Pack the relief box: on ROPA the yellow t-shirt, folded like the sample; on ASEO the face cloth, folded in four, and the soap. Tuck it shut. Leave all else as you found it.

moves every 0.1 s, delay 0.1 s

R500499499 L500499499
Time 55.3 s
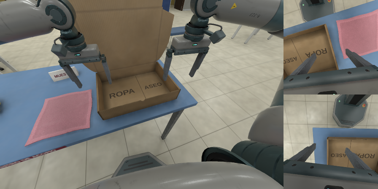C550 R545572342500600500402500481128e627518324 L445577337500600500402500481128e369522301 E489550

E509498
E532495
E565489
E599483
E625479
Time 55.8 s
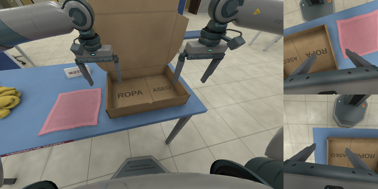C548 R567573330500600500400500502128e643518294 L468578345500600500400500502128e386522326 E501547

E638477
R499499499 E637477
E622479
E594484
E558490
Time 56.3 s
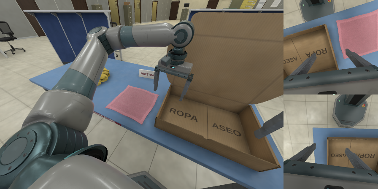C541 R613575265500600500423500564128e651520189 L545580339500600500423500564128e470524375 E539541

hold
hold
hold
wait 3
E498500
E488498
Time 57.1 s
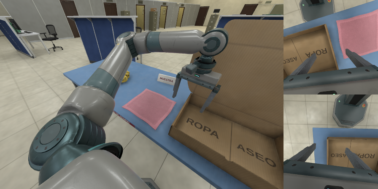C540 R616575253500600500430500571128e646521175 L556581334500600500430500571128e484525377 E545540

E467496
E439492
E409488
E382484
E360481
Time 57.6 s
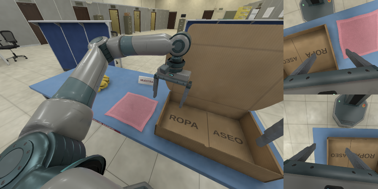C537 R602576289500600500410500544128e656522225 L519581346500600500410500544128e437526363 E526537

E343478
E331477
E327476
E329477
E338478
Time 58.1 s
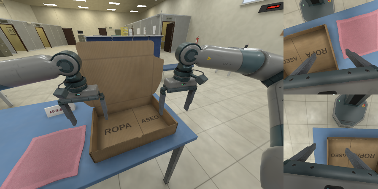C531 R519579345500600500409500460128e603524345 L423584317500600500409500459128e357528266 E476531

E353480
E374483
E401486
E431490
hold
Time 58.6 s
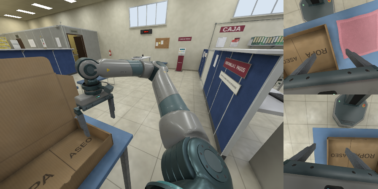C525 R445581333500600500452500412128e511526383 L385586252500600500452500412128e363530171 E439525

hold
hold
hold
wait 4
R501495499e498497500 L501495499e500497500
R501489499e498490500 L501489499e500491500
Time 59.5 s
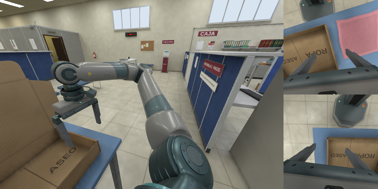C525 R438581329500600500457500410128e502526384 L383586245500600500457500410128e367530163 E435525

R501481499e498482500 L501481499e500483500
R501474499e498476500 L501474499e500477500
R501467499e498471499 L501467499e500472501
R500464499e498469499 L500464499e500469501
R500465499e498469499 L500466499e500469501
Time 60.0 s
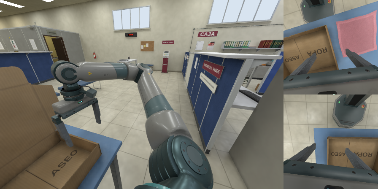C525 R439580329500600500457500410128e502525384 L383585245500600500457500410128e367529163 E435525

R500468499e498470500 L500468499e500471501
R501469499e498471500 L501470499e500472501
R501469499e498471500 L501470499e500472501
R501469499e498471500 L501470499e500472501
R501470499e498471500 L501469499e500471501
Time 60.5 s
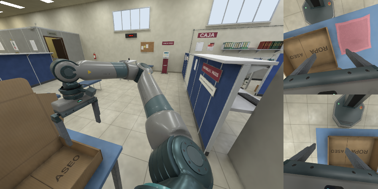C525 R438579329500600500457500410128e502525384 L383584245500600500457500410128e367528163 E435525

R501470499e498471500 L501470499e500471501
R501470499e498471500 L501469499e500471501
R501469499e498471500 L501470499e500472501
R501470499e498472500 L500470499e499472501
R501469499e498471500 L500469499e499472501
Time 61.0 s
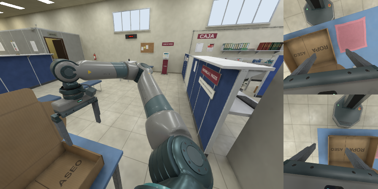C525 R438579329500600500457500410128e502525384 L384584245500600500457500410128e367528163 E435525

R501471499e498471500 L500471499e499472501
R500474499e498472500 L501475499e499473501
R501481499e498478500 L501482499e499480501
L501489499
hold
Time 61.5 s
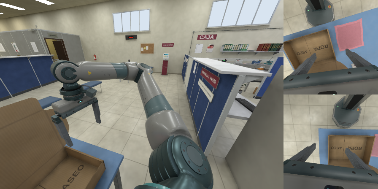C525 R438581329500600500457500410128e502526384 L383586245500600500457500410128e367530162 E435525

L501497499
R500498499
hold
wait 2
E502501
E517508
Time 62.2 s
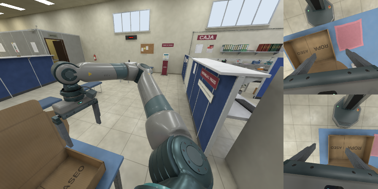C525 R439581329500600500457500410128e502526384 L383586245500600500457500410128e367531163 E435525

E545519
E579533
E611546
E634556
E646561
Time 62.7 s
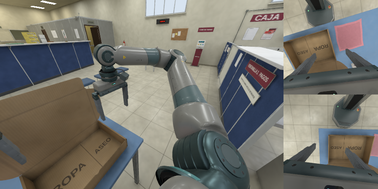C535 R485577347500600500424500435128e565523371 L400582292500600500424500435128e352527223 E459535

E646561
E633555
E608545
E573530
hold
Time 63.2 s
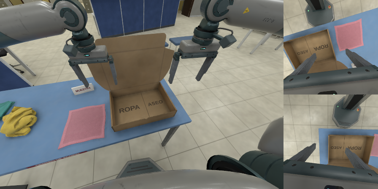C551 R560572335500600500400500495128e638517305 L460577343500600500400500495128e380521319 E497551

hold
hold
hold
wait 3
B500501500
B500505501
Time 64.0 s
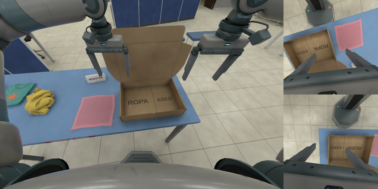C552 R566571332500600500400500501128e642517297 L466577346500600500400500501128e385521326 E500552

B499511501
B498517502
B498523502
B498529503
B497535503
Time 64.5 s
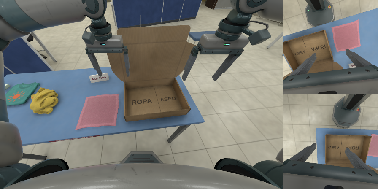C552 R565571332500600500400500501128e642517298 L466577346500600500400500501128e384521326 E500552

R499499499 B496540504
B496544505
B496549505
B496553505
B495558506
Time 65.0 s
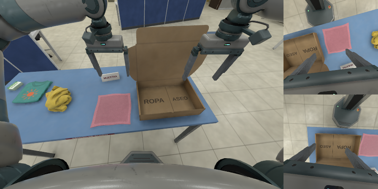C552 R566571332500600500400500501128e642517297 L466577346500600500400500501128e384521326 E500552

B495561507
B494565507
B494568507
B494570507
B494572507
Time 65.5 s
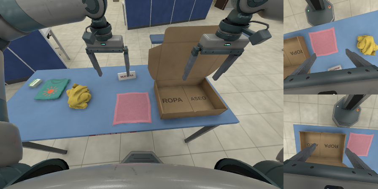C552 R566571332500600500400500501128e642517297 L466577346500600500400500501128e385521326 E500552

B494574507
B494575508
B494576508
B493576508
B493576508
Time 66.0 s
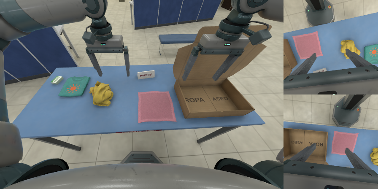C552 R566571332500600500400500501128e643517297 L466577346500600500400500501128e385521326 E500552

B493574508
B493573507
B494572507
B494570507
B494567507
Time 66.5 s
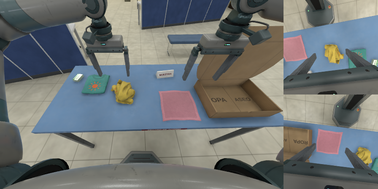C552 R566571332500600500400500501128e643517297 L466577346500600500400500501128e385521326 E500552

B494564507
B495561506
B496557506
B496553505
B496549505
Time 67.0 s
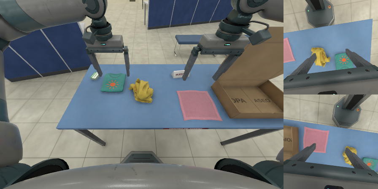C552 R566571332500600500400500501128e643517297 L466577346500600500400500501128e385521326 E500552

B496544504
B497538504
B497533504
B497528503
B498522502
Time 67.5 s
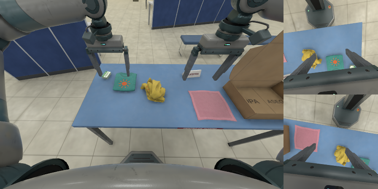C552 R566571332500600500400500501128e643517297 L466577346500600500400500501128e385521326 E500552

B499516502
B499511501
hold
hold
hold
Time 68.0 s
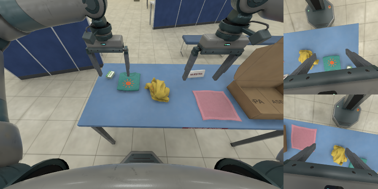C552 R566571332500600500400500501128e643517297 L466577346500600500400500501128e385521326 E500552

hold
hold
hold
R493511512500500500472
R489523526
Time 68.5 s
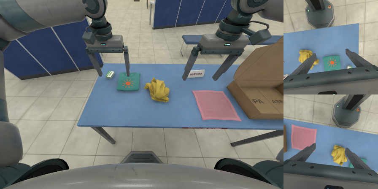C552 R566572332500600500400500501121e642517298 L466577346500600500400500501128e385521326 E500552

R484533538
R482537543
R481538544e477515531
R481538544
R481538544
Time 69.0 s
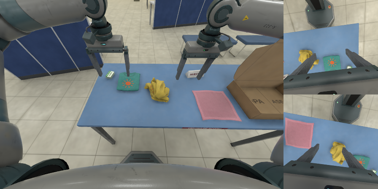C552 R560586348500600499400500501100e635523309 L466577346500600500400500501128e385521326 E500552

R481538545
R482539545
R481539545
R481539545
R481539545e468520527
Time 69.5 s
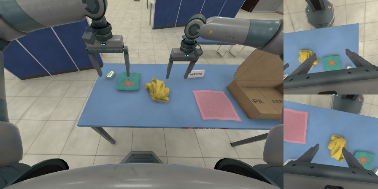C552 R553601366500600499400500501100e624531320 L466577346500600500400500501128e385521326 E500552

R482538545
R482538545
R482538545
R481539545
R481539545
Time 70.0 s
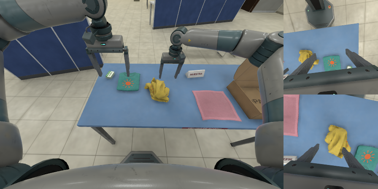C552 R546616383500600499400500501100e611539330 L466577346500600500400500501128e385521326 E500552

R482536543
R487526531502500500500
R493515518
hold
hold
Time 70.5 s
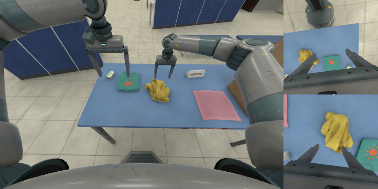C552 R542626395500600499400500501100e602545335 L466577346500600500400500501128e385521325 E500552

hold
hold
hold
hold
R500498498
R500497498
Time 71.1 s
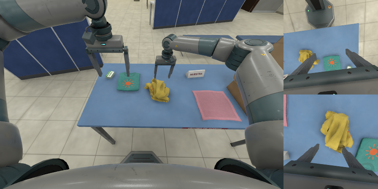C552 R541626395500600500400500501100e602546335 L466577346500600500400500501128e385521326 E500552

hold
hold
hold
R496500500500507500491
R492501502500514500482
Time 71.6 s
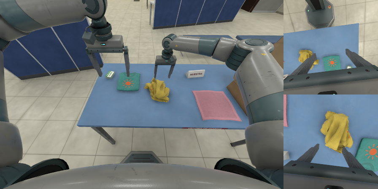C552 R541626395500600500400500502094e601545335 L466577346500600500400500501128e385521326 E500552

R488501504500520500500
R487502505500522500491
R486502505500523500500
R486502504500523500490
R486501505500523500500
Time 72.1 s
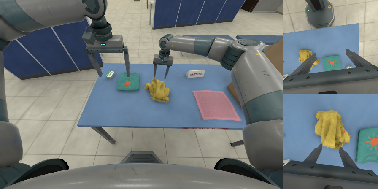C552 R536627397500600500404500530063e596546337 L466577346500600500400500501128e385521326 E500552

R486501505500523500491
R486501505501523500500
R487501505501524500491e481500506
R487502505501524500500
R487502505500523500491
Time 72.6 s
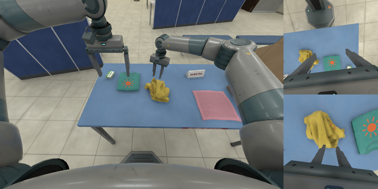C552 R531627399500600500418500558045e590546339 L466577346500600500400500501128e385521326 E500552

R488504504500523500500
R488507504500522500500
R491512502500519500500
R493517502500515500500
R496523501501512500500
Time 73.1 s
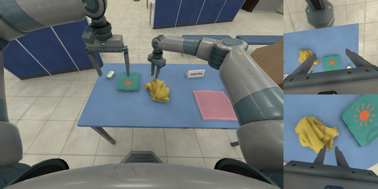C552 R527631401500600499437501578036e585548340 L466576346500600500400500501128e385521325 E500552

R497525500501510500500
R499520500501507500500
hold
R500504499
hold
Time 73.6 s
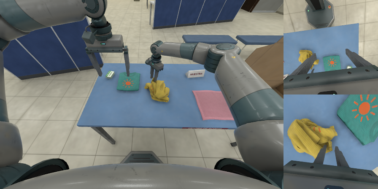C552 R526638402500600500445500583036e584552341 L466577346500600500400500501128e385521325 E500552

hold
hold
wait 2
R501501499500500500464
R501502499
hold
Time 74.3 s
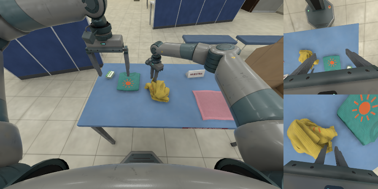C552 R526638402500600500445500583004e584552341 L466577346500600500400500501128e385521326 E500552

hold
hold
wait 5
R504488497
R507477496
R511466495
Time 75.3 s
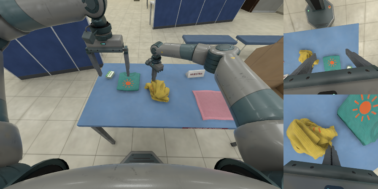C552 R527638401500600500445500583003e585551340 L466577346500600500400500501128e385521325 E500552

R512462494
R512461493
R513461493
R513461494
R513461493499500500500
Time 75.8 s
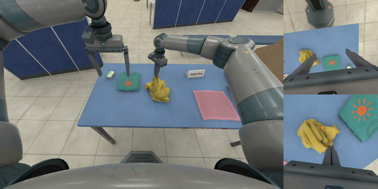C552 R531624400500600501445500583003e591543339 L466576346500600500400500501128e385521326 E500552

R512459493
R511458491
R510456489
R510454485e511473493
R509452483
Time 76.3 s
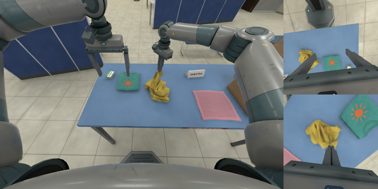C552 R535608397500600500445500583003e597534336 L466577346500600500400500501128e385521325 E500552

R508450481
R507449480
R507448480
R507448480
R508449479
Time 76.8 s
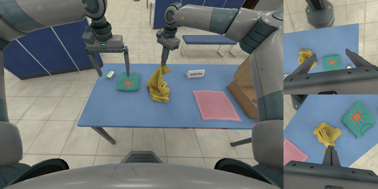C552 R538589390500600500445500583003e602523332 L466577346500600500400500501128e385521326 E500552

R507449479
R507448479
R507448479
R507448480e504473488
R507448480
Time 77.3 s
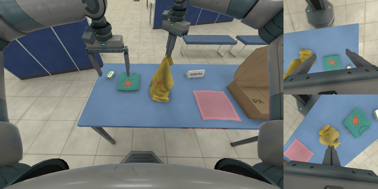C552 R541570383500600500445500583003e605513327 L466577346500600500400500501128e385521326 E500552

R507449480
R507448479
R506448479e500469485
R505447480e497464482
R503446481e494462482
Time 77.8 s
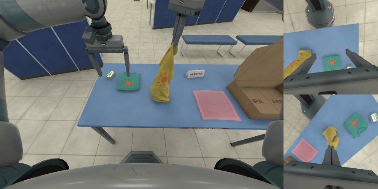C552 R543550375500600500445500583003e607502321 L466577346500600500400500501128e385521326 E500552

R502445481e491460480
R500445482e489460480
R500445482e486458477
R500445482e483456475
R500445482e482458474
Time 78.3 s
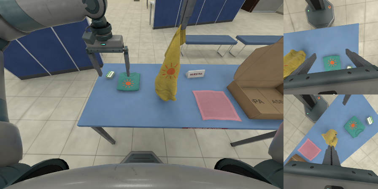C552 R544530369500600500445500583003e603486312 L466577346500600500400500501128e385521326 E500552

R500445482e480460474
R500445483e479463475
R500445483e476465475
R500444483e475467476
R500447483e475474481
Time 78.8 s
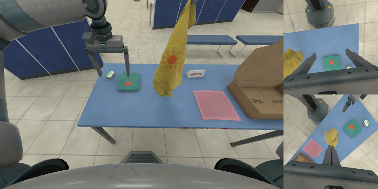C552 R544509363500600500445500583003e596470302 L466577346500600500400500501128e385521326 E500552

R500461487e482483488
R500477491
hold
hold
hold
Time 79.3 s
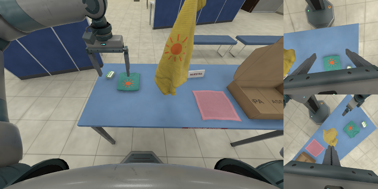C552 R544497359500600500445500583003e591466298 L466577346500600500400500501128e385521326 E500552

hold
hold
hold
hold
R501500498
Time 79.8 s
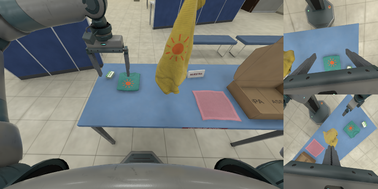C552 R544497359500600500445500583003e591466298 L466577346500600500400500501128e385521326 E500552

hold
hold
hold
hold
hold
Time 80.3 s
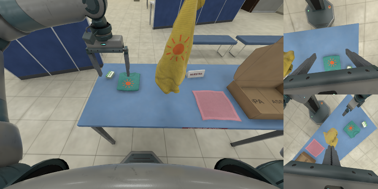C552 R544498359500600500445500583003e592466298 L466577346500600500400500501128e385521326 E500552

hold
E497496
E483477
E462450
E446428
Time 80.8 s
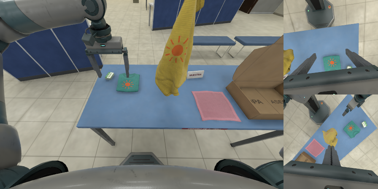C549 R540498360500600500442501581003e590467300 L463578344500600500400500497128e382522321 E498549

E444425
E459446
hold
hold
hold
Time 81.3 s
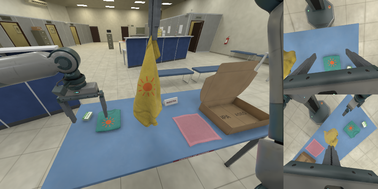C533 R510504361500600500425500567003e572472315 L439583329500600500403500475128e365528289 E485532

hold
hold
hold
hold
hold
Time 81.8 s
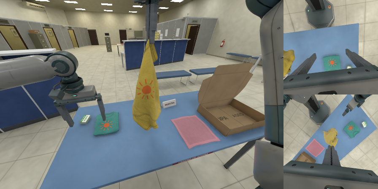C532 R509504361500600500425501566003e572472315 L438584328500600500403500475128e365528288 E485532

hold
hold
hold
hold
hold
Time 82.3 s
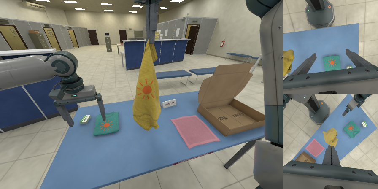C532 R509504361500600500425501566003e572472315 L438584328500600500403500475128e365528288 E485532

hold
hold
hold
hold
hold
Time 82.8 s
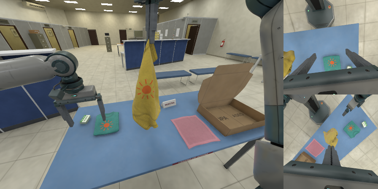C532 R509504361500600500425501566003e572472315 L438584328500600500403500475128e365528288 E485532

hold
hold
hold
hold
hold
L506504500496497495497
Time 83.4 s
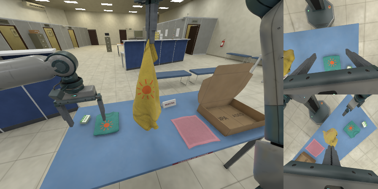C532 R509504361500600500425501566003e572472315 L438584328500600500403500475128e365528288 E485532

L511510501492493490500
L516515502488490486497
L517516503487489485494
L518516503487488484500
L519516503487488484497
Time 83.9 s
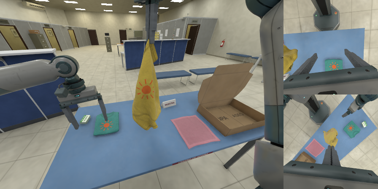C532 R509504361500600500425500566003e572472315 L443588329514598488407509465119e364535289 E485532

L519515503487488484500
L519515503487489484496
L518515503487489484500
L519515504487488483497
L518515504487488483500
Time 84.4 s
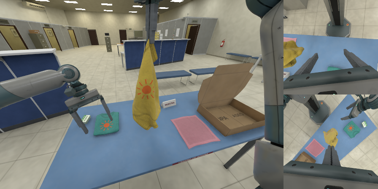C532 R509504361500600500425500566003e572472315 L449594331537590475417520448109e363547290 E485532

L518514505486488483497
L518514505486488484500
L518514505486489484497
L518513505487488484500
L518513505487488484497
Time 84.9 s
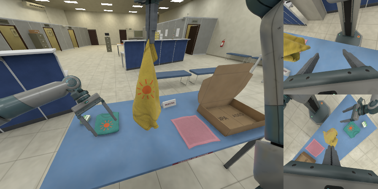C532 R509504361500600500425500566003e572472315 L456600333559574468431525432103e362560290 E485532

L519513506487488484500
L520513506487488483500e503534498
L522513507487489483500
L525513508487488483497
L527513508487488484500
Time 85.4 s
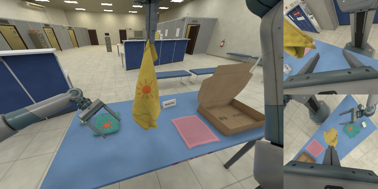C532 R509504361500600500425501566003e572472315 L464605336579552467449525418097e363573288 E485532

L529514509486488484500
L529513509486488484500
L530513509486488484496e515547496
L530513509487488484500e517553492
L529514509487488484500e521559489
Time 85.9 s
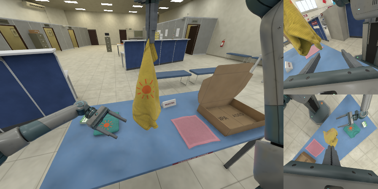C532 R509504361500600500425500566003e572472315 L475611339592529473467518407093e367589286 E485532

L529514510487488483500e524561487
L528514510486488483497e528562485
L528514511486488483500e531562483
L526512510487489484500e532558482
L519509507491491489500e525543486
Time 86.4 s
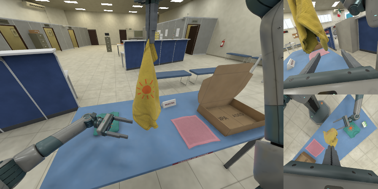C532 R509504361500600500425500566003e572472315 L486616343599504484484505401090e377612280 E485532

L511505504e516525491
L505501501498497497500e508511496
hold
hold
hold
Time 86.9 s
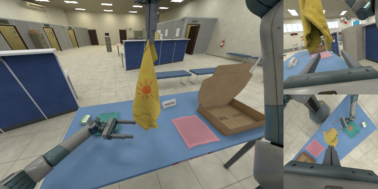C532 R509504361500600500425500566003e572472315 L489618345599495491491500400090e380619277 E485532

hold
hold
hold
L501498498
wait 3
L509498499500500500495
L518498499500500500490
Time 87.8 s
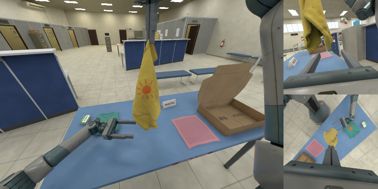C532 R509504361500600500425500566003e572472315 L490618345599495491491500400090e380619277 E485532

L526497499
L529497499500500500494
L529497499
L529497499500500500495
L529497498
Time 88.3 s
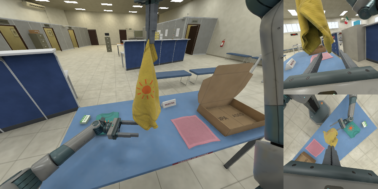C532 R509504361500600500425500566003e571472315 L499618345599495491491500400069e385621281 E485532

L529497499500500500495
L529497499
L528497499
L520498499
L512498499
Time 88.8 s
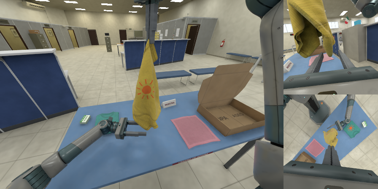C532 R509504361500600500425500566003e571472315 L510617345599495490490500400064e391622284 E485532

hold
hold
hold
hold
L500499498500500500460
L500499498500500500460
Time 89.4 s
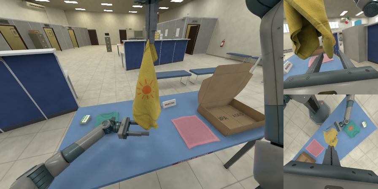C532 R509504361500600500425500566003e571472315 L512617345599495491491500400064e392622285 E485532

L500499498500500500460
L500499499500500500470
hold
hold
hold
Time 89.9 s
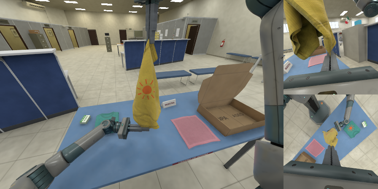C532 R509504361500600500425500566003e571472315 L512617345599495491491500400003e392622285 E485532

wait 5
R507500501500502500500 L493491501501498505500e486484505
R513502504500504500500 L486482503501496510500e472469508
R519503507500506501500 L479475505502494514500e461455510
R521504508500506501500 L476471505502494515500e460448510
R523504509500507500500 L475470505502494515500
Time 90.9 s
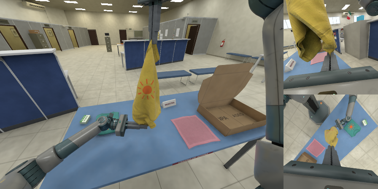C532 R514505363500600500428500570003e575473315 L507611346600507496496501400003e382611287 E485532

R523504508500507500500 L474470505502494515500
R523504508500507500500 L474470506502493516500
R523504508500506500500 L474470506502493516500
R523504509500506500500 L474469506502493516500
R523504509500506500500 L474469505502493516500
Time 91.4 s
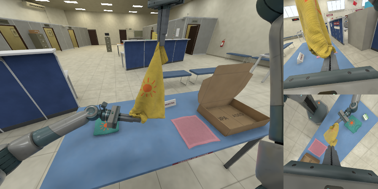C532 R523507367500600500435500576003e581475316 L497599349596527505504503400003e369587289 E485532

R523504509500507500500 L474470506502493516500
R522504508501507500500 L473470506502493516500
R522504508501507500500e509504500 L473470506502493516500
R522504508501507500500e509504500 L473469506502493516500
R522504508500506500500e508505501 L474469505502493516500
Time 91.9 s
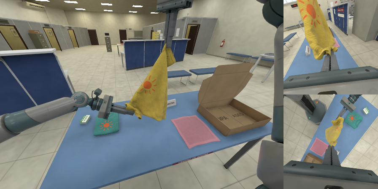C532 R531509371499600500442500581003e586477315 L487588352588546514512507401003e362563289 E485532

R522505508500506500500e509506503 L474468505502494516500
R521507508499506501500e510507504 L476467504500495516500
R520509508499507502500 L478466503498496516500
R519511507499507503500 L479464503496497515500e508448501
R518511507499507504500 L480463502495497515500e511451502
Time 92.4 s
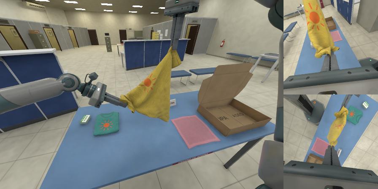C532 R539512375498600499449500586003e592480316 L478576354575563519517510402003e361542288 E485532

R518512506499507504500 L481463502495497515500e513453502
R517512507498506504500 L481463501495497515500e515456503
R517513506498506504500 L481462501495497515500e517457503
R517513507498506504500 L481462501495497515500e519459504
R517513507498507504500 L481462501494498515500e521459503
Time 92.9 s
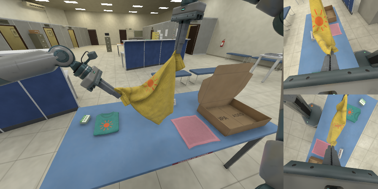C532 R546517378492600497456499590003e598484316 L470562355560578517519507402003e366524288 E485532

R517512507498507504500 L481462501494498515500
R517512506498507504500 L481462501494497515500
R516512506499506504500 L480462500495497515500
R516512506499506504500 L480461500495497515500
R516512506499506504500 L480461500495497515500
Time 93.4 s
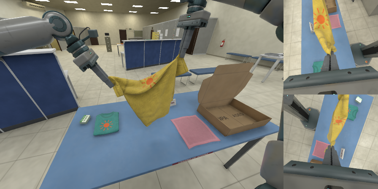C532 R552522381486599496464499593003e604488317 L463547356544589512521503402003e375509289 E485532

R516512507498507504500 L480461500495497515500
R517512507498507504500 L480461500495497515500
R517512507498507504500 L480461500495498515500
R516512506499506503500 L481463500495498514500
R511508504499505502500 L485472499496498510500
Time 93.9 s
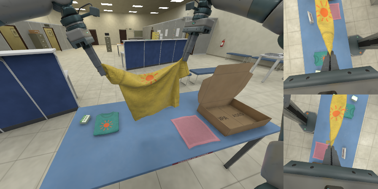C532 R559527384481598495473500596003e610493317 L455533357525597507524501403003e387497290 E485532

hold
L495492498
L496497498500500501500
hold
R500499498
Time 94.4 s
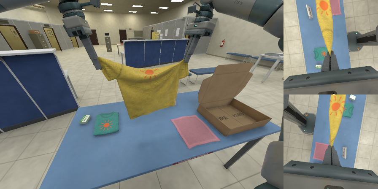C532 R560529385480598495475500597003e611494317 L453529357520598505525500403003e391494290 E485532

hold
hold
hold
hold
hold
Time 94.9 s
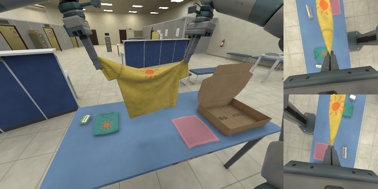C532 R561529385480598495475500597003e611494317 L453529357520598505525500403003e391494290 E485532

hold
hold
hold
hold
hold
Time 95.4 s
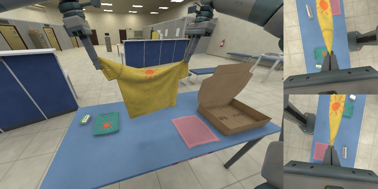C532 R561529385480598495475500597003e611494317 L453529357520598505525500403003e391494290 E485532

hold
hold
hold
hold
hold
hold
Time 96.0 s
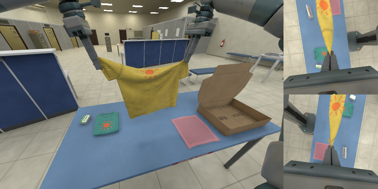C532 R561529385480598495475500597003e611494317 L453529357520598505525500403003e391494290 E485532

hold
R496500503 L494503506
R493501508500501500500 L489506513500501500500e504506507
R490502512500502500500 L485510520500502500500e505509510
R488503514500503500500 L483511523
R488502514 L483511523500502500500
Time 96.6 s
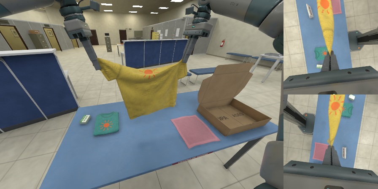C532 R559530388480598495477500597003e608494320 L450531362520598505523500403003e392496292 E485532

R489502513501503500500 L483510522501502500500
R489502512e482499511 L483510522501502500500
R489502512501503500500e482499511 L483510522501503500500
R489502513e480499512 L483511523
R489502514500503500500 L482511523500503500500
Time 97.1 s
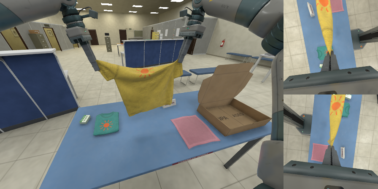C532 R555531394479598496480500598003e602494323 L444535371521598504520500402003e394500297 E485532

R489503514 L482511523
R489503514500503500500 L483511523500502500500
R489502513 L483510523500502500500
R488502513501503500500 L483510522501502500500
R488502513 L483510522501502500500
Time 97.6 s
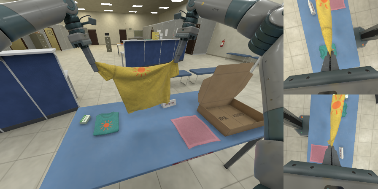C532 R551533400479598496483500599003e596495327 L437540381521598503517500401003e399504302 E485532

R489502513501503500500 L483510523501503501500
R489503513500503500500 L483510523
R489503513500503500500 L483511523500503501500
R490502513 L484510521
R490502511500502500500 L487509517500502500500
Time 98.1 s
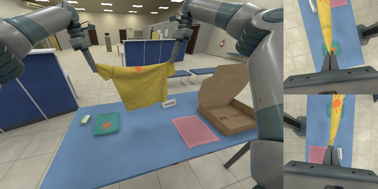C532 R547534406479598497487500599003e589496331 L431544391521598503513500401003e411509309 E485532

R492501508 L491506510e563516521
R495500504 Le548512515
L498501497
R499499499
hold
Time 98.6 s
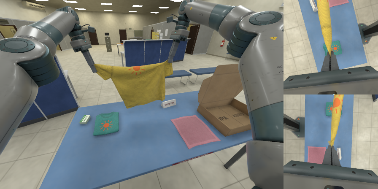C532 R545535408479598497488500599003e585497333 L429545395521598503512500401003e427512314 E485532

hold
hold
hold
hold
hold
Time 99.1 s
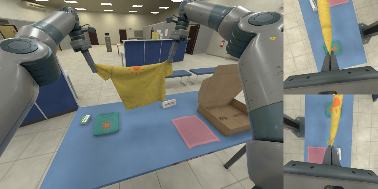C532 R545535408479598497488500599003e585497333 L429546395521598503512500401003e427512314 E485532

R499498497
R498498497
hold
hold
hold
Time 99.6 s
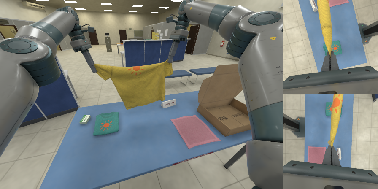C532 R545535408479598497488500599003e585497333 L429546395521598503512500401003e427512314 E485532

hold
hold
hold
hold
hold
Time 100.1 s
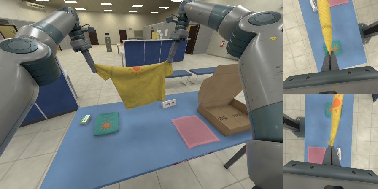C532 R545535408479598497488500599003e585497333 L429546395521598503512500401003e427512314 E485532

hold
hold
hold
hold
hold
hold
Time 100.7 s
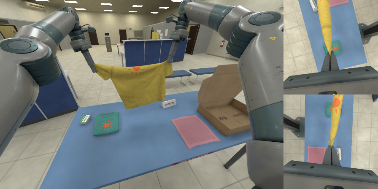C532 R545535408479598497488500599003e585497333 L429546395521598503512500401003e427512314 E485532

hold
hold
R499504503503501500500 L499504500503500501500e475500495
R498509508506501500500 L499507505506500501500e456499490
R498514513508500501500 L498509508508500501500
R497518517510500501500 L498510512511500500500
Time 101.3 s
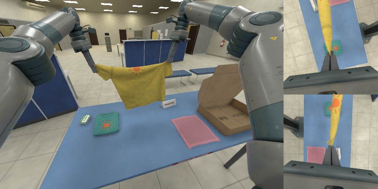C532 R544536410479598500488497599003e587497332 L429547396519598505512503401003e417511312 E485532

R498523521513500502500 L498513516513500500500
R499526525514500502500e519510499 L499515521515501501500
R499528527516500502500 L499516523516501501500
R498527528516500502500 L499515524516501501500
R497528528516501502500 L498515524516500501500
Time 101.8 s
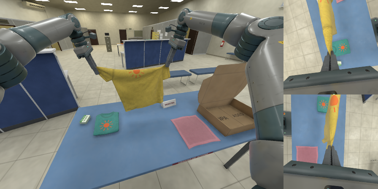C532 R544546419477596517488480597003e595501331 L428552404518596522511520403003e402513308 E485532

R497527528516501502500 L498515524516500501500
R497527528516501502500 L498515524516500502500
R498527527516500502500 L498515524516500502500
R498527527516500502500 L498515524516500502500
R498527527516500502500 L498514524516500501500
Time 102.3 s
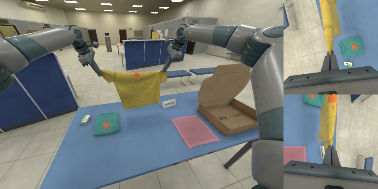C532 R544557431475590536490460591003e602507331 L428559414516590541511540409003e394517306 E485532

R497526527516500502500 L498514524516501501500
R497526526516500502500e510524506 L498514523516501502500
R498525524516500502500e510525507 L498515522516500502500
R498523519513500502500 L498515518513500502500
R498522514510500501500 L498516513510500501500
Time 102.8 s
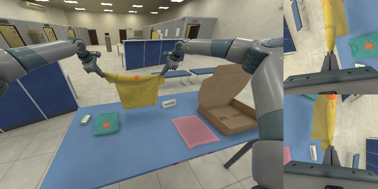C532 R543568442474580554491443581003e607514332 L427565424514580558509558419003e388523304 E485532

R498520508507500501500 L499518506
R498520502 L499519501505500500500
R499520494503500501500 L499520493
R500521486e512516499 L500521486
R502522479502500500500e517517496 L502522479
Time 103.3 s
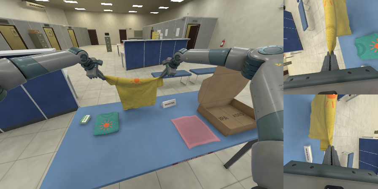C532 R543577444473575560492436577003e611519332 L427572426513575565509564424003e383527303 E485532

R502523475e518515494 L503523474501500500500
R503523472 L503524472
R502523470 L503525470
R502523470e519518493 L503524470e482506487
R503523470 L502524469501501500500e482506487
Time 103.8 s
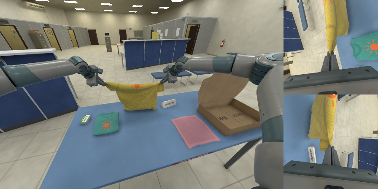C532 R544586435473574561492435575003e619523329 L428582417513574566509565425003e375529298 E485532

R503524470 L503524469e484505488
R504524470501500500500 L503524469
R503524470 L503524470
R503524470 L503524470
R503524470 L503525470
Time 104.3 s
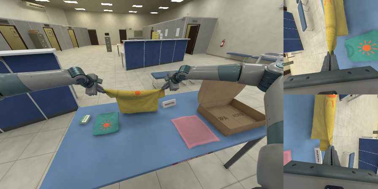C532 R545596424473574562492434575003e626530325 L429591406513574566508566425003e369531293 E485532

R502524470 L503525470501500499500
R503524470501500501500 L503525470
R502523470 L503524470e488513491
R503524470 L503524469501500500500
R502523470 L503524469
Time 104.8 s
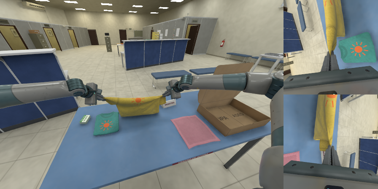C532 R546606413472573562492434574003e632536321 L431601395514573567509566426003e363536289 E485532

R503524470 L503525470e487528491
R503524470501499500500 L503524470e486536490
R503523470 L503525470e488542491
R503523470e506511494 L503525470501500500500e488543489
R503522470501500500500e511520491 L503525471e488544489
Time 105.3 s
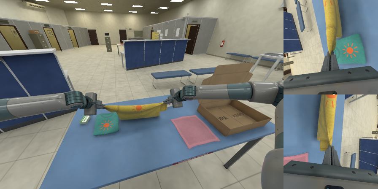C532 R548615402472573563492433574003e637542317 L432611384513573567508567426003e358549285 E485532

R503523470e510522492 L503525471e490546488
R503523470501500500500 L503526471501500500500e491545486
R503523470 L504526471502500500500e492544485
R503522470501500500500 L503526470e493545483
R503522470 L503525470e495544483
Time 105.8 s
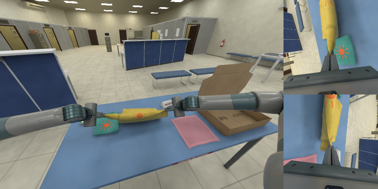C532 R549624391472572564492432573003e641550313 L433621373513572568508568427003e354566279 E485532

R503522470501500500500 L503525471501500500500e495544481
R503523470501500500500 L503525471501500500500e497545480
R503523470e507520491 L503526471502500500500e499545479
R503523470501500500500 L503526471e500544478
R503522470501500500500 L503526471e501544476
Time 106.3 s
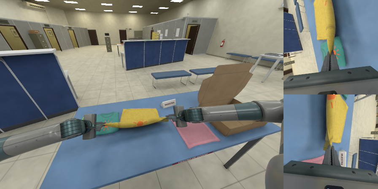C532 R550634380472571564492431572003e644556309 L435632362513571569508569428003e353582272 E485532

R503521471 L503525471e502543475
R501519474501500500500e504518492 L503522475501500500500e502537477
R501515480e505522491 L502516480e502528482
R501510485e506524488 L501511486e502519487
R501508489e506525486 L501509489e502515490
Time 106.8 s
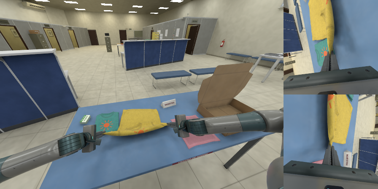C532 R551641371472571565492431572003e646563306 L436640353513570570508570429003e353596264 E485532

R501507490e506527485 L501508490e502513491
R501506490501500500500e505528484 L501508490501500500500e502513491
R501506490e505529483 L501507490e502513491
R501505490e505529482 L501508490e502513490
R501506490501500500500e504530481 L501507490e502512490
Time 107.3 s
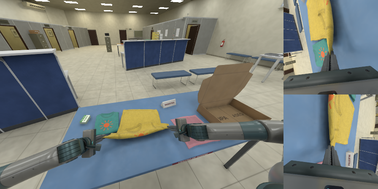C532 R551644367472570565492430571003e648574299 L436644349513570570508570429003e354601260 E485532

R502506490e503530480 L500507490e502512490
R501506490e502531479 L500507490e502512490
R501506490501500500500e501531479 L501508490e502512490
R501506490e501532477 L501508490e503512490
R501508489e499537473 L501509489501500500500e503514488
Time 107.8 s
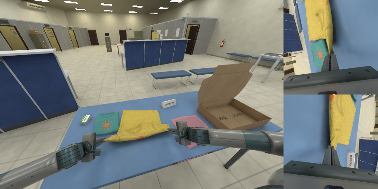C532 R551647364472570565492430571003e649585291 L436647346513570570508570429003e354605256 E485532

R502509487501500500500e498543467 L501511487e504516485
R502510485e496547462 L501512485e504518483
R503510485e494546460 L501512485e505517483
R504508489e495534469 L501508489
Re496520481
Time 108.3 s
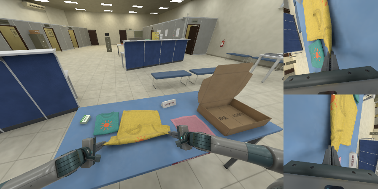C532 R552651359471570566492430571003e648600279 L437651341513569571508571430003e355611250 E485532

hold
L500500499
hold
hold
hold
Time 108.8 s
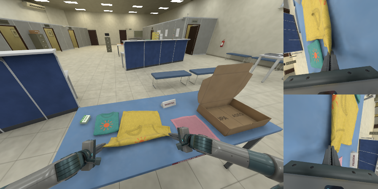C532 R552652358472570566492430571003e648603276 L437653341513569571508571430003e356612249 E485532

hold
hold
R500499500
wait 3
E501502
E503518
E506546
E509573
E511584
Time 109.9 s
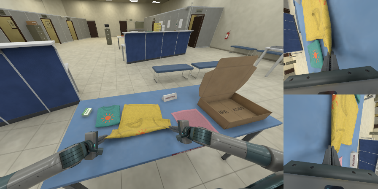C540 R555649359473570567493430571003e649600275 L440650344515569571506571429003e356609254 E486540

E510573
hold
hold
hold
hold
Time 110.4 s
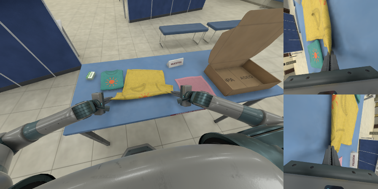C555 R560645361475570568496430571003e650595274 L444645350517569570504571429003e357604263 E488555

hold
hold
hold
R499499499501500500515
hold
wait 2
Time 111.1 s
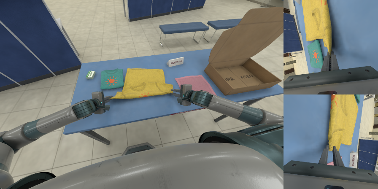C555 R560645361475569568496429570018e650596273 L444645350517569570504571429003e357604263 E488555

R500498498
R501495497
R503491494500500500512
R505485489
R508480486
R508480488
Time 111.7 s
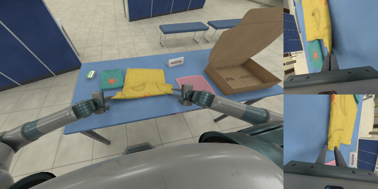C555 R561641358475569568496429570030e652591273 L444645350517569570504571429003e357604263 E488555

hold
hold
hold
R500498499
hold
hold
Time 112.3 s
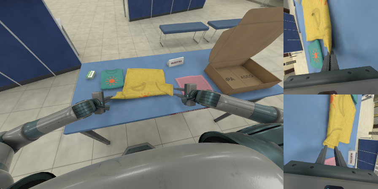C555 R562638357475569568496429570030e655586273 L444645350517569570504571429003e357604263 E488555

hold
R500498506494502499503
R499497514489504498505
R498495520484506497500
R497494522482506496503
R497493522482506496500
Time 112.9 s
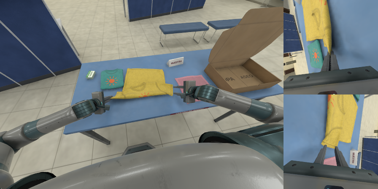C555 R562637361480577561498437578038e650591282 L444645350517569570504571429003e357604264 E488555

R497493521482506496500
R497494521482506496500
R497496520481506496504
R497500520481506496500
R497504518481506496500
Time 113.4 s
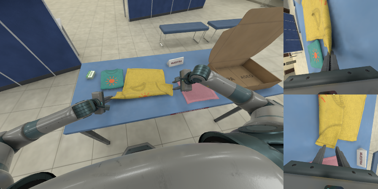C555 R562636370488590541502459591042e638597300 L444645350517569570504571429003e357604263 E488555

R496508517482507496500
R496510516482507495504
R496512516482507496500e467500538
R496512516482506496500e471492538
R497512516482506496500e473486537
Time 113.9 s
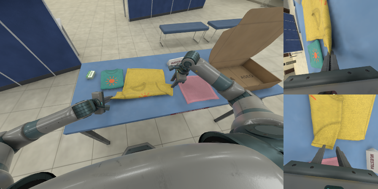C555 R560640377495598518509482598046e626598315 L444645349517569570504571429003e357604263 E488555

R497511515483506496500e475484535
R498508511487505497500e480487526
R499504506493503498503
hold
R500499499
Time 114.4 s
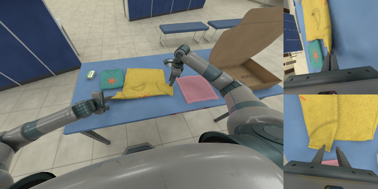C555 R560644381500600500515500599049e620594323 L444645349517569570504571429003e357604263 E488555

hold
hold
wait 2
R500504497
R500510495e503499498
R499514493e505498497
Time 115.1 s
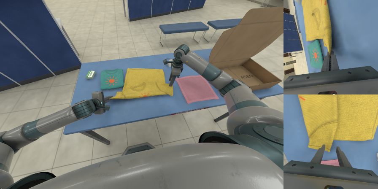C555 R560644381500600500515500599049e620594323 L444645349517569570504571429003e357604263 E488555

R499515492e506497497
R499511494e504498498
hold
hold
hold
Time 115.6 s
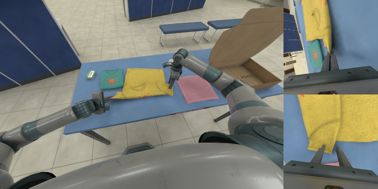C555 R559649379500600500515500599049e622593322 L444645349517569570504571429003e357604263 E488555

hold
R500499499500500500493
hold
hold
hold
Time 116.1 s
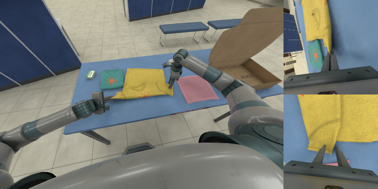C555 R559649379500600500515500599042e622593322 L444645349517569570504571429003e357604263 E488555

R500500499500500500493
hold
R500501499501500500493
R500500499
R500500499500500500493
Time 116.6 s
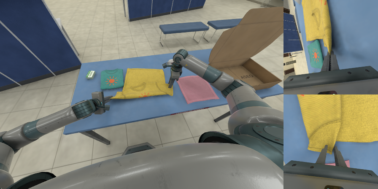C555 R559650379500600500515500599028e622593322 L444645349517569570504571429003e357604263 E488555

R500500499500500500500
R500501499
R500502499
R500502499500500500493
R500503499
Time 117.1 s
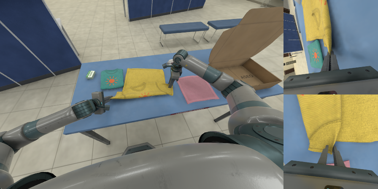C555 R559650379500600500515500599014e622593322 L444645349517569570504571429003e357604263 E488555

hold
R500502499
R500502499500500500495
R500501499
R500501499500500500497
R500502499
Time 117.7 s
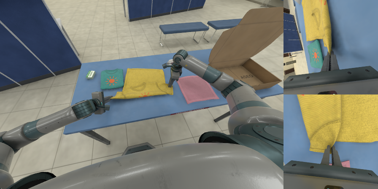C555 R559650380500600500515500599004e622593322 L444645349517569570504571429003e357604263 E488555

hold
L500499499
R500501499
hold
hold
R500502499
hold
hold
hold
R500501499
hold
R500502499
hold
hold
R500501499
hold
R500502499
hold
hold
R500501499
hold
R500502499
hold
hold
R500501499
hold
R500502499
hold
hold
hold
R500501499
hold
R500502499
hold
hold
R500501499
hold
R500502499
hold
hold
hold
R500501499
hold
R500502499
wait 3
R500501499
hold
R500502499
hold
hold
R500501499
hold
hold
R502493497
R503486494
R504479491501500500500
R505476489
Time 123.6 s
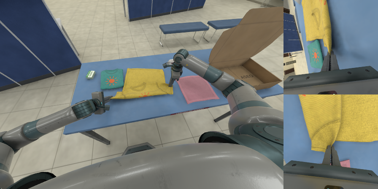C555 R560647378500600500515500599003e623592322 L444645349517569570504571429003e357604263 E488555

R505476488501498500500e511485499
R505478487500495500500e513480500
R506481485500493500500e513480499
R506483484500492500500
R507484484500492500500
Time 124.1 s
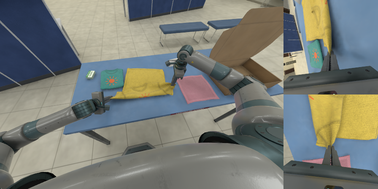C555 R562639373500600501509499600003e628585321 L444645349517569570504571429003e357604263 E488555

R506484483499492500500
R507485483499492500500
R506486482500492500500
R506489481
R506492479
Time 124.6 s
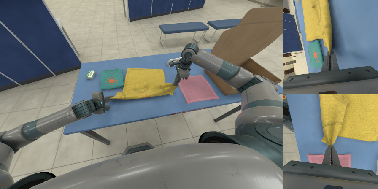C555 R565634367500600501499499600003e633582318 L444645349517569570504571429003e357604263 E488555

R506496478
R506498476
R506499476
R506499476
R504499483
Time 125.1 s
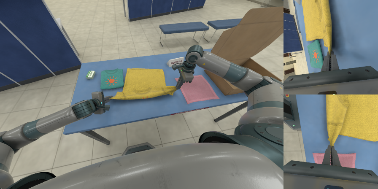C555 R567633359500600501498499600003e638580313 L444645349517569570504571429003e357604263 E488555

R502499489
hold
hold
hold
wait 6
R500501494506500503500 L500499498
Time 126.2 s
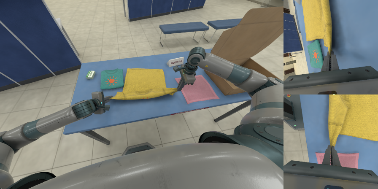C555 R567633356500600501498499600003e639579312 L444645349517569570504571429003e357604263 E488555

R501503488512501506500 L499499497e503507495
R502504483518502509500 Le504510493
R502504480520502510500 L500499496
R501505480521502511500 L499499496e505511492
R500506480520501510500 L499500496e505511491
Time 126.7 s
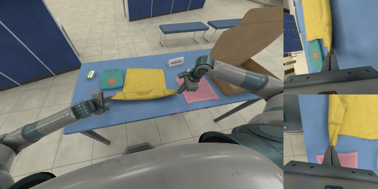C555 R568635351491597522502479598003e650574298 L444645349517569570504571429003e358607261 E488555

R498511478515501508500 L499500495501499500500e505511490
R497516476 L499500495e504510490
R497522475 L499500494e502507492
R497524477 L498501494e501505493
R498519482 Le500502495
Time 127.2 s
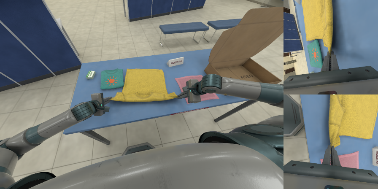C555 R567642343484593534504466594003e656569287 L443645347517569571504571430003e359610258 E488555

hold
R499504495
hold
hold
hold
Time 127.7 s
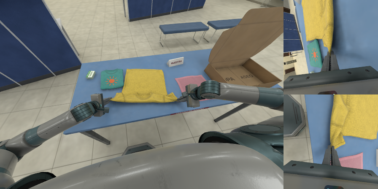C555 R567645341484593534504466594003e656570287 L443646347517569571504571430003e359611257 E488555

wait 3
R499499499500500500517 L499499498500500500513
R500499499
R500497500 L497498498
R502495501500500500510 L495497498500500500508
R504491502497500498500 L490496497
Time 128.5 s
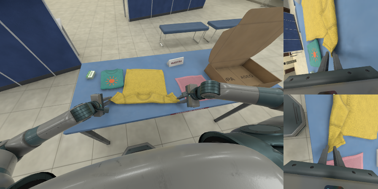C555 R567645341484593534504466594030e656570287 L442645346517569571504571430024e359610256 E488555

R506487503494500497500 L486494497
R504483505492500496500 L484492496
R501480506491501496510 L485489497499500500516
R493480507490501496500 L491486498493501501500
R485482506490501495500 L497483499486501503500
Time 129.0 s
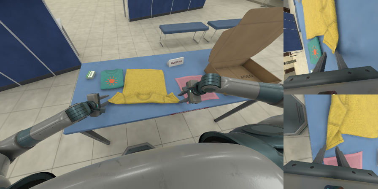C555 R569640343488596526504474597040e654571292 L438643345516569570504570429040e355606254 E488555

R476483507489501495500 L505480500480501505500
R469485507489501495500 L511478500476501506500
R466486507489501495500 L516477500475501506500e524479573
R466488506490500495504 L520478500475501506504e531479574
R468491505492500495500e458514546 L526483502477501506500e537483571
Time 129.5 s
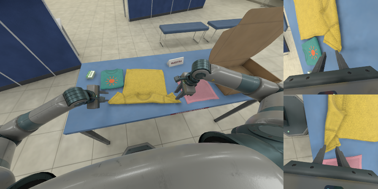C555 R559634345494599512504488599041e639583309 L440636346512586549500549413040e361599277 E488555

R470495505494500496500e465503539 L533488503479501506500e544488567
R473498505496500497500e472495534 L541495505480501505500e551492563
R475501504496500498500e477493528 L546499507481501505500
R476502504e476495525 L548501508482501505500e557491555
R476503504497501499500e477495523 L549502508482501505500e554481553
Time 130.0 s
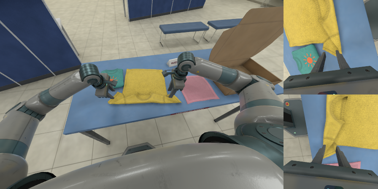C555 R548633348499600504504496600044e628583322 L454633348506597523496523403044e380595301 E488555

R476503505497501499500e477494523 L550503508482501504500e551470551
R477502504497501499500e477496521 L547502507483500504500e547463547
R483501503498500499500e482498515 L534501505488500503500e534470533
L519500502
hold
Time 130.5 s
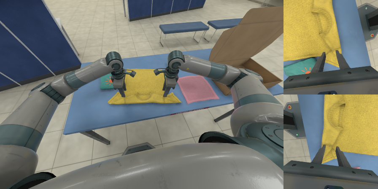C555 R540634349500600500504500600044e620581329 L471634350500600501495501400044e396584316 E488555

hold
R498499499
hold
hold
hold
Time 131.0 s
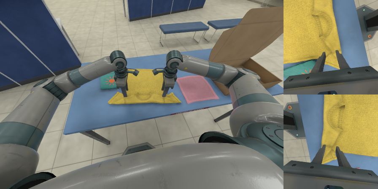C555 R539634350500600500504500600044e620581330 L473634351500600500495500400044e397584317 E488555

L499499500
hold
L498499500
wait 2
R497508501500504500497 L499508497500496500497
R495517502500508500500 L500517494500492500497
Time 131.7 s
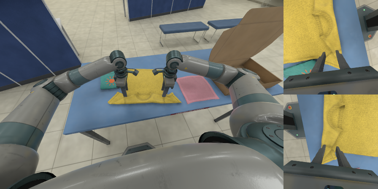C555 R539634350500600500505500600041e620582330 L472634351500600500495500400041e397584317 E488555

R493525504500512500500 L500525492500488500500
R493526504500512500500 L500526493500487500500
R495524503500509500500 L500524494
R496522501 L500521495
R498519501 L500519496
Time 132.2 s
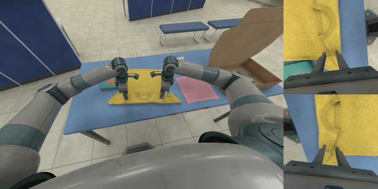C555 R537644351500600499518501598041e618587329 L473644349500600500509500400041e397591314 E488555

R498516500 L500517498
R499511499
L499506499
hold
L499500499
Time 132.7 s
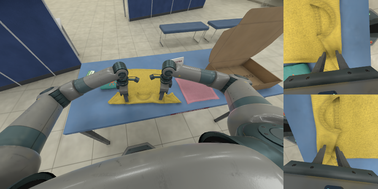C555 R537649352500600499518501598041e618589328 L473648349500600500509500400041e397593313 E488555

hold
hold
R499499499500501500493 L500499499500500500493
hold
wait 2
R500499499501500500493 L499499499500500500494
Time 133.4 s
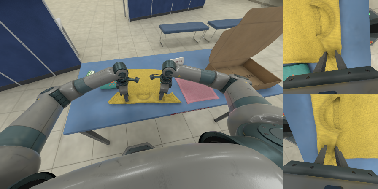C555 R537649352500600499519501598034e618589328 L473648349500600500509500400034e397593313 E488555

hold
hold
hold
hold
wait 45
R499499499500500500493 L500500499500500499493
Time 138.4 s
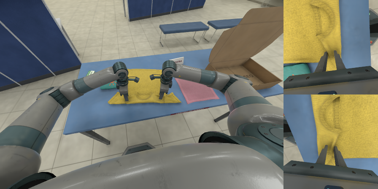C555 R537649352500600500519500598027e618589327 L473648349500600499509499400028e397593313 E488555

hold
hold
L499499499
R499499499500500500494 L499499499501500500493
hold
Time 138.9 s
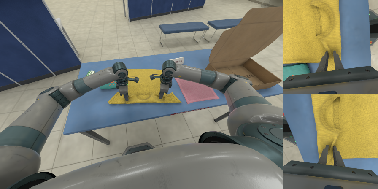C555 R537649352500600500519500598014e618589327 L473649349500600499509499400014e397593313 E488555

hold
hold
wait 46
R500499499500500500493 L500499499500500500493
R500499499500500500493 L500499499500500500493
R500499499500500500495 L500499499500500500494
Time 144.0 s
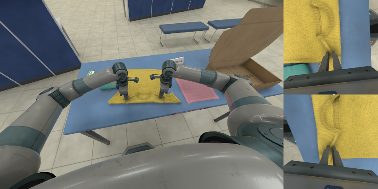C555 R537649352500600500519500598005e618589327 L473649349500600500509500400004e397593313 E488555

L499499499500500500495
hold
hold
hold
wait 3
R500492495 L500493495
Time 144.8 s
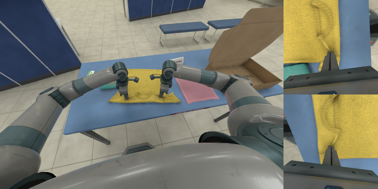C555 R537649352500600500519500598002e618589327 L473648349500600500509500400003e397593313 E488555

R500486491500499499500 L500488492
R500480488 L500482489500499500500
R500479485500498499500 L499481487500500500500e497491503
R500480480500495500500 L499482483500502500500
R501482475500490500500 L498485479500506500500
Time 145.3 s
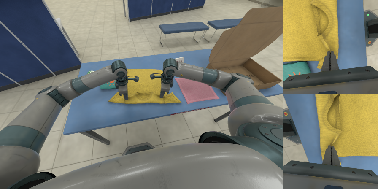C555 R537643348500600500517500599002e619587328 L473643345500600500509500400003e396591313 E488555

R501484470500487500500 L498487475500508500500
R501487469500486500500 L497488473500509500500
R501494469500489500500 L497495473
R500503470 L498502474
R500509470 L498508475
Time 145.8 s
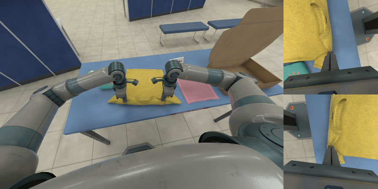C555 R537639337500600500502500600002e620586327 L472640336500600500500500400003e393591312 E488555

R500513471 L498511476
R500514475 L498513479
R500515480 L498514483
R500516484 L499514487
R500515486 L499514489
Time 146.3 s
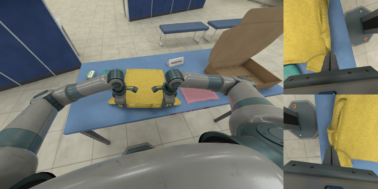C555 R537645328500600500501500600002e621590324 L471645329500600500500500400003e391595309 E488555

R500511490
hold
R499502497
hold
hold
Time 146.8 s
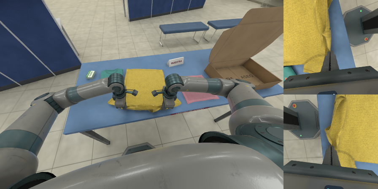C555 R537648325500600500501500600002e621592323 L471647327500600500500500400003e391597307 E488555

hold
R500499494 L499501493500505501500
R501500489 L497501487500509501500
R502500485 L496502482500512501500
R502501484 L496501481499512500500e493497497
R502500488 L497501485499509500500
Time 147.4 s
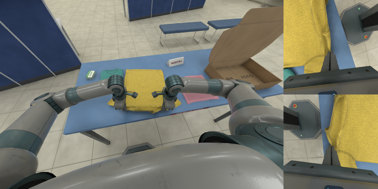C555 R538648323500600500501500600002e622593322 L471648324499600500491500400003e390597307 E488555

hold
R500500496
hold
hold
hold
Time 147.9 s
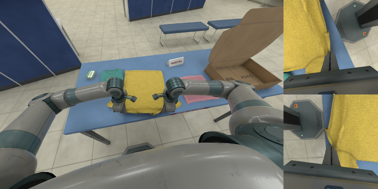C555 R538648320500600500501500600002e622594322 L470648321499600500485499401003e389596306 E488555

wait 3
R500499499500500499524 L499499498500500500523
R500498499 L499498497
R500496499 L499496496
R500492500500500500513 L499493496500500500514
R500487501 L499487496
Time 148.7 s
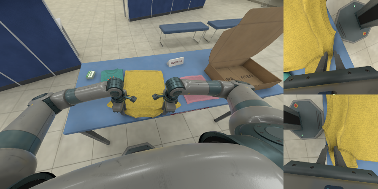C555 R538648320501600500501500600038e621593322 L470648320499600499485499401038e389596306 E488555

R501482502 L498482496
R504477504 L496477496
R509475507500499500511 L492475498500501500510e491478507
R516475511500495500500 L484475501500505500500e483473504
R524477516500490500500 L476477504500510500500
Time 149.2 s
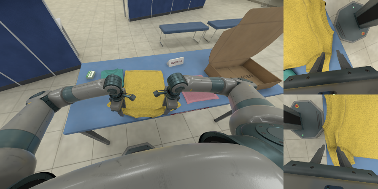C555 R540641322500600500500500600050e624588324 L469641319499600500484499401050e387591308 E488555

R532479521500486500500 L469480507500514500500
R537481525500484500500 L464482510500515500500
R540483527500483500500 L461483511500516500500
R542483528500483499500 L459483512500516500500
R543483528500483499500 L458484512500516500500
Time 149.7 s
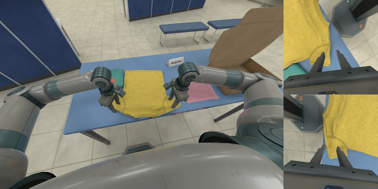C555 R553633331500600500482500598050e637576316 L456633323499600500467500406050e375581304 E488555

R543483528500483499500e528470476 L458484513500516499500
R543484528500483500500e526471475 L459484513501516499500
R542483528500483500500 L459484512500516500500
R542483528500482500500 L459484512501516500500
R540484527501483500500 L460484512500516500500
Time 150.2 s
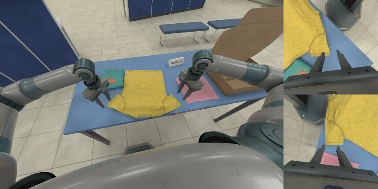C555 R570627342500600499460501592050e647565306 L441627329500600500447500415050e363574296 E488555

R530488520501488500500 L470488508500512500500
L482493505
R507496503500497499500
R502498501
hold
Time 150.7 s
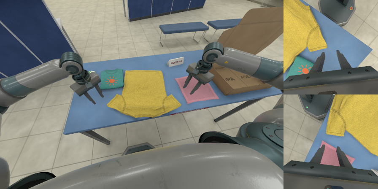C555 R579624348500600500448501586050e650562302 L432624332500600500437500422050e358571292 E488555

R500499499
hold
hold
L500499498
hold
hold
L500499498
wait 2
B501500496
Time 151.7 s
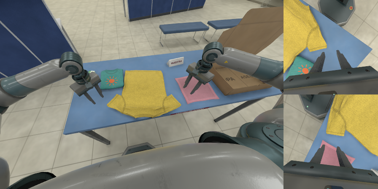C555 R579624348501600499448501585050e650562302 L432624331500600500437500422050e358571292 E488555

B504499485
B509498468
B514498452
B518498440
L501500500 B520497433
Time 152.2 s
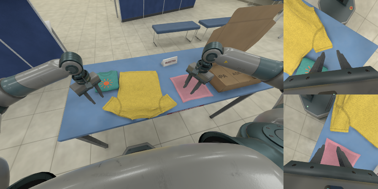C555 R579624349501600500448501585050e651562301 L432624332500600500437500422050e360571297 E488555

B521496430
B520496431
B517497437
B514498448
B510499462
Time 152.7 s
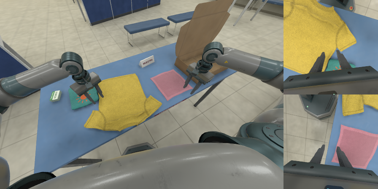C555 R579624348501600499448501585050e651562300 L432624331500600500437500422050e359571294 E488555

B506499479
hold
hold
hold
hold
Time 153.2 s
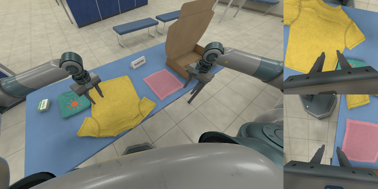C555 R579624348501600500448501585050e650562302 L432624331500600500437500422050e358571292 E488555

hold
R491501497500493500494 L505501511500502500490
R481503495500486500500 L511503523500505500500
R473505493500480500500 L516505533500507500500
R470506493500477500500 L518506538500508500500
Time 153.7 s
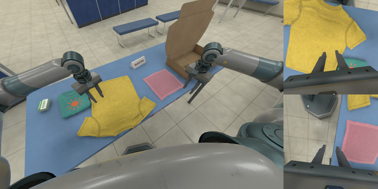C555 R576624348501600500441501581044e648564306 L434625335500600500435500424040e362571296 E488555

R470507493500476500500 L519506539501508500500
R470506493500476500500 L519505539501509500500
R469506492500476500500 L519505539501509500500
R469506492500476501500 L519505539501509500500
R469506492500476501500 L519505540501508500500
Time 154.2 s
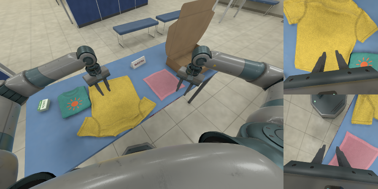C555 R564627345501600500419501559044e641569313 L441627350500600499427500432040e372572306 E488555

R469506493500476501500 L519505540501508500500
R469506493500476500500 L519505539501508500500
R469506493500476500500 L519506539501508500500
R469506492500476500500 L519506539501508500500
R469506492500476500500 L519506539501509500500
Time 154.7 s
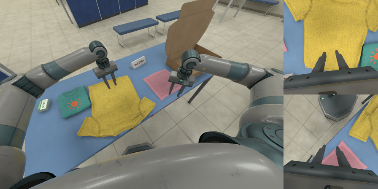C555 R553630343501600500405501530044e632574321 L449630366500600499420500440040e384572314 E488555

R469506492500476500500 L519505539501509500500
R469506492500476500500 L519505539501509500500e536494521
R469506492500476500500 L520505539501508500500e539494521
R469506492500476501500 L519505539501508500500e540493520
R469506493500476501500 L519505539501508500500
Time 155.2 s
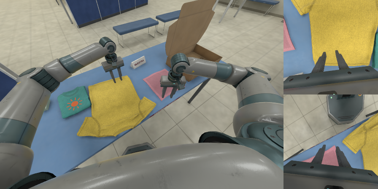C555 R541633340501600500400501498044e622579329 L457632381500600499413499450040e398570322 E488555

R469506493500476501500 L519505539501508500500
R470508493500476500500 L519506538501508500500
R472509493500477500500 L518509536501508500500
R475513493500483500500 L516514531
R479516494 L514518526
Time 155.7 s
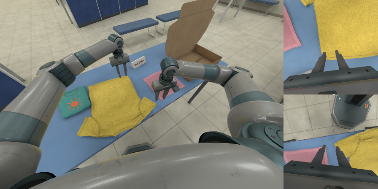C555 R530636338500600500406500467044e612583334 L464635396500600499409500459040e416568328 E488555

R483519494 L512522521
R487521495 L510523517501501500500
R490520496 L507522511
R493518497 L505520507
R496516498 L502517503
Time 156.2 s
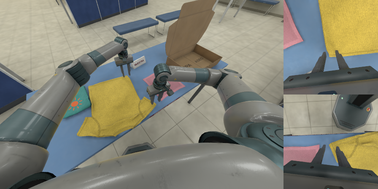C555 R524644337500600500408500461044e607588335 L469644404500600499408500461040e428571330 E488555

R498514498 L501515501
R499510499 L500510500501500500500
R499505499
hold
hold
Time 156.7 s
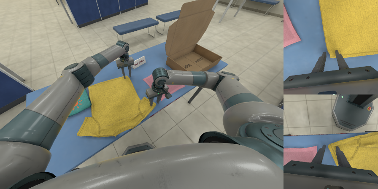C555 R523649336500600500408500462044e607590334 L469649405500600500408500462040e430573329 E488555

hold
R499499498500500500492 L498499498500500500493
R497499498 L497499497
R495499497500500500492 L495499496500500500490
R494499497 L495498496
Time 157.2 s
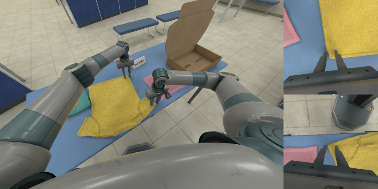C555 R523649336500600500408500462028e607590334 L469649405500600500408500462027e429573329 E488555

R494499496501500500492 L494499496500500500493
R494500496 L494500496
R493501496500500500492 L494501496500500500493
R493501496 L494502496
R493502497500500500494 L494502496500500500493
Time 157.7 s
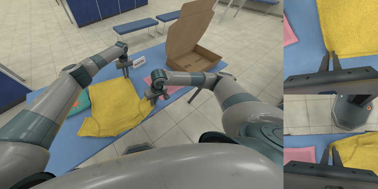C555 R521649335500600500408500462012e605591335 L467649404500600500408500462013e427574329 E488555

R493502496500500500494 L493502496500500500493
R494502496500500500495 L494502496
R495502497 L495502497
hold
hold
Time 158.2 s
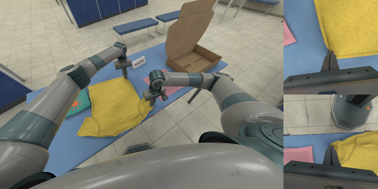C555 R519650334500600500408500462002e603592336 L465650403500600500408500462003e425574329 E488555

hold
R501485500 L497496498501499498500
R502470500e501477511 L496490497502499496500
R498457499e496465518 L495485496502499495500
R491452495e488456524 L494481495503500494500
R483452491e479456526 L493480495503500494500
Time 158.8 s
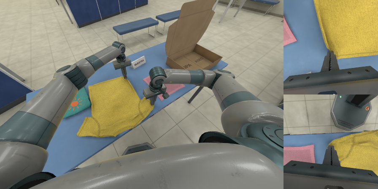C555 R519641334500600500408500462002e602584339 L464647403503600501408503461003e419574327 E488555

R477454488e471459526 L491481495503500494500
R471457486e464458526 L489483494502500495500
R467460485e460459525 L487484493502500495500
R462463483 L486484493502500495500
R459467481e448465520 L485486492502500494500
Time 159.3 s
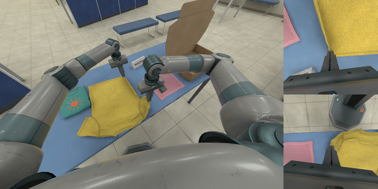C555 R509625330500600500408500462002e589568350 L461640401510599505409511461003e408573325 E488555

R455472479500500500500e444465518 L483487491502500494500
R455477480e444471514 L483489491502500495500
R466485484e459481509 L487492493502500496500
hold
hold
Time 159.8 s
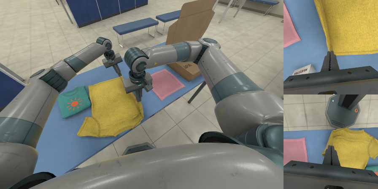C555 R494615324501600500408501461002e571558355 L456637399517598508410519462003e399574321 E488555

hold
hold
hold
hold
hold
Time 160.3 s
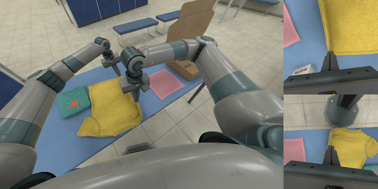C555 R493615323500600500408500461002e570557355 L455636398518598508410519462003e398574321 E488555

hold
hold
hold
hold
hold
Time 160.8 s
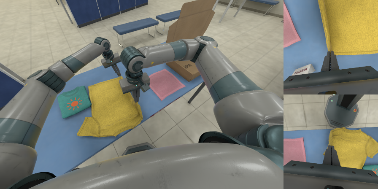C555 R493615323500600500408500461002e570557355 L455636398518598508410519462003e398574321 E488555

hold
hold
hold
hold
R485495492 L496496497500501499500
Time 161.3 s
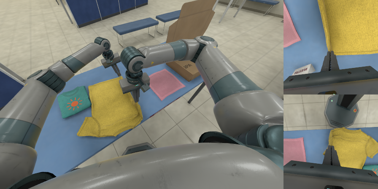C555 R493615323500600500408500461002e570558355 L455636398518598508410519462003e398574321 E488555

R470493486 L491493495501501497500
R456494480 L485494493501501496500
R450499477 L481497492502500495500
R449505477 L481500491502500495500
R450510477 L482502491502500495500
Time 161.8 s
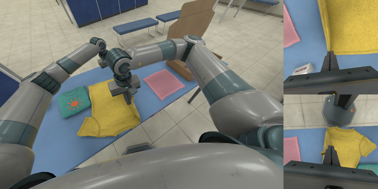C555 R478614317501600500408501462002e552557356 L450635397522597509410524463003e392575317 E488555

R453516478 L484504491502500495500
R455520479 L484506492502500495500
R458525480 L485507492502500494500
R461529482 L486508493502500494500
R465533484 L487509493502500495500
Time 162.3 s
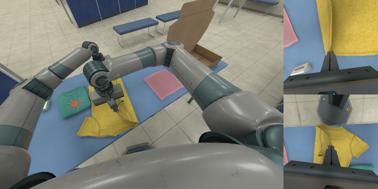C555 R461622310501600500408501462002e533563353 L444638394529595512412531463003e384579311 E488555

R470536486 L489510494503500495500
R475539488 L492512495503500495500
R480541490 L494512496503500495500
R486544492 L496513497502500495500
R490543495 L497513497502500495500
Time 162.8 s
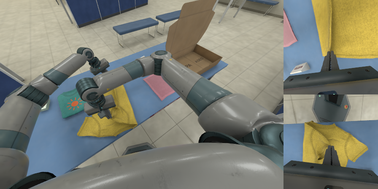C555 R451638306501600500408501462002e524572348 L440642392536592515415539465003e379584306 E488555

R495532497 L498509498
hold
L501501500
hold
hold
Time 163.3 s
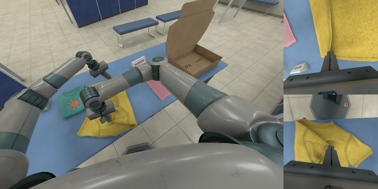C555 R449646305500600500408500461002e523577346 L440645392539591516416542465003e378586304 E488555

L501499499
hold
hold
R502499499
L502498499
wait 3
R504500500 L499502498e500499500
R505502501500499500522 L497505498501499499519e498501498
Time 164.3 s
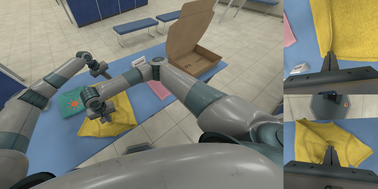C555 R450646305500600500408500462002e523577347 L440645392539591516416542465003e378586304 E488555

L496505497
hold
R501500499 L498500498500500500500
R500499499 L499498498
hold
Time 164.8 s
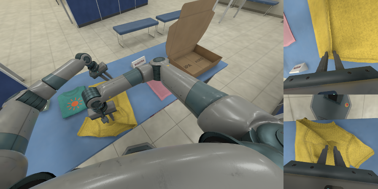C555 R450647305500600500408500461024e524577347 L438647391539590516417543465022e377587303 E488555

R499497499500500500516 L499496498500500500514
R498487498 L496488497
R497475497 L492478495
R496465497 L489469494
R499462498 L488466492500500501508
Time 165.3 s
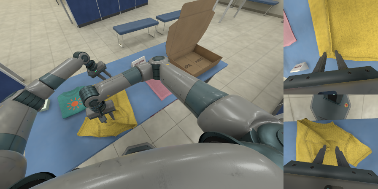C555 R449641305500600500408500461040e523574347 L436642390539590517417543465036e375584302 E488555

R510469509500502501500 L487472486499501503500
R524478521500503500500 L488480478498503505500
R536486531500504500500 L489486471498504506500
R542489535500504500500 L489489469498504507500
R543490536500504500500 L489490467498504508500
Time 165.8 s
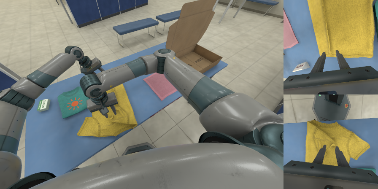C555 R457633312500600500407500464040e532568351 L431634383535593514413537467044e369580298 E488555

R543490537500504500500 L488490467497504508500
R543491537500504500500 L488490467497504508500
R544491537500504500500 L488490467497504508500
R544491537501504500500 L488490466497504508500e487488490
R544491537501504500500 L488490466497504508500e487487490
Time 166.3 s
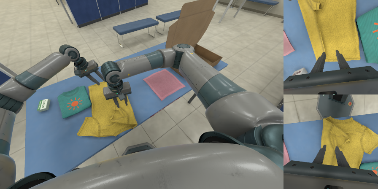C555 R474629327499600500405499469040e554565355 L426630371525596510408527470044e363576293 E488555

R544491536501504499500 L488490466497505508500
R544491536500504499500 L488490467497505507500
R544491536500504499500 L489490467497504508500
R543491537500505500500 L488490468497504508500
R543491537500505500500 L488489467497504508500
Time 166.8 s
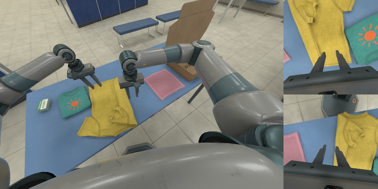C555 R490626341500600500403500474040e574561355 L421627358515599506405516475044e357572289 E488555

R543491537500504500500 L488490467497504508500
R544491537500504500500 L488490467497504508500
R544491537500504500500 L488490467497504508500
R544491537501504500500 L488490467497504508500
R541491535501504500500 L489490469497504507500
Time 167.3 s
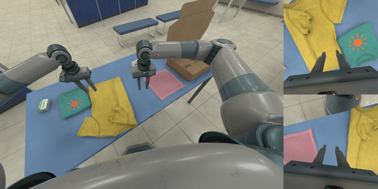C555 R506623355499600500402499480040e592558351 L416623346505600502402505480044e353569285 E488555

R530493526 L492492477498503505500
R518495514 L495495486
R508498506500501499500
hold
hold
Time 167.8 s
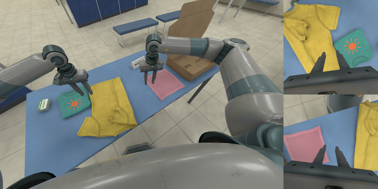C555 R514621362500600500402500482040e598557349 L413622340501600500402501482044e352567283 E488555

hold
hold
B500498506
B501493518
B502488531
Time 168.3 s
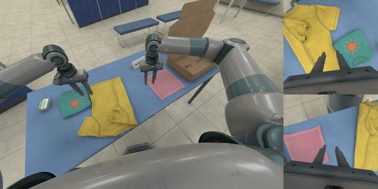C555 R514621362500600500402500482040e598557349 L414622340501600500402501482044e352567283 E488555

R501499499 B503484543
B503480553
B504477563
B505474570
B506473575
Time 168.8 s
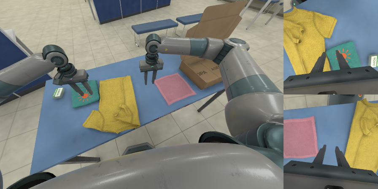C555 R514621362500600500402500482040e598557349 L413622340501600500402501482044e352567283 E488555

B506472578
B506471579
B506472577
B505474573
B504476566
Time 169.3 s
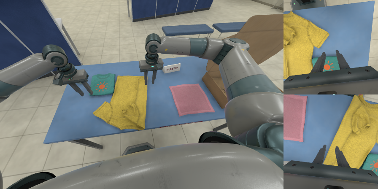C555 R514621362500600500402500482040e598557349 L413622340501600500402501482044e351567283 E488555

B504478558
B503482548
B502487537
B501491525
B501496512
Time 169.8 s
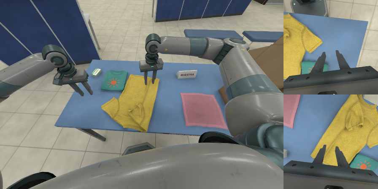C555 R514621362500600500402500482040e598557349 L413622340501600500402501482044e351567283 E488555

hold
hold
hold
hold
hold
R491503513500504500500 L507503498500504500504
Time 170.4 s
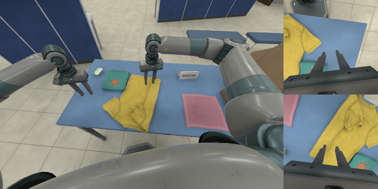C555 R514621362500600500402500482040e598557349 L413622340501600500402501482044e352567283 E488555

R481508527500509500500 L513508496500509500500
R473511539500513500500 L518512495500513500500
R470513544500514500500 L519514494500514500500
R469513545501515500500 L520514494500515500500
R469513545501515500500 L521514493500515500500
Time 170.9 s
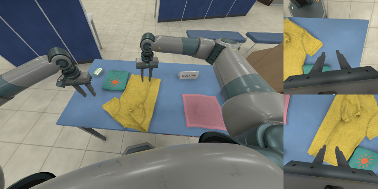C555 R506625374500600499400500495040e587559352 L418625339501600500400501495048e354570285 E488555

R469512545501515500500 L521514493500515500500
R469512546501515501500 L521514494500515500500
R468512546501515501500 L521514494500515500500
R468513546501515501500 L521514494500515500500
R469514543502515500500 L520515494501515500500
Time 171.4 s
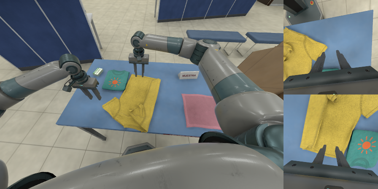C555 R494630391500600499401500515040e569561355 L426631337500600500401500515048e358573289 E488555

R472516540502514500500 L519516494501514500500
R475519532502511500500 L517518495500510500500
R478522526 L515520496500506500500
R482524518 L512522497
R486525512 L509522499
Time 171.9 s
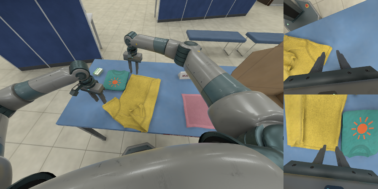C555 R484638405500600499404500530040e552564355 L433638335500600500404500529048e361578291 E488555

R490523507 L507522499
R494522504 L505521499
R497520502 L503519499
R499518501 L502517499
R500512500 L501512499
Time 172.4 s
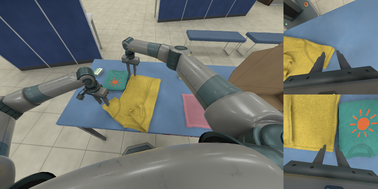C555 R480646408500600500405500530039e546568354 L435647335500600500405500530048e363583291 E488555

hold
R500510499
hold
hold
hold
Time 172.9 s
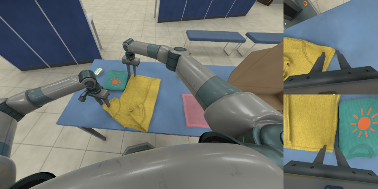C555 R480647409499600500405499530038e546569354 L435649335500600500405500530048e363584291 E488555

hold
hold
L499499501
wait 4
R501501499
R501496499
R505496501
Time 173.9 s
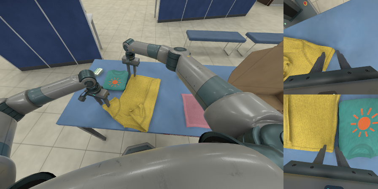C555 R480647409499600500405499530039e546569354 L434649336500600500405500530048e363584291 E488555

R508497503500500499500
R509500503
R507503502
R504506500 L501499499
R502507500
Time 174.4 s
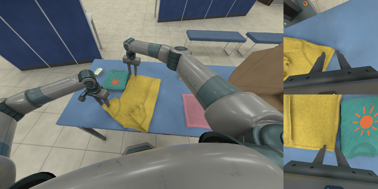C555 R482647410500600500405500530040e547569354 L434649335500600500405500530048e363584290 E488555

R501505499
R501503499500500500497
R501500498500500500508
hold
hold
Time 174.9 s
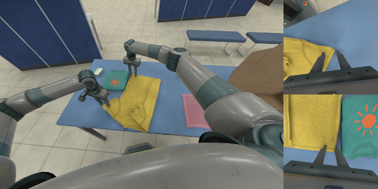C555 R482649410500600500405500530038e546569354 L434649335500600500405500530048e363584290 E488555

R501499499
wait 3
R501500499
R501501499 L501500499
R501502499 L501501499
R501502499 L501502499
R501502499500500500493 L502502499500500500490
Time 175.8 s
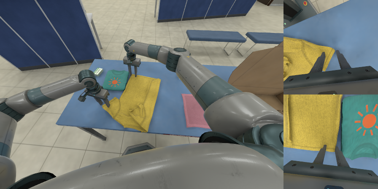C555 R482650410500600500405500530038e546570354 L434650335500600500405500530048e363584290 E488555

R503502498 L504501498
R504502498500500500490 L505501498500500501490
R505502497500500500493 L507501498
R506502497500500500490 L507501498500500500490
R506502497 L508501497500500500500
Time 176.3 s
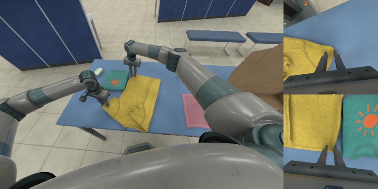C555 R483650410500600500405500530017e547570354 L436650335500600500405500530018e364584291 E488555

R506502497500500501492 L508501497500500500491
R508502497500500500492 L510501496500500500491
R508502497500500500495 L509501497500500500495
hold
hold
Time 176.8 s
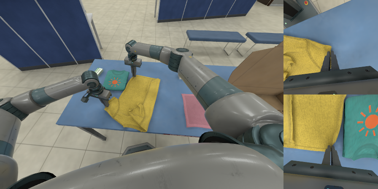C555 R485650409500600501404500530004e550570354 L438650334500600500404500530004e365585292 E488555

hold
hold
hold
R503501499
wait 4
R504496499500501502500 L504487498
R506491498500501504500 L507473497
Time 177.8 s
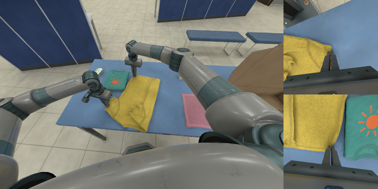C555 R486650409500600500404500530004e551570354 L439650334500600500404500529004e365585292 E488555

R507486498501501505500 L511461496500501500500
R508482497501500506500 L514455495
R508482496501500506500 L519455494
R509483496501500506500 L523457492e513472525
R511484496502500506500 L527460491e516467528
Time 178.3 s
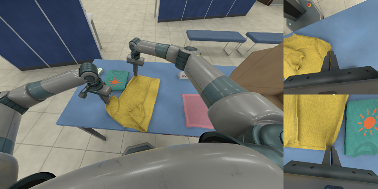C555 R488644408493600502405493530004e560568355 L444634332500600500405500530004e368578298 E488555

R512485496502500506500 L531462490e520466530
R515486495502500506500 L536466488e523464531
R516487494501500506500 L539469487e527468531
R517489494501500506500 L542473486e531473531
R517490494501500506500 L545477485
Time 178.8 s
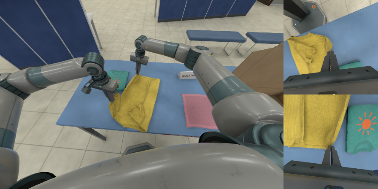C555 R493639406485599504406485530004e573567354 L458621328500600500405500530004e376565310 E488555

R518492493502500505500 L547481484e539484530
R518493493502500505500 L548485484e542476530
R518495493502500505500 L548492484e544479528
R518498493501500506500 L548498484e544488525
R519500493501500506500 L548504484
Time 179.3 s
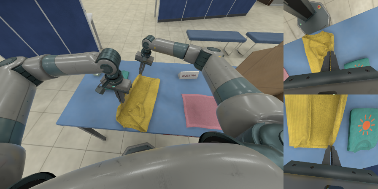C555 R500637404478597507407477530004e585568351 L476616322500600500405500530004e392558321 E488555

R518502494501500506500 L547509484
R517504493502500506500 L545514484
R516505493502500506500 L543518485500500500500
R515506494502500506500 L540521486
R514508494502500505500 L537525487
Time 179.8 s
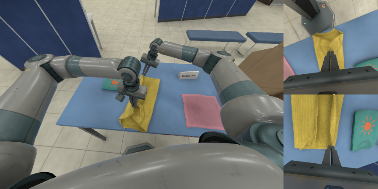C555 R506639402471595509409469529004e596571347 L493622317499600500405500530004e410562328 E488555

R512509495502500505500 L533528489
R511510496502500505500 L529531490
R509511496502500506500 L524533491
R507512497502500506500 L520536492
R505512497502500506500 L514537494
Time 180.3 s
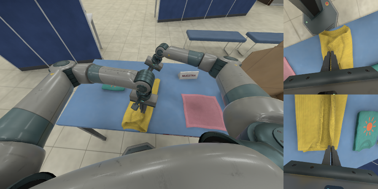C555 R511644401464593511412462528004e603575342 L504634313499600500405500530004e422571329 E488555

R503512498502500505500 L509537495
R502508498501500504500 L505527497
R500505498
hold
hold
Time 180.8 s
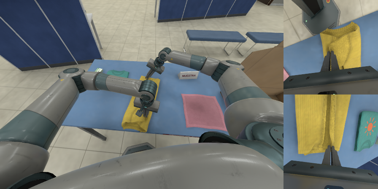C555 R512647400459591512414458528004e606578340 L507644312500600500405500530004e424578327 E488555

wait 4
R498499499 L499499498
R497499499 L498499498
hold
hold
hold
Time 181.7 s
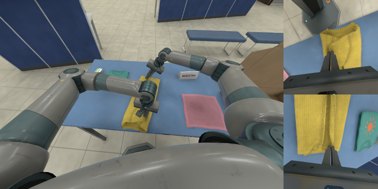C555 R511648400459591512414458528004e606578340 L506644312500600500405500530004e424578327 E488555

hold
R494495500501499500500 L495497501
R490492501 L491495503500499499500
R488493502 L489495504
R489496502501500499500 L489498504
R491500502 L491500503500500500500
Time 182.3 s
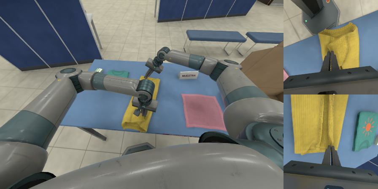C555 R508646401459591512414458527004e603578341 L504643314500600500404501530004e420577327 E488555

R493501501 L493502502
R495501500
hold
L498500499
hold
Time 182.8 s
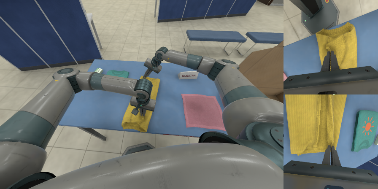C555 R507647402460591513413458527004e602578342 L502644314500600500405500530004e419577327 E488555

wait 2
R496493500499500498500 L495482500
R494488501498500496500 L491466501
R491483502498500494500 L483452503
R490482502498500493500 L476449505
R488482503498500492500 L468452508
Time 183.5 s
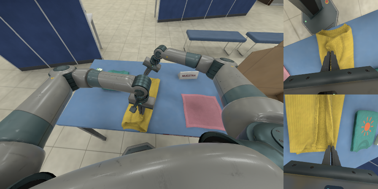C555 R505644402463592511412462528004e597575345 L499635315500600500405500530004e414570328 E488555

R486484503498500492500 L460456510
R484486504498500492500 L452462512
R482489504498500492500 L447468514
R480491504498500492500 L442476516
R479494504498500492500 L438484517
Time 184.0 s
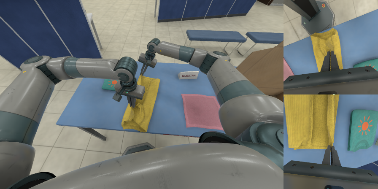C555 R500639404473596508408472528004e586570350 L483619320501600500405501530004e397559323 E488555

R478497505498500492500 L436495518
R480501504498500492500 L442503516
R491500501499500496500 L474502506
R504497498501500501500 L511496495
R515496495502500505500 L543495486
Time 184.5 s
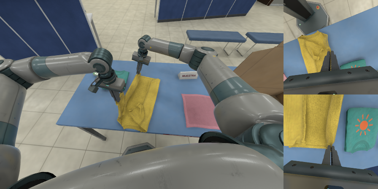C555 R493638406482598505406481529004e577568353 L464618326501600500404501530004e382558315 E488555

R522498494502500508500 L560500482e556499532
R523502493502500508500 L563509481e560507530
R521505493502500508500 L560518481
R518508493502500508500 L555525482
R516510494502500508500 L550533483
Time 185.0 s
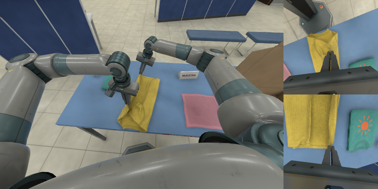C555 R500638404473596508408472528004e590571349 L485620320499600500405500530004e403560326 E488555

R514512494502500508500 L543539485
R512514495502500508500 L536544488
R508516496503500508500 L526548490
R505516497503500507500 L518549493
R502511498502500505500 L510537495
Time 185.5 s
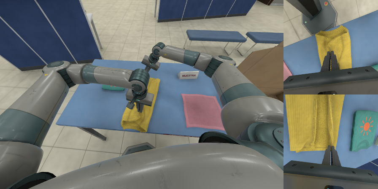C555 R505644402463592511412461527004e599576344 L500636315500600499405500530004e417573327 E488555

hold
R500502499 L501508498
hold
hold
hold
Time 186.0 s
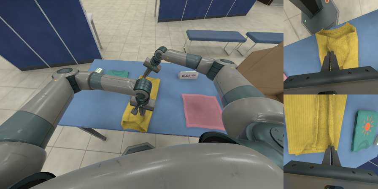C555 R506646402460591512413458527004e601578343 L502644314500600500405500530004e418577327 E488555

R501498498500500500514 L500500499500500500514
R501497498 L501499499
R502496498 L502499498
R503496498 L503499498501500500500
R507497497 L507499497
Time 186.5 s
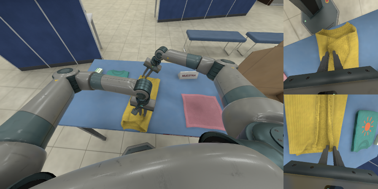C555 R506646402460591512413458527018e601578342 L502644314500600500405500530018e419577327 E488555

R511497495 L511498495
R515498493 L514498494
R517496493501500500512 L515496494500500500512
R517487494 L511487495
R515476494 L506476497
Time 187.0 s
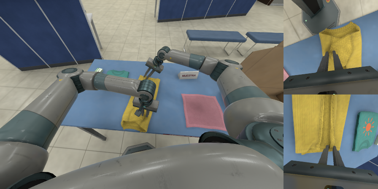C555 R511645400460591513413458527030e607577340 L507643313500600500405500530030e424577328 E488555

R513467495500500500500 L502466498
R512465494499500500512 L498464500500500500512
R508471491498502498500 L485470507500502500500
R504479487497504495500 L471479514500504500500
R499486484497505493500 L459487520500505500500
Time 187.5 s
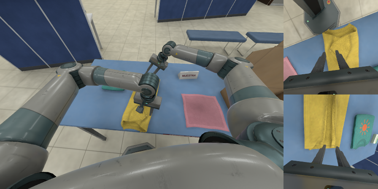C555 R516634398460591513414458528042e611571339 L506632313500600500405500531042e421570329 E488555

R497489483496506492500 L453491523500506500500
R497490482496506492500 L451492524500506500500
R498490481496506492500 L451492525500506500500
R499490482496506492500 L451492525500506500500
R499490482496506492500 L451492525500507500500
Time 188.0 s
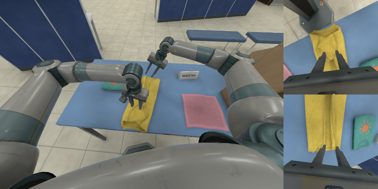C555 R516630392471595510412469537042e608567342 L489628323500600500407500538042e402565325 E488555

R498491482496506491500 L451493524500507501500e455486482
R497490482496506491500 L451493524500507501500
R497490481496506491500 L451492525501506501500
R498490481496507492500 L451492525501506500500
R498490482496507492500 L451492525501506500500
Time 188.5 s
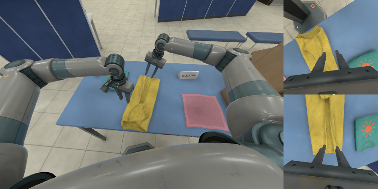C555 R515627385482598507413481545042e604564345 L470626333500600500411500546042e385560317 E488555

R498490482496506492500 L451492525500506500500
R498490482496506492500 L451492525500506500500
R498489481496506492500 L451492525500506500500
R498490481496506491500 L451493524501506500500
R499490482496506492500 L453493523501506501500
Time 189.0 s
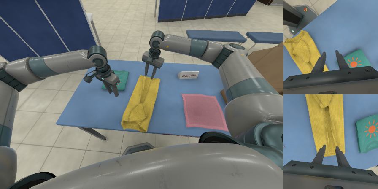C555 R514623379493600503416492553042e598561348 L452623343501600500415501553042e373557309 E488555

R499493487497504494500 L466495516
R499495492 L480496509500503501500
hold
L498498501
hold
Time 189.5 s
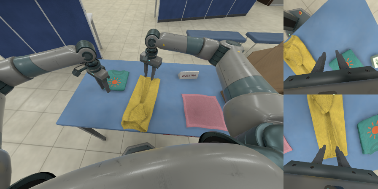C555 R514621375500600500418500557042e596559349 L441621349500600500418500557042e369556305 E488555

hold
hold
B499505492
B497514478
B495524462
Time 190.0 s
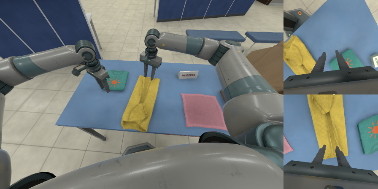C555 R514622375499600500418500557042e595559349 L441621348500600500418500557042e368556305 E488555

B493532449
B492538439
B492543431
B492545427
B492545427
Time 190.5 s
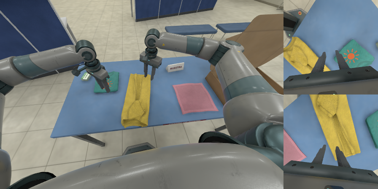C555 R514621375499600500418500557042e595559349 L441621349500600500418500557042e368556305 E488555

B492542431
B493538438
B494531449
B495523463
B497513478
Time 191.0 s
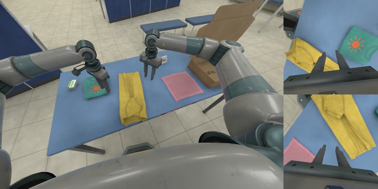C555 R514621375500600500418500557042e596559349 L441621349500600500418500557042e369556306 E488555

hold
hold
hold
hold
hold
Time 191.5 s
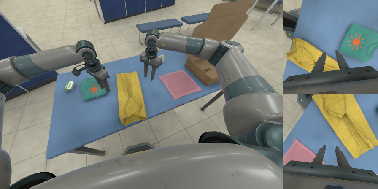C555 R514622375499600500418500557042e595559349 L441621349500600500418500557042e368556305 E488555

hold
hold
hold
R493503511500506501504 L502503516501506499504
R486507522499512502500 L504507532501512498500
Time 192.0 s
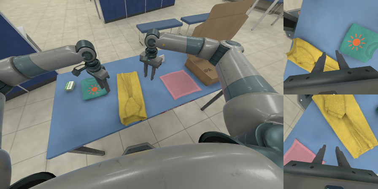C555 R514622376499600500418500558043e595559349 L441622349500600500419500558046e369556305 E488555

R479510532498517502500 L506510547502517498500
R477512536498520502500 L507512553502520497500
R476512538499521502500 L507512555502520497500
R476511538499521503500 L507511554502521497500
R476511538499521503500 L508511554503521497500
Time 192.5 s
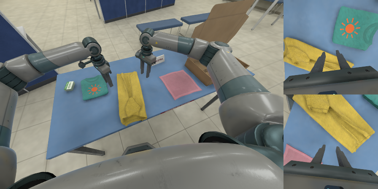C555 R505626389496600497435500576046e584562352 L444626369504600501435502576046e377559312 E488555

R476511537499520503500 L507511555503521498500
R476511538499520503500 L507512555503520497500e536505522
R475511538499520503500 L507511556503520497500e540503523
R475511538499521503500 L507511555503520497500
R475512537499521503500 L508511555504521497500
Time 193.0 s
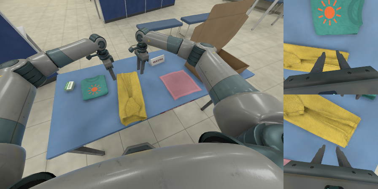C555 R496631404492600496458500591046e570564354 L447631390509600501459503591046e391561320 E488555

R476515535500521503500 L507514552504521498500
R477518532500520502500 L507518549504519498500
R479523526500515501500 L507523540503514499500
R482526520 L506527531
R486527512 L505527521
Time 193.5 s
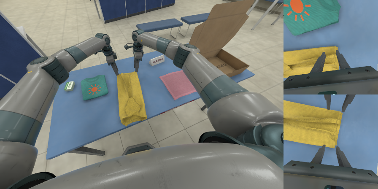C555 R487639416488599496481501598046e552566354 L450639408512599501480501598046e411564327 E488555

R490524507 L504525513
R494519502 L503520506
R496515500 L502516502501500500500
R498513498 L502512500
R498511498 L501511499
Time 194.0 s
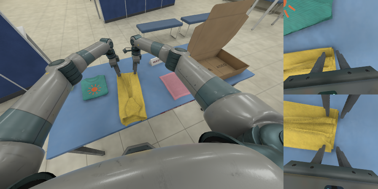C555 R484647418489599497482501598046e545570353 L451647412512599502481500598046e419568329 E488555

R499507498
L501504498
hold
hold
hold
hold
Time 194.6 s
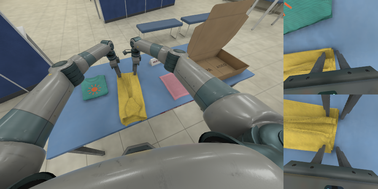C555 R484649418488599498481500598046e544571353 L451649412512599502481500598046e420569329 E488555

hold
R502499497 L501499498
L502499497
hold
R501498498
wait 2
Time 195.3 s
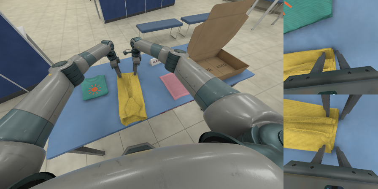C555 R485649418488599497481500598046e545571353 L452649412512599502481500598046e420569329 E488555

hold
R500499498
R500501498 L500500498
R500502498
R500503498 L500501498
R501502497500500500490 L500501497500500500491
R501501496 L501500496
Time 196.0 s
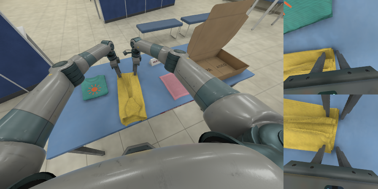C555 R484650418488599497481500598043e545571353 L452649412512599502481500598037e420569329 E488555

R501501494500500500484 L501500494500500500490
R502501494 L501501493
R502502493501500500490 L501501493500500500490
R502502492 L501501492
R502502492500500500492 L501501492500500500492
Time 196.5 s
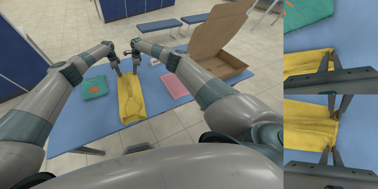C555 R485650417488599498481500598017e548572353 L452649410512599502481500598017e418570328 E488555

R502502491500500500492 L501501491500500500492
R502502492500500500495 L501501492500500500495
L501501493500500500495
hold
hold
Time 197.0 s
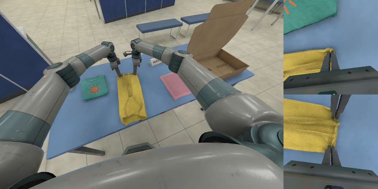C555 R485650415488599498481500598005e551572353 L452649408512599502481500598005e415570327 E488555

R501502497
L500502498
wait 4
R501490496499500500500 L499489496
R502477494 L498477493500501500500
R502465492 L499465491
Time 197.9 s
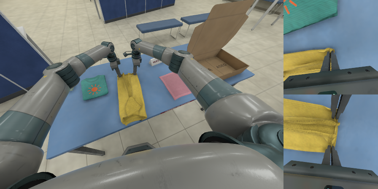C555 R485649414488599498481500598005e552572353 L452649408512599502481500598005e413570327 E488555

R502457489 L500458488
R503456485 L502457485
R504457483 L503457482500500500500
R504460480 L503459479
R505460478 L504461476e480482495
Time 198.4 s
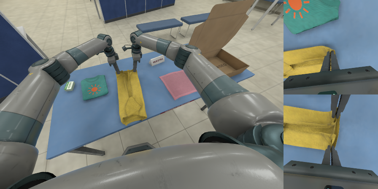C555 R486634410488599498481500598005e560565355 L453633403512599503482500598005e404563325 E488555

R505462473 L505462473e479481494
R506463470 L505463470
R507465467 L506466466
R508468465 L506468464
R508470462 L507470462
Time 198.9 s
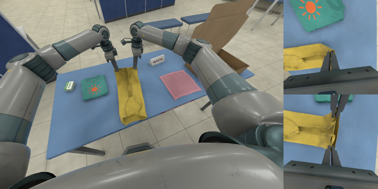C555 R488619399488599498481500598005e569559355 L455619393512599503481499598005e394556322 E488555

R508472460 L508472460
R509475458 L508475458
R509478456 L508478456
R509481455 L508481454
R509483453 L509483453e483493490
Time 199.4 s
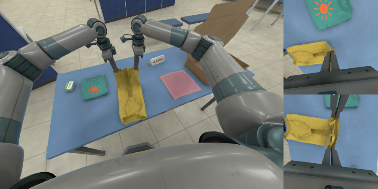C555 R491610384488599498481500598005e578556354 L457609378512599503481499598005e386553318 E488555

R510485453 L509486452
R510488452 L509489452
R510493451 L509493451
R510498451 L510498451
R510502452 L509502451
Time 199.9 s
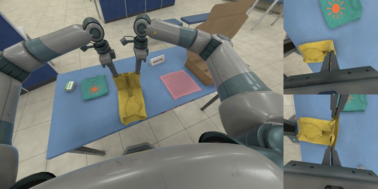C555 R494605366488599498481500598005e585555353 L461605360512599503481499598005e380551315 E488555

R510505452 L509506452
R509508453 L509509453
R509511454 L509511454
R509515455 L509514455
R509517457 L508517457
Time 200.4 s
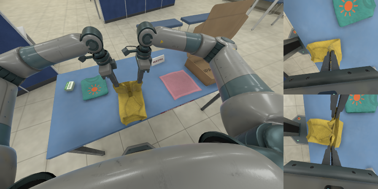C555 R498608349488599498481500598005e589558351 L464608342512599503481499598005e377555312 E488555

R508520459 L508520459e496513496
R508522461 L507522461e499513497
R507524463 L507524463
R507526465 L506526465
R506528468 L506528468
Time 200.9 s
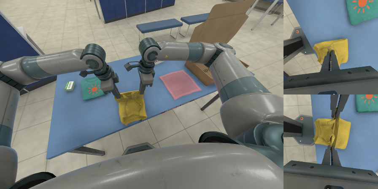C555 R500616334488599497481500598005e590565350 L467617327512599503481500598005e376560311 E488555

R506529471 L506530471
R505531475 L505532475
R505533478 L505532478
R504534482 L503534482
R503535484 L503535485
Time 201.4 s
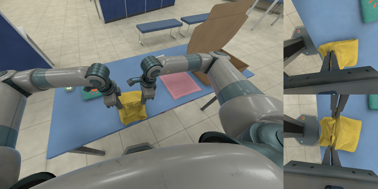C555 R502628324488599497481501598005e591574348 L469629317512599502481500598005e377569310 E488555

R502536488 L502536489
R501534492 L502534492
R501526495 L501525494
L500514497
L500506498
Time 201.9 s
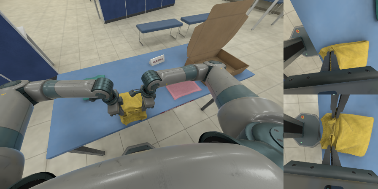C555 R503641320488599497481501598005e592583345 L470641314512599502481500598005e377578307 E488555

hold
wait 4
L500499500
R499499500
hold
hold
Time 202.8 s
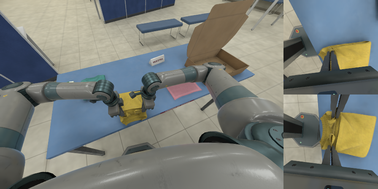C555 R503642320488599497481501598005e592583345 L469642314512599502481500598005e377578307 E488555

hold
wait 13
R501498495e501497501 L501498496
R502497491501500500500 L502497493
R502499489 L503498490
R502502489501500500511 L503501490500500500512
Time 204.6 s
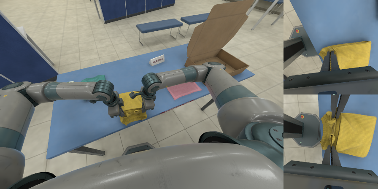C555 R503642319488599498481500598005e592583345 L470642313512599502482500598005e378578307 E488555

R502503491 L502502491
hold
R501501496 L501501496
R501500497 L501500496500500500514
R501499494 L502499493
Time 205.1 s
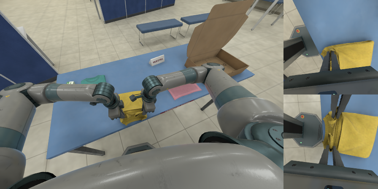C555 R504643317488599498481500598016e591584345 L470643311512599502481500598019e378580307 E488555

R502498490 L502498490
R502498487500500500503 L503498487
R503496486500500500509 L502496486500500500506
R504488489 L500488489
R506478494 L496478492
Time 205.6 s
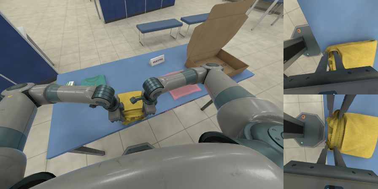C555 R504642313488599498481500598025e591585345 L471642307512599502481500598025e379580308 E488555

R507470498 L494470496
R508468500500499500503 L493468497500499500503
R506475502501493501500 L493476499499493499500
R505485503502486501500 L494485501497486499500
R503493505503480502500 L494493502496480498500
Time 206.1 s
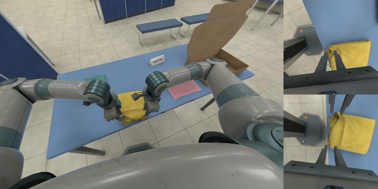C555 R507632313487599498476499597028e592578346 L469632306513599502476501597028e376574308 E488555

R503497505504477502505e510490499 L495497503496477498505
R503499506504476502500e512490499 L495499503496476498500
R503499506504476502500 L496499503496476498500
R503499506504476502500 L496499504496476498500
R503499505504476503504 L495499504496476498505
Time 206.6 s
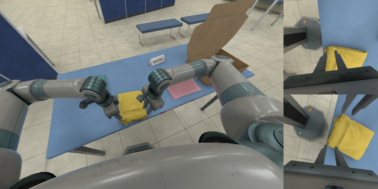C555 R508631316485599499447493585033e597574346 L467631308515599501447507585033e373575305 E488555

R502499505504476503500 L495499504496476498500
R503499506505476502503 L495499504496476497500
R502499506505476502500 L496499504496476497500
R502499506505476502500 L495499504496476497504
R502499506504477502500 L495499504496476498500
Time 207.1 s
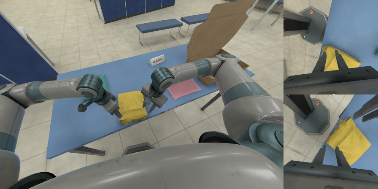C555 R509631318482598500423487563040e601572345 L465631309518598501424513563042e370577301 E488555

R503498505504477502505 L496499504496476498503
R503498505504476503500 L496499504496476498500
R503498505504476503500e513491496 L495499504496476498500e492501491
R503499505504476503500 L495499504496476498500
R503499505504476502504 L495499504496476498505
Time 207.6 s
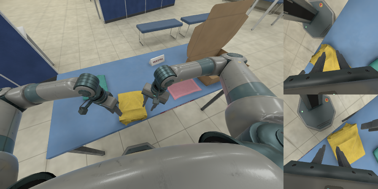C555 R510631321479598499408481535045e606569343 L463631311520598501408518535045e367578298 E488555

R503499505504476502500 L495499504496476498500
R503499505504476502503 L495499504497476497500
R502499505504476502500 L495499504497476497500
R502499505505476502500 L496498504496476497505
R503499505505476502500 L496498504496477498500
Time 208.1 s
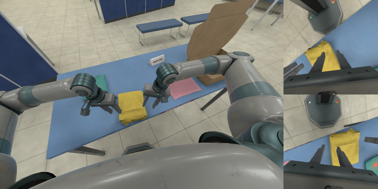C555 R511631323477597497403477503052e609567342 L461631313523597503403523503055e364579295 E488555

R503499505504478502500 L495499504496478498500
R502499503503484502500 L496499502497483499500
R501499501502490501503 L498499501
hold
hold
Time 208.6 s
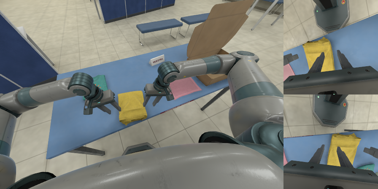C555 R512631324476597496405476482055e611566341 L460630315523597504405524482055e363580293 E488555

R500499499500500500500
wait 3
R496508495500500501500 L504508496501500499500
R491516490499500502500e494511501 L509516493501501498500
R487524486499500503500 L513524490501501497500
R486525485 L514526490501501496500
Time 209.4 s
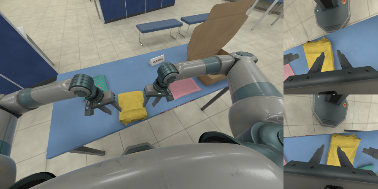C555 R510633323475597495405475482055e610569341 L461633314525597505405525482055e364584292 E488555

R488523488 L512524493
R491521492 L509521495
R493518496500500501500 L507518498
R494517497 L506517500
R495517498 L506517500
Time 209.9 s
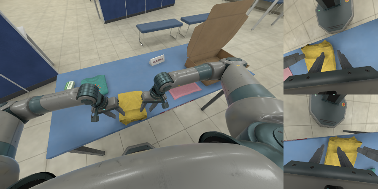C555 R506642320473596495405473482055e607576341 L465642312527596505406528483055e366590290 E488555

R495516497 L505516500
R497512498 L504511500
R498506499
R499502499 L501502499
hold
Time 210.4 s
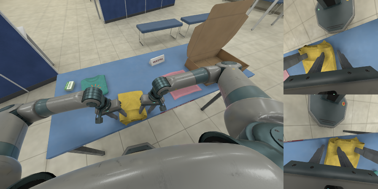C555 R505647319473596495406472482055e606579340 L467647312527596505406528483055e367593289 E488555

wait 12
R500500499
R500501499 L501500500
L501501500
R499502499500500500491 L501501499500500500491
R498502499 L501501499
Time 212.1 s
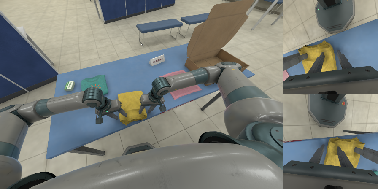C555 R505647319473596495406472482055e606579340 L467647312527596505406528483055e367594289 E488555

R496502498500500500490 L503501499500500500492
R495501498 L504501500
R495501498500500500491 L505501500500500500492
R495502498 L504500500
R495503498500500500492 L504500500500500500492
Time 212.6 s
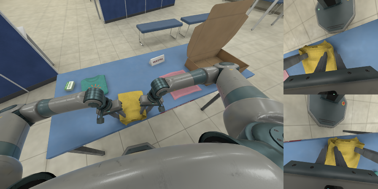C555 R503648319473596495406472482030e604580341 L468648312528596505406528483030e368594290 E488555

R494503498 L505500500
R494503498500500500490 L505501500500500500490
R493501498500500500490 L505500500500500500490
R494500498500500500493 L505499500500500500493
R495499498500500500493 L505499500500500500493
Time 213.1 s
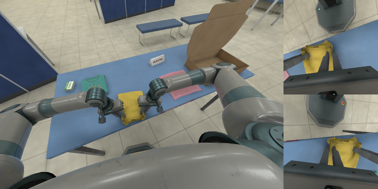C555 R501649319473596495406472482013e601581342 L470648313528596505406528483009e370595292 E488555

R497500498500500499495 L503500500
R498501499500500499495
hold
hold
hold
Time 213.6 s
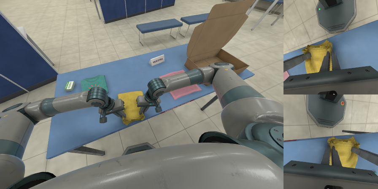C555 R500648318473596494406472482008e600581342 L471648313527596505406528483008e371595292 E488555

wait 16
R501498504 L499498504
R500496510 L497496509
R499495515 L496496514
R498497518 L495497516
R498498518 L495498518
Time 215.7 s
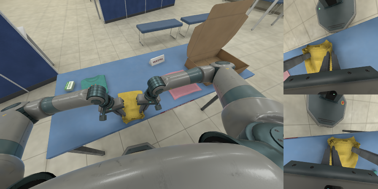C555 R499647322473596494406473482007e600579343 L470647316528596505406528483008e370594293 E488555

R498499518 L495498518
R497499518 L496499518
R497500519 L496499518
R497500519 L496499519
R497500519 L496499518
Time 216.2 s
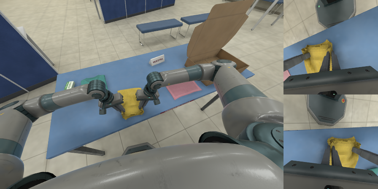C555 R498647329473596494406473482007e600578343 L468647323528596505406528483008e370592294 E488555

R497499518 L496499518
R497499518 L496500517
R497499513 L497500513
hold
L499499503
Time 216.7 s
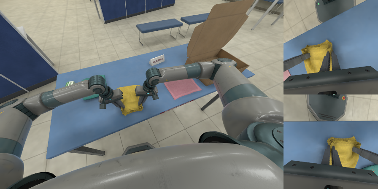C555 R497647335473596494406473482007e600577344 L467647329528596505406528483008e370591295 E488555

hold
hold
hold
R502499500500501500519 L498499499501499500518
R503498500 L497498498
R505498500 L496497498
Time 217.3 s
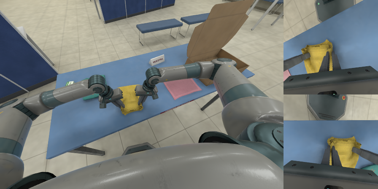C555 R497647336473596494405473482023e600577344 L467647330528596505406528482026e370591294 E488555

R506497500500500500504 L495497497500500500504
R511497501 L490496497
R516496502 L484496496
R520495503 L480495495
R522494503500500500510 L478494494500500500510
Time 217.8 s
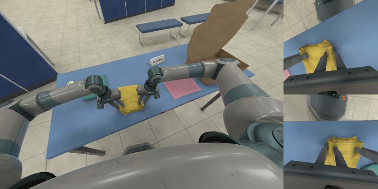C555 R501646336473596494405473483030e605575342 L463646329528596506406528482030e366589291 E488555

R519487502 L482488495
R514480501e514484497 L486480496
R510474501e510480500 L490474497
R507472501500501500500 L492472497500501501500
R504479499500507500500 L496479496502507502500
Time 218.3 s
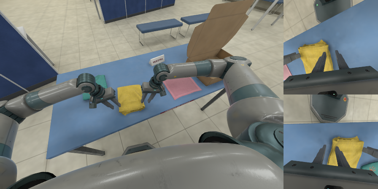C555 R507640337473596494405472483040e611570340 L457640328528596506406528482040e362584289 E488555

R501486497499514500504 L501487496504514504504
R499494495498519500500 L504494495505520505500
R498497494497522501500 L505498495506523506500e507490514
R497499494497523501500 L505499495507523506500e507491513
R497499494498524501504 L505499495507523506505
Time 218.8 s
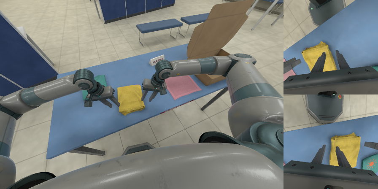C555 R508636336472596498404472502044e611570340 L457636326524597506403524503044e363580293 E488555

R496498493498524500500 L505499495507524506500
R496498494498524500500 L505499495507524506500
R496498494497524500500 L505499495506524506500
R497499494497524501505 L505499495506523506504
R498499494497524501500 L505499496507523506500
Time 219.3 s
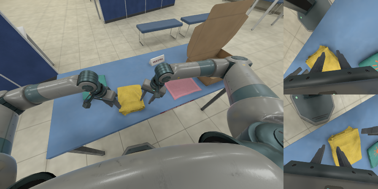C555 R506636334472596504410472534054e609573340 L459636325518598508408514535053e366578297 E488555

R498499494498524501500 L505499495507523506500
R497499494498523500500 L505499495507524506500
R497499493498523500504 L505499495506524506504
R497499493498523500500e488507504 L506499496506524506500
R497498494498524500500 L506499496506523505500
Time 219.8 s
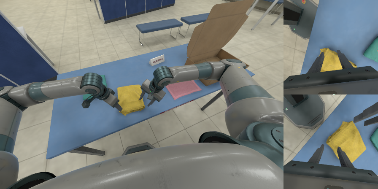C555 R505636332473596509425473561057e606577341 L461635323514598512423503563057e369576301 E488555

R498498494497524500500 L506499496507523505500
R497499494497524501504 L505499495507523505505
R498499494497524501500 L505498495507524506500
R498499493498524500500 L505498496507524506500
R498498493498524500500 L506498496507524506500
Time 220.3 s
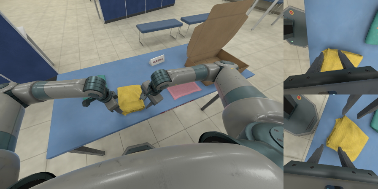C555 R504636330477596514449476582061e601580342 L463635322511598517446492584062e372574304 E488555

R498499493498524500505 L506499496507523506504
R497499493498524500500 L506499495507523506500
R498499494498522500500 L506499496506522506500
R498498495498516500500 L505499496504517504500
R499499497499510500500
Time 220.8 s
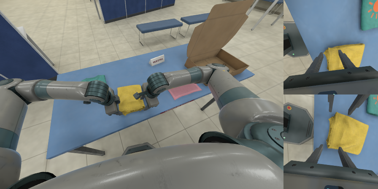C555 R503635328482597518476478595066e594585343 L465635321509597522475480595066e375572308 E488555

hold
hold
L500499499
hold
R500500499500499500496 L500500499
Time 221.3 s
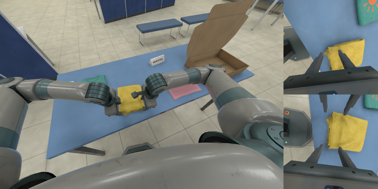C555 R503635328483597518482479596066e593585343 L466635320510597523481479596066e375572308 E488555

R498506499 L502506499
R496512499 L505512499
R494518498 L507518498
R494519498 L507520498
R495519498e499509497 L505519498
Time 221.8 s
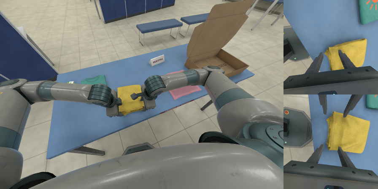C555 R502640328483597518482479596062e592588342 L467640320510597523481479596066e377576308 E488555

R496518498e501508497 L504518499
R497516499 L503516499
R498515499 L502515500
hold
R500506498 L501506499
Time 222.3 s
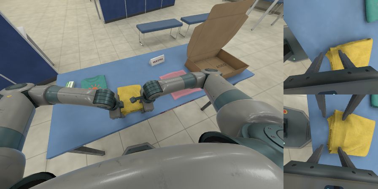C555 R500646327483597518481479596062e592591341 L468646320509597523481479596066e378580307 E488555

hold
hold
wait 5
R500501500 L500500500
L500501500
R500503500 L500502500
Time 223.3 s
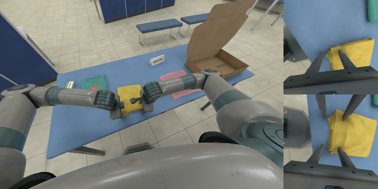C555 R500647328483597518482479596062e592592341 L469647321510597523481479596066e378581307 E488555

R499502500500500500490 L500502500500500500490
R499502502 L500502502
R498501503500499500487 L499501504500500500480
R499501504 L499501505
R499500505500500500490 L499500506501500500490
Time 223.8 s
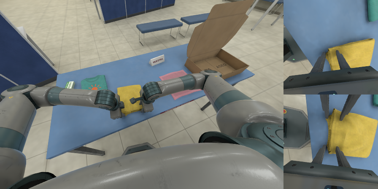C555 R500648329482597517481479596043e592592341 L468648322510597523481479596045e378581306 E488555

R499501505 L499501506
R498502505500500500490 L499502506500500500490
R498503506 L499502506500500500500
R498503506500500500490 L499502507500500500490
R498501507500500500490 L499500507500500500490
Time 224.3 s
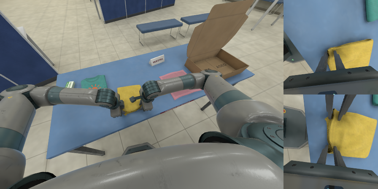C555 R499649331482597517481479596016e593592341 L468649324510597523481479596017e377581306 E488555

R498500507500500500492 L499500507500500500492
R499500505500500500492 L499500505500500500492
R499501503500500500495 L499501503500500500495
R500502501500500500495 L499501501500500500495
hold
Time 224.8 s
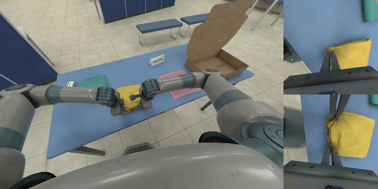C555 R499648333482597517481479596008e593591341 L468648327510597523481479596006e377580307 E488555

hold
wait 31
R500496500 L500495500
R500489501 L499489501
R500483502 L499483502
R499480501 L499480502
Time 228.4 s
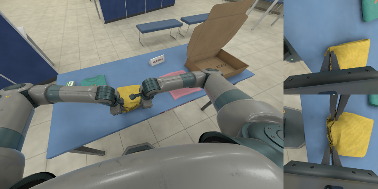C555 R499646333482597517481479596007e593590342 L468646327510597523481479596005e377579307 E488555

R499478502 L500478502
R499479501 L500478502
R500484501 L500484501
hold
hold
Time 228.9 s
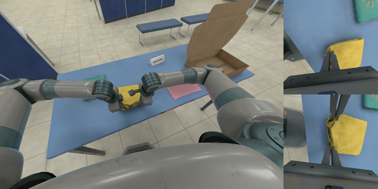C555 R499639334482597517481479596006e592586344 L468639328510597523481479596005e377574308 E488555

L500498499
hold
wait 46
R499487504 L499487504
R498475509 L498475510
R497465513 L497465514
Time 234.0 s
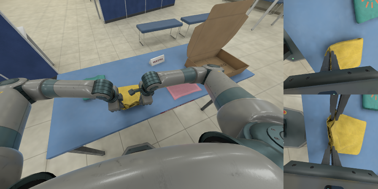C555 R499638335482597517481480596006e591584345 L467637328510597523481479596005e377572309 E488555

R497461515501501500500 L496462516
R497460515 L496460516
R498460515 L496460516
R497461514 L497461515
R497463514 L497463514
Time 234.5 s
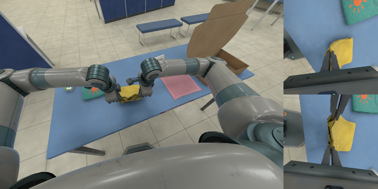C555 R498623341482597518482479596006e590574348 L466623335510597523481479596005e376561311 E488555

R497464514 L497465513
R497466513 L497466513
R497466513 L497467513
R497466512 L498466513
R498466511e498475505 L498466511
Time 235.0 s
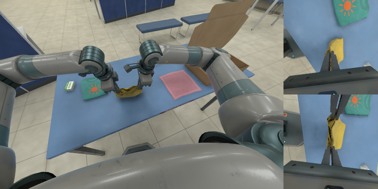C555 R496610346482597518482479596006e588565351 L465610340510597523481479596005e376552311 E488555

R499465510 L498465510e501475502
R499463506 L499463506
R500461503e500467504 L499461503
R500460499e501460503 L500460498
R501458496e501459502 L501458496e501483501
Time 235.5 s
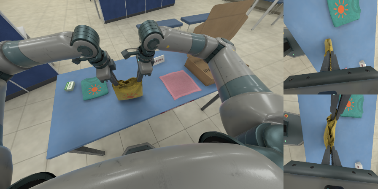C555 R496596349482597518482479596006e588553352 L464596343510597523481479596005e376543312 E488555

R501457495e499462501 L501457495e501471499
R501457494e497466500 L501458494
R501457494e500460498 L501457494
R501457494e502456496 L502457494
R501456493 L501457494
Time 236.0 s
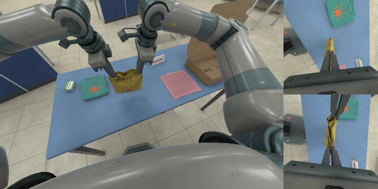C555 R496580348482597518482479596006e588537352 L465580342510597523481479596005e377531311 E488555

R501459494 L501459494
R501470495 L501469495
R501482497
hold
R500497499
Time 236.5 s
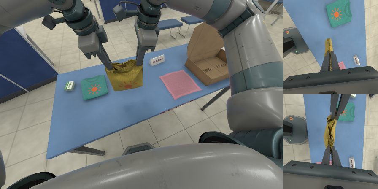C555 R497568347483597518482479596006e587528351 L465568340510597523481479596005e378525311 E488555

hold
L500499499
hold
hold
hold
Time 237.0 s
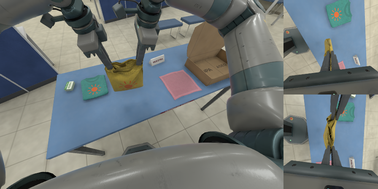C555 R497568347483597518482479596006e587528351 L465568340510597523481479596005e378525311 E488555

hold
hold
hold
hold
B500496500
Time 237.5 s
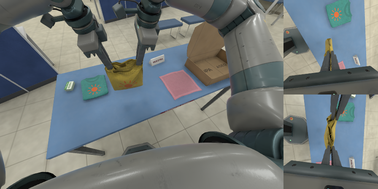C555 R497568347483597518482479596006e587528351 L465568340510597523481479596005e378525311 E488555

B501491501
B501485502
B502480502
B502474503
B503469504
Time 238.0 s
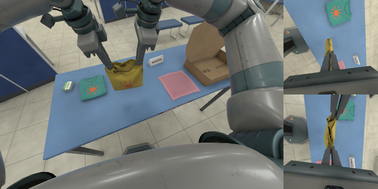C555 R497568347483597518482479596006e589528352 L465568341510597523481479596005e380525311 E488555

B503464504
B503459504
B504454505
B504450506
B505446506
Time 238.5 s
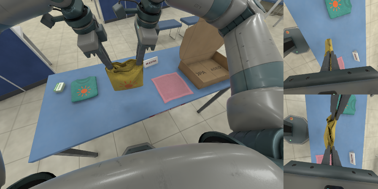C555 R497568347483597518482479596006e590528352 L465568341510597523481479596005e381525312 E488555

B505442507
B506438507
B506435507
B506432507
B506430508
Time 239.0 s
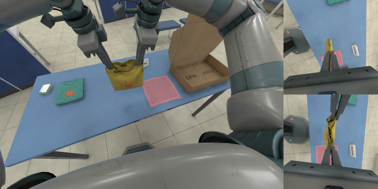C555 R497568347483597518482479596006e591528352 L465568341510597523481479596005e382525312 E488555

B506428509
B506426509
B507425508
B507424508
B507424509
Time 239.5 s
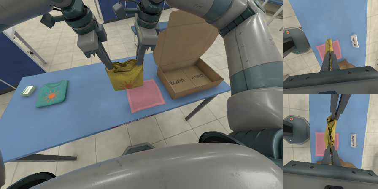C555 R497568347483597518482479596006e591528353 L465568341510597523481479596005e382525312 E488555

B506424509
B506425508
B506425508
B507427508
R500499499 B507428508
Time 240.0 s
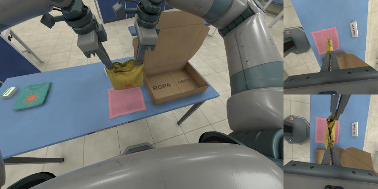C555 R497568347482597518482479596006e590528353 L465568340510597523481479596005e382525312 E488555

B506431508
B506433508
B506436507
B505439507
B505443507
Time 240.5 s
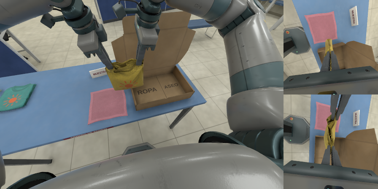C555 R497568347482597518482479596006e590528352 L465568340510597523481479596005e381525311 E488555

B505447506
B504452505
B503456505
B503461505
B503466504
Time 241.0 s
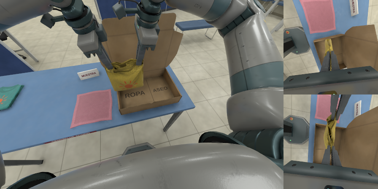C555 R496568346482597518482479596006e588528352 L465568340510597523481479596005e380525311 E488555

B503471503
B502476503
B501482502
B501487501
B501493501
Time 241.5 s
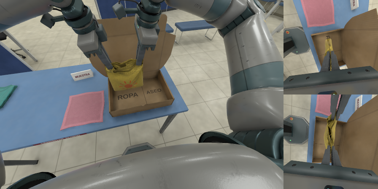C555 R496568346482597518482479596006e587528351 L465568340510597523481479596005e378525311 E488555

hold
hold
hold
hold
hold
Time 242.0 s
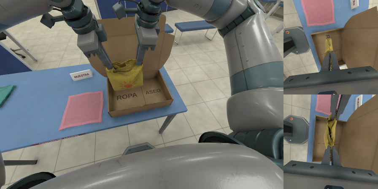C555 R497568347483597518482479596006e587528351 L465568340510597523481479596005e379525311 E488555

hold
hold
R500502489499499500500 L500502489499500500500
R500504479498499500500 L500504479498499500500
R500506471497499499500 L500506470497499499500
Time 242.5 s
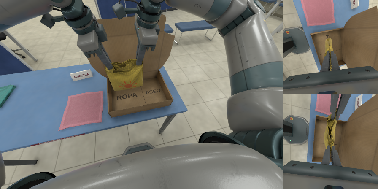C555 R497568345482597518482479596006e587528351 L465568339510597523481480596005e378525310 E488555

R500507467497499499500 L501507466497499499500
R500508468497498499500 L501508466497499499500
R500510470497498499500 L501510469496499500500
R501513474496499499500 L501513473496499500500
R502516478496500499500 L502516477496499500500
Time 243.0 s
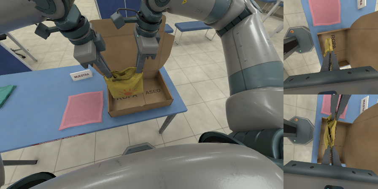C555 R496572334483598514480483596006e584529352 L465572328510598519480483597005e377525310 E488555

R503519482496500499500 L502520482497500499500
R503521485496500500500 L503522485497500499500
R502523488 L503523487497500499500
R502525489497500500500 L502524489497500499500
R502526492 L502525491
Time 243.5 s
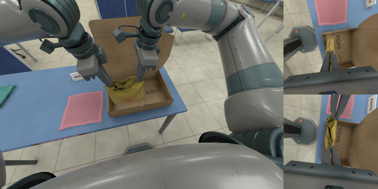C555 R497580328484598509480488597006e584534353 L466580322511598515479488597005e376531311 E488555

R502527493 L501527494
R501528496 L501529496499500500500
R501529497 L501529498
R500528500 L500528500
R499527503e504519500 L499526503
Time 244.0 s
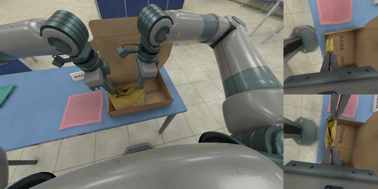C555 R498591327484598507480489597006e585543353 L466591320511599513479490597005e376539311 E488555

R498522509 L498522508501500500500
R497518513501499500500 L497518513
R496513519 L496514519502500500500
R495510522502500500500 L495510522
R495509524502500500500 L494508524502500501500
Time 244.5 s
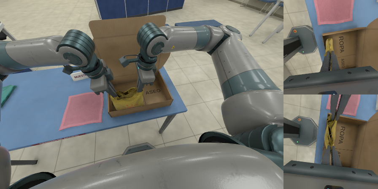C555 R496599331484598508479489597006e586548353 L465599325511598514480489597005e374545311 E488555

R494508525503500501500 L494508525503499501500
R494509524 L494509524
R494509524503500501500 L494510524503500500500
R495511523 L494511523503500500500
R495511523503500500500 L494511523
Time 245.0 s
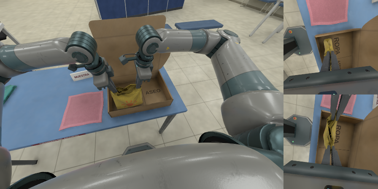C555 R494603341483598511479486597006e587552353 L463603334511598516479486597005e373548310 E488555

R495512522 L494512522502500501500
R495512522503500501500 L495512522502500501500
R495513521 L495513521503500501500
R495514521502500501500 L496514521
R495515521502500500500 L495515520503500500500
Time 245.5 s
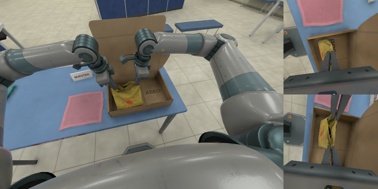C555 R492608350483598513479483596006e587555352 L461608343510598519480483597005e373552309 E488555

R495516520503500500500 L495516520
R495516519 L495516519503500500500
R496517518503500501500 L495517519
R496517518 L496517518503500501500
R496518518503500501500 L496518518
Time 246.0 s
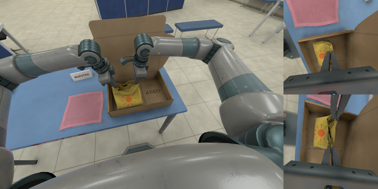C555 R490615358483597516480481596006e586560352 L459615351510597521480481596005e373557309 E488555

R496519517 L497518517
R496520516 L496519517502499500500
R496520516503500501500 L496520516503499500500e500510499
R496520516 L496521516
R497522516503500501500 L496522516503500501500
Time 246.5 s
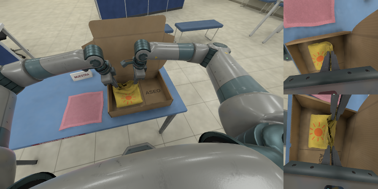C555 R489622364482597518480478596006e586564352 L458622358509597524479478595005e374560309 E488555

R497524516503500500500e497511499 L496524516503500501500
R496526516 L496526515
R496527515503500500500 L496527515503500501500
R496528515503500501500 L497528515503500501500
R497529514503500501500 L497530514504500501500
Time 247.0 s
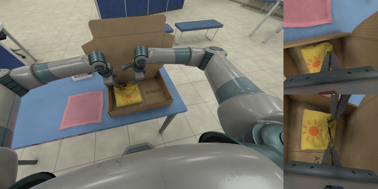C555 R487632371482596521480475595006e585569351 L456632364508596527480475595005e375566309 E488555

R497530514504500501500 L497530514
R498529513 L497529513504500500500
R498522509503500501500 L498521509
L499512505502500500500
hold
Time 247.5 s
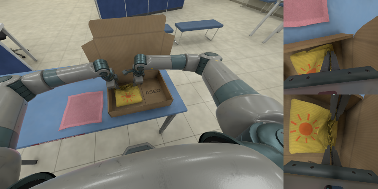C555 R486643376481595525480472594006e584574350 L455643369508595531480471594005e376572308 E488555

hold
hold
hold
L500500499
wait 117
R501487495499499499500 L501488495499500500500
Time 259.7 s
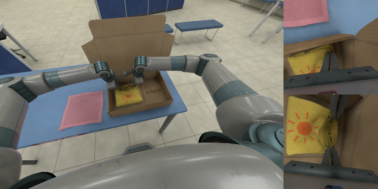C555 R486643377480595525481471594006e584575350 L455643370508595531480471594005e376572308 E488555

R502475490497499499500 L502475490497500500500
R503464486496499499500 L503465485496500499500
R504460483496500499500 L503461483496500499500
R504460482496500499500 L504461481496500499500
R504461481495500499500 L504461481495500499500e499476504
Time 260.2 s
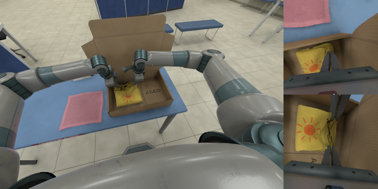C555 R487632372481596521480475595006e585568351 L456632365509596527480475595005e374566309 E488555

R504463480495500498500 L504463480495500499500
R505464479495500498500 L504463480495500499500
R505465479495500498500 L504465479495500499500
R505465479495500499500 L505465479495500499500
R505465479495499499500 L505465479495500499500
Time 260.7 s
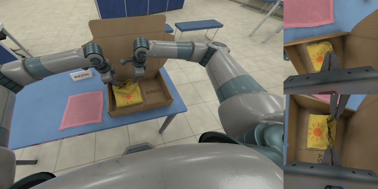C555 R489618364483597515479482596006e585561352 L457618358510597521479481596005e373557309 E488555

R505466479495499499500 L505466479495500499500
R505467478494500498500 L505467478494500499500
R505468477493500498500e500480502 L505468477493500499500
R506469476493500498500 L505469476492500499500
R506470476492500498500 L506470476492500498500
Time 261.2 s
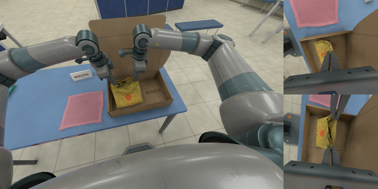C555 R491606356484599507479490597006e585553353 L459606350511598513479489597005e374550310 E488555

R506471475492500498500 L506471475492500498500
R506471475492500498500 L506471475492500498500
R506471475492500498500 L506471475492500498500
R506472475492500498500 L506472475491500499500
R506473474490500498500 L506473474490500498500
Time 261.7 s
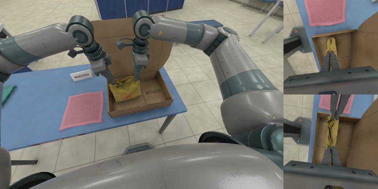C555 R493596347487599497479500598006e584547353 L461596340514599503479500598005e374545310 E488555

R506474473489500498500 L506474473489500498500
R507475472487500497500 L507476472488500497500
R506477473488499497500 L507477473488500497500
R505483479491500498500 L505483480491501498500
L503490488494501499500
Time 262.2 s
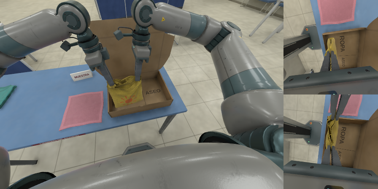C555 R495587338490598483479515597006e583544354 L464587331517598489479515597005e375541311 E488555

R502496494497500499500
hold
hold
hold
hold
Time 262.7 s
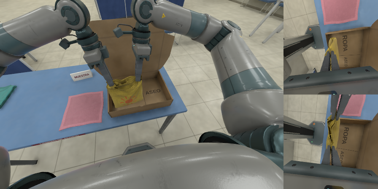C555 R495586336491598480479518596006e583543354 L464586330517598486480517596005e375541311 E488555

hold
R500499499
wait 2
R501490495 L501490495
R502482491 L502481491500499500500e501486499
R502476486 L503475486
R503475482500500501500 L504475482
R504479478 L505479478
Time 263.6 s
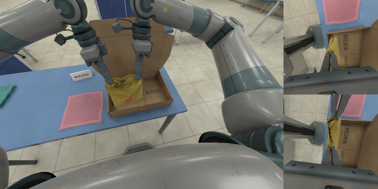C555 R496580333490598480479517596006e583539354 L465580327517598486479517596005e375536311 E488555

R506484474e503487498 L506484474
R508490470 L507490469
R508494466 L508494466
R508498466 L508499466
R507503469 L507503469
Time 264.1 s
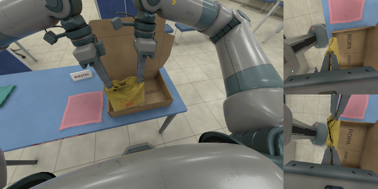C555 R498576323490598481479517596006e584535353 L467576316517598487479517596005e375532310 E488555

R506510475 L505511475
R504518481 L504517482
R503524489 L502524489
R501526497 L501526496
R499525505502500500500 L499525505502500500500
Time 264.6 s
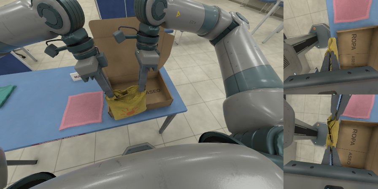C555 R500582316490598480479517596006e584539353 L468582309517598486479517596005e375535311 E488555

R497523512504500501500 L497523512504500501500
R496520518506500501500 L495520518505500502500
R495517522506500501500 L494517522506500502500
R494516525506500501500 L494515524506500502500
R494515525506500501500 L494515525507500501500
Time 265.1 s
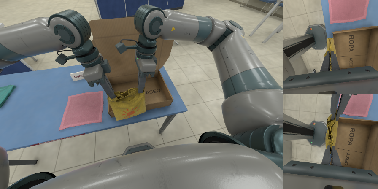C555 R498590323489598486479511597006e585544353 L467590316516598492479512597005e374540310 E488555

R494516525507500502500 L494517525507500501500
R494517524507500502500 L494518525507500501500
R495519523507500502500e504509499 L494519524507500502500e498510499
R495520523507500501500 L495519523507500502500e498509499
R495520523507500501500 L495520523507500502500
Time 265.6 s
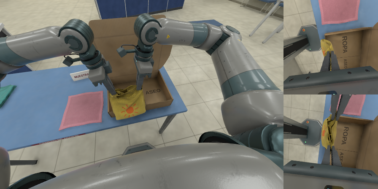C555 R496598333487599495479502598006e586548353 L464598326514599500479503598005e373544310 E488555

R495520523507500501500 L495520523507500501500
R494520523507500502500 L494520523507500501500
R495520522507500502500 L494520522507500501500
R495521521506500502500 L495521521507500501500
R496522520506500502500 L495523520506500502500
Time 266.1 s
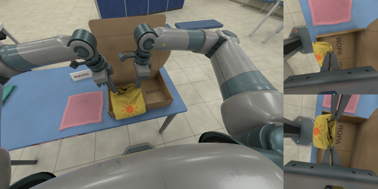C555 R494605342485599503479494598006e586552353 L462605335512599509479494598005e373549309 E488555

R496523520505500501500 L495524520506500502500
R496524519505500501500 L495524520505500501500
R495525519505500501500 L496524519505499501500
R495524519506500501500 L495524518505500501500
R495525519506500501500 L495524518506500501500
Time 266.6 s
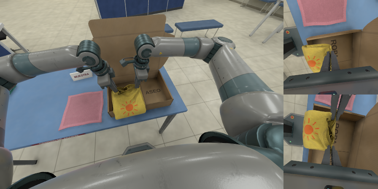C555 R492615350484598509479488597006e587558352 L461615343511598515479488597005e373555309 E488555

R496525519505500501500 L495525519506500501500
R495526519505500502500 L495526520505500501500
R496527520505500502500 L496527520505500501500
R496528520505500501500 L496528520505500501500
R496528520505500501500 L496528520505500501500
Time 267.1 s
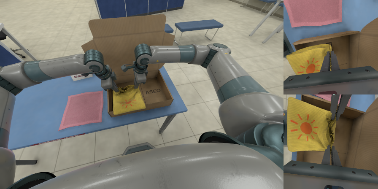C555 R490625357482597515479481596006e587565351 L459625351510597521479481596005e373561308 E488555

R495527521505500501500 L495528520505500501500
R495526520505500501500 L495526520505500501500
R495525521505500501500 L495525520504500501500
R495523521 L494523521504500501500e503510500
R495521522504500501500 L494521522504500501500
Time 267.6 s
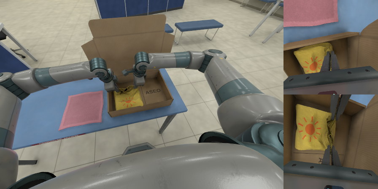C555 R488636366481596521479476595006e586571350 L457636359508596526480476595005e374567308 E488555

R495519521504500501500 L494519521504500501500
R496513516 L496513516
hold
hold
hold
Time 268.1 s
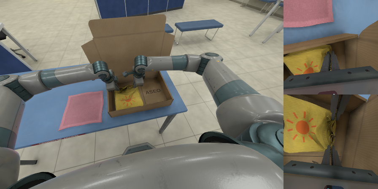C555 R487641372481595523479473594006e585574350 L455641365508595529480473594005e375569308 E488555

hold
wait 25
R500502503502501501500 L500503503502500500500
R500505506502501501516e498500500 L500505506503500500517
R500505506503501501500e498500500 L500505507
R500503504e499500500
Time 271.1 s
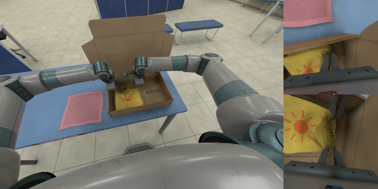C555 R487642373480595525481471594022e585574350 L455642366508595531480471594022e375570308 E488555

R500500502 L500501502502500500500
L500499501
R500498500501500500500
R499498501502500500500 L500498501502500501500
R498498505503500500500 L499498505503500501500
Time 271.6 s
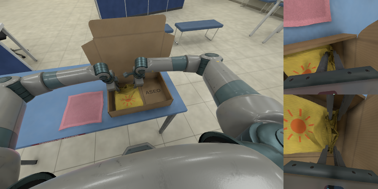C555 R487643374480594527481469593022e585574350 L455643367508594533480469593022e375571307 E488555

R498497510505500501500 L498497510505500501500
R497496514507500501500 L497496514506500501500
R497496516508500502500 L496496516507500502500
R496496517508500502500 L495496517508500502500
R496495516507500502500 L496495516508500502500
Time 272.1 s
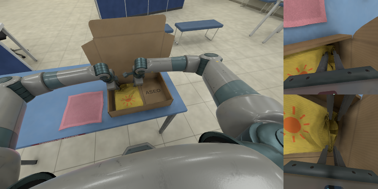C555 R486642379479591535481461590022e585574350 L454642372506592540481462590022e375571308 E488555

R498486509 L498487509
R500477501 L500477500
R501468494500500500500 L501468494500500500500
R503465489 L502465489
R504466483496500499500 L504465483496500499500
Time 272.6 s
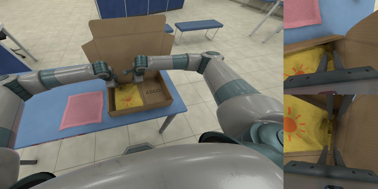C555 R485634380478590538482458589022e585570350 L454634373505590543481458589022e374567308 E488555

R505467476494500499500 L505467476494500499500
R507469470491500498500 L507469470491500498500
R507469467491500498500 L508469468490500498500e499479503
R508470466490500498500 L508470467490500498500e499477503
R507471468491500498500 L508471468491500498500e500478503
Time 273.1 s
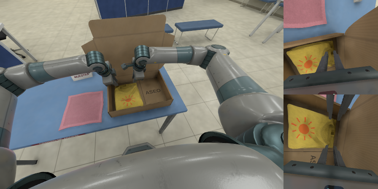C555 R487622370479593529481467593022e586563352 L456622363507594534480468592022e373560308 E488555

R506479476493500498500 L505479476493500499500e500485502
L503487485
hold
L501498497
hold
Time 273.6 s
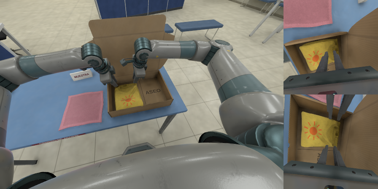C555 R489617364481595523481473594022e586560352 L457617358508596529480474594022e373556309 E488555

hold
B500502499
B499508497
B498516493
B496525488
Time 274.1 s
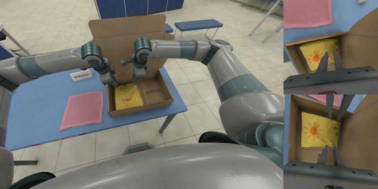C555 R488617364481595523481473594022e585560352 L457617357508596528480474594022e372555309 E488555

B495534485
B495542482
B494548478
R499499499 B494554475
B493560473
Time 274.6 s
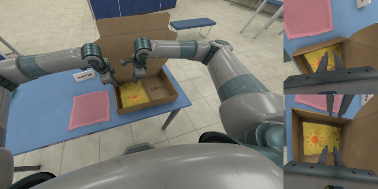C555 R489617364481595523481473594022e586560352 L457617358508596528480474594022e372555309 E488555

B493565471
B492568469
B492570468
B492571468
B492572467
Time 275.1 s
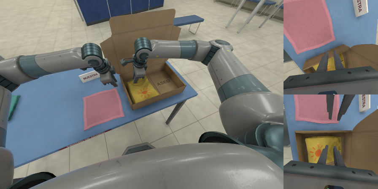C555 R489617364481595523481473594022e586560352 L457617358508596528480474594022e373556309 E488555

B492571468
B492569469
B492566470
B493562471
B493557474
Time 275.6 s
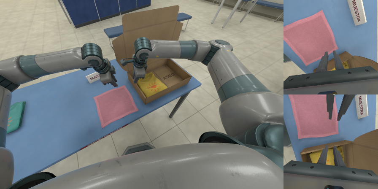C555 R489617365481595523481473594022e587560352 L458617358508596529480474594022e373556309 E488555

B494551477
B495544480
B496537483
B496529487
B497520491
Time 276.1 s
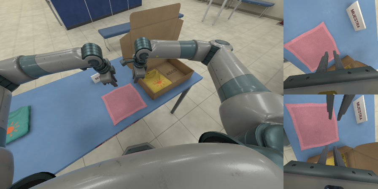C555 R489617364481595523481473594022e587560352 L458617358508596528480474594022e374556309 E488555

B498511495
hold
hold
hold
hold
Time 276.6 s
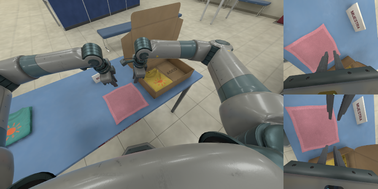C555 R489617364481595523481473594022e586560352 L457617358508596528480474594022e372556309 E488555

hold
R505500491500493499503 L500500501499492499503
R511501484500485497506 L501501504498485498506
R516503478500479496500 L502502507497479497500
R518503476501476496503 L502502508497476497504
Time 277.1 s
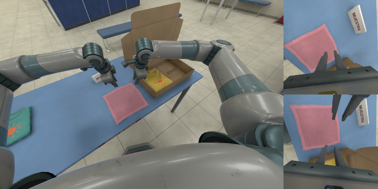C555 R491617361480596521469474592028e589560351 L458617359506596528468476592028e374556310 E488555

R519504475501475495500 L502502508497475497500
R519503475501475495504 L502502508497475497503
R519503474500475495500 L501502508497475497500
R518503474500475495503 L502502508496475497503
R517504476500475495500 L502503508496475497500
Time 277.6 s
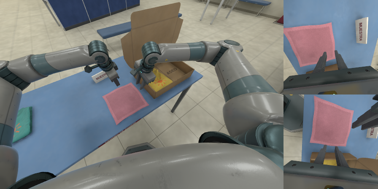C555 R498619352480597515440476576038e596559349 L458618362502597524439482577038e379558313 E488555

R515504477500475495500 L503503508496475498500
R513504481500476495500 L505504508497475498500
R509505484500476495500 L507504507497475498500
R506505488500477496500 L509505507497476497500
R504505491500477496500 L510505507497476497500e518506510
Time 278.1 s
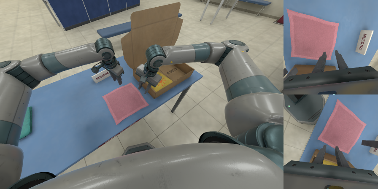C555 R503621345482598510417480552038e599558348 L460620366497598519416487553038e385561317 E488555

R503505492500477496500 L510506507497477497500e517506509
R502506493500477495500 L511506507497477497500e517504509
R502506493500477495500 L511506508497477497500e518506509
R501506493501477495500e493497503 L511506508497477497500
R501506493501477496500e494495503 L511506507497477497500
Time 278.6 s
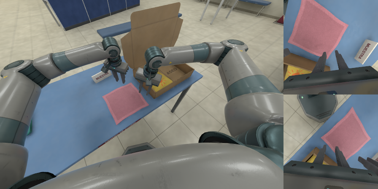C555 R504623342486599505404485524038e597558349 L464623369496599514404493525038e392563320 E488555

R502506493501477496500e494498502 L511506507497477497500
R502506493500477496500e493500502 L511507507497476498500
R502505493500477495500e493500503 L511506507497476498500
R502506493500477495500e492498504 L512506507497476497500
R502506493500477495500e491498504 L512506507498477497500
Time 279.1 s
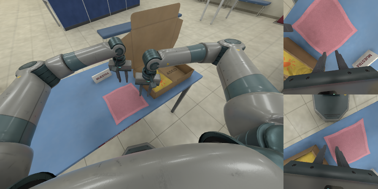C555 R504626340491600502401491494038e595557350 L469626372496600508400496494038e399566323 E488555

R502505493500477496500 L512506507498477497500
R502505494501477496500 L511506508497477497500
R502505494501477496500 L512506508497477497500
R502506494501477496500 L511506508497477497500
R502508494500477495500 L511508507497476497500
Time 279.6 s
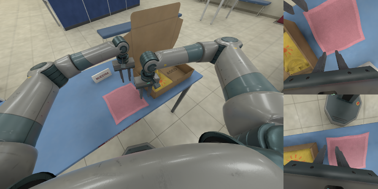C555 R505628338496600500407496464038e592556351 L473628375498600503407499464038e405568325 E488555

R502510495500478496500 L511511506497477498500
R502515496500484497500 L509515506498483498500
R502520498 L509520506
R502525499 L507525506
R502528500 L506528505
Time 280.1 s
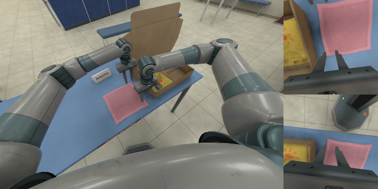C555 R506635337500600500416500446038e589559351 L477635378500600500416500445038e410573326 E488555

R502530500 L505529505
R502530500 L504530504
R501529499 L503528503
R501525499 L502525501
R500518499 L501518500
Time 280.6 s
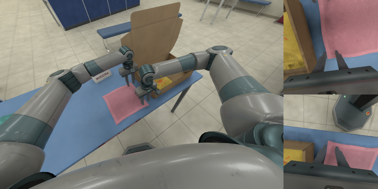C555 R507646337500600500416500446038e590567350 L479646380500600500416500445038e414579325 E488555

hold
hold
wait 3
R500500499 L500500499
R500501499 L500501499
R500502499 L500502499
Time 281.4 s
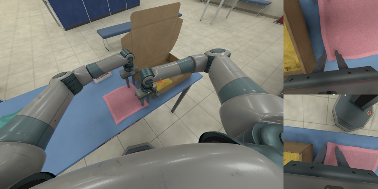C555 R507649337500600500416500446038e590568349 L479649380500600500416500445038e414581324 E488555

R499502499500500499493 L499502499500500500493
R498502498 L498502498
R497502497500500500490 L497502497500500500490
R496502497501500500493 L496502496
R496501496501500500490 L495502496500500500494
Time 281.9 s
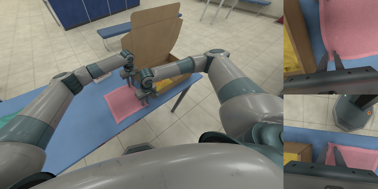C555 R506650337500600500416500446024e589569350 L479649380500600500416500445023e414581324 E488555

R496501496 L495501496
R496501496500499500491 L494502496500500500492
R494501495500499500492 L493502495500500500492
R493502495500500500495 L492502495
R494501495500500500495 L492502495
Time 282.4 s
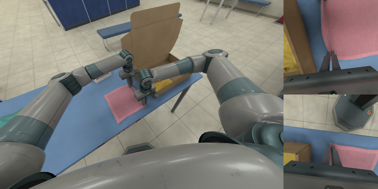C555 R505650336500600500416500445009e587569350 L477649379500600500416501446009e412581324 E488555

R496501496500500500495
hold
hold
hold
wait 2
R496493497499500499500 L495493497500499501500
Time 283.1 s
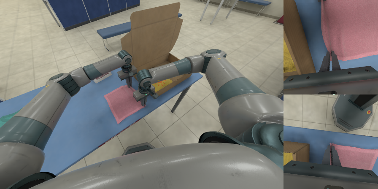C555 R504650336500600500416500445005e586570350 L476649378501600500416501446009e411582323 E488555

R493485495 L491485495
R489477493 L488477493500499501495
R487473491 L487473491
R485472489 L485472489
R483474487 L484474487
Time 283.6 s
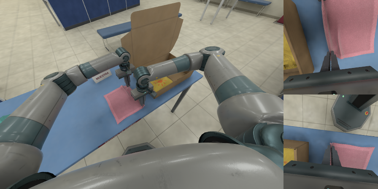C555 R500642333500600500416500445005e582566352 L473642376500600500417500445005e406578323 E488555

R480476485 L479476486
R478480485 L478479485
R483485488 L482485488
hold
R496496496 L496496496
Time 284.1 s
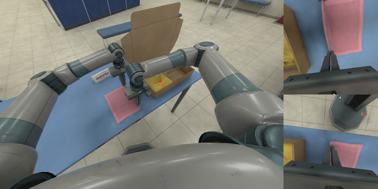C555 R494635329501600500416500445005e574563354 L466635371500600500417500445005e399576320 E488555

hold
hold
hold
R492495493 L492494494500501500500
R484491488501500501500 L484490488
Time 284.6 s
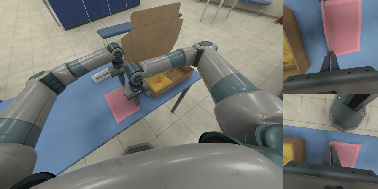C555 R493635328500600499416500445005e573563354 L465635371500600500417500445005e398576320 E488555

R476489483 L476488483
R471491480 L471490480e470494486
R469495479 L470495479
R469499479 L469499479
R470503479 L470503480
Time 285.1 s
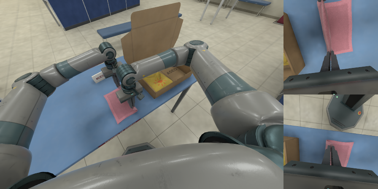C555 R483632322500600500416500445005e560562356 L455632364500600500416500446005e387574315 E488555

R471507480 L471506480
R473510481 L473510481
R475513482 L474513482
R477516484 L477517484
R480519486 L479519486
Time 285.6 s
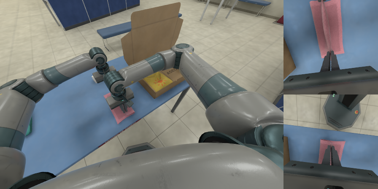C555 R472636315500600500416500445005e547566355 L444636358500600500416500445005e377576307 E488555

R483521488 L483521488
R487523490 L487523490
R491524493 L491524493
R494524495 L495524495
R497518497 L498518497
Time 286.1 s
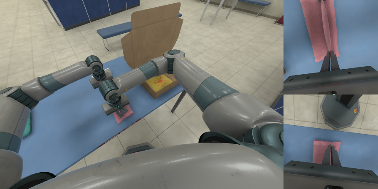C555 R467645312500600500416500445005e541573352 L439645354500600500416500445005e373581302 E488555

hold
hold
L500501499
hold
hold
R499500497499500499512 L498499498500500500512
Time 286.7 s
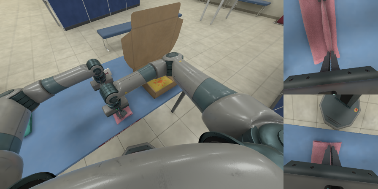C555 R466648312500600500416500445005e540574352 L439648354500600500416500446005e373582301 E488555

R496499495499500499525 L496498496500500499525
R494498494 L493498494
R492498494 L493498494
R494498495 L494498495
R496499496 L496498496
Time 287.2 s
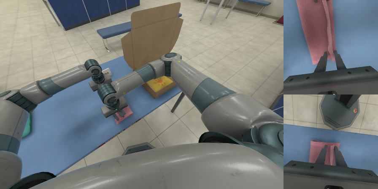C555 R464647310501600500416500445030e538574351 L436647353501600500416501446030e370582299 E488555

R494498495 L494498495
R490498492 L491498492
R487498490 L487498490
R485498488 L485497489
R485497488 L485497489
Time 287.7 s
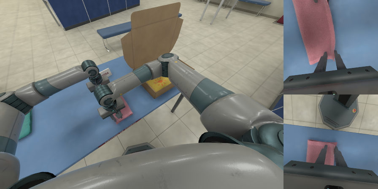C555 R461647308501600500416500445030e533575350 L433647350501600500416501446030e367582296 E488555

R486495488 L485495489
R489485492 L488485489e488490491
R494474495500501501508 L491474489500501501508e488483494
R501470499499507501500 L496469488501507500500
R508473503498514501500 L500473486502514500500
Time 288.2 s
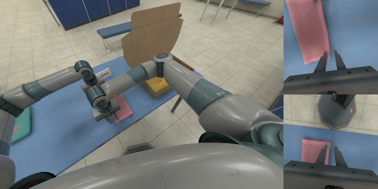C555 R456643304500600499416500446038e528572350 L428643347501600500416501446038e362578292 E488555

R515481507497520500500 L504481484503520500500
R519487509497523500500 L506487483503523500500
R522491511496524500500 L508491482503524500500
R523493512497524501500 L508492482503524499500
R523493512497524501500 L509493482503524499500
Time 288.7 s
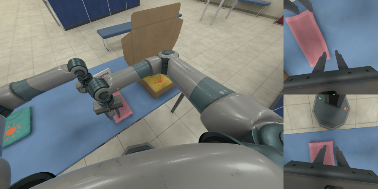C555 R462636308499600496405498470038e538571352 L429636341501600504405503470038e359575289 E488555

R523493512497524501500 L509493482503524499500
R523493512496524501500 L509493482504524499500
R523493512496525500500 L509493482504524499500
R523494512496525500500 L509493481504525499500
R523493512497524500500 L509493481503525500500
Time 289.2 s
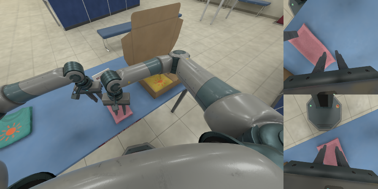C555 R470634313496600492400496502038e551572354 L432634334505600508400505502038e356574286 E488555

R522493512497524501500 L509493481503524500500
R523493512497524501500 L509493482503524500500
R523494512497524501500 L509493482503524499500
R523494512496524500500 L509493481503524499500
R523494512496524500500 L509493481504524499500
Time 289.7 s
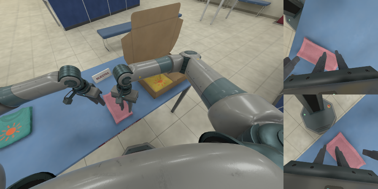C555 R478632317492599489406496534038e564573353 L435632327508599510406504534038e353572283 E488555

R522493513496524500500 L510493481504524499500
R522493513497524501500 L510493481504524499500e496493495
R522493513497524501500 L509493481503524500500
R523493513497525501500 L509493481503525500500
R523493513497525500500 L509493481503524499500
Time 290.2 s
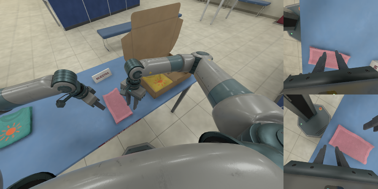C555 R487629323487598488422498563038e578573352 L438629320513598512422503563038e351570281 E488555

R523494513497524500500 L509494481503524499500
R521494512497523500500 L509494482503523499500
R516495508497517501500 L507495486503517499500
L504497492502510500500
L502498496
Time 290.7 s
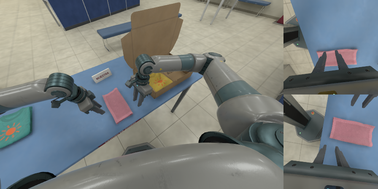C555 R494627327483598488444500583038e589573349 L441627314518598511444500583038e349569279 E488555

hold
hold
R494507495501500501504 L511507496500501501504
R487514491502501502500 L521515493501501503500
R481521487503501503500 L530522491501501504500
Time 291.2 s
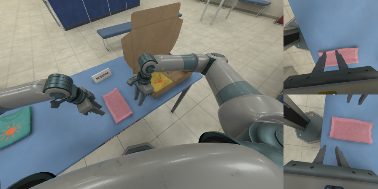C555 R494628327482598488445500584042e588575349 L442628313517598512446500584042e351571281 E488555

R479523486503501503500e482517500 L534525490501501504500
R478524485503501503500 L535526490501501504500
R478523485503501504500 L534526490502501504500
R479523485503501504500 L532525490502501505500
R482523487503501504500 L529523491502501504500
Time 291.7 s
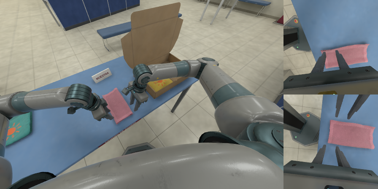C555 R486637322478597492447495585042e581582348 L454638310512598513447495585042e365581294 E488555

R486522489 L524521492501501503500
R490521492 L518519493
R494520495 L511517494500500502500
R498518497 L507515494
R500513499
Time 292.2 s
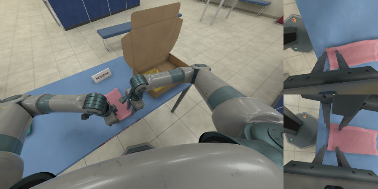C555 R481645319476597494448492585042e578589346 L462646307508599514448492585042e373589298 E488555

L502505497
hold
R500500499
hold
hold
R500500499 L501500499
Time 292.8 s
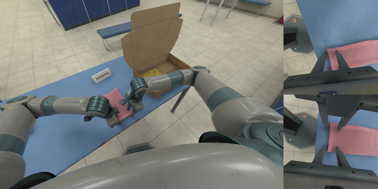C555 R481648319475597494448492585042e578590346 L462648307507599514448492585042e374590298 E488555

hold
R500501499 L501501499
R500502499 L501502500
R499502499
R499502499 L501502500
R499502500500500500493 L500502500501500500493
R499501501 L499501501
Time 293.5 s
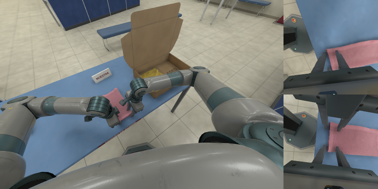C555 R480649319475597495448491585042e578591346 L463649307507599514448492585042e374591298 E488555

R498500502500500500486 L498500502500500500491
R498500503 L498500503
R498501503500500500493 L498500503500500500493
R498501504 L497501504
R497501505500500500490 L496501505500500500490
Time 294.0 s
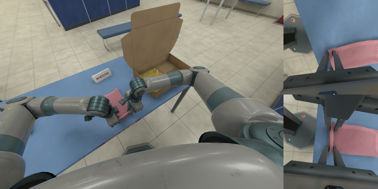C555 R479649320475597495448491585020e578590346 L462649308507599514448492585020e373591298 E488555

R496500507500500500490 L495500507500500500490
R496501507500500500493 L495500507500500500494
R497501505500500500493 L496501505500500500494
R498501502500500499495 L498501502500500500495
R500501501500500499495 L499501501500500500495
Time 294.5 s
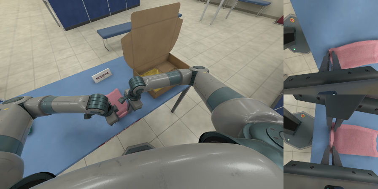C555 R478649322475597494447491585009e577590346 L461649310508599514448492585011e372589297 E488555

L499501500500500501495
hold
hold
hold
hold
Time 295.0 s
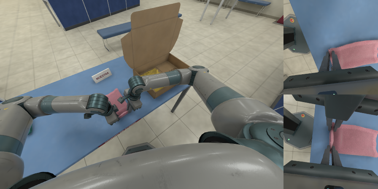C555 R478649322475597494447491584008e576590347 L461649310507599514448491585011e372589297 E488555

hold
R499492503500501500500 L497491503499499499500
R497483506499501499500 L495482507
R495475509498501499500 L492474510498499499500
R494472511 L492471511498500499500
R492471514498501499500 L490471514498500499500
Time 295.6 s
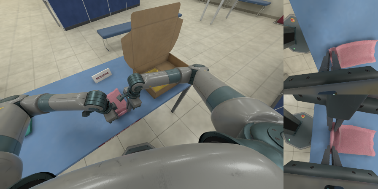C555 R477644324476597493448493585008e575586348 L459644312508599513448493585010e370584298 E488555

R491472516498500499500 L489473516498500499500
R488474520498500498500 L487475520498500499500
R486477523498500498500 L485478523497500499500
R484480527498500498500 L483480526
R483483529498500499500 L481483528498500499500
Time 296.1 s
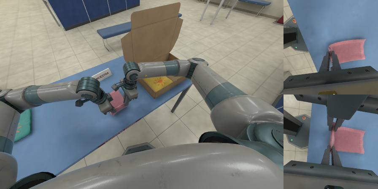C555 R473634331478597491448496585008e570579351 L455634320510599510448497585010e365576297 E488555

R482486531498500499500 L480486530498500499500
R481489532498500499500 L479490531498500499500
R481494533 L479494532
R481498534 L479499532
R482503533 L479504531
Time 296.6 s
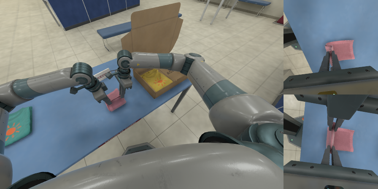C555 R465630343479597487448500585008e563575353 L447630332512599507448500585010e362571295 E488555

R482507532 L480508531500499500500
R483511530 L481511529
R484514529 L482514527
R486517526 L483517524
R488519523 L485520522
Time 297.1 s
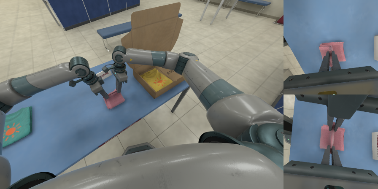C555 R458633355479597487448500585008e556575353 L440633343513599507447501585010e361572293 E488555

R490522520 L487522518
R492524517 L490524515
R495525512 L493526510e503509500
R497525508 L495526506
R500519505 L497519503
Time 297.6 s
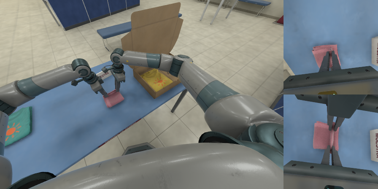C555 R454642362479597487448500585008e551579352 L436642350513599507447501585010e361575292 E488555

hold
hold
hold
L500503498
hold
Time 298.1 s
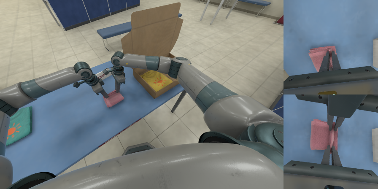C555 R453645363479597487448500585008e551580351 L435645352513599508447500585010e361576292 E488555

R502502500501500499514 L500502498499500501512
R502501501 L500501498
R501500501500500499518 L500500499500500501521
R499497503 L499498502
R498497504500500500500 L498497504
R498497504 L498497505
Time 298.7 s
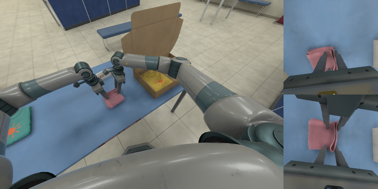C555 R453646364480597487448500585034e550580351 L435645352512599507447500585034e362576292 E488555

R498497504 L498498504
R496497506 L497498506
R495497509 L495497509
R493497512 L493497513
R492498514 L492497514
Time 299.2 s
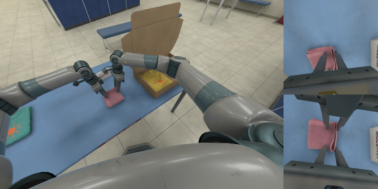C555 R452645366480597488448500585034e547579351 L433645354512599507447500585034e362575293 E488555

R492498514 L491498515
R492496513500500500506 L490495512
R494489509500500497500 L482484501500500500500
R496481504500499494516 L473471487500499500526
R496477498500499491500 L466463473499494501500
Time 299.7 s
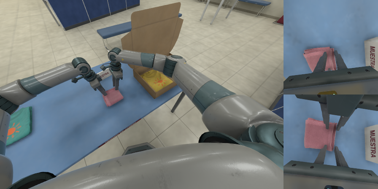C555 R448643371481597487448501585034e541576351 L428643358512599507447500585036e360573291 E488555

R495478493500499490500 L463461463498488502500
R493483489500499490500 L462464456496483503500
R492486488500498491500 L462468453496480504500
R491488487500498491500 L463470450495479504500
R491488486500498491500 L463471449495478504500e476478461
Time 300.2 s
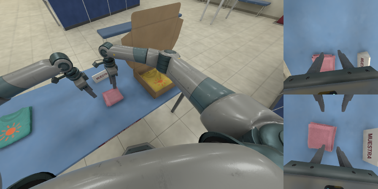C555 R446636369494599486447508584050e531569351 L414629344508599506433501574060e349565278 E488555

R491489485500499491500 L463470449495478504500
R491489485500499491500 L464471449495478504500
R490489486500499491500 L464471448495478504500
R491490486500498491500 L466472451495480504500
R494492489 L475479463496485503500
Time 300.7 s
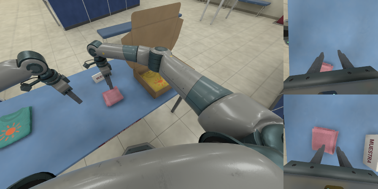C555 R442632364506599486447515583050e519564348 L399618325502600502414500551060e340557261 E488555

L486487478
hold
hold
R501499500
hold
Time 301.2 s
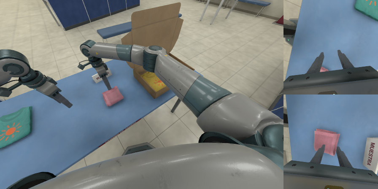C555 R441631362510598486446517583050e516563347 L394614318500600499409500542060e338555256 E488555

hold
hold
R502499499
hold
L502499499
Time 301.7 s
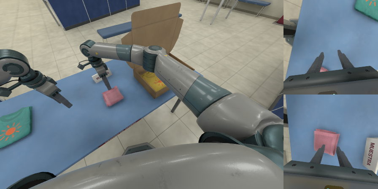C555 R441631362510599486446517583050e516563347 L394614318500600499409500542060e338555256 E488555

R502499499
hold
hold
R508502489504501502496
R515506478508501505500
R522509467511501508500
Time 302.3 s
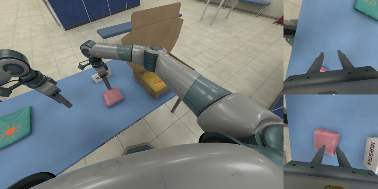C555 R442632360509599489447514583046e520564348 L394614318500600499409500542060e339555256 E488555

R526510462513501510500
R526512460514501510500
R524514461514501510500
R520518466511501509500
R517521473508501507500
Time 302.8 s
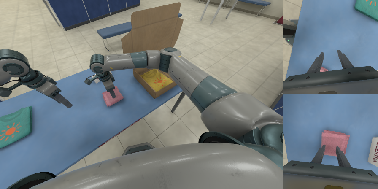C555 R451637346496600508447491585046e538569353 L394614318500600499409500542060e338555256 E488555

R513525480505501505500
R510528486504500503500
R506523491503500502500
hold
hold
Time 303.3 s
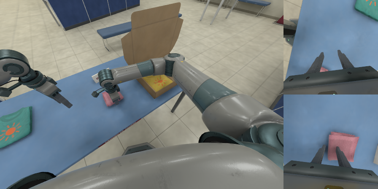C555 R454646341491599514448483584046e542576352 L394614318500600499409500542060e338555256 E488555

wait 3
R501500499
R501501499
R501502499
R501503500
R501503500
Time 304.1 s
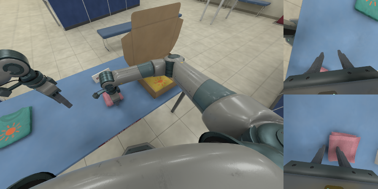C555 R454647341491599515449483584046e542577352 L394614318500600499409500542060e338555256 E488555

R501502500500500500492
R501501500
R500500502500500500484
R499500502
R498499503500500500492
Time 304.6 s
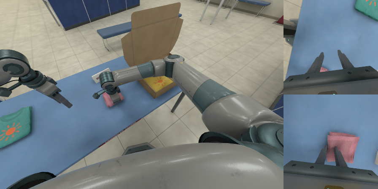C555 R454648341491599515448483584030e542577352 L394614318500600499409500542060e338555256 E488555

R498500504
R498500504500500500490
R497500506500500500490
R496500508500500500492
R496500508500500500492
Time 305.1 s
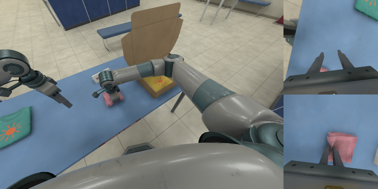C555 R453647343491599515448483584011e541576352 L394614318500600499409500542060e338555256 E488555

R497500506500500500495
R499500503500500501495
R500501501500500501495
hold
hold
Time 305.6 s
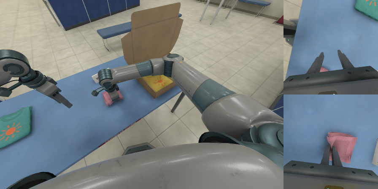C555 R452647345491599514448483584009e541576352 L394614318500600499409500542060e338555256 E488555

R500494502
R499486504
R498479505
R497474506
R497470505
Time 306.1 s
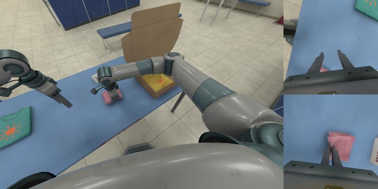C555 R451642346491599514448483584009e541573352 L394614318500600499409500542060e338555256 E488555

R496467506
R496465506
R496464506
R496463506
R497462506
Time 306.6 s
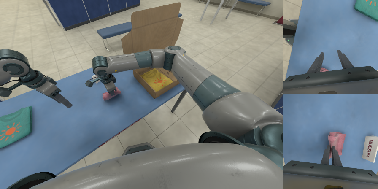C555 R449630348491599514448483584009e539565354 L394614318500600499409500542060e338555256 E488555

R500464506
R504465506
R512470504
R521473503
R529477501
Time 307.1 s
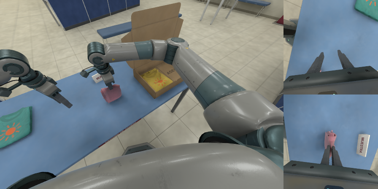C555 R451617351491599515448483584009e541557355 L394614318500600499409500542060e338555256 E488555

R536479500
R539481499
R541482499
R541483499
R541483499
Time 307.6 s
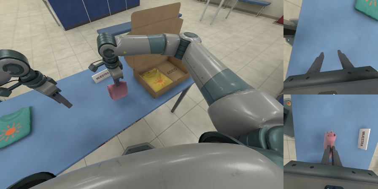C555 R465610351490598515448482584009e555553357 L394614318500600499409500542060e338555256 E488555

R541482499
R540483499
R530487498
hold
hold
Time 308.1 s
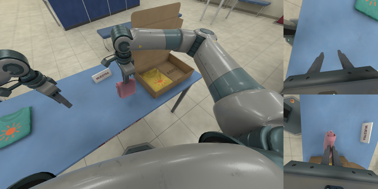C555 R478605350490598515448483584009e567551357 L394614318500600499409500542060e338555256 E488555

hold
hold
R502499500500501500500
hold
hold
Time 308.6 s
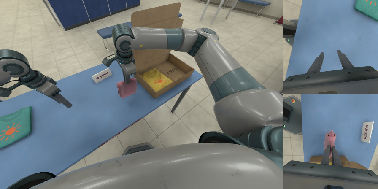C555 R478604350491599514449483584009e567550357 L394614318500600499409500542060e338555256 E488555

hold
hold
hold
hold
hold
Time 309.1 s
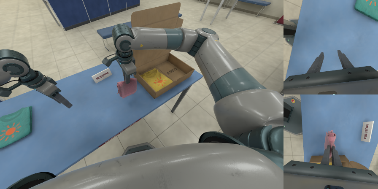C555 R478604351491599514449483584009e567550357 L394614318500600499409500542060e338555256 E488555

hold
hold
hold
hold
R501499499
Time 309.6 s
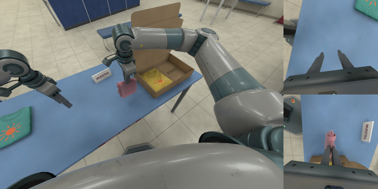C555 R478604351491599514449483584009e567550357 L394614318500600499409500542060e338555256 E488555

hold
hold
hold
hold
hold
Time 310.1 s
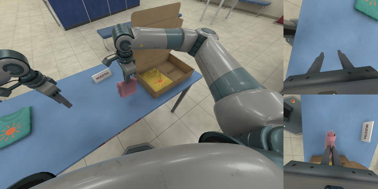C555 R478604350491599514449483584009e567550357 L394614318500600499409500542060e338555256 E488555

hold
hold
hold
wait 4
R513494502500499500500
R525489504500498500500
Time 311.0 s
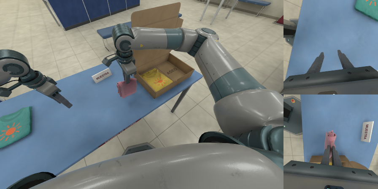C555 R479604351491599514449483584009e568550357 L394614318500600499409500542060e338555256 E488555

R536484507501497500500
R541483507500497500500
R543484508500497500500
R544486509500497500500
R545489510
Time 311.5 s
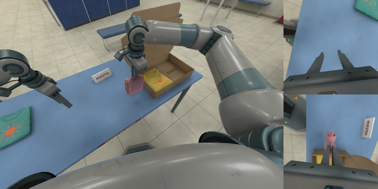C555 R493599354490598514446483582009e583547354 L394614318500600499409500542060e338555256 E488555

R547492511500498499500
R549494512499499499500
R551496513
R552498513499500499500
R553499513499500499500
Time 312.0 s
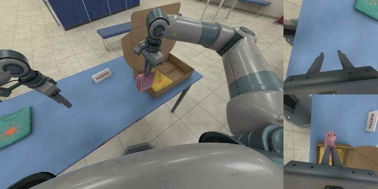C555 R511596359491599513444484581009e601547348 L394614318500600499409500542060e338555256 E488555

R553499513
R553499513499500499500
R552499514499500499500
R552499514499500498500e540498475
R552499514499500498500
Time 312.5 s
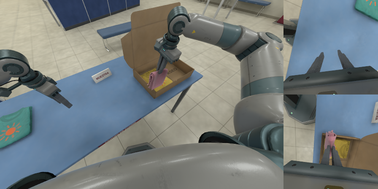C555 R531596364491599512444486582009e618548339 L394614318500600499409500542060e337555256 E488555

R553499514
R552499513499500499500
R552499513499500499500
R552499513499500499500
R553500514499500499500
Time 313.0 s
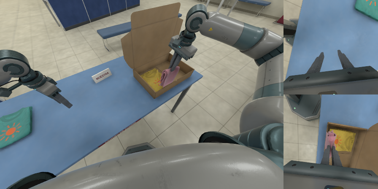C555 R551597369493599510444487582009e631548328 L394614318500600499409500542060e337555256 E488555

R553501514499500499500
R553503514499500498500
R552505514499500498500
R552508515498500498500
R552510515
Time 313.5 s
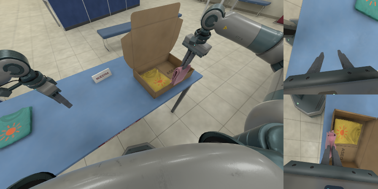C555 R571598375494599508444490582009e641549318 L394614318500600499409500542060e337555256 E488555

R552513515498500498500e514500483
R551516516
R549518517499500498500
R546521518498500498500
R541522518497500497500
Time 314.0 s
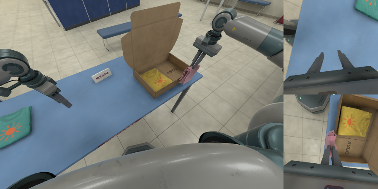C555 R590604382496600506444493582009e645549311 L394614318500600499409500542060e337555256 E488555

R525518519497500497500
R508513519497500497500
R494508519
R488506519
R486505519499500498500
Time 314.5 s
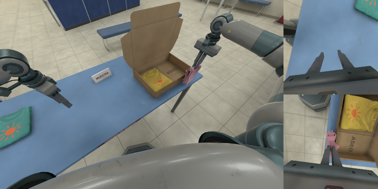C555 R595610389498600502444498582009e642551316 L394614318499600499409500542060e337555256 E488555

R486505519
R485505519499500499500
R485506519499500499500
R486507518498500498500
R487509517498500498500
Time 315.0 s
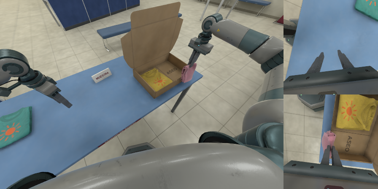C555 R589613397500600500444500583009e634553325 L394614318499600499409500542060e337555256 E488555

R487510517497500498500
R488511516497500498500
R488511516497500497500
R488511515497500497500
R488511515497500497500
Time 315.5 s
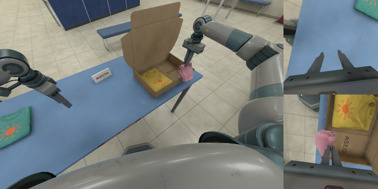C555 R585617404503600495444505582009e625554333 L394614318499600499409500542060e337555256 E488555

R489511514
R492508510498500498500
hold
R499501502
hold
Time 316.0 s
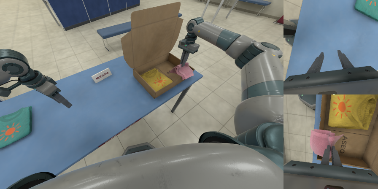C555 R582620408505600493444509582009e619555337 L394614318499600499409500542060e337555256 E488555

hold
hold
hold
hold
hold
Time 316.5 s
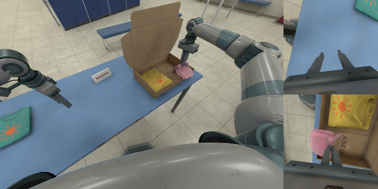C555 R582620408505600493444509582009e619555337 L394614318500600499409500542060e337555256 E488555

hold
hold
hold
hold
hold
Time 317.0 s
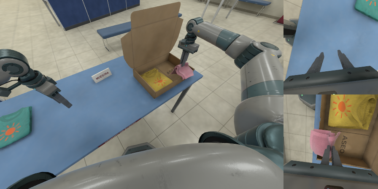C555 R582620408505600493444509582009e619555337 L394614318499600499409500542060e337555256 E488555

hold
hold
hold
hold
hold
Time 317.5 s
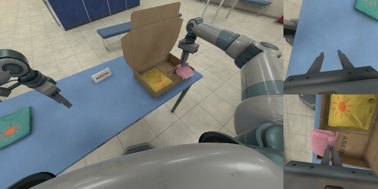C555 R582620408505600493444509582009e619555337 L394614318499600499409500542060e337555256 E488555

hold
hold
hold
hold
hold
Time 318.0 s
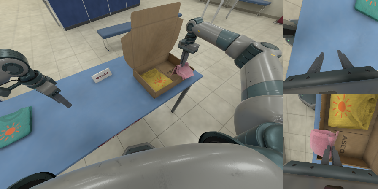C555 R582620408505600493444509582009e619555337 L394614318499600499409500542060e337555256 E488555

hold
R502490496501500501500
R504482493
R507474490502500502500
R508471488502499502500
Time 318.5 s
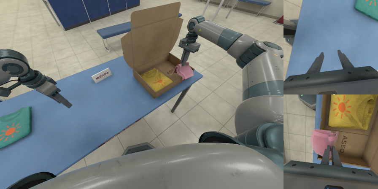C555 R583616407504600494444507582009e621554336 L394614318500600499409500542060e337555256 E488555

R509471486502499502500
R510472485502500502500
R513474482502500502500
R515476478502500502500
R518479474502500502500
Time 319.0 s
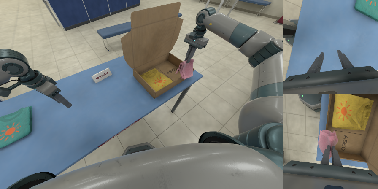C555 R587606401502600498443503582009e629550330 L394614318500600499409500542060e337555256 E488555

R520483471502500502500
R521488470e527493473
R521493470501500501500
R520499471
R518506473
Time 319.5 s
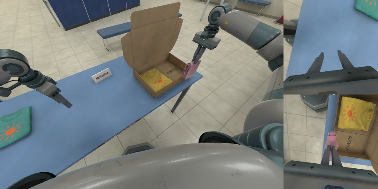C555 R595602390500600500443500582009e640548319 L394614318500600499409500542060e337555256 E488555

R515514477
R512520482
R509527487
R505530491
R500526499499500499500
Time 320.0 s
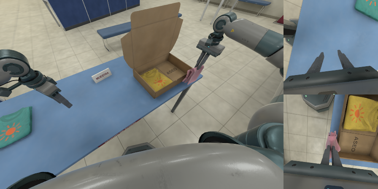C555 R599610384500600500443500582009e645551312 L394614318499600499409500542060e337555256 E488555

R494520506498500498500
R490514512497500498500
R488511515497500497500
R487510516497500497500
R487509517497500497500 L500499499
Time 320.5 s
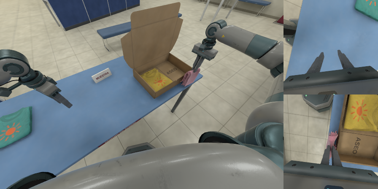C555 R596617388502600496443505582009e640553318 L394614318499600499409500542060e337555256 E488555

R487509517496500497500
R486510517496500497500
R487510517496500497500
R487511517496500497500
R487511517497500497500
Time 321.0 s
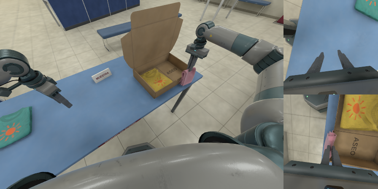C555 R591621395506599490444511582009e631555328 L394614318499600499409500542060e337555256 E488555

R487512517497500497500
R487513516498500497500
R488514515498500498500
R489516514
R490516514499499499500
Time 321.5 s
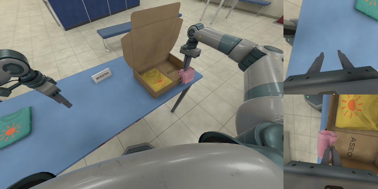C555 R587627402509599486444516581009e621558335 L394614318499600499409500542060e337555256 E488555

R490517513
R490516513
R490516513500500500500
R491515512
R493511508
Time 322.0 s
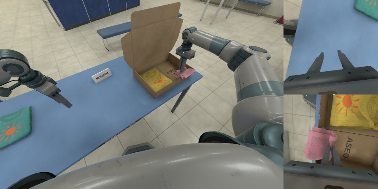C555 R583633407509599486444517581009e614561340 L394614318499600499409500542060e337555256 E488555

hold
hold
hold
hold
hold
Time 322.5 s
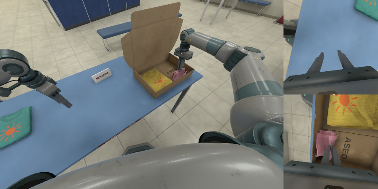C555 R582635408509599486444517581009e613562341 L394614318499600499409500542060e337555256 E488555

hold
hold
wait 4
R498499503
R495500507
R492501511500500499500
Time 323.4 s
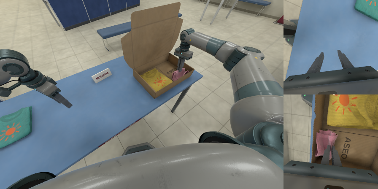C555 R581635409509599486444517581009e611562341 L394614318499600499409500542060e337555256 E488555

R491502513
R490503514
R491503514
R490504515
R489505516
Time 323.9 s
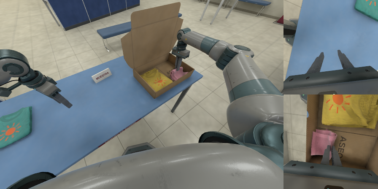C555 R578637415510598486444517581009e604562345 L394614318499600499409500542060e337555256 E488555

R488506517
R488507517
R489508516
R489508514
R490509513
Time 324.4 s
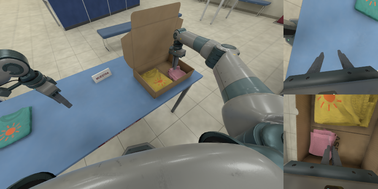C555 R573640422510598486444517581009e592563350 L394614318499600499409500542060e338555256 E488555

R492509511
R493510510
R493509508
R495506505
hold
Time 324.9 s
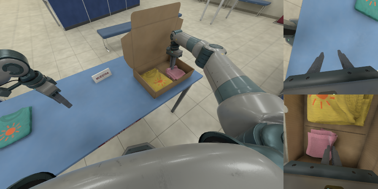C555 R570644426510598486444518581009e582565353 L394614318500600499409500542060e338555256 E488555

hold
R501500499
hold
hold
hold
hold
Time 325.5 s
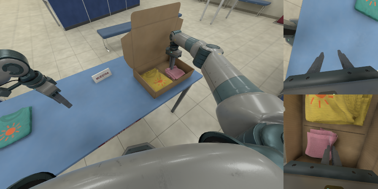C555 R570644427510598486444517581009e580565353 L394614318500600499409500542060e338555256 E488555

hold
R500499497
hold
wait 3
R503488494501500501500
R506477490503500503500
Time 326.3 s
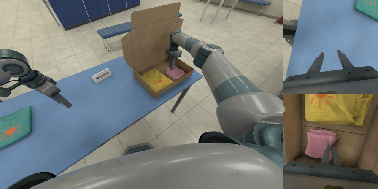C555 R570644426510598486444517581009e582565353 L394614318500600499409500542060e338555256 E488555

R509466486504500504500
R510463484505501505500
R509462483504500505500
R509461483504500504500
R508461484505500504500
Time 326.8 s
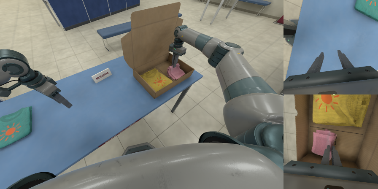C555 R573632422506600492444510582009e601559347 L394614318500600499409500542060e337555256 E488555

R509461484505500504500
R509463484505500504500
R509464485505502504500
R508467486504508503500
R507471488502516502500
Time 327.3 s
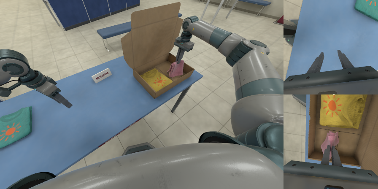C555 R576618416501600499444502583009e615554340 L394614318500600499409500542060e337555256 E488555

R506475489501521502500
R505477491501524502500
R506479491501526501500
R506479491500526501500
R505479491500526501500
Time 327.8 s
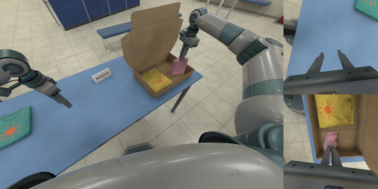C555 R578609413499600501469499595009e620551337 L394614318500600499409500542060e337555256 E488555

R505479492500526501500
R505479492501527501500
R506480492501527501500
R506481491500527501500
R506483491500526501500
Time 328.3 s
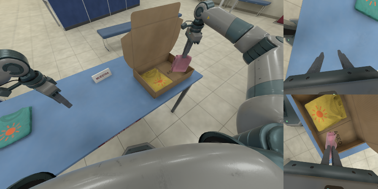C555 R580601410498600502504498600009e623549335 L394614318500600499409500542060e337555256 E488555

R507486490500526501500e508493494
R507489489500526501500
R508493488500526501500
R508495487499526501500
R509497486499526501500
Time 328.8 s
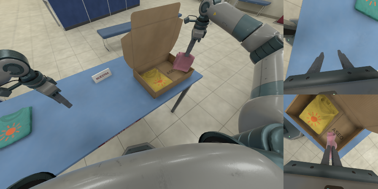C555 R583597406498600503538498593009e627547331 L394614318500600499409500542060e337555256 E488555

R509497486499526501500
R510497486499527500500
R510497486499527500500
R509498486499526500500
R509498486500526501500
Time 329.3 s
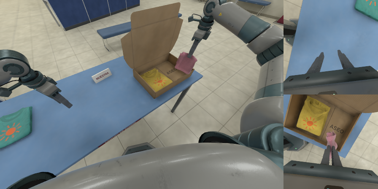C555 R586596401498600502567500574009e631547328 L394614318499600499409500542060e337555256 E488555

R509498486500526501500
R509497486500526501500
R509498487499526501500
R509498487499526501500
R508499487499526501500
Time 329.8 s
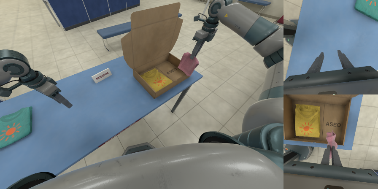C555 R590596396498600503588501547008e636548324 L394614318499600499409500542060e337555256 E488555

R508499487499525500500
R508500488499524500500
R507500488500524500500
R508500488500524501500
R507500488500524501500
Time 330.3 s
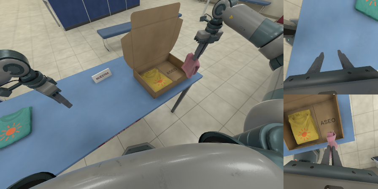C555 R593596392498600502599502516008e639548320 L394614318499600499409500542060e337555256 E488555

R507501489499523501500
R507501489499523500500
R508501489499523500500
R507501488500523500500
R508501488500524501500e508496491
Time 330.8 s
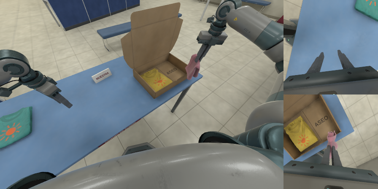C555 R595597388498600502599502485008e642549316 L394614318499600499409500542060e337555256 E488555

R508501488500524501500e508496490
R507502489500524501500e507499490
R506504490499523501500e505503493
R505509492499523500500e503504496
R503514494499522500500e502504497
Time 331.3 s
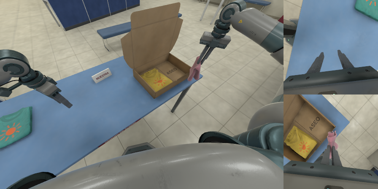C555 R598598384498600503589503455008e645548312 L394614318499600499409500542060e337555256 E488555

R502519495499522499500
R501522496499521499500
R501524497498521499500
R501525498498521499500
R501525498499522500500
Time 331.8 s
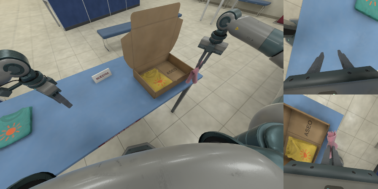C555 R599606383499600501573501432008e645551311 L394614318499600499409500542060e337555256 E488555

R501524498499521500500
R501517497500515500500
hold
R500503498500504499500
hold
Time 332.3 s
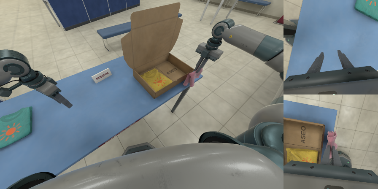C555 R599614383500600500557500418008e646553311 L394614318499600499409500542060e337555256 E488555

hold
hold
hold
hold
hold
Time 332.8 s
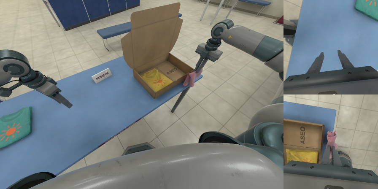C555 R599614382500600500556500417008e646553311 L394614318499600499409500542060e337555256 E488555

R496502505499500500500
R492506511498500499500
R489509515497500498500
R488510517496500497500
R487509517496500497500
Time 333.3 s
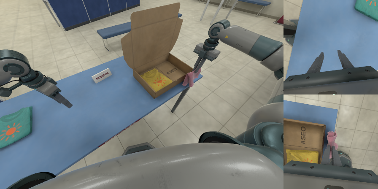C555 R597616386501600497557497418008e641554317 L394614318499600499409500542060e337555256 E488555

R487509517497500497500
R487509517497500497500
R487510517497500497500
R487511517496500497500
R487511517496500497500
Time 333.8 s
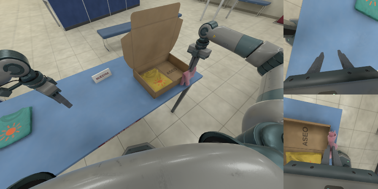C555 R592620393505600492557491418008e633556326 L394614318499600499409500542060e337555256 E488555

R487511517496500496500
R487512516497500497500
R487513516498500497500
R488514515498501498500
R489516515
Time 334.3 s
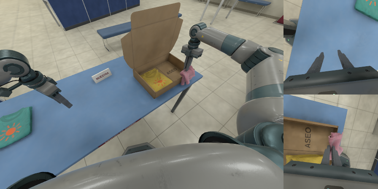C555 R588625400509599487556484419008e623559334 L394614318499600499409500542060e337555256 E488555

R489517514499500499500
R489517513
R490516513
R491515512
R492514512
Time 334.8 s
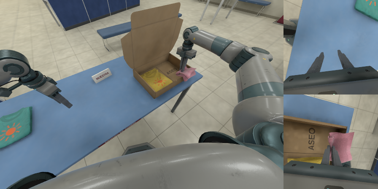C555 R583632405509598485556483419008e615562339 L394614318499600499409500542060e337555256 E488555

R494511508
R496506504
hold
hold
R500499499
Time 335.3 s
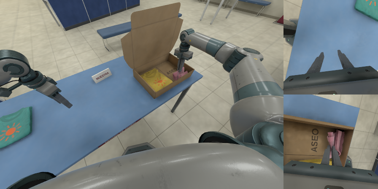C555 R581635408510599486556483419008e612563340 L394614318500600499409500542060e337555256 E488555

hold
hold
hold
hold
R496500502
R493500506
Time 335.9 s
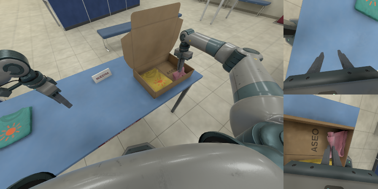C555 R581636408510599486556483419008e612563341 L394614318499600499409500542060e337555256 E488555

R489501509
R488502510
R487503511
R487503511
R486504513
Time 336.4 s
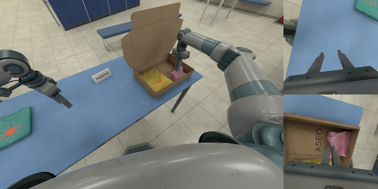C555 R577637412509598486556483419008e606563344 L394614318499600499409500542060e337555256 E488555

R486506513
R486507514
R487508514500500499500
R488508513
R490508511
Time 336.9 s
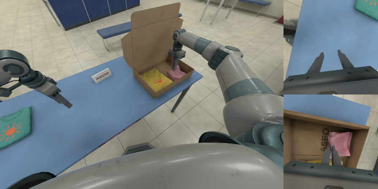C555 R571640418510598485556482419008e596565348 L394614318499600499409500542060e337555256 E488555

R492508509
R493508508
R494509507
R495510506
hold
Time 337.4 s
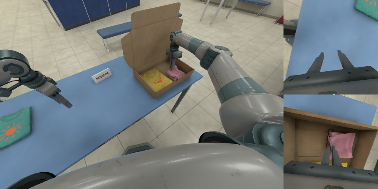C555 R569643422510598485556482419008e588566351 L394614318500600499409500542060e338555256 E488555

hold
hold
hold
hold
R499499500501500501512
R498499502502500502522
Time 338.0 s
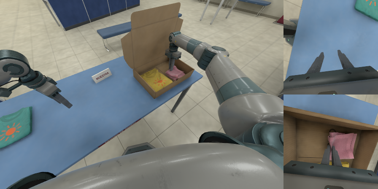C555 R568645423510598486556482419014e587566351 L394614318500600499409500542060e338555256 E488555

R497499504503500503500
R496498506503500503500
R494497508504500503500
R493493509506500504500 L500499499501500500525
R494479507507500505500 L494500500501498500500
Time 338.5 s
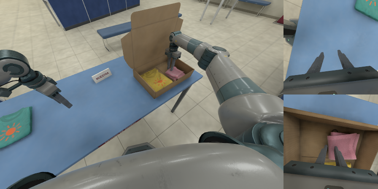C555 R566644425507599490556488418030e587566351 L394614318500600499409500542060e338555256 E488555

R497465503508499506500 L487500500502497500500
R499456497506494505500 L481500501502496500500
R502455491504488504500 L478501501502495500500
R503458486503482503500 L477501501502495500500
R504462484502480502500 L477502502502495500500
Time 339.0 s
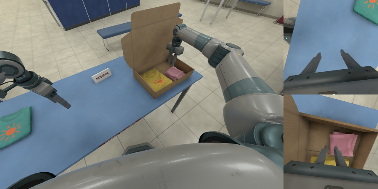C555 R566630425501600498564498424030e599561348 L387615319500600501407499538085e336555250 E488555

R504466481501479502500 L477501501503495500500
R504469480501478501500 L477501501503495500500
R503475479501477501500 L477501501503495500500
R502481478500476501500 L477501501502494500500
R501487477500475501500 L477502501502494500500
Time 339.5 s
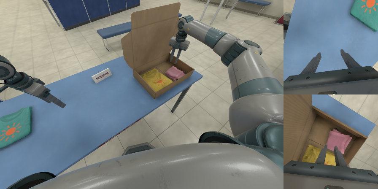C555 R567619418500600500584500446030e609556343 L378616320500600505405499531085e335554244 E488555

R500492477500474500500e515495492 L477502502502495500500
R499494476500474500500e515494492 L477501502503495500500
R499495476499474500500e514497491 L477501502503495500500
R499495476499474500500e512498493 L477501501503495501500
R499496476499474500500 L477501501503495500500
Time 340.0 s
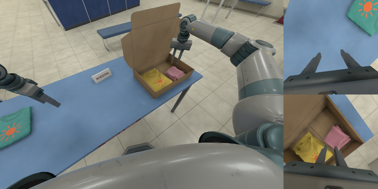C555 R566616409500600500598500478030e616554339 L369617321500600508403498524085e334553238 E488555

R499496476500474500500 L478501501502495500500
R499496475500474500500 L477501501502494500500
R499495475500474501500 L478501501502495500500
R499495476499474501500 L477501502503495500500
R500496476499474500500 L477501502503495500500
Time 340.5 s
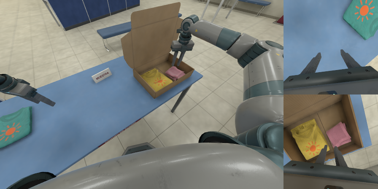C555 R566615400500600500599500513030e622554336 L360617322500599510402498518085e333553234 E488555

R499496476500474500500 L477501502503495500500
R499496476500474500500 L477501501503494500500
R499495476500474500500 L477501501502495500500
R499495476499474500500 L477501501502495500500
R499496476499475500500 L477501501502495500500
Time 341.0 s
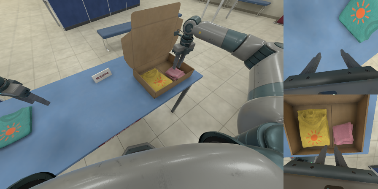C555 R565613392500600500589500546030e626553332 L351618323499599514401498511085e333552230 E488555

R499496476500475500500 L477501501503494501500
R499496476500474500500 L477501501503494501500
R500495476500474500500 L477501502503495500500
R500495476500474501500 L477501502502495500500
R499496476499474501500 L477501502502495500500
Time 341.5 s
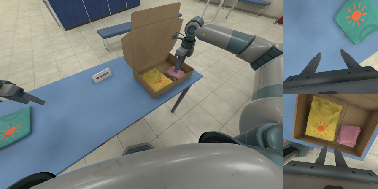C555 R564612383500600500568500573030e631553329 L342619324498599517400498503085e333552228 E488555

R499496476499474500500 L477501501502495500500
R499496476500474500500 L477501501503495500500
R499496476500474500500e506495494 L477501501503495500500
R499496476500474500500 L477501501503495500500
R500496476500474500500 L477500501503495500500
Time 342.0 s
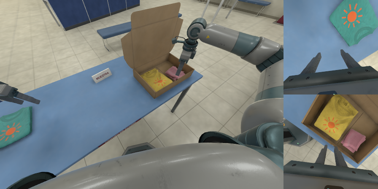C555 R564611374500600500539500592030e634553325 L333620325498598520400498497085e333552226 E488555

R499496476500474500500 L477501501502494501500
R499496476499474500500 L477501502502494501500
R499495476499474500500 L478501502502495500500
R500496476499474500500 L477501502503495500500
R500496476500474500500 L478500501503495500500
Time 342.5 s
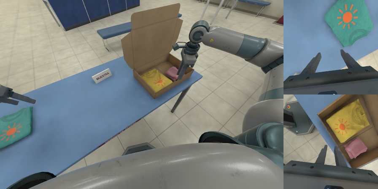C555 R563610365500600500505500600030e637552322 L324622326496597522401499490085e333552226 E488555

R499496476500474500500 L477500501503495500500
R499495476500474500500 L477500501502495500500
R499495476500475500500 L477501502502495500500
R500495476500475500500 L477501502502494500500
R500496476500474500500 L477501501503494501500
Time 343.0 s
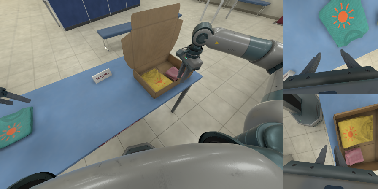C555 R562609356500600500471500596030e639552320 L315622327495597525402500483085e333552226 E488555

R500496476499474500500 L477500501503495501500
R499496477499475500500 L478500501503495501500
R500497483499482500500 L484500501
hold
L497499499500499500500
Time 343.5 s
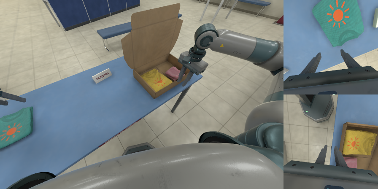C555 R562607349500600500445500583030e641552318 L307623327493596527403500477085e333553227 E488555

L500499499
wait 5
R501500500
hold
hold
L486499485502499501500
L470499471504497501500
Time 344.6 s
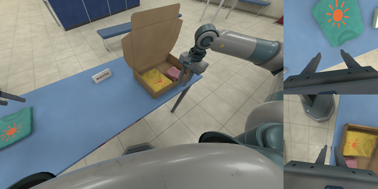C555 R562608349500600500444500583030e641552318 L307623327493596527403500477085e333553226 E488555

L457499459505496502500
L452499454506496502500
L450499453506496502500
L450499453506496502500e504491471
Re500497500 L450499452506496502500e503492473
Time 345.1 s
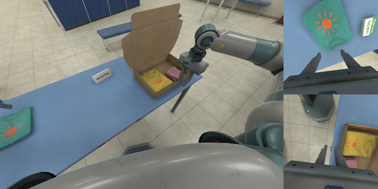C555 R562608349500600500444500583030e641552318 L291623313490594533404500472085e334548213 E488555

L450499452506496502500e503494476
L449498452506496502500e503494480
R501499499 L450499452505495502500e502495485
L451502455505495502500e502498490
L454506459505496503500e501500495
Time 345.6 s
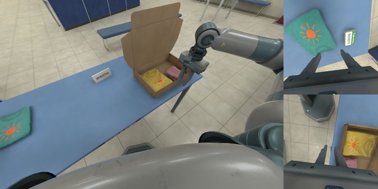C555 R562606349500600500444500583030e641550318 L271623295487591539406501467085e335545205 E488555

L459512466504497502500e498505504
L464518474
L469525482
L473529488
L482523493
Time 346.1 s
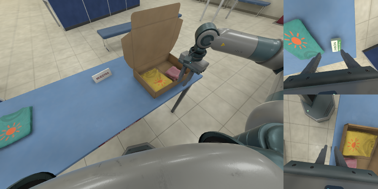C555 R562607349500600500444500583030e641550318 L256629284485589543407501464085e334548210 E488555

L490513496
hold
hold
hold
hold
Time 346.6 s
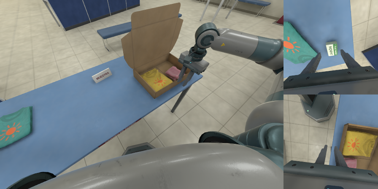C555 R562607349500600500444500583030e641550318 L252634283484589543407500464085e334550214 E488555

hold
hold
L497507502500500500493
L494516505
L491524508
L490526510499500501494
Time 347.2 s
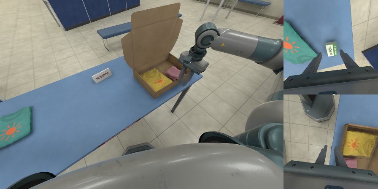C555 R562607349500600500444500583030e641550318 L251637284484589543407501464078e334554219 E488555

L492523509
L495519507
L497516506
L498514506
L499510505
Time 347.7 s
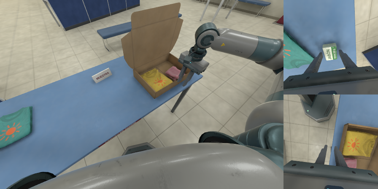C555 R562607349500600500444500583030e641550318 L248646287483589542407500464072e334561228 E488555

hold
hold
L501499499
hold
hold
L501498499500500500496
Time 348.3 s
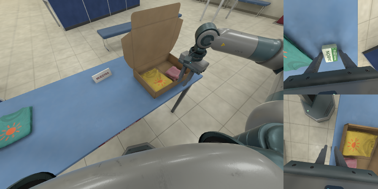C555 R562607349500600500444500583030e641550318 L247648288483589542407499464072e334562230 E488555

hold
L501498500500500500496
L501498499501500500496
hold
L501499499500500500496
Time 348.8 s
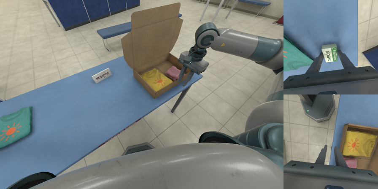C555 R562607349500600500444500583030e641550318 L247648288484589542407500464064e334563230 E488555

hold
L502498500500500500496
hold
L502498499500500500496
hold
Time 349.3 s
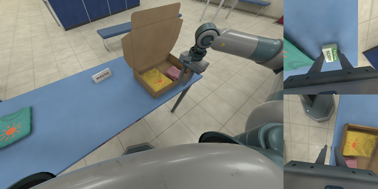C555 R562607349500600500444500583030e641550318 L247648288484589542407500464055e334563231 E488555

hold
hold
L501498499500500500496
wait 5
L501498500
hold
hold
hold
L507484498
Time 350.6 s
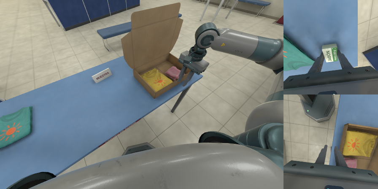C555 R562607349500600500444500583030e641550318 L247648288484589542407500464055e335563231 E488555

L513470496
L519458493501501501500
L525454494
L531454496
L535457498
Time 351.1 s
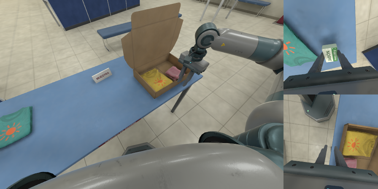C555 R562607349500600500444500583030e641550318 L252637287483589542407499464055e334551214 E488555

L539461501
L543465504e508482461
L548471509e508486466
L553476513500501499500
L558482517500502499500
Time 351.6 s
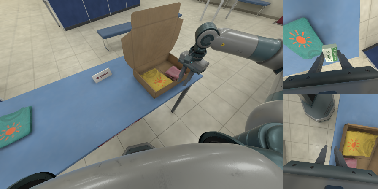C555 R562606349500600500444500583030e641549318 L268624288483589543407499465055e337542199 E488555

L562488520500503499500
L565491524500503500500
L566493525500503500500
L567494526501503500500
L566494525501503499500
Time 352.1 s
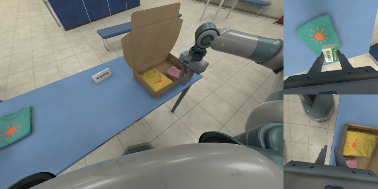C555 R562607349500600500444500583030e641550318 L291620297484589543405499467055e339539194 E488555

L567495525501503499500e499502502
L567494526500503499500
L567495526500503500500
L566495526500503500500
L566495526500503500500
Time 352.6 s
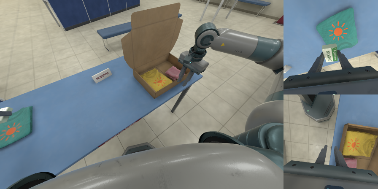C555 R562607349500600500444500583030e641550318 L316619307486589543404499471055e338540196 E488555

L567495526500503499500
L566495525500503499500
L567495525500503499500
L566495525501503500500
L566495526501503500500
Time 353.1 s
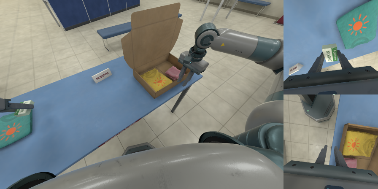C555 R562607349500600500444500583030e641550318 L342617317488589544403500474055e335544206 E488555

L566495526
L567494526500503500500
L567495525500503500500
L566495525500503500500e499521562
L566495525e501518565
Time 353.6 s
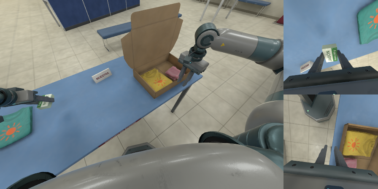C555 R562607349500600500444500583030e641550318 L367616326489589544403499478055e333553225 E488555

L566495525500503499500e505518568
L566494526
L563495524500503500500
L546496518
L527497510
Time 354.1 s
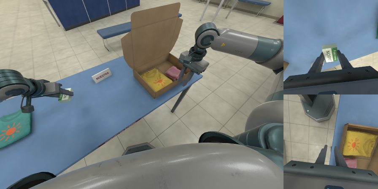C555 R562607349500600500444500583030e641550318 L392615336491589544402500481055e336559251 E488555

hold
hold
hold
L501499499
B500499500
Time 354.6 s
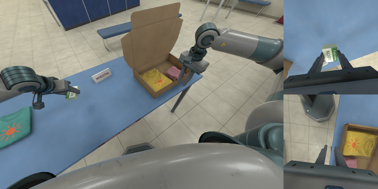C555 R562607349500600500444500583030e641550318 L396614338491589545402499481055e337560254 E488555

B501496502
B503490504
B504482508
B506474511
R503500500500500501500 B508466514
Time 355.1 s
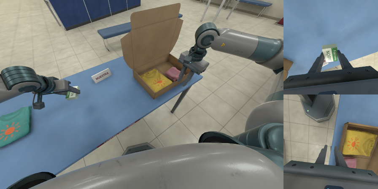C555 R562606349500600500444500583030e643550320 L397615338491589545402500481055e340560254 E488555

B510460516
B512454519
B514448522
B515443524
B516439526
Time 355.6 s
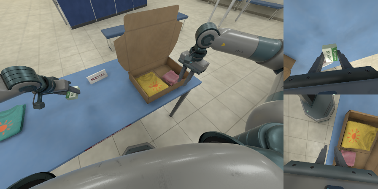C555 R562606349500600500444500583030e643550321 L397614338491589545402500481055e340560254 E488555

B517435528
B517432529
B518430529
B519429530
B519429530
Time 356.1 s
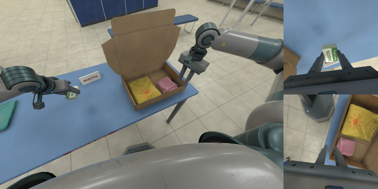C555 R562606349499600500444500583030e643550321 L396614338491589545402499481055e340560254 E488555

R500500500 B519430530
B518431530
B518432529
B517435527
B516439526
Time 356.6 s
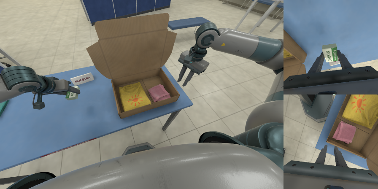C555 R562607349499600500444500583030e643550321 L396614338491589545402499481055e340560254 E488555

B514444524
B513449522
B512454519
B510460517
B508467514
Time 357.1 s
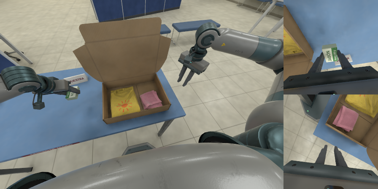C555 R562607349499600500444500583030e642550319 L396614338491589544402499481055e338560254 E488555

B506475511
B504482507
B502490504
hold
hold
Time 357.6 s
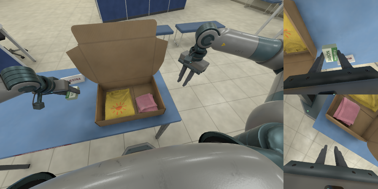C555 R562607349499600500444500583030e640550317 L396614338491589544402499481055e337560253 E488555

hold
hold
hold
L522499504
L542500508
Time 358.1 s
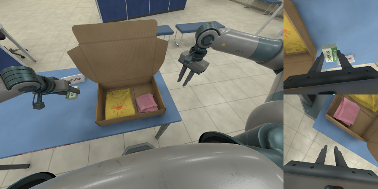C555 R562607349499600500444500583030e641550318 L396614338491589544402499481055e338560255 E488555

L559500512
L566501514
L569500515e539515575
L569500514e545513574
L569500514e549512571
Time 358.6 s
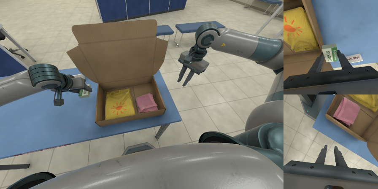C555 R562607349500600500444500583030e641550317 L419615343491589544402499481055e350567281 E488555

L569500514e552512567
L570500514e556509564
L570500514e556497561
L570500514e557484558
L569501514e558476554
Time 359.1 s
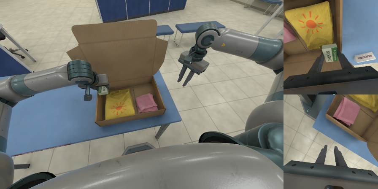C555 R562607349500600500444500583030e641550317 L445616348491589544402499481055e372568306 E488555

L569500514e561479549
L568500513500501499500e561476543
L568500513e562481538
L567501514e564487533
L565504514e565496528
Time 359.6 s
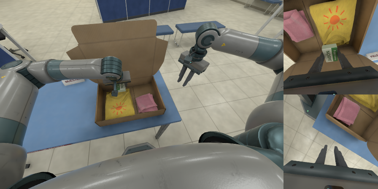C555 R562607349499600500444500583030e640550317 L472616354491589544402499482055e396560323 E488555

L561506515
L554512515501500499500
L546519515
L538526516
L532530516
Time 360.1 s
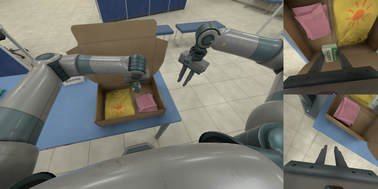C555 R562607349499600500444500583030e640550317 L494621360491589544402500481055e416563330 E488555

L527532516
L523532515
L517531513e520516500
L511529511
L506526509
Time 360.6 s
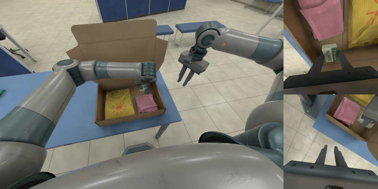C555 R562607348499600500444500583030e640550317 L504633366491589544402500481055e425570330 E488555

L501525508
L499524507
L498522506
L499516504
L499509502
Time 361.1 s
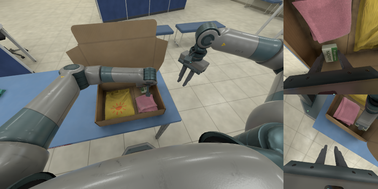C555 R562607348499600500444500583030e640550317 L504643370492589545402500482055e426575329 E488555

hold
hold
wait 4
L498499498
L497499498
hold
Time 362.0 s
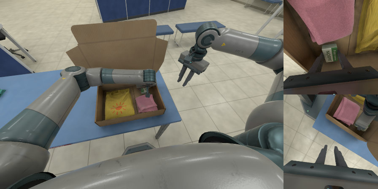C555 R562607348499600500444500583030e640550317 L504645370492589545402500482055e426576328 E488555

hold
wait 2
L499500498
L499501498
L499503499
L500504499
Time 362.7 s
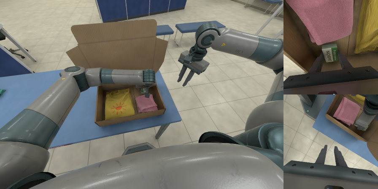C555 R562607348499600500444500583030e640550317 L504645370492589545402500482055e426576328 E488555

L500505499
L500505499
L499504499
hold
L499499499
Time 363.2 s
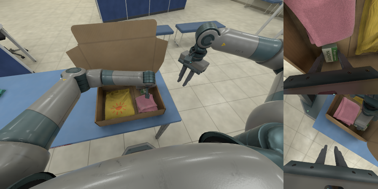C555 R562607349499600500444500583030e640550317 L504648370492589545402500482055e426578328 E488555

hold
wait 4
L499499499500500500521
hold
L499498498
hold
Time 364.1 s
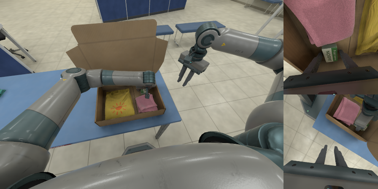C555 R562607349499600500444500583030e640550317 L504648370492589545402500482076e426577328 E488555

hold
L499497498
L500496498
L500496498500499500503
L500497498
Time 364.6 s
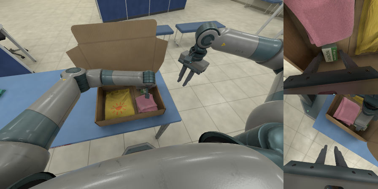C555 R562607349499600500444500583030e640550317 L504647370492589545402500482078e426577328 E488555

hold
L499498498500500500500
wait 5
R499495499e499496501 L500495499e501496500
R499488499e499489501 L500488499e501489500
R499478499e499481501 L500479499e501480500
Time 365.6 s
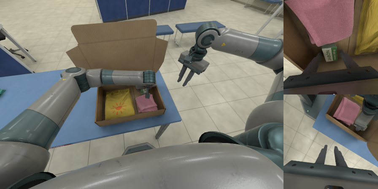C555 R562607348499600500444500583030e640549317 L504646369491589544402500481079e426576328 E488555

R499470498e499474501 L499470499e501473500
R499463498e499469501 L499463499e501468501
R499464498e499469501 L499464499e501468501
R499466499e499470501 L499466499e501470501
R499471499e499473501 L499471499e501473500
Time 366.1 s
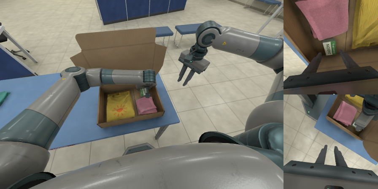C555 R562605348499600500444500583030e640548318 L504645369491589545402500481079e426575328 E488555

R499472499e500473500 L499472499e501473500
R499471499e500473500 L499471499e501473500
R499471499e500474500 L499472498e501473500
R499472499e500474500 L500472498e501473500
R499472499e500474500 L500472499e501473500
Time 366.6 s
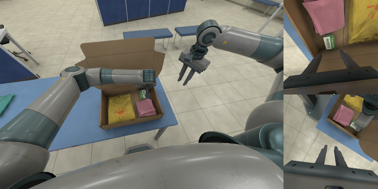C555 R562605348499600500444500583030e640548317 L504644369491589544402500481079e426575328 E488555

R499474499e500474500 L500474499e502474500
R499478499e500476500 L499478499e502477499
Re500483500 Le501484499
R500492498
hold
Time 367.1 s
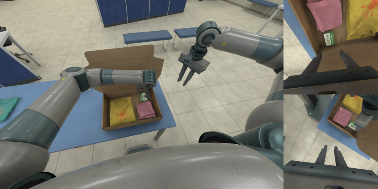C555 R561606349499600500444500583030e640549317 L504646369491589544402500481079e426577328 E488555

hold
hold
hold
R497495503499501503510 L487489492501503500496
R495492507497503507500 L475481486501507499500
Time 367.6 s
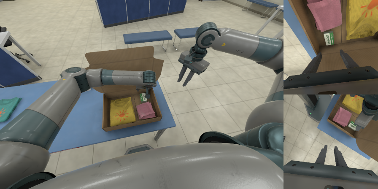C555 R562606349499600499444500583041e640549317 L503646369491589545402500482075e425577328 E488555

R493490510496504510500 L465474481502509499496
R492488511496504511500 L460471479502510498500
R493488512495504511500 L459470478502511499496e445480489
R494488512495504512500 L459470478502511499500e445477487
R493487513495504512500 L458471479502511499496
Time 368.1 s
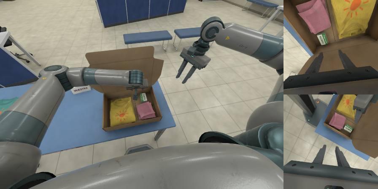C555 R560603353485599494448498586040e642549315 L489636362499588548400502495067e405570325 E488555

R492486513496505512500 L457473480502511499500
R489484514496505512500 L454476483502514498496
R487482514495505512500 L451479486503518498500
R485480514495505512500 L448482488503521497496e423481452
R483479514495504513500 L446484490504523497500e423480444
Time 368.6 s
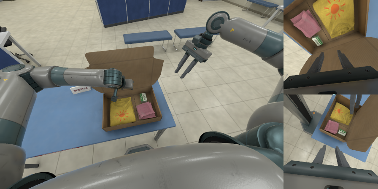C555 R556597359469594489454495589040e642550314 L472627356511586550401504515055e380563313 E488555

R483478514495505513500 L446485491504523497496e425479438
R483478515495505513500 L446486491505524497500e431479433
R483478515495505513500 L446486491505524497496e436479429
R483478515495505513500 L445486492505524497500
R483478515495505513500 L444486491504523497496
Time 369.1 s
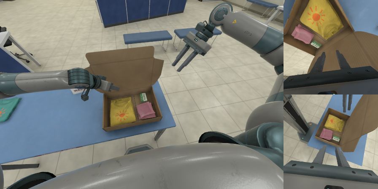C555 R550589365452586485461494592040e641550317 L451622353530583547411506546047e353555288 E488555

R483477515495505512500 L444485491504523497500
R483477515495505513500 L445485491505523497497
R483477515495505513500 L445485491505524497500
R484477515495504513500 L446485492505523497500
R484477516495504512500 L446485492505523497500
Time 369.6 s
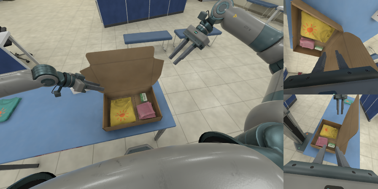C555 R544581372437576483468495595040e639551320 L430617351547579539430506571040e340549264 E488555

R484478516495505512500 L447485495505523497500
R484480517495505513500 L448484498505524496500
R483482518495505513500 L450483505505524496500
R481484520495505514500 L453482513505523496500
R480487522494505514500 L458482523505523497500e507502524
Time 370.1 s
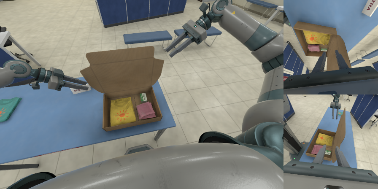C555 R537573379424563482474497597040e636553323 L409612352561575527455504589040e337550255 E488555

R479490524494505514500e485510514 L465483530505522497500
R479492525495505513500 L475487534505521497500
R481495526496505511500 L484491535504518498500
R486497519497504508500 L492496526503512498500
R492498511 L497498515
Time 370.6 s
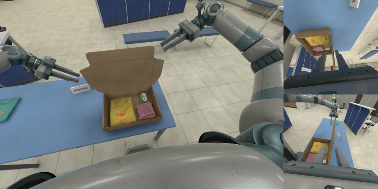C555 R530571388414549483481500598040e630557328 L399607363569571514479501598040e342551269 E488555

hold
L500498500
hold
hold
hold
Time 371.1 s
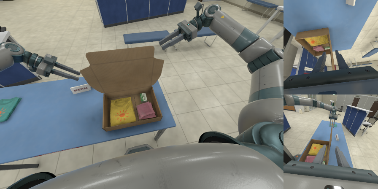C555 R529570390413547484482500598040e630558328 L399607365570570513481500598040e343552272 E488555

hold
R499499499 L501500500
hold
hold
hold
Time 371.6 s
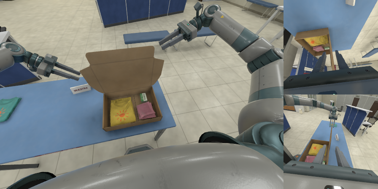C555 R529570390413547484482500598040e630558328 L399607366570570513481500598040e343552272 E488555

hold
R491504496500499500490 L510508500500500501496
R483510494500499500484 L518516501
R475515492 L525524502500500501496
R472516493500500500494 L527527503
R471516493 L527527504500500500496e508512513
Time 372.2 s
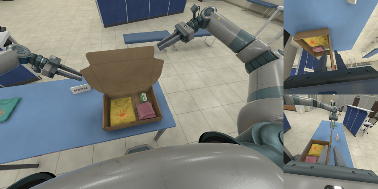C555 R523573389413547483481500598018e628560330 L404612366569571513481500598032e344555274 E488555

R472514493500500500494 L527526503e509511516
R476512493 L524521503500500500496
R482509494 L518517502
R488506496 L512511501501500500496
hold
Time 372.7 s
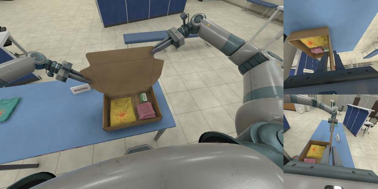C555 R514579387413547483481500598012e625562332 L413622368569571513481500598019e347558277 E488555

L503501499501500500496
R499499498500500500496 L501499499
L500499499500500500496
L500499499
L500499499500500500497
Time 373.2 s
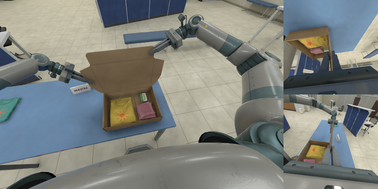C555 R513580386413547483481500598006e624562332 L414623368569571513481500598012e347559277 E488555

hold
hold
R501499499
hold
L500498498
hold
R501499498
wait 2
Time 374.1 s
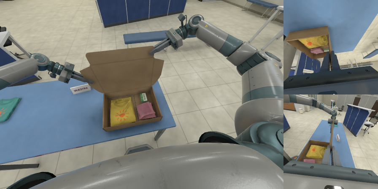C555 R513580386413547483481500598006e625562332 L414623368569571513481500598007e347558277 E488555

hold
R500499497508501502500
R501500496515501503500
R501500494520501504500
R502500492522500505500
R502500492523500505500
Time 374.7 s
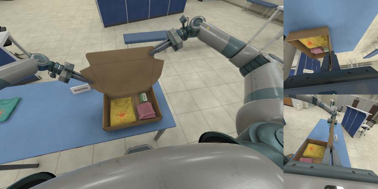C555 R513580385412547490482486597007e629564328 L414623368569571513481500598008e347558277 E488555

R502500492523500505500
R502501493524500504500
R502502493524500504500e517504482
R501503493524500504500e516505482
R501504493524500504500
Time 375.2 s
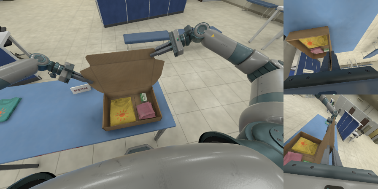C555 R514580383409542504483456588011e636566321 L414623368569571513481500598008e347559278 E488555

R501506494524501505500
R501507494524501505500
R501508495524501505500
R501509495524500504500
R501510496524500504500
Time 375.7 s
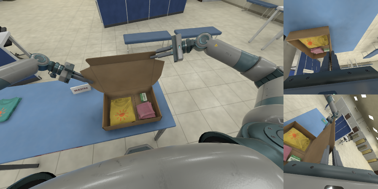C555 R514581381407533516487431571012e641570314 L414623368569571513481500598007e347559278 E488555

R501510496523501504500
R501509497517501503500
hold
hold
hold
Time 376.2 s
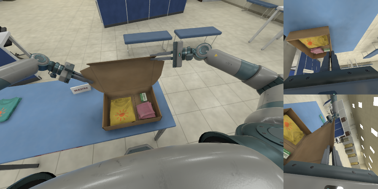C555 R514583380406525523491415553010e643574310 L414623368569571513481500598007e347559278 E488555

hold
hold
R500507500507500501497
R500510499514500502500
R500511499520500503500
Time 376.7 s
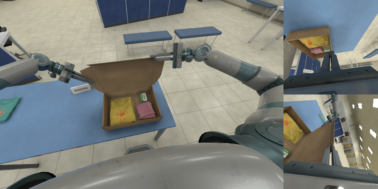C555 R514583380406523524491412547007e643575308 L414623368569571513481500598007e347559278 E488555

R500512498523500504500
R500512497524500504500
R500512497524500505500
R500511498524500505500
R499511499524499505500
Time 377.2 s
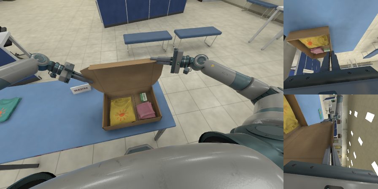C555 R514586379405509529496402518005e642588302 L414623368569571513481500598007e347559278 E488555

R499511499524500505500
R499511499524500505500e470563480
R499511500524500505500e463568478
R499511500524500504500e455569478
R499510501522500504500e450566479
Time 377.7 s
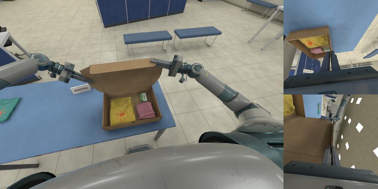C555 R514589379404493529503401486005e631611294 L414622368569571513481500598007e347559278 E488555

R498508501520500504500e437568480
R499508501517500504500e424569481
R499506501514500503500e422561485
R499506501510500502500e426549489
R500506501507500501500e433538493
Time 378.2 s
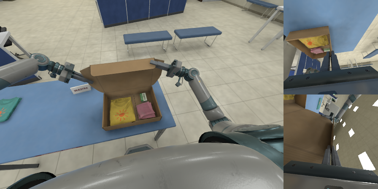C555 R514591379405483526507407464005e607634288 L414623368569571513481500598007e347559278 E488555

R500505501506500501500e430532497
R502497503509501501500e412529505
R504494504510501501500e389524513
R504499503e370514518
R499509499502500501500e366503519
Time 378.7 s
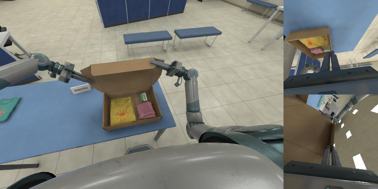C555 R516590380405480525507412453007e573645290 L414623368569571513481500598008e347559278 E488555

R496512496e396496513
R495511495498499502500e436495507
hold
hold
hold
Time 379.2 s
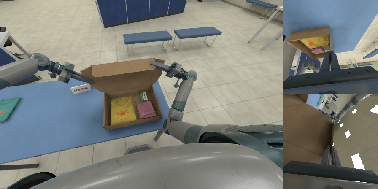C555 R515592380406477525509412453006e547645294 L414623368569571513481500598007e347559278 E488555

hold
R496504498493499497508
R496503496487499496520
R497499494482499495500
R501496492480499495511
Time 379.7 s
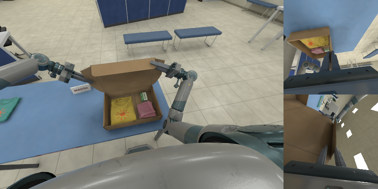C555 R514593379405482526507408462027e549645293 L414623368569571513481500598008e347559278 E488555

R503495491478500495500e509499504
R505494491478500496507
R506493493477500496500
R506492494478500496500
R505493495484500497500
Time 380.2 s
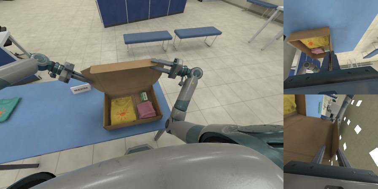C555 R516590376404497529501400491046e553644295 L414623368569571513481500598008e347558278 E488555

hold
hold
hold
hold
hold
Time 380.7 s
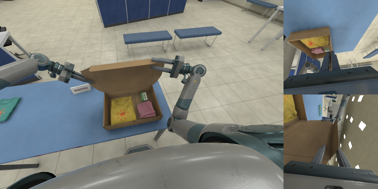C555 R516590376404500530499400499046e555644296 L414623368569571513481500598008e347558278 E488555

R506494500493500499508
R509489500486500499514e520492515
R511485501479500497500e535489520
R511485500476500496500e544487521
R512485500475500496500e545483524
R514485499475500495500e547480524
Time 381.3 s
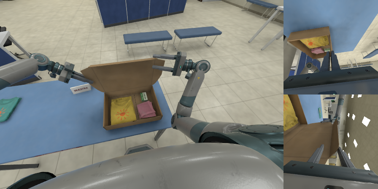C555 R519586376405510528496402520060e567640302 L414623368569571513481500598007e347559277 E488555

R518484499475500495500e553476524
R522483500475500495496e559471524
R527482501474500495500e563466524
R530480502474500495488e563462523
R532479504475500495500e555459525
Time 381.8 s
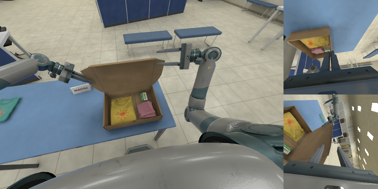C555 R526580376406525522490415552048e589629311 L414623368569571513481500598007e347559277 E488555

R531479505476500496500e549458522
R523483504482501497500e535468516
R514490502
hold
hold
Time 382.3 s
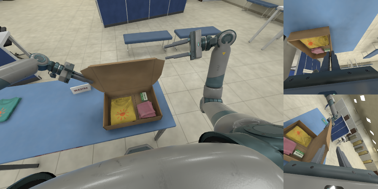C555 R535574378407534515487431572048e603618316 L414622368569571513481500598008e347558277 E488555

hold
hold
R507504503495500497494e513489502
R513509508490501493500e526479503
R518513512486502491500e530472506
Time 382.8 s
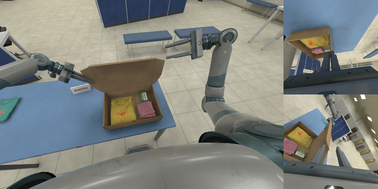C555 R536574379408537514485435575042e606615317 L414622368569571513481500598007e347558277 E488555

R520515514484503490500
R521515514484503489500e524469509
R521515514484503489500e526465509
R520516514484503489500e527463508
R518517513483504489497e524464508
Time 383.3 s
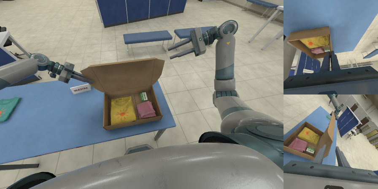C555 R544581385414551507480455587042e617603319 L414623368569571513481500598007e347558277 E488555

R514519513483504488500e515467512
R509522513483504488500e508470514
R505524513482504488500e503471516
R502526513482504488500e496475519
R500527512482504488500e492476520
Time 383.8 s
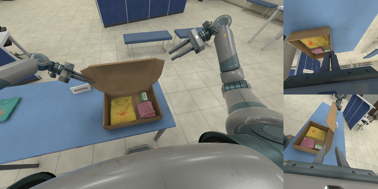C555 R547589390423564496479481596039e621591324 L414623368569571513481500598007e347558277 E488555

R498527511483503488493e489478520 L500499499500500500507
R491527506488502491500e489488515
R484527501 L500498499
R478527497497501498493 L501492499
R475526494 L501485499
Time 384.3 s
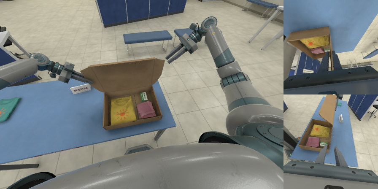C555 R543600393430571487480498598025e618588328 L414622368569571513481500598014e347558277 E488555

R474526494500501500493 L500479500
R475525494 L500476500501500500497
R478521495501500500494 L500475500e500489502
R483517495 L500475500e500487502
R489510497 L500481500
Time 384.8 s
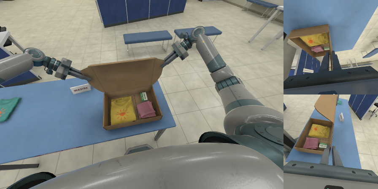C555 R534609391431571488481498598012e615594328 L414614368569571514481499598011e346554277 E488555

hold
L501494499
R499500499500500500496 L501497499500500500497
hold
hold
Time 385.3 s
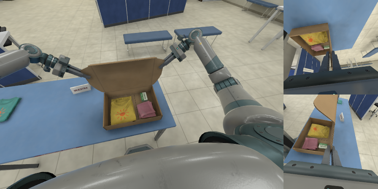C555 R533611391431571488481498598007e614594328 L414611368569571514481499598007e346553277 E488555

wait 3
R501499496500505500503 L501499498501496500500
R501499495499510501503 L501499496501491499503
R502499492499516501500 L501499493501485500503
R502499491500521501497 L501499491500480500497
R501499490500524500500 L503499491500476500500
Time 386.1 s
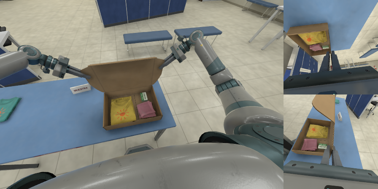C555 R533611390429571495491499600009e619596322 L414611367568571521472498596010e343552271 E488555

R500499490500525500500 L504499491500475499500
R499499491500525501500 L504499492501474499500
R499499491500526501500 L505499492501474499500e492487479
R498499491500526501500 L505499492500474499500e493485483
R497499491500526501500 L506499492500474499500e496484488
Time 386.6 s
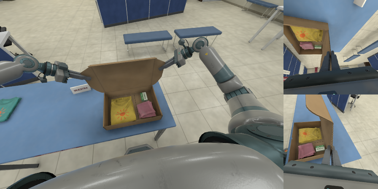C555 R533611387431571518524499597006e627599312 L415611365557571542442498581006e339548261 E488555

R496499491500526501500e506510485 L507499492500474499500
R496499491500526500500e501512488 L508499492500474499500
R496499491500526500500e497513492 L508499493500474499500
R495499492500526500500 L508499494500474499500
R495499492500526501500 L508499495501474499500
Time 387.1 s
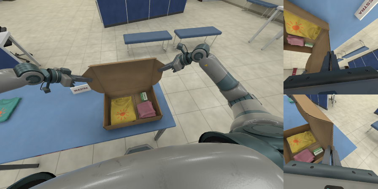C555 R532612384441570540556499583006e629603307 L417612362540571559418499557005e338546259 E488555

R494499493500525501500 L508499496501474499500
R494498493500525501500 L508498497501475499500
R494498494500525500500 L508498498501475499500
R493498494501525500500 L508498498501475499500
R493499494501525500500 L509498498500475499500e516511538
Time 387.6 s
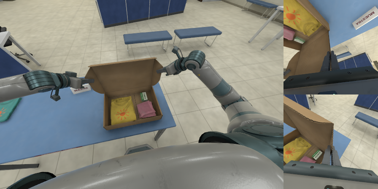C555 R529611381457570557580500561006e621610310 L421612361519570569404499528005e340552266 E488555

R493499494501524500500 L509499498500475499500e520510543
R493499495500524501500e461512521 L509499499500475500500e523509546
R493499495500524501500e464504525 L509499499500475500500e527510549
R493499496500525500500e465497529 L509499500500475500500e530510550
R493499496500525500500e464493530 L509499500500475500500
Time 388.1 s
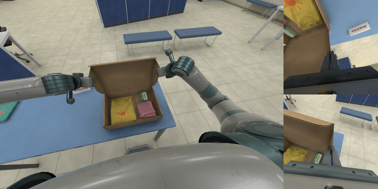C555 R526611380476570568595500533005e607614317 L424611360497570572400500496005e349555282 E488555

R493499497500523500500e465491529 L508499500500477500500
R495499497500517500500e474493522 L506499500500483500500
L504499499
hold
hold
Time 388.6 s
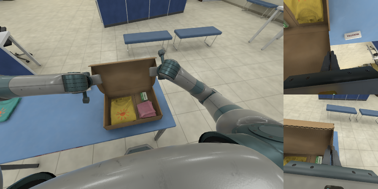C555 R524611379493570571600500509005e599612325 L426611360481569569404501473005e358557293 E488555

hold
hold
hold
hold
R497499499500493500510e513490500 L504498499500506501511
R494498498500485499520e528480500 L507498500499514501521
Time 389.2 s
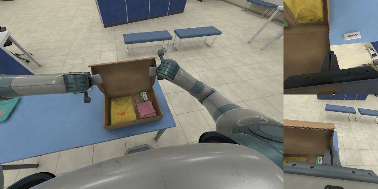C555 R524611379493570571600500510015e599611325 L427611360481569569404501473017e358557293 E488555

R492499497500479499500e539476496 L509498499499521501500
R493499495500475500509 L510499498499525501509
R493499494500474500500 L509499497500526500500
R494499493500473500508 L508498496500527500507
R495498493500473500500 L508498496501527500500
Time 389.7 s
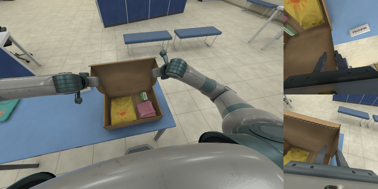C555 R521611378472570566592499540044e615603321 L429611360502570571400499503044e349555283 E488555

R496499492500473500505 L507499495501527500506
R498499491500473500500 L506499493501527500500
R500499489500472500505 L505499490500527500505e483485467
R501500487500472500500 L504500487500528500500
R503500485500472501503 L503501485500528500503
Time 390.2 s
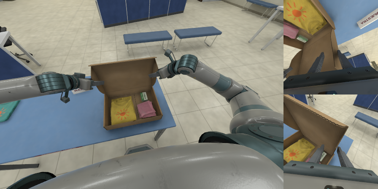C555 R521611375451570552572498569056e629595315 L431611358526570566408498538057e342550270 E488555

R504501484500473501500 L503501483500528500500
R505501483499473501500 L502502482500527499500
R507502483499473500500 L501502481500527499500
R508503483500472500500 L499503481500527499500
R509504483500472500500 L498504481499527500500
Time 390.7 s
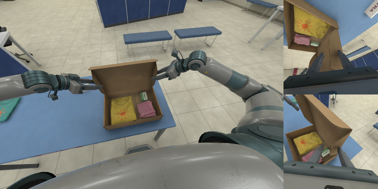C555 R523612369436571531543499590060e639586308 L431612351548571553427498568061e338545260 E488555

R509504482500472500500 L498504481500527500500
R509505481500472500500 L499504481500527500500
R509506481500473500500 L499505480500528500500
R510507481500473500500 L499506479499528500500
R510508481500472499500 L499507478499528500500
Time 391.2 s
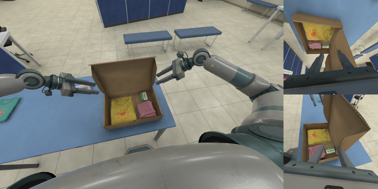C555 R527614362429570507509498600060e641583307 L430615344562571533455498589060e337545257 E488555

R510509481500472499500 L499508478500528499500e503511510
R509510482499473499500 L499509479500527500500
R507508486499480499500 L499507484500520500500
hold
L501502494
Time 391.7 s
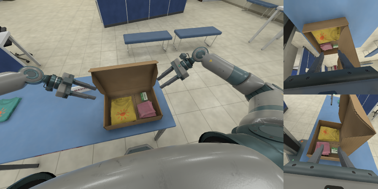C555 R530617357430570486479498598060e639585309 L429618338570571513484498599060e338548259 E488555

hold
hold
L502500498499501500500
hold
hold
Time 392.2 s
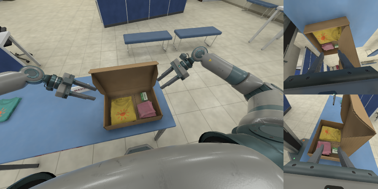C555 R530618357431571485477499597060e638585309 L429618338570571512485498599060e338548260 E488555

L501500498
R500500499500499500496 L501500499500501500496
R499499504499498500500 L500498504499502500500
R498497510498497500493 L498496510498504500493
R497494518498495499500 L497493518498505500500
R496492524499494499493 L496491524499506500493
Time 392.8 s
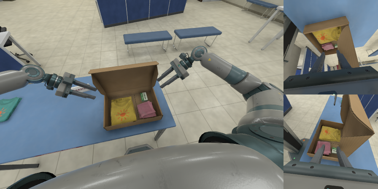C555 R530617359431570483476500597050e636586312 L428617339570571509488499599050e339548263 E488555

R495490527500493499500 L496490527499507500500
R495487528500494500493 L496488528499507500493
R495485528 L497486528e513496530
R494483527500497500493 L497484527500503500493e512493528
R494482525 L498482526
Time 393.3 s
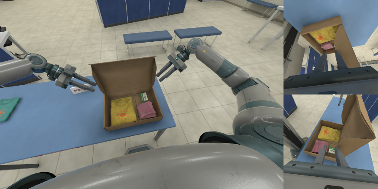C555 R529613369433571477468501595028e627586321 L427613349571571503495501600029e344548273 E488555

R495483522501499500493 L498483522501501500493
R496487516501500500500 L499487516
R498492509501500500493 L500492509500500500493
hold
L501497500500500500497
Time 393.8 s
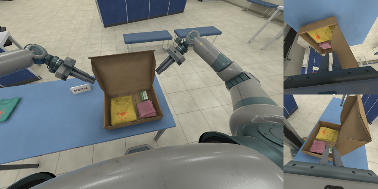C555 R527609376434571477467501594014e622584326 L426609357571571502496501600015e346546277 E488555

hold
hold
hold
R499499499500500500497
R500499498 L501500498
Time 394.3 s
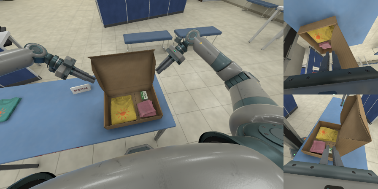C555 R527609376434571477467500595011e622584327 L426608357571571502496501600012e346546277 E488555

R500503495500501501500 L501503495501499500500
R501507491 L501508491
R502511487 L502512487
R503512484 L503513484501499500500
R503511484 L502512483
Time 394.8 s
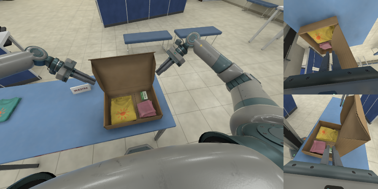C555 R527612373433571477468500595011e625586324 L426612354570571503495500600012e345547275 E488555

R505509485 L501510484
R510506490 L495506486
R516503495 L487503490
R520502502 L480501495
R523501508 L476500499e498500496
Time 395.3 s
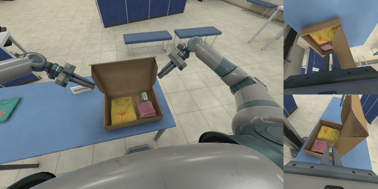C555 R532614371433570478468500595012e629586320 L423614350570571504495499600012e342549271 E488555

R523500512500498500500 L474499502500502500500
R524498515500496500505 L472498505500504500504
R524495519500493500500 L471495508500508500500
R523491523500490500517 L470491513500511500520
R516487529500486500500 L474487521500514500500
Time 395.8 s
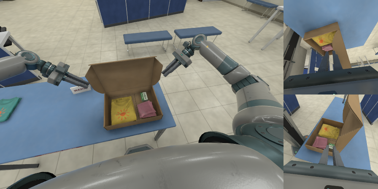C555 R541613377434570473463500593034e627584322 L412613352571571499501500600035e343549272 E488555

R507482534500483500516 L481482529500516500515e526496548
R496480533500481500500e449475547 L491480532500518500500e533494557
R489479528501481499514e449469546 L499479530500519500514
R484481521501482499500e453465540 L507481525500518500500
R483483515501485499500e458468533 L511484520500515501500
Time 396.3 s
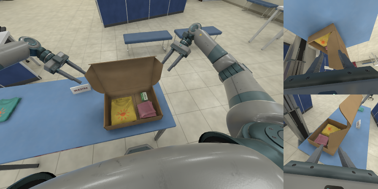C555 R540607388442570458442500581064e611575338 L408607363569570483524500597064e354547290 E488555

R487488508 L510489513501510501500
R492493504
R497497500501498500500 L503497502
R499498499 L502498499500501500500
hold
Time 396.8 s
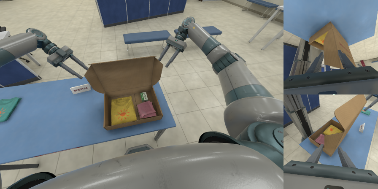C555 R537604391446570454435500576064e605570343 L411604367567571477533499594064e360546297 E488555

hold
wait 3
R499499498
hold
hold
R490499498e492495506 L509500502
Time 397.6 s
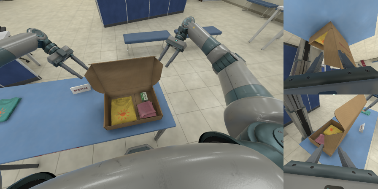C555 R537604391446570454435500576064e605570343 L411604367567571477533500594064e360546297 E488555

R482500497500500499500e490492507 L517500505
R476499495e488493508 L524500506
R475500494500500499497e488497506 L525500504
R478499491 L523499501
R481499489 L521499497500500500496
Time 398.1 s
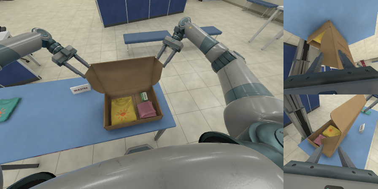C555 R530605390447571454435500576061e602568344 L418605369567571477533500594064e363546300 E488555

R485498487500500501500 L519498494
R487499486501500501497 L517499492501499499500
R488499486501500502500 L516499492502499499500
R489500486502500502497 L515500491502500499495
R490500485503500502500 L514500490503500499500
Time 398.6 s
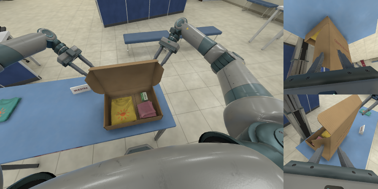C555 R524604386446571454435499576055e604570343 L424605367567571478533499595055e361547298 E488555

R492501483504500503500 L513501488505500499500
R496501481505500504500 L511501484506500498500e487501485
R498502477506500505500 L510502480508500497500e484501480
R500504474508500507500 L510504475510500497500
R502506471509499508500 L510505472512501496500
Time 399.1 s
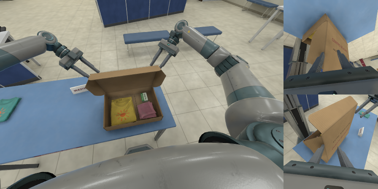C555 R522605380443571459435492575056e611573338 L428605362568571483533492594055e356547291 E488555

R503508469510499509497 L510507470513501496500
R503509468511499509500 L509509469513501496500
R503511469511499509500 L509511470513501496500
R503512470511498509500 L509512471513501496500
R503513472510498509500 L508513472513502496500
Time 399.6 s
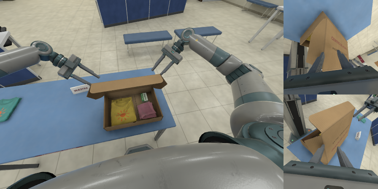C555 R524608369436570468435474572053e624578328 L431608352571570493534474591055e346550278 E488555

R502516473509498507500 L508516474512502496500e487510473
R500516479507499505503 L507517480e491510480
hold
R496510493502500502500
hold
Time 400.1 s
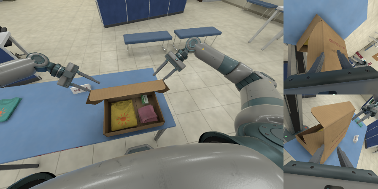C555 R525612362432568472436463567054e631580321 L432612345574568499535463586055e343553271 E488555

hold
hold
hold
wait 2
R505501500504501494508 L497501497501499507507
R511500500506501488524 L492500495501500514523
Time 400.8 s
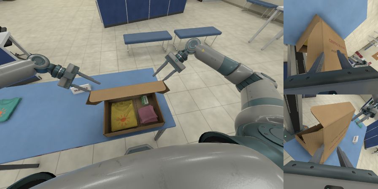C555 R525612362432568472436463567054e631580321 L432612344574568499535463586055e343553271 E488555

R516498501505498484500 L486497494499503517500
R519493502502494484516 L483493494496507516517
R518491502500489485500 L483491495494511514500
R515491502499486486517e483491519 L486491495494514513517e515481528
R511491499500484486500e476485526 L491492495495515513500
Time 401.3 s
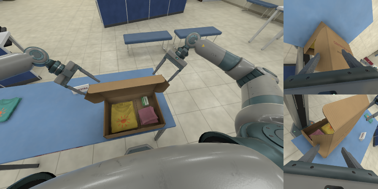C555 R531611362448580471425474561107e627574327 L427611343559580492547474584108e345546276 E488555

R506491495501484487513e475487525 L496491493497516512513
R499492491503486489500 L504493491499514511500
R495494489505489492500 L509494491501511509500
R494496490504493495500 L509496493502508506500
hold
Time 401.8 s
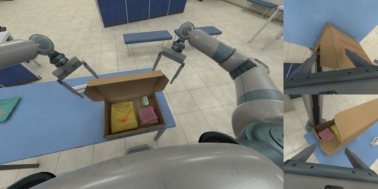C555 R532608360466587465412484546125e621570333 L427608340544588480565484574125e350540283 E488555

R498499496501498499500
L501499499
hold
R500499499
R500499498 L501498498
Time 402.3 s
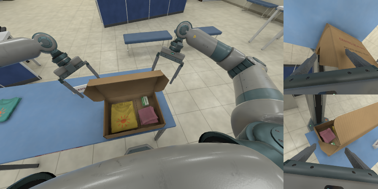C555 R531608359468588466411485543125e620570334 L428608339542589480568484572125e350539284 E488555

R497497494499499499500 L506496496498501500500
R494495490497497499493 L511495494496501500493
R491495490 L513495495
R491496493498499499500 L512497497
R491498494499502500500 L511498498499498500500
R492499494500505501500 L510499497500495499500
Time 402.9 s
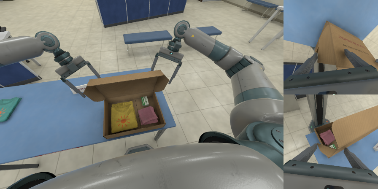C555 R529607357470588463410487542118e617570336 L432607338542588476568487572118e352539287 E488555

R491499493500508502500 L511499497500492498500e498499497
R491500492500509503493 L512499497501491498493
R490500492500510503500 L512500497501490498500
R491500492500511503500 L512501497501489498493
R491501492500511503493 L511501496502488497493
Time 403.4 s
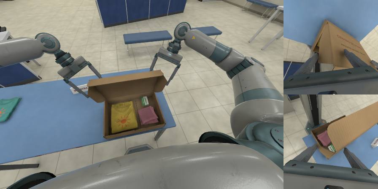C555 R525607355464587467416485552114e620571333 L436607338545587482560485579111e351538284 E488555

R490501492500511503500 L511501495502488497493
R490501492501510503493 L511501496502489497500
R491500492501509503500 L511501496502491497495
R493501492501508503493 L509502496503492498500
R493501492502506503500 L509502496503493498500
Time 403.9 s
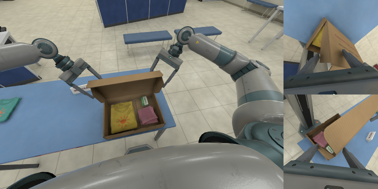C555 R522607353456586474426481564103e624572330 L440607337550586491546482587099e348539280 E488555

R495501493501504502500
hold
hold
hold
hold
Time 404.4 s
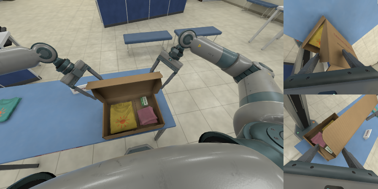C555 R521608351453585477429479568100e626572329 L441608336552585496542479588099e347540279 E488555

R499503494502498502500 L501502494503500498500
R499506489504498504500 L502505489505500497500
R499510483505497506500 L504509484508501496500
R499513479507497508500 L505512481509502495500e489510479
R501516477507496509500 L505515478511503494500
R502519476508495510500 L505518477512503493500
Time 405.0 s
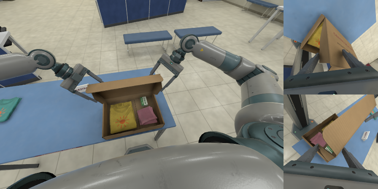C555 R521610347448583481430471565100e631575323 L442611332555583501542471586099e343543272 E488555

R503522477509495510500 L505521478513504493500
R503525478510494511500 L505524479513505493500
R502527480510494511500 L505526482513506494500
R502529482510493510500 L505527483513506494500
R502529485510493509500 L504528485513506495500
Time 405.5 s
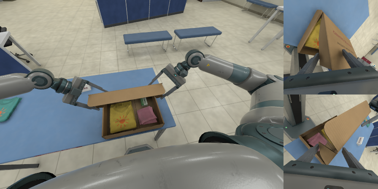C555 R521619339437577487431453555100e641578310 L444619324563577511543453577100e339551261 E488555

R502527487509494508500 L503526487512506496500
R502519491507496506500 L502519491509504497500
L502511495
R501504498502499501500
hold
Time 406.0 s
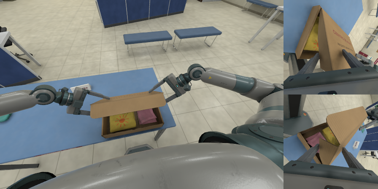C555 R522627335431572490433442546100e645580304 L445627321568571517544442568100e337556256 E488555

hold
hold
R500506497500501499500 L501506498499500502500
R501511495501502498500 L501512494500500503500
R502517491503501500500 L502518490502501502500e501503502
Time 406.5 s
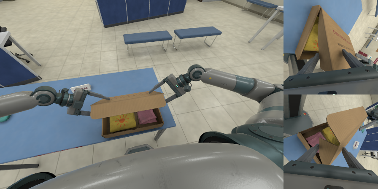C555 R522628335431572490433442546100e645580303 L445628320568572517545442568100e337556256 E488555

R502520488506499502500 L502521487506503501500
R502522486508497504500 L502523486508504500500
R502523486509495505500 L501524486509505499500
R502523486509495506500 L501524486510505499500
R502523487509495505500e506501487 L501524487510505499500
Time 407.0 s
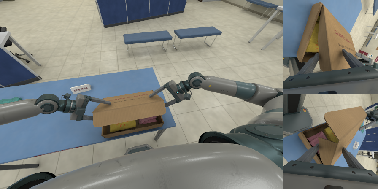C555 R523636331429570494434436539100e648581297 L446636316569570521547436561100e337560252 E488555

R502521489508495504500 L500522489509505499500
R502519491507496503500 L500520490508505500500
R501515493505496503500 L500516493506504500500
R501511495504497502500 L500512494504503500500
R501507496 L500507496
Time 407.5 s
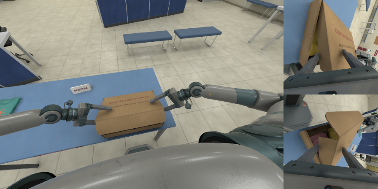C555 R523644327425566497436429529100e649582293 L446644312571566524549429550100e337564249 E488555

L500504497501501500500
R500501498
hold
L500500499500500501500
hold
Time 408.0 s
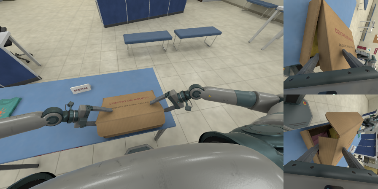C555 R523645327424565497436428527100e649582293 L446645312572565525549428548100e337564249 E488555

hold
hold
R503499499 L494499498500500501490
R505499500 L489499496500500501490
R508499500500501500496 L484499495500500501497
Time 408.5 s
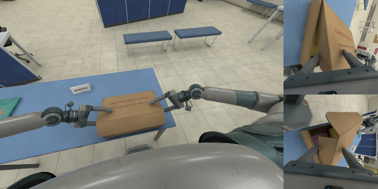C555 R524645327424565497437428527100e650582292 L445645312572565525549428548101e336564248 E488555

R510499500 L482498495
R509499500 L481497496
R508499501500500500503 L482495498499499501504
R506499501 L481491501496494503500
R505499500 L482487505493489506500
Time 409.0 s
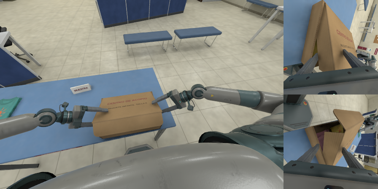C555 R527645327424565497437428527100e651579291 L438644311571566525549429550104e335561242 E488555

L482482509490485508500
L483479511489483509500
L485477514489482509500
L487477516489481510500e500486514
L493478518489481510500
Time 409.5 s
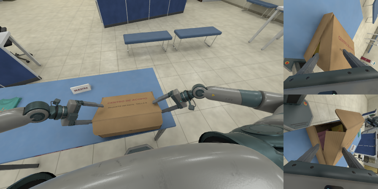C555 R528645328424565497437427528100e652579291 L432637315557577529544442569104e334556242 E488555

L498478521489481510500
L504478523489482509500
L508478524490482509500
L514478523490482509500
L521479521490481509500
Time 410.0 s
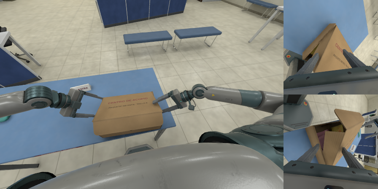C555 R528645327424565497437428528100e652579291 L433629324539588528532458585105e338552258 E488555

L532482516490481509500
L542486510489481509500e540486585
L551489505489481509500
L556491500489481510500
L559493496489481510500
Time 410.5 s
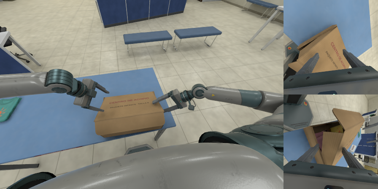C555 R528645327424565497437428527100e652579291 L448623328521595523513474596104e353547290 E488555

L560494492489481509500
L558495486491483508500
L555495481492486507500
L552497476493488507500
L549498472493488506500
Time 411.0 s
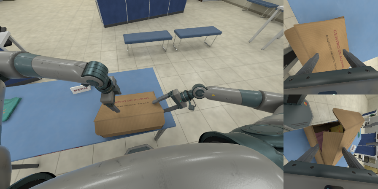C555 R528645327424565497437428527100e651578290 L470621323506599513494487599104e382544316 E488555

L546500470493488506500e568497537
Re499501501 L543502469493489505500e564499530
L537505469
L531510469497496502500
L524512472
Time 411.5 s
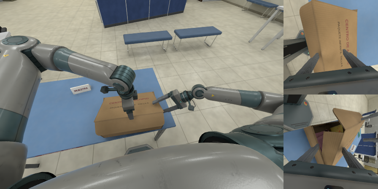C555 R527645327424565497437428528100e651579290 L486623312498600506482494598104e406544328 E488555

L518515474
L512515479
L508515484
L504514490
L502514494
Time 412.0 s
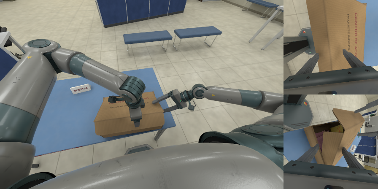C555 R528645327424565497437428528099e651579290 L491629305498600506482494598104e415550331 E488555

L500513496
L499513497
L499509498
hold
hold
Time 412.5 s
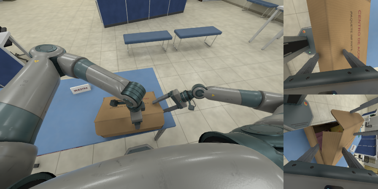C555 R528645327424565497437428527099e651579290 L492633304498600506482494598104e415553331 E488555

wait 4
R498499499
hold
hold
hold
R506496505502497494500
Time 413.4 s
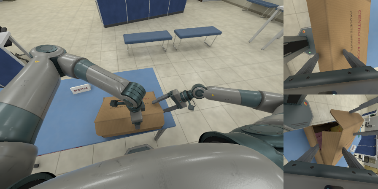C555 R527645327424565497437428527099e651579291 L492633304498600506482494598105e415553331 E488555

R513493513503495489500
R515490521505493485500
R512490526505492483500 L499500499
R506490529505491483500
R500490531505491483500
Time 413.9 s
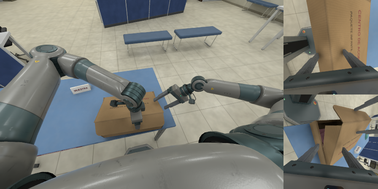C555 R532642335437577495423439518099e648579297 L492633304498600506482494598105e415553331 E488555

R498490533505492483500
R496490534505492483500
R492490534505492483500
R487492535505492483500
R478495535505492483500
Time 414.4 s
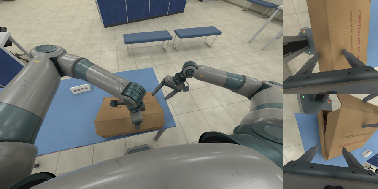C555 R530639348456590493410457505099e635583314 L492633304498600506482494598105e415553330 E488555

R470498536505492483500
R461501537505492483500
R454502538505492484500
R450503538505492484500 L499502499502500500500
R449504538505492484500 L499504500505500500500
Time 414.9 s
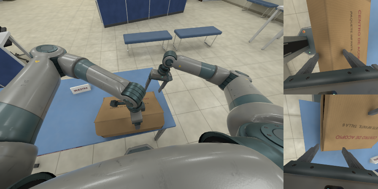C555 R516640362477597495403477493099e610586335 L492633304498600506482494598104e416553330 E488555

R449506536505492484500 L499506501507499500500
R449508535505493485500 L499506501507499500500
R449512531504495488500 L499506502506500500500
R450517526503496492500 L498506502
R451522522503498495500 L498506503503500501500
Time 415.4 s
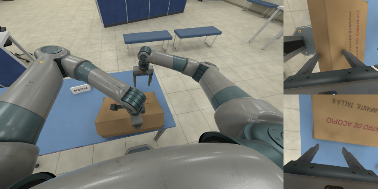C555 R497644376496600498401496484099e580584348 L492636305498599513482486597104e418555331 E488555

R452526519502498497500 L498505503
R455529516502499498500 L498505504
R460532514502499498500 L498505504502500500500
R468536510 L498505505
R476539506 L499505504
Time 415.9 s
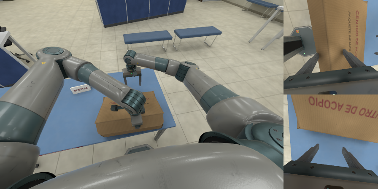C555 R481655383500600499402500482099e559586349 L491638306497599516482484597105e419556331 E488555

R485542503 L499505504
R491541500 L499505504
R496531500 L499505504
L499505504
hold
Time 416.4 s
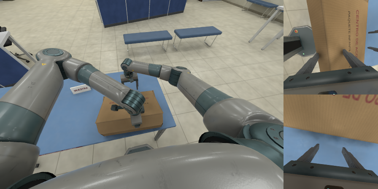C555 R477669384500600500402500482099e553592347 L491640308497599516482484597105e417557330 E488555

hold
R500500499
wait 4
R501499499
hold
hold
hold
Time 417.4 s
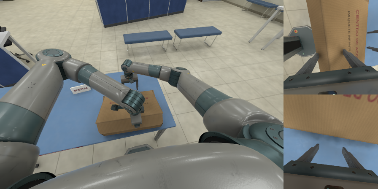C555 R477669384500600500402500482099e553592347 L491640308497599516482484597105e417557330 E488555

L499500504
L499500508
L498500512
L498500513
L498501514
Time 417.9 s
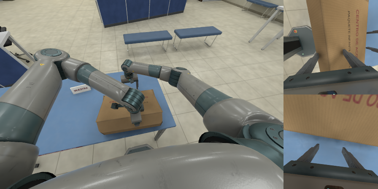C555 R477669384500600500402500482099e553592347 L490640311497599516482484597105e415557330 E488555

L497501515
L497501515
L497500515
L498501514
L498501513501499501500
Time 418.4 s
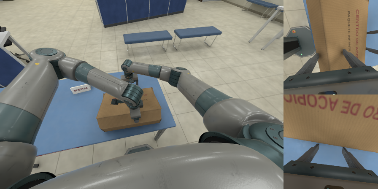C555 R477669384500600500402500482099e553592347 L489640317497599516482484597105e413556329 E488555

L498502511
L498503510
L498504508
L498505507501500500500
L498505507
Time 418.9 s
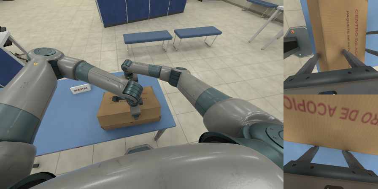C555 R477669384500600501402500482100e553592346 L489642321497599516481483597105e412556329 E488555

L498506507
L498506507
L498506507
L498506507
L498506507500500500500
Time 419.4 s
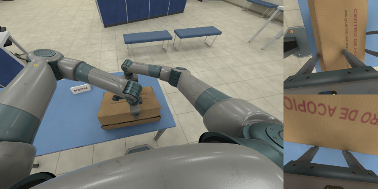C555 R477669384500600501402500482100e553592346 L488644323497599516481483597105e411557329 E488555

L498506507
L498506506
L498504505
hold
hold
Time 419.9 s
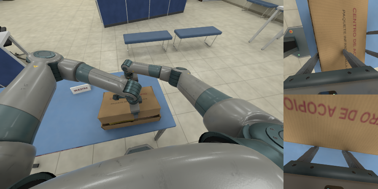C555 R477669384500600501402500483100e553592346 L488645325497599516481484597105e410558328 E488555

L499501501
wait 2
L499502500
L499504500502500501500
L499506499503500501500
L499507499504501502500
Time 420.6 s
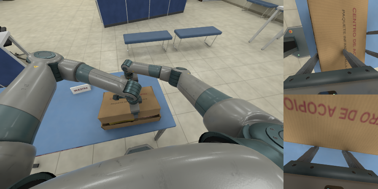C555 R477669384500600501402500483100e553592347 L488646325497599516481483597106e410558328 E488555

L499508499505501502500
L499508499
L499508499504500501500
L499507499504500501500
L499508499504500501500
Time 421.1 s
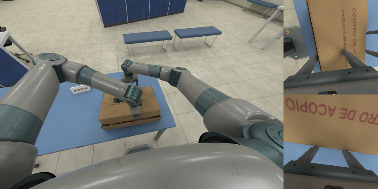C555 R477669384500600501402500483100e553592346 L488649325496598521482478596106e412561328 E488555

L499508499504500501500
L499508499504500501500
L499508499504500501500
L499508499
L499508499503500501500
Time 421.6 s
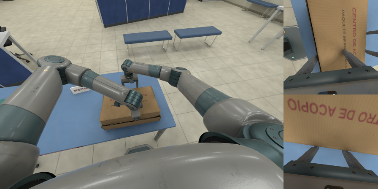C555 R477669384500600501402500483100e553592346 L488652324495596526482474595106e414564328 E488555

L499508499503500501500
L499507499e505503500
L499505499502500501500
hold
hold
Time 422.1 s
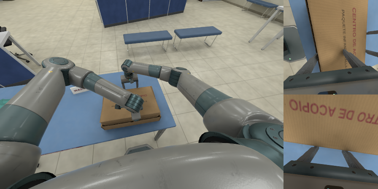C555 R477669384500600501402500483100e553592346 L488654324494595529482470594106e416565329 E488555

hold
hold
L499500499498501500504
L499500497496501499500
L499500495493500499511
L500500494492500499500
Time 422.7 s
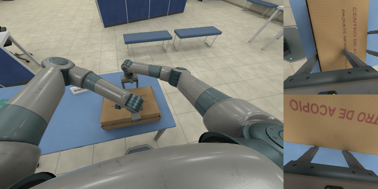C555 R477669384500600501402500482099e553592346 L488655323495596526482473595118e414565328 E488555

L501500492491500498507
L502501491490500498500
L502502491490500498500
L502504491490500498500
L502505492491500498500
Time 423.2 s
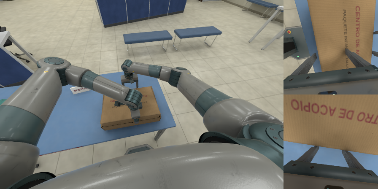C555 R477669384500600500402500482099e554592346 L488655321497599515482485597126e412565328 E488555

L501507493493500498500
L501508494494500499500
L501508495495500499500
L501508496495500499500
L501508497
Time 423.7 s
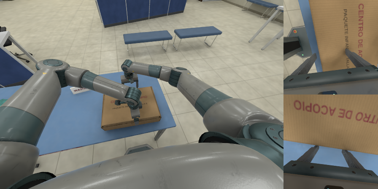C555 R477669384500600500402500482099e553592346 L489658320498600507482493598126e410567327 E488555

L500508497
L500508497
L500507497
L500506498499500500500
L500505498
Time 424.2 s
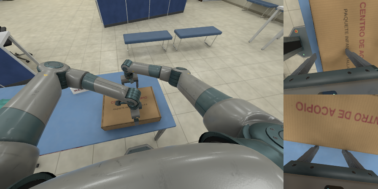C555 R477669384500600500402500482099e553592346 L489660320499600506482494598126e410569326 E488555

hold
L500503498499500500503
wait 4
L500502499
L500504498
L500505498
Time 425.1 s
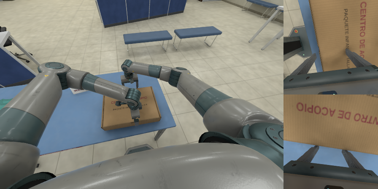C555 R477669384500600500402500482099e553592346 L489661320499600506482494598128e410569326 E488555

L500505498
hold
L500505498
hold
L500499499499500500500
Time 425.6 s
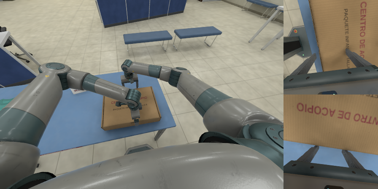C555 R477669384500600500402500482099e553592347 L489662320499600507482493598128e410570327 E488555

hold
hold
hold
hold
hold
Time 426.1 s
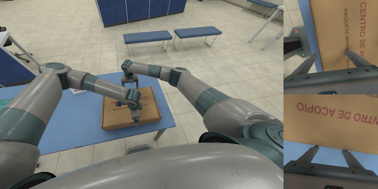C555 R477669384500600500402500482099e553592346 L489662320499600506482494598128e410570326 E488555

R502483502500500500529 L497484500499500500500
R505467506 L493469502
R512454507500501502500 L486458505500502499500
R519451505499502503500 L480456506501503498500
R526452501499502504500 L473457508502505498500
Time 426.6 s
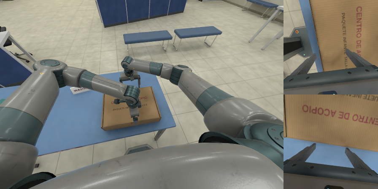C555 R479660385499600500402499482128e558587349 L486653321499600506482494598128e405562326 E488555

R531454499498502505500 L468459509503505497500
R535457497498502505500 L463463510503505497500
R538460497498503505500 L459467509503505497500
R540465494498503505500 L456473508504507497500e447474471
R542471492498503506500 L452478507505508496500
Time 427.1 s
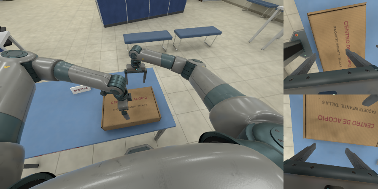C555 R491644385493600499401492485128e575581349 L473639325504600509489491599128e387550319 E488555

R543477489498503506500 L449485505506510496500
R545481488498503506500e551500486 L446489504507510495500
R546483487498503506500 L445491503507510495500
R546484487498503506500 L444492504507510495500
R546484488498503507500 L444492503507510495500
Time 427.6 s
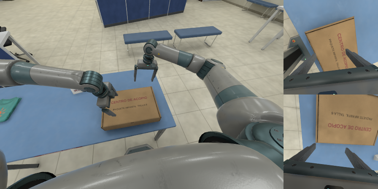C555 R508635381484599497402484490128e596580344 L453633327512598516501484599128e362546300 E488555

R547485487497503506500 L444493503507511495500
R547485487497503506500 L445493503506511495500
R547484487498503506500 L445493503506511495500e459497430
R547484488498503506500 L444492503507510495500e465496430
R545485488498503506500 L447493503507509495500e471498434
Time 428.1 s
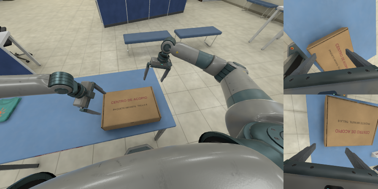C555 R526630377476597496403475494128e616577334 L432631329522595521513475596128e344545273 E488555

R533488491 L461495501505507496500e481498453
R519493494499502503500 Le491500475
L491498500
hold
hold
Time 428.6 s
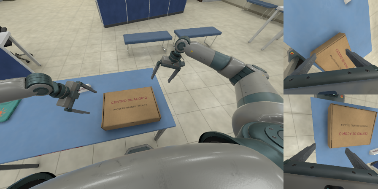C555 R536627375471595495404471497128e624576329 L420630330527593524519470593128e339545261 E488555

hold
hold
hold
hold
hold
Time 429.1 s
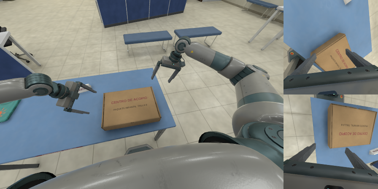C555 R536627375471595495404470498128e624576329 L420630330527593525519470593128e339545261 E488555

R500499499
hold
hold
hold
hold
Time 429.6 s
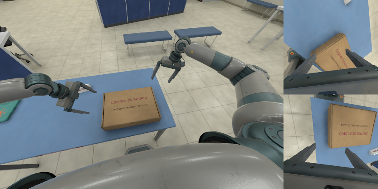C555 R536627375471595495404471498128e624576329 L420630330527593525519470593128e339545261 E488555

R501499499
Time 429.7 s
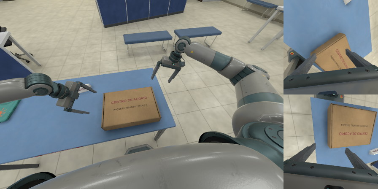C555 R536627375471595495404471498128e624576329 L420630330527593525519470593128e339545261 E488555

hold
hold
hold
hold
hold
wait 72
done
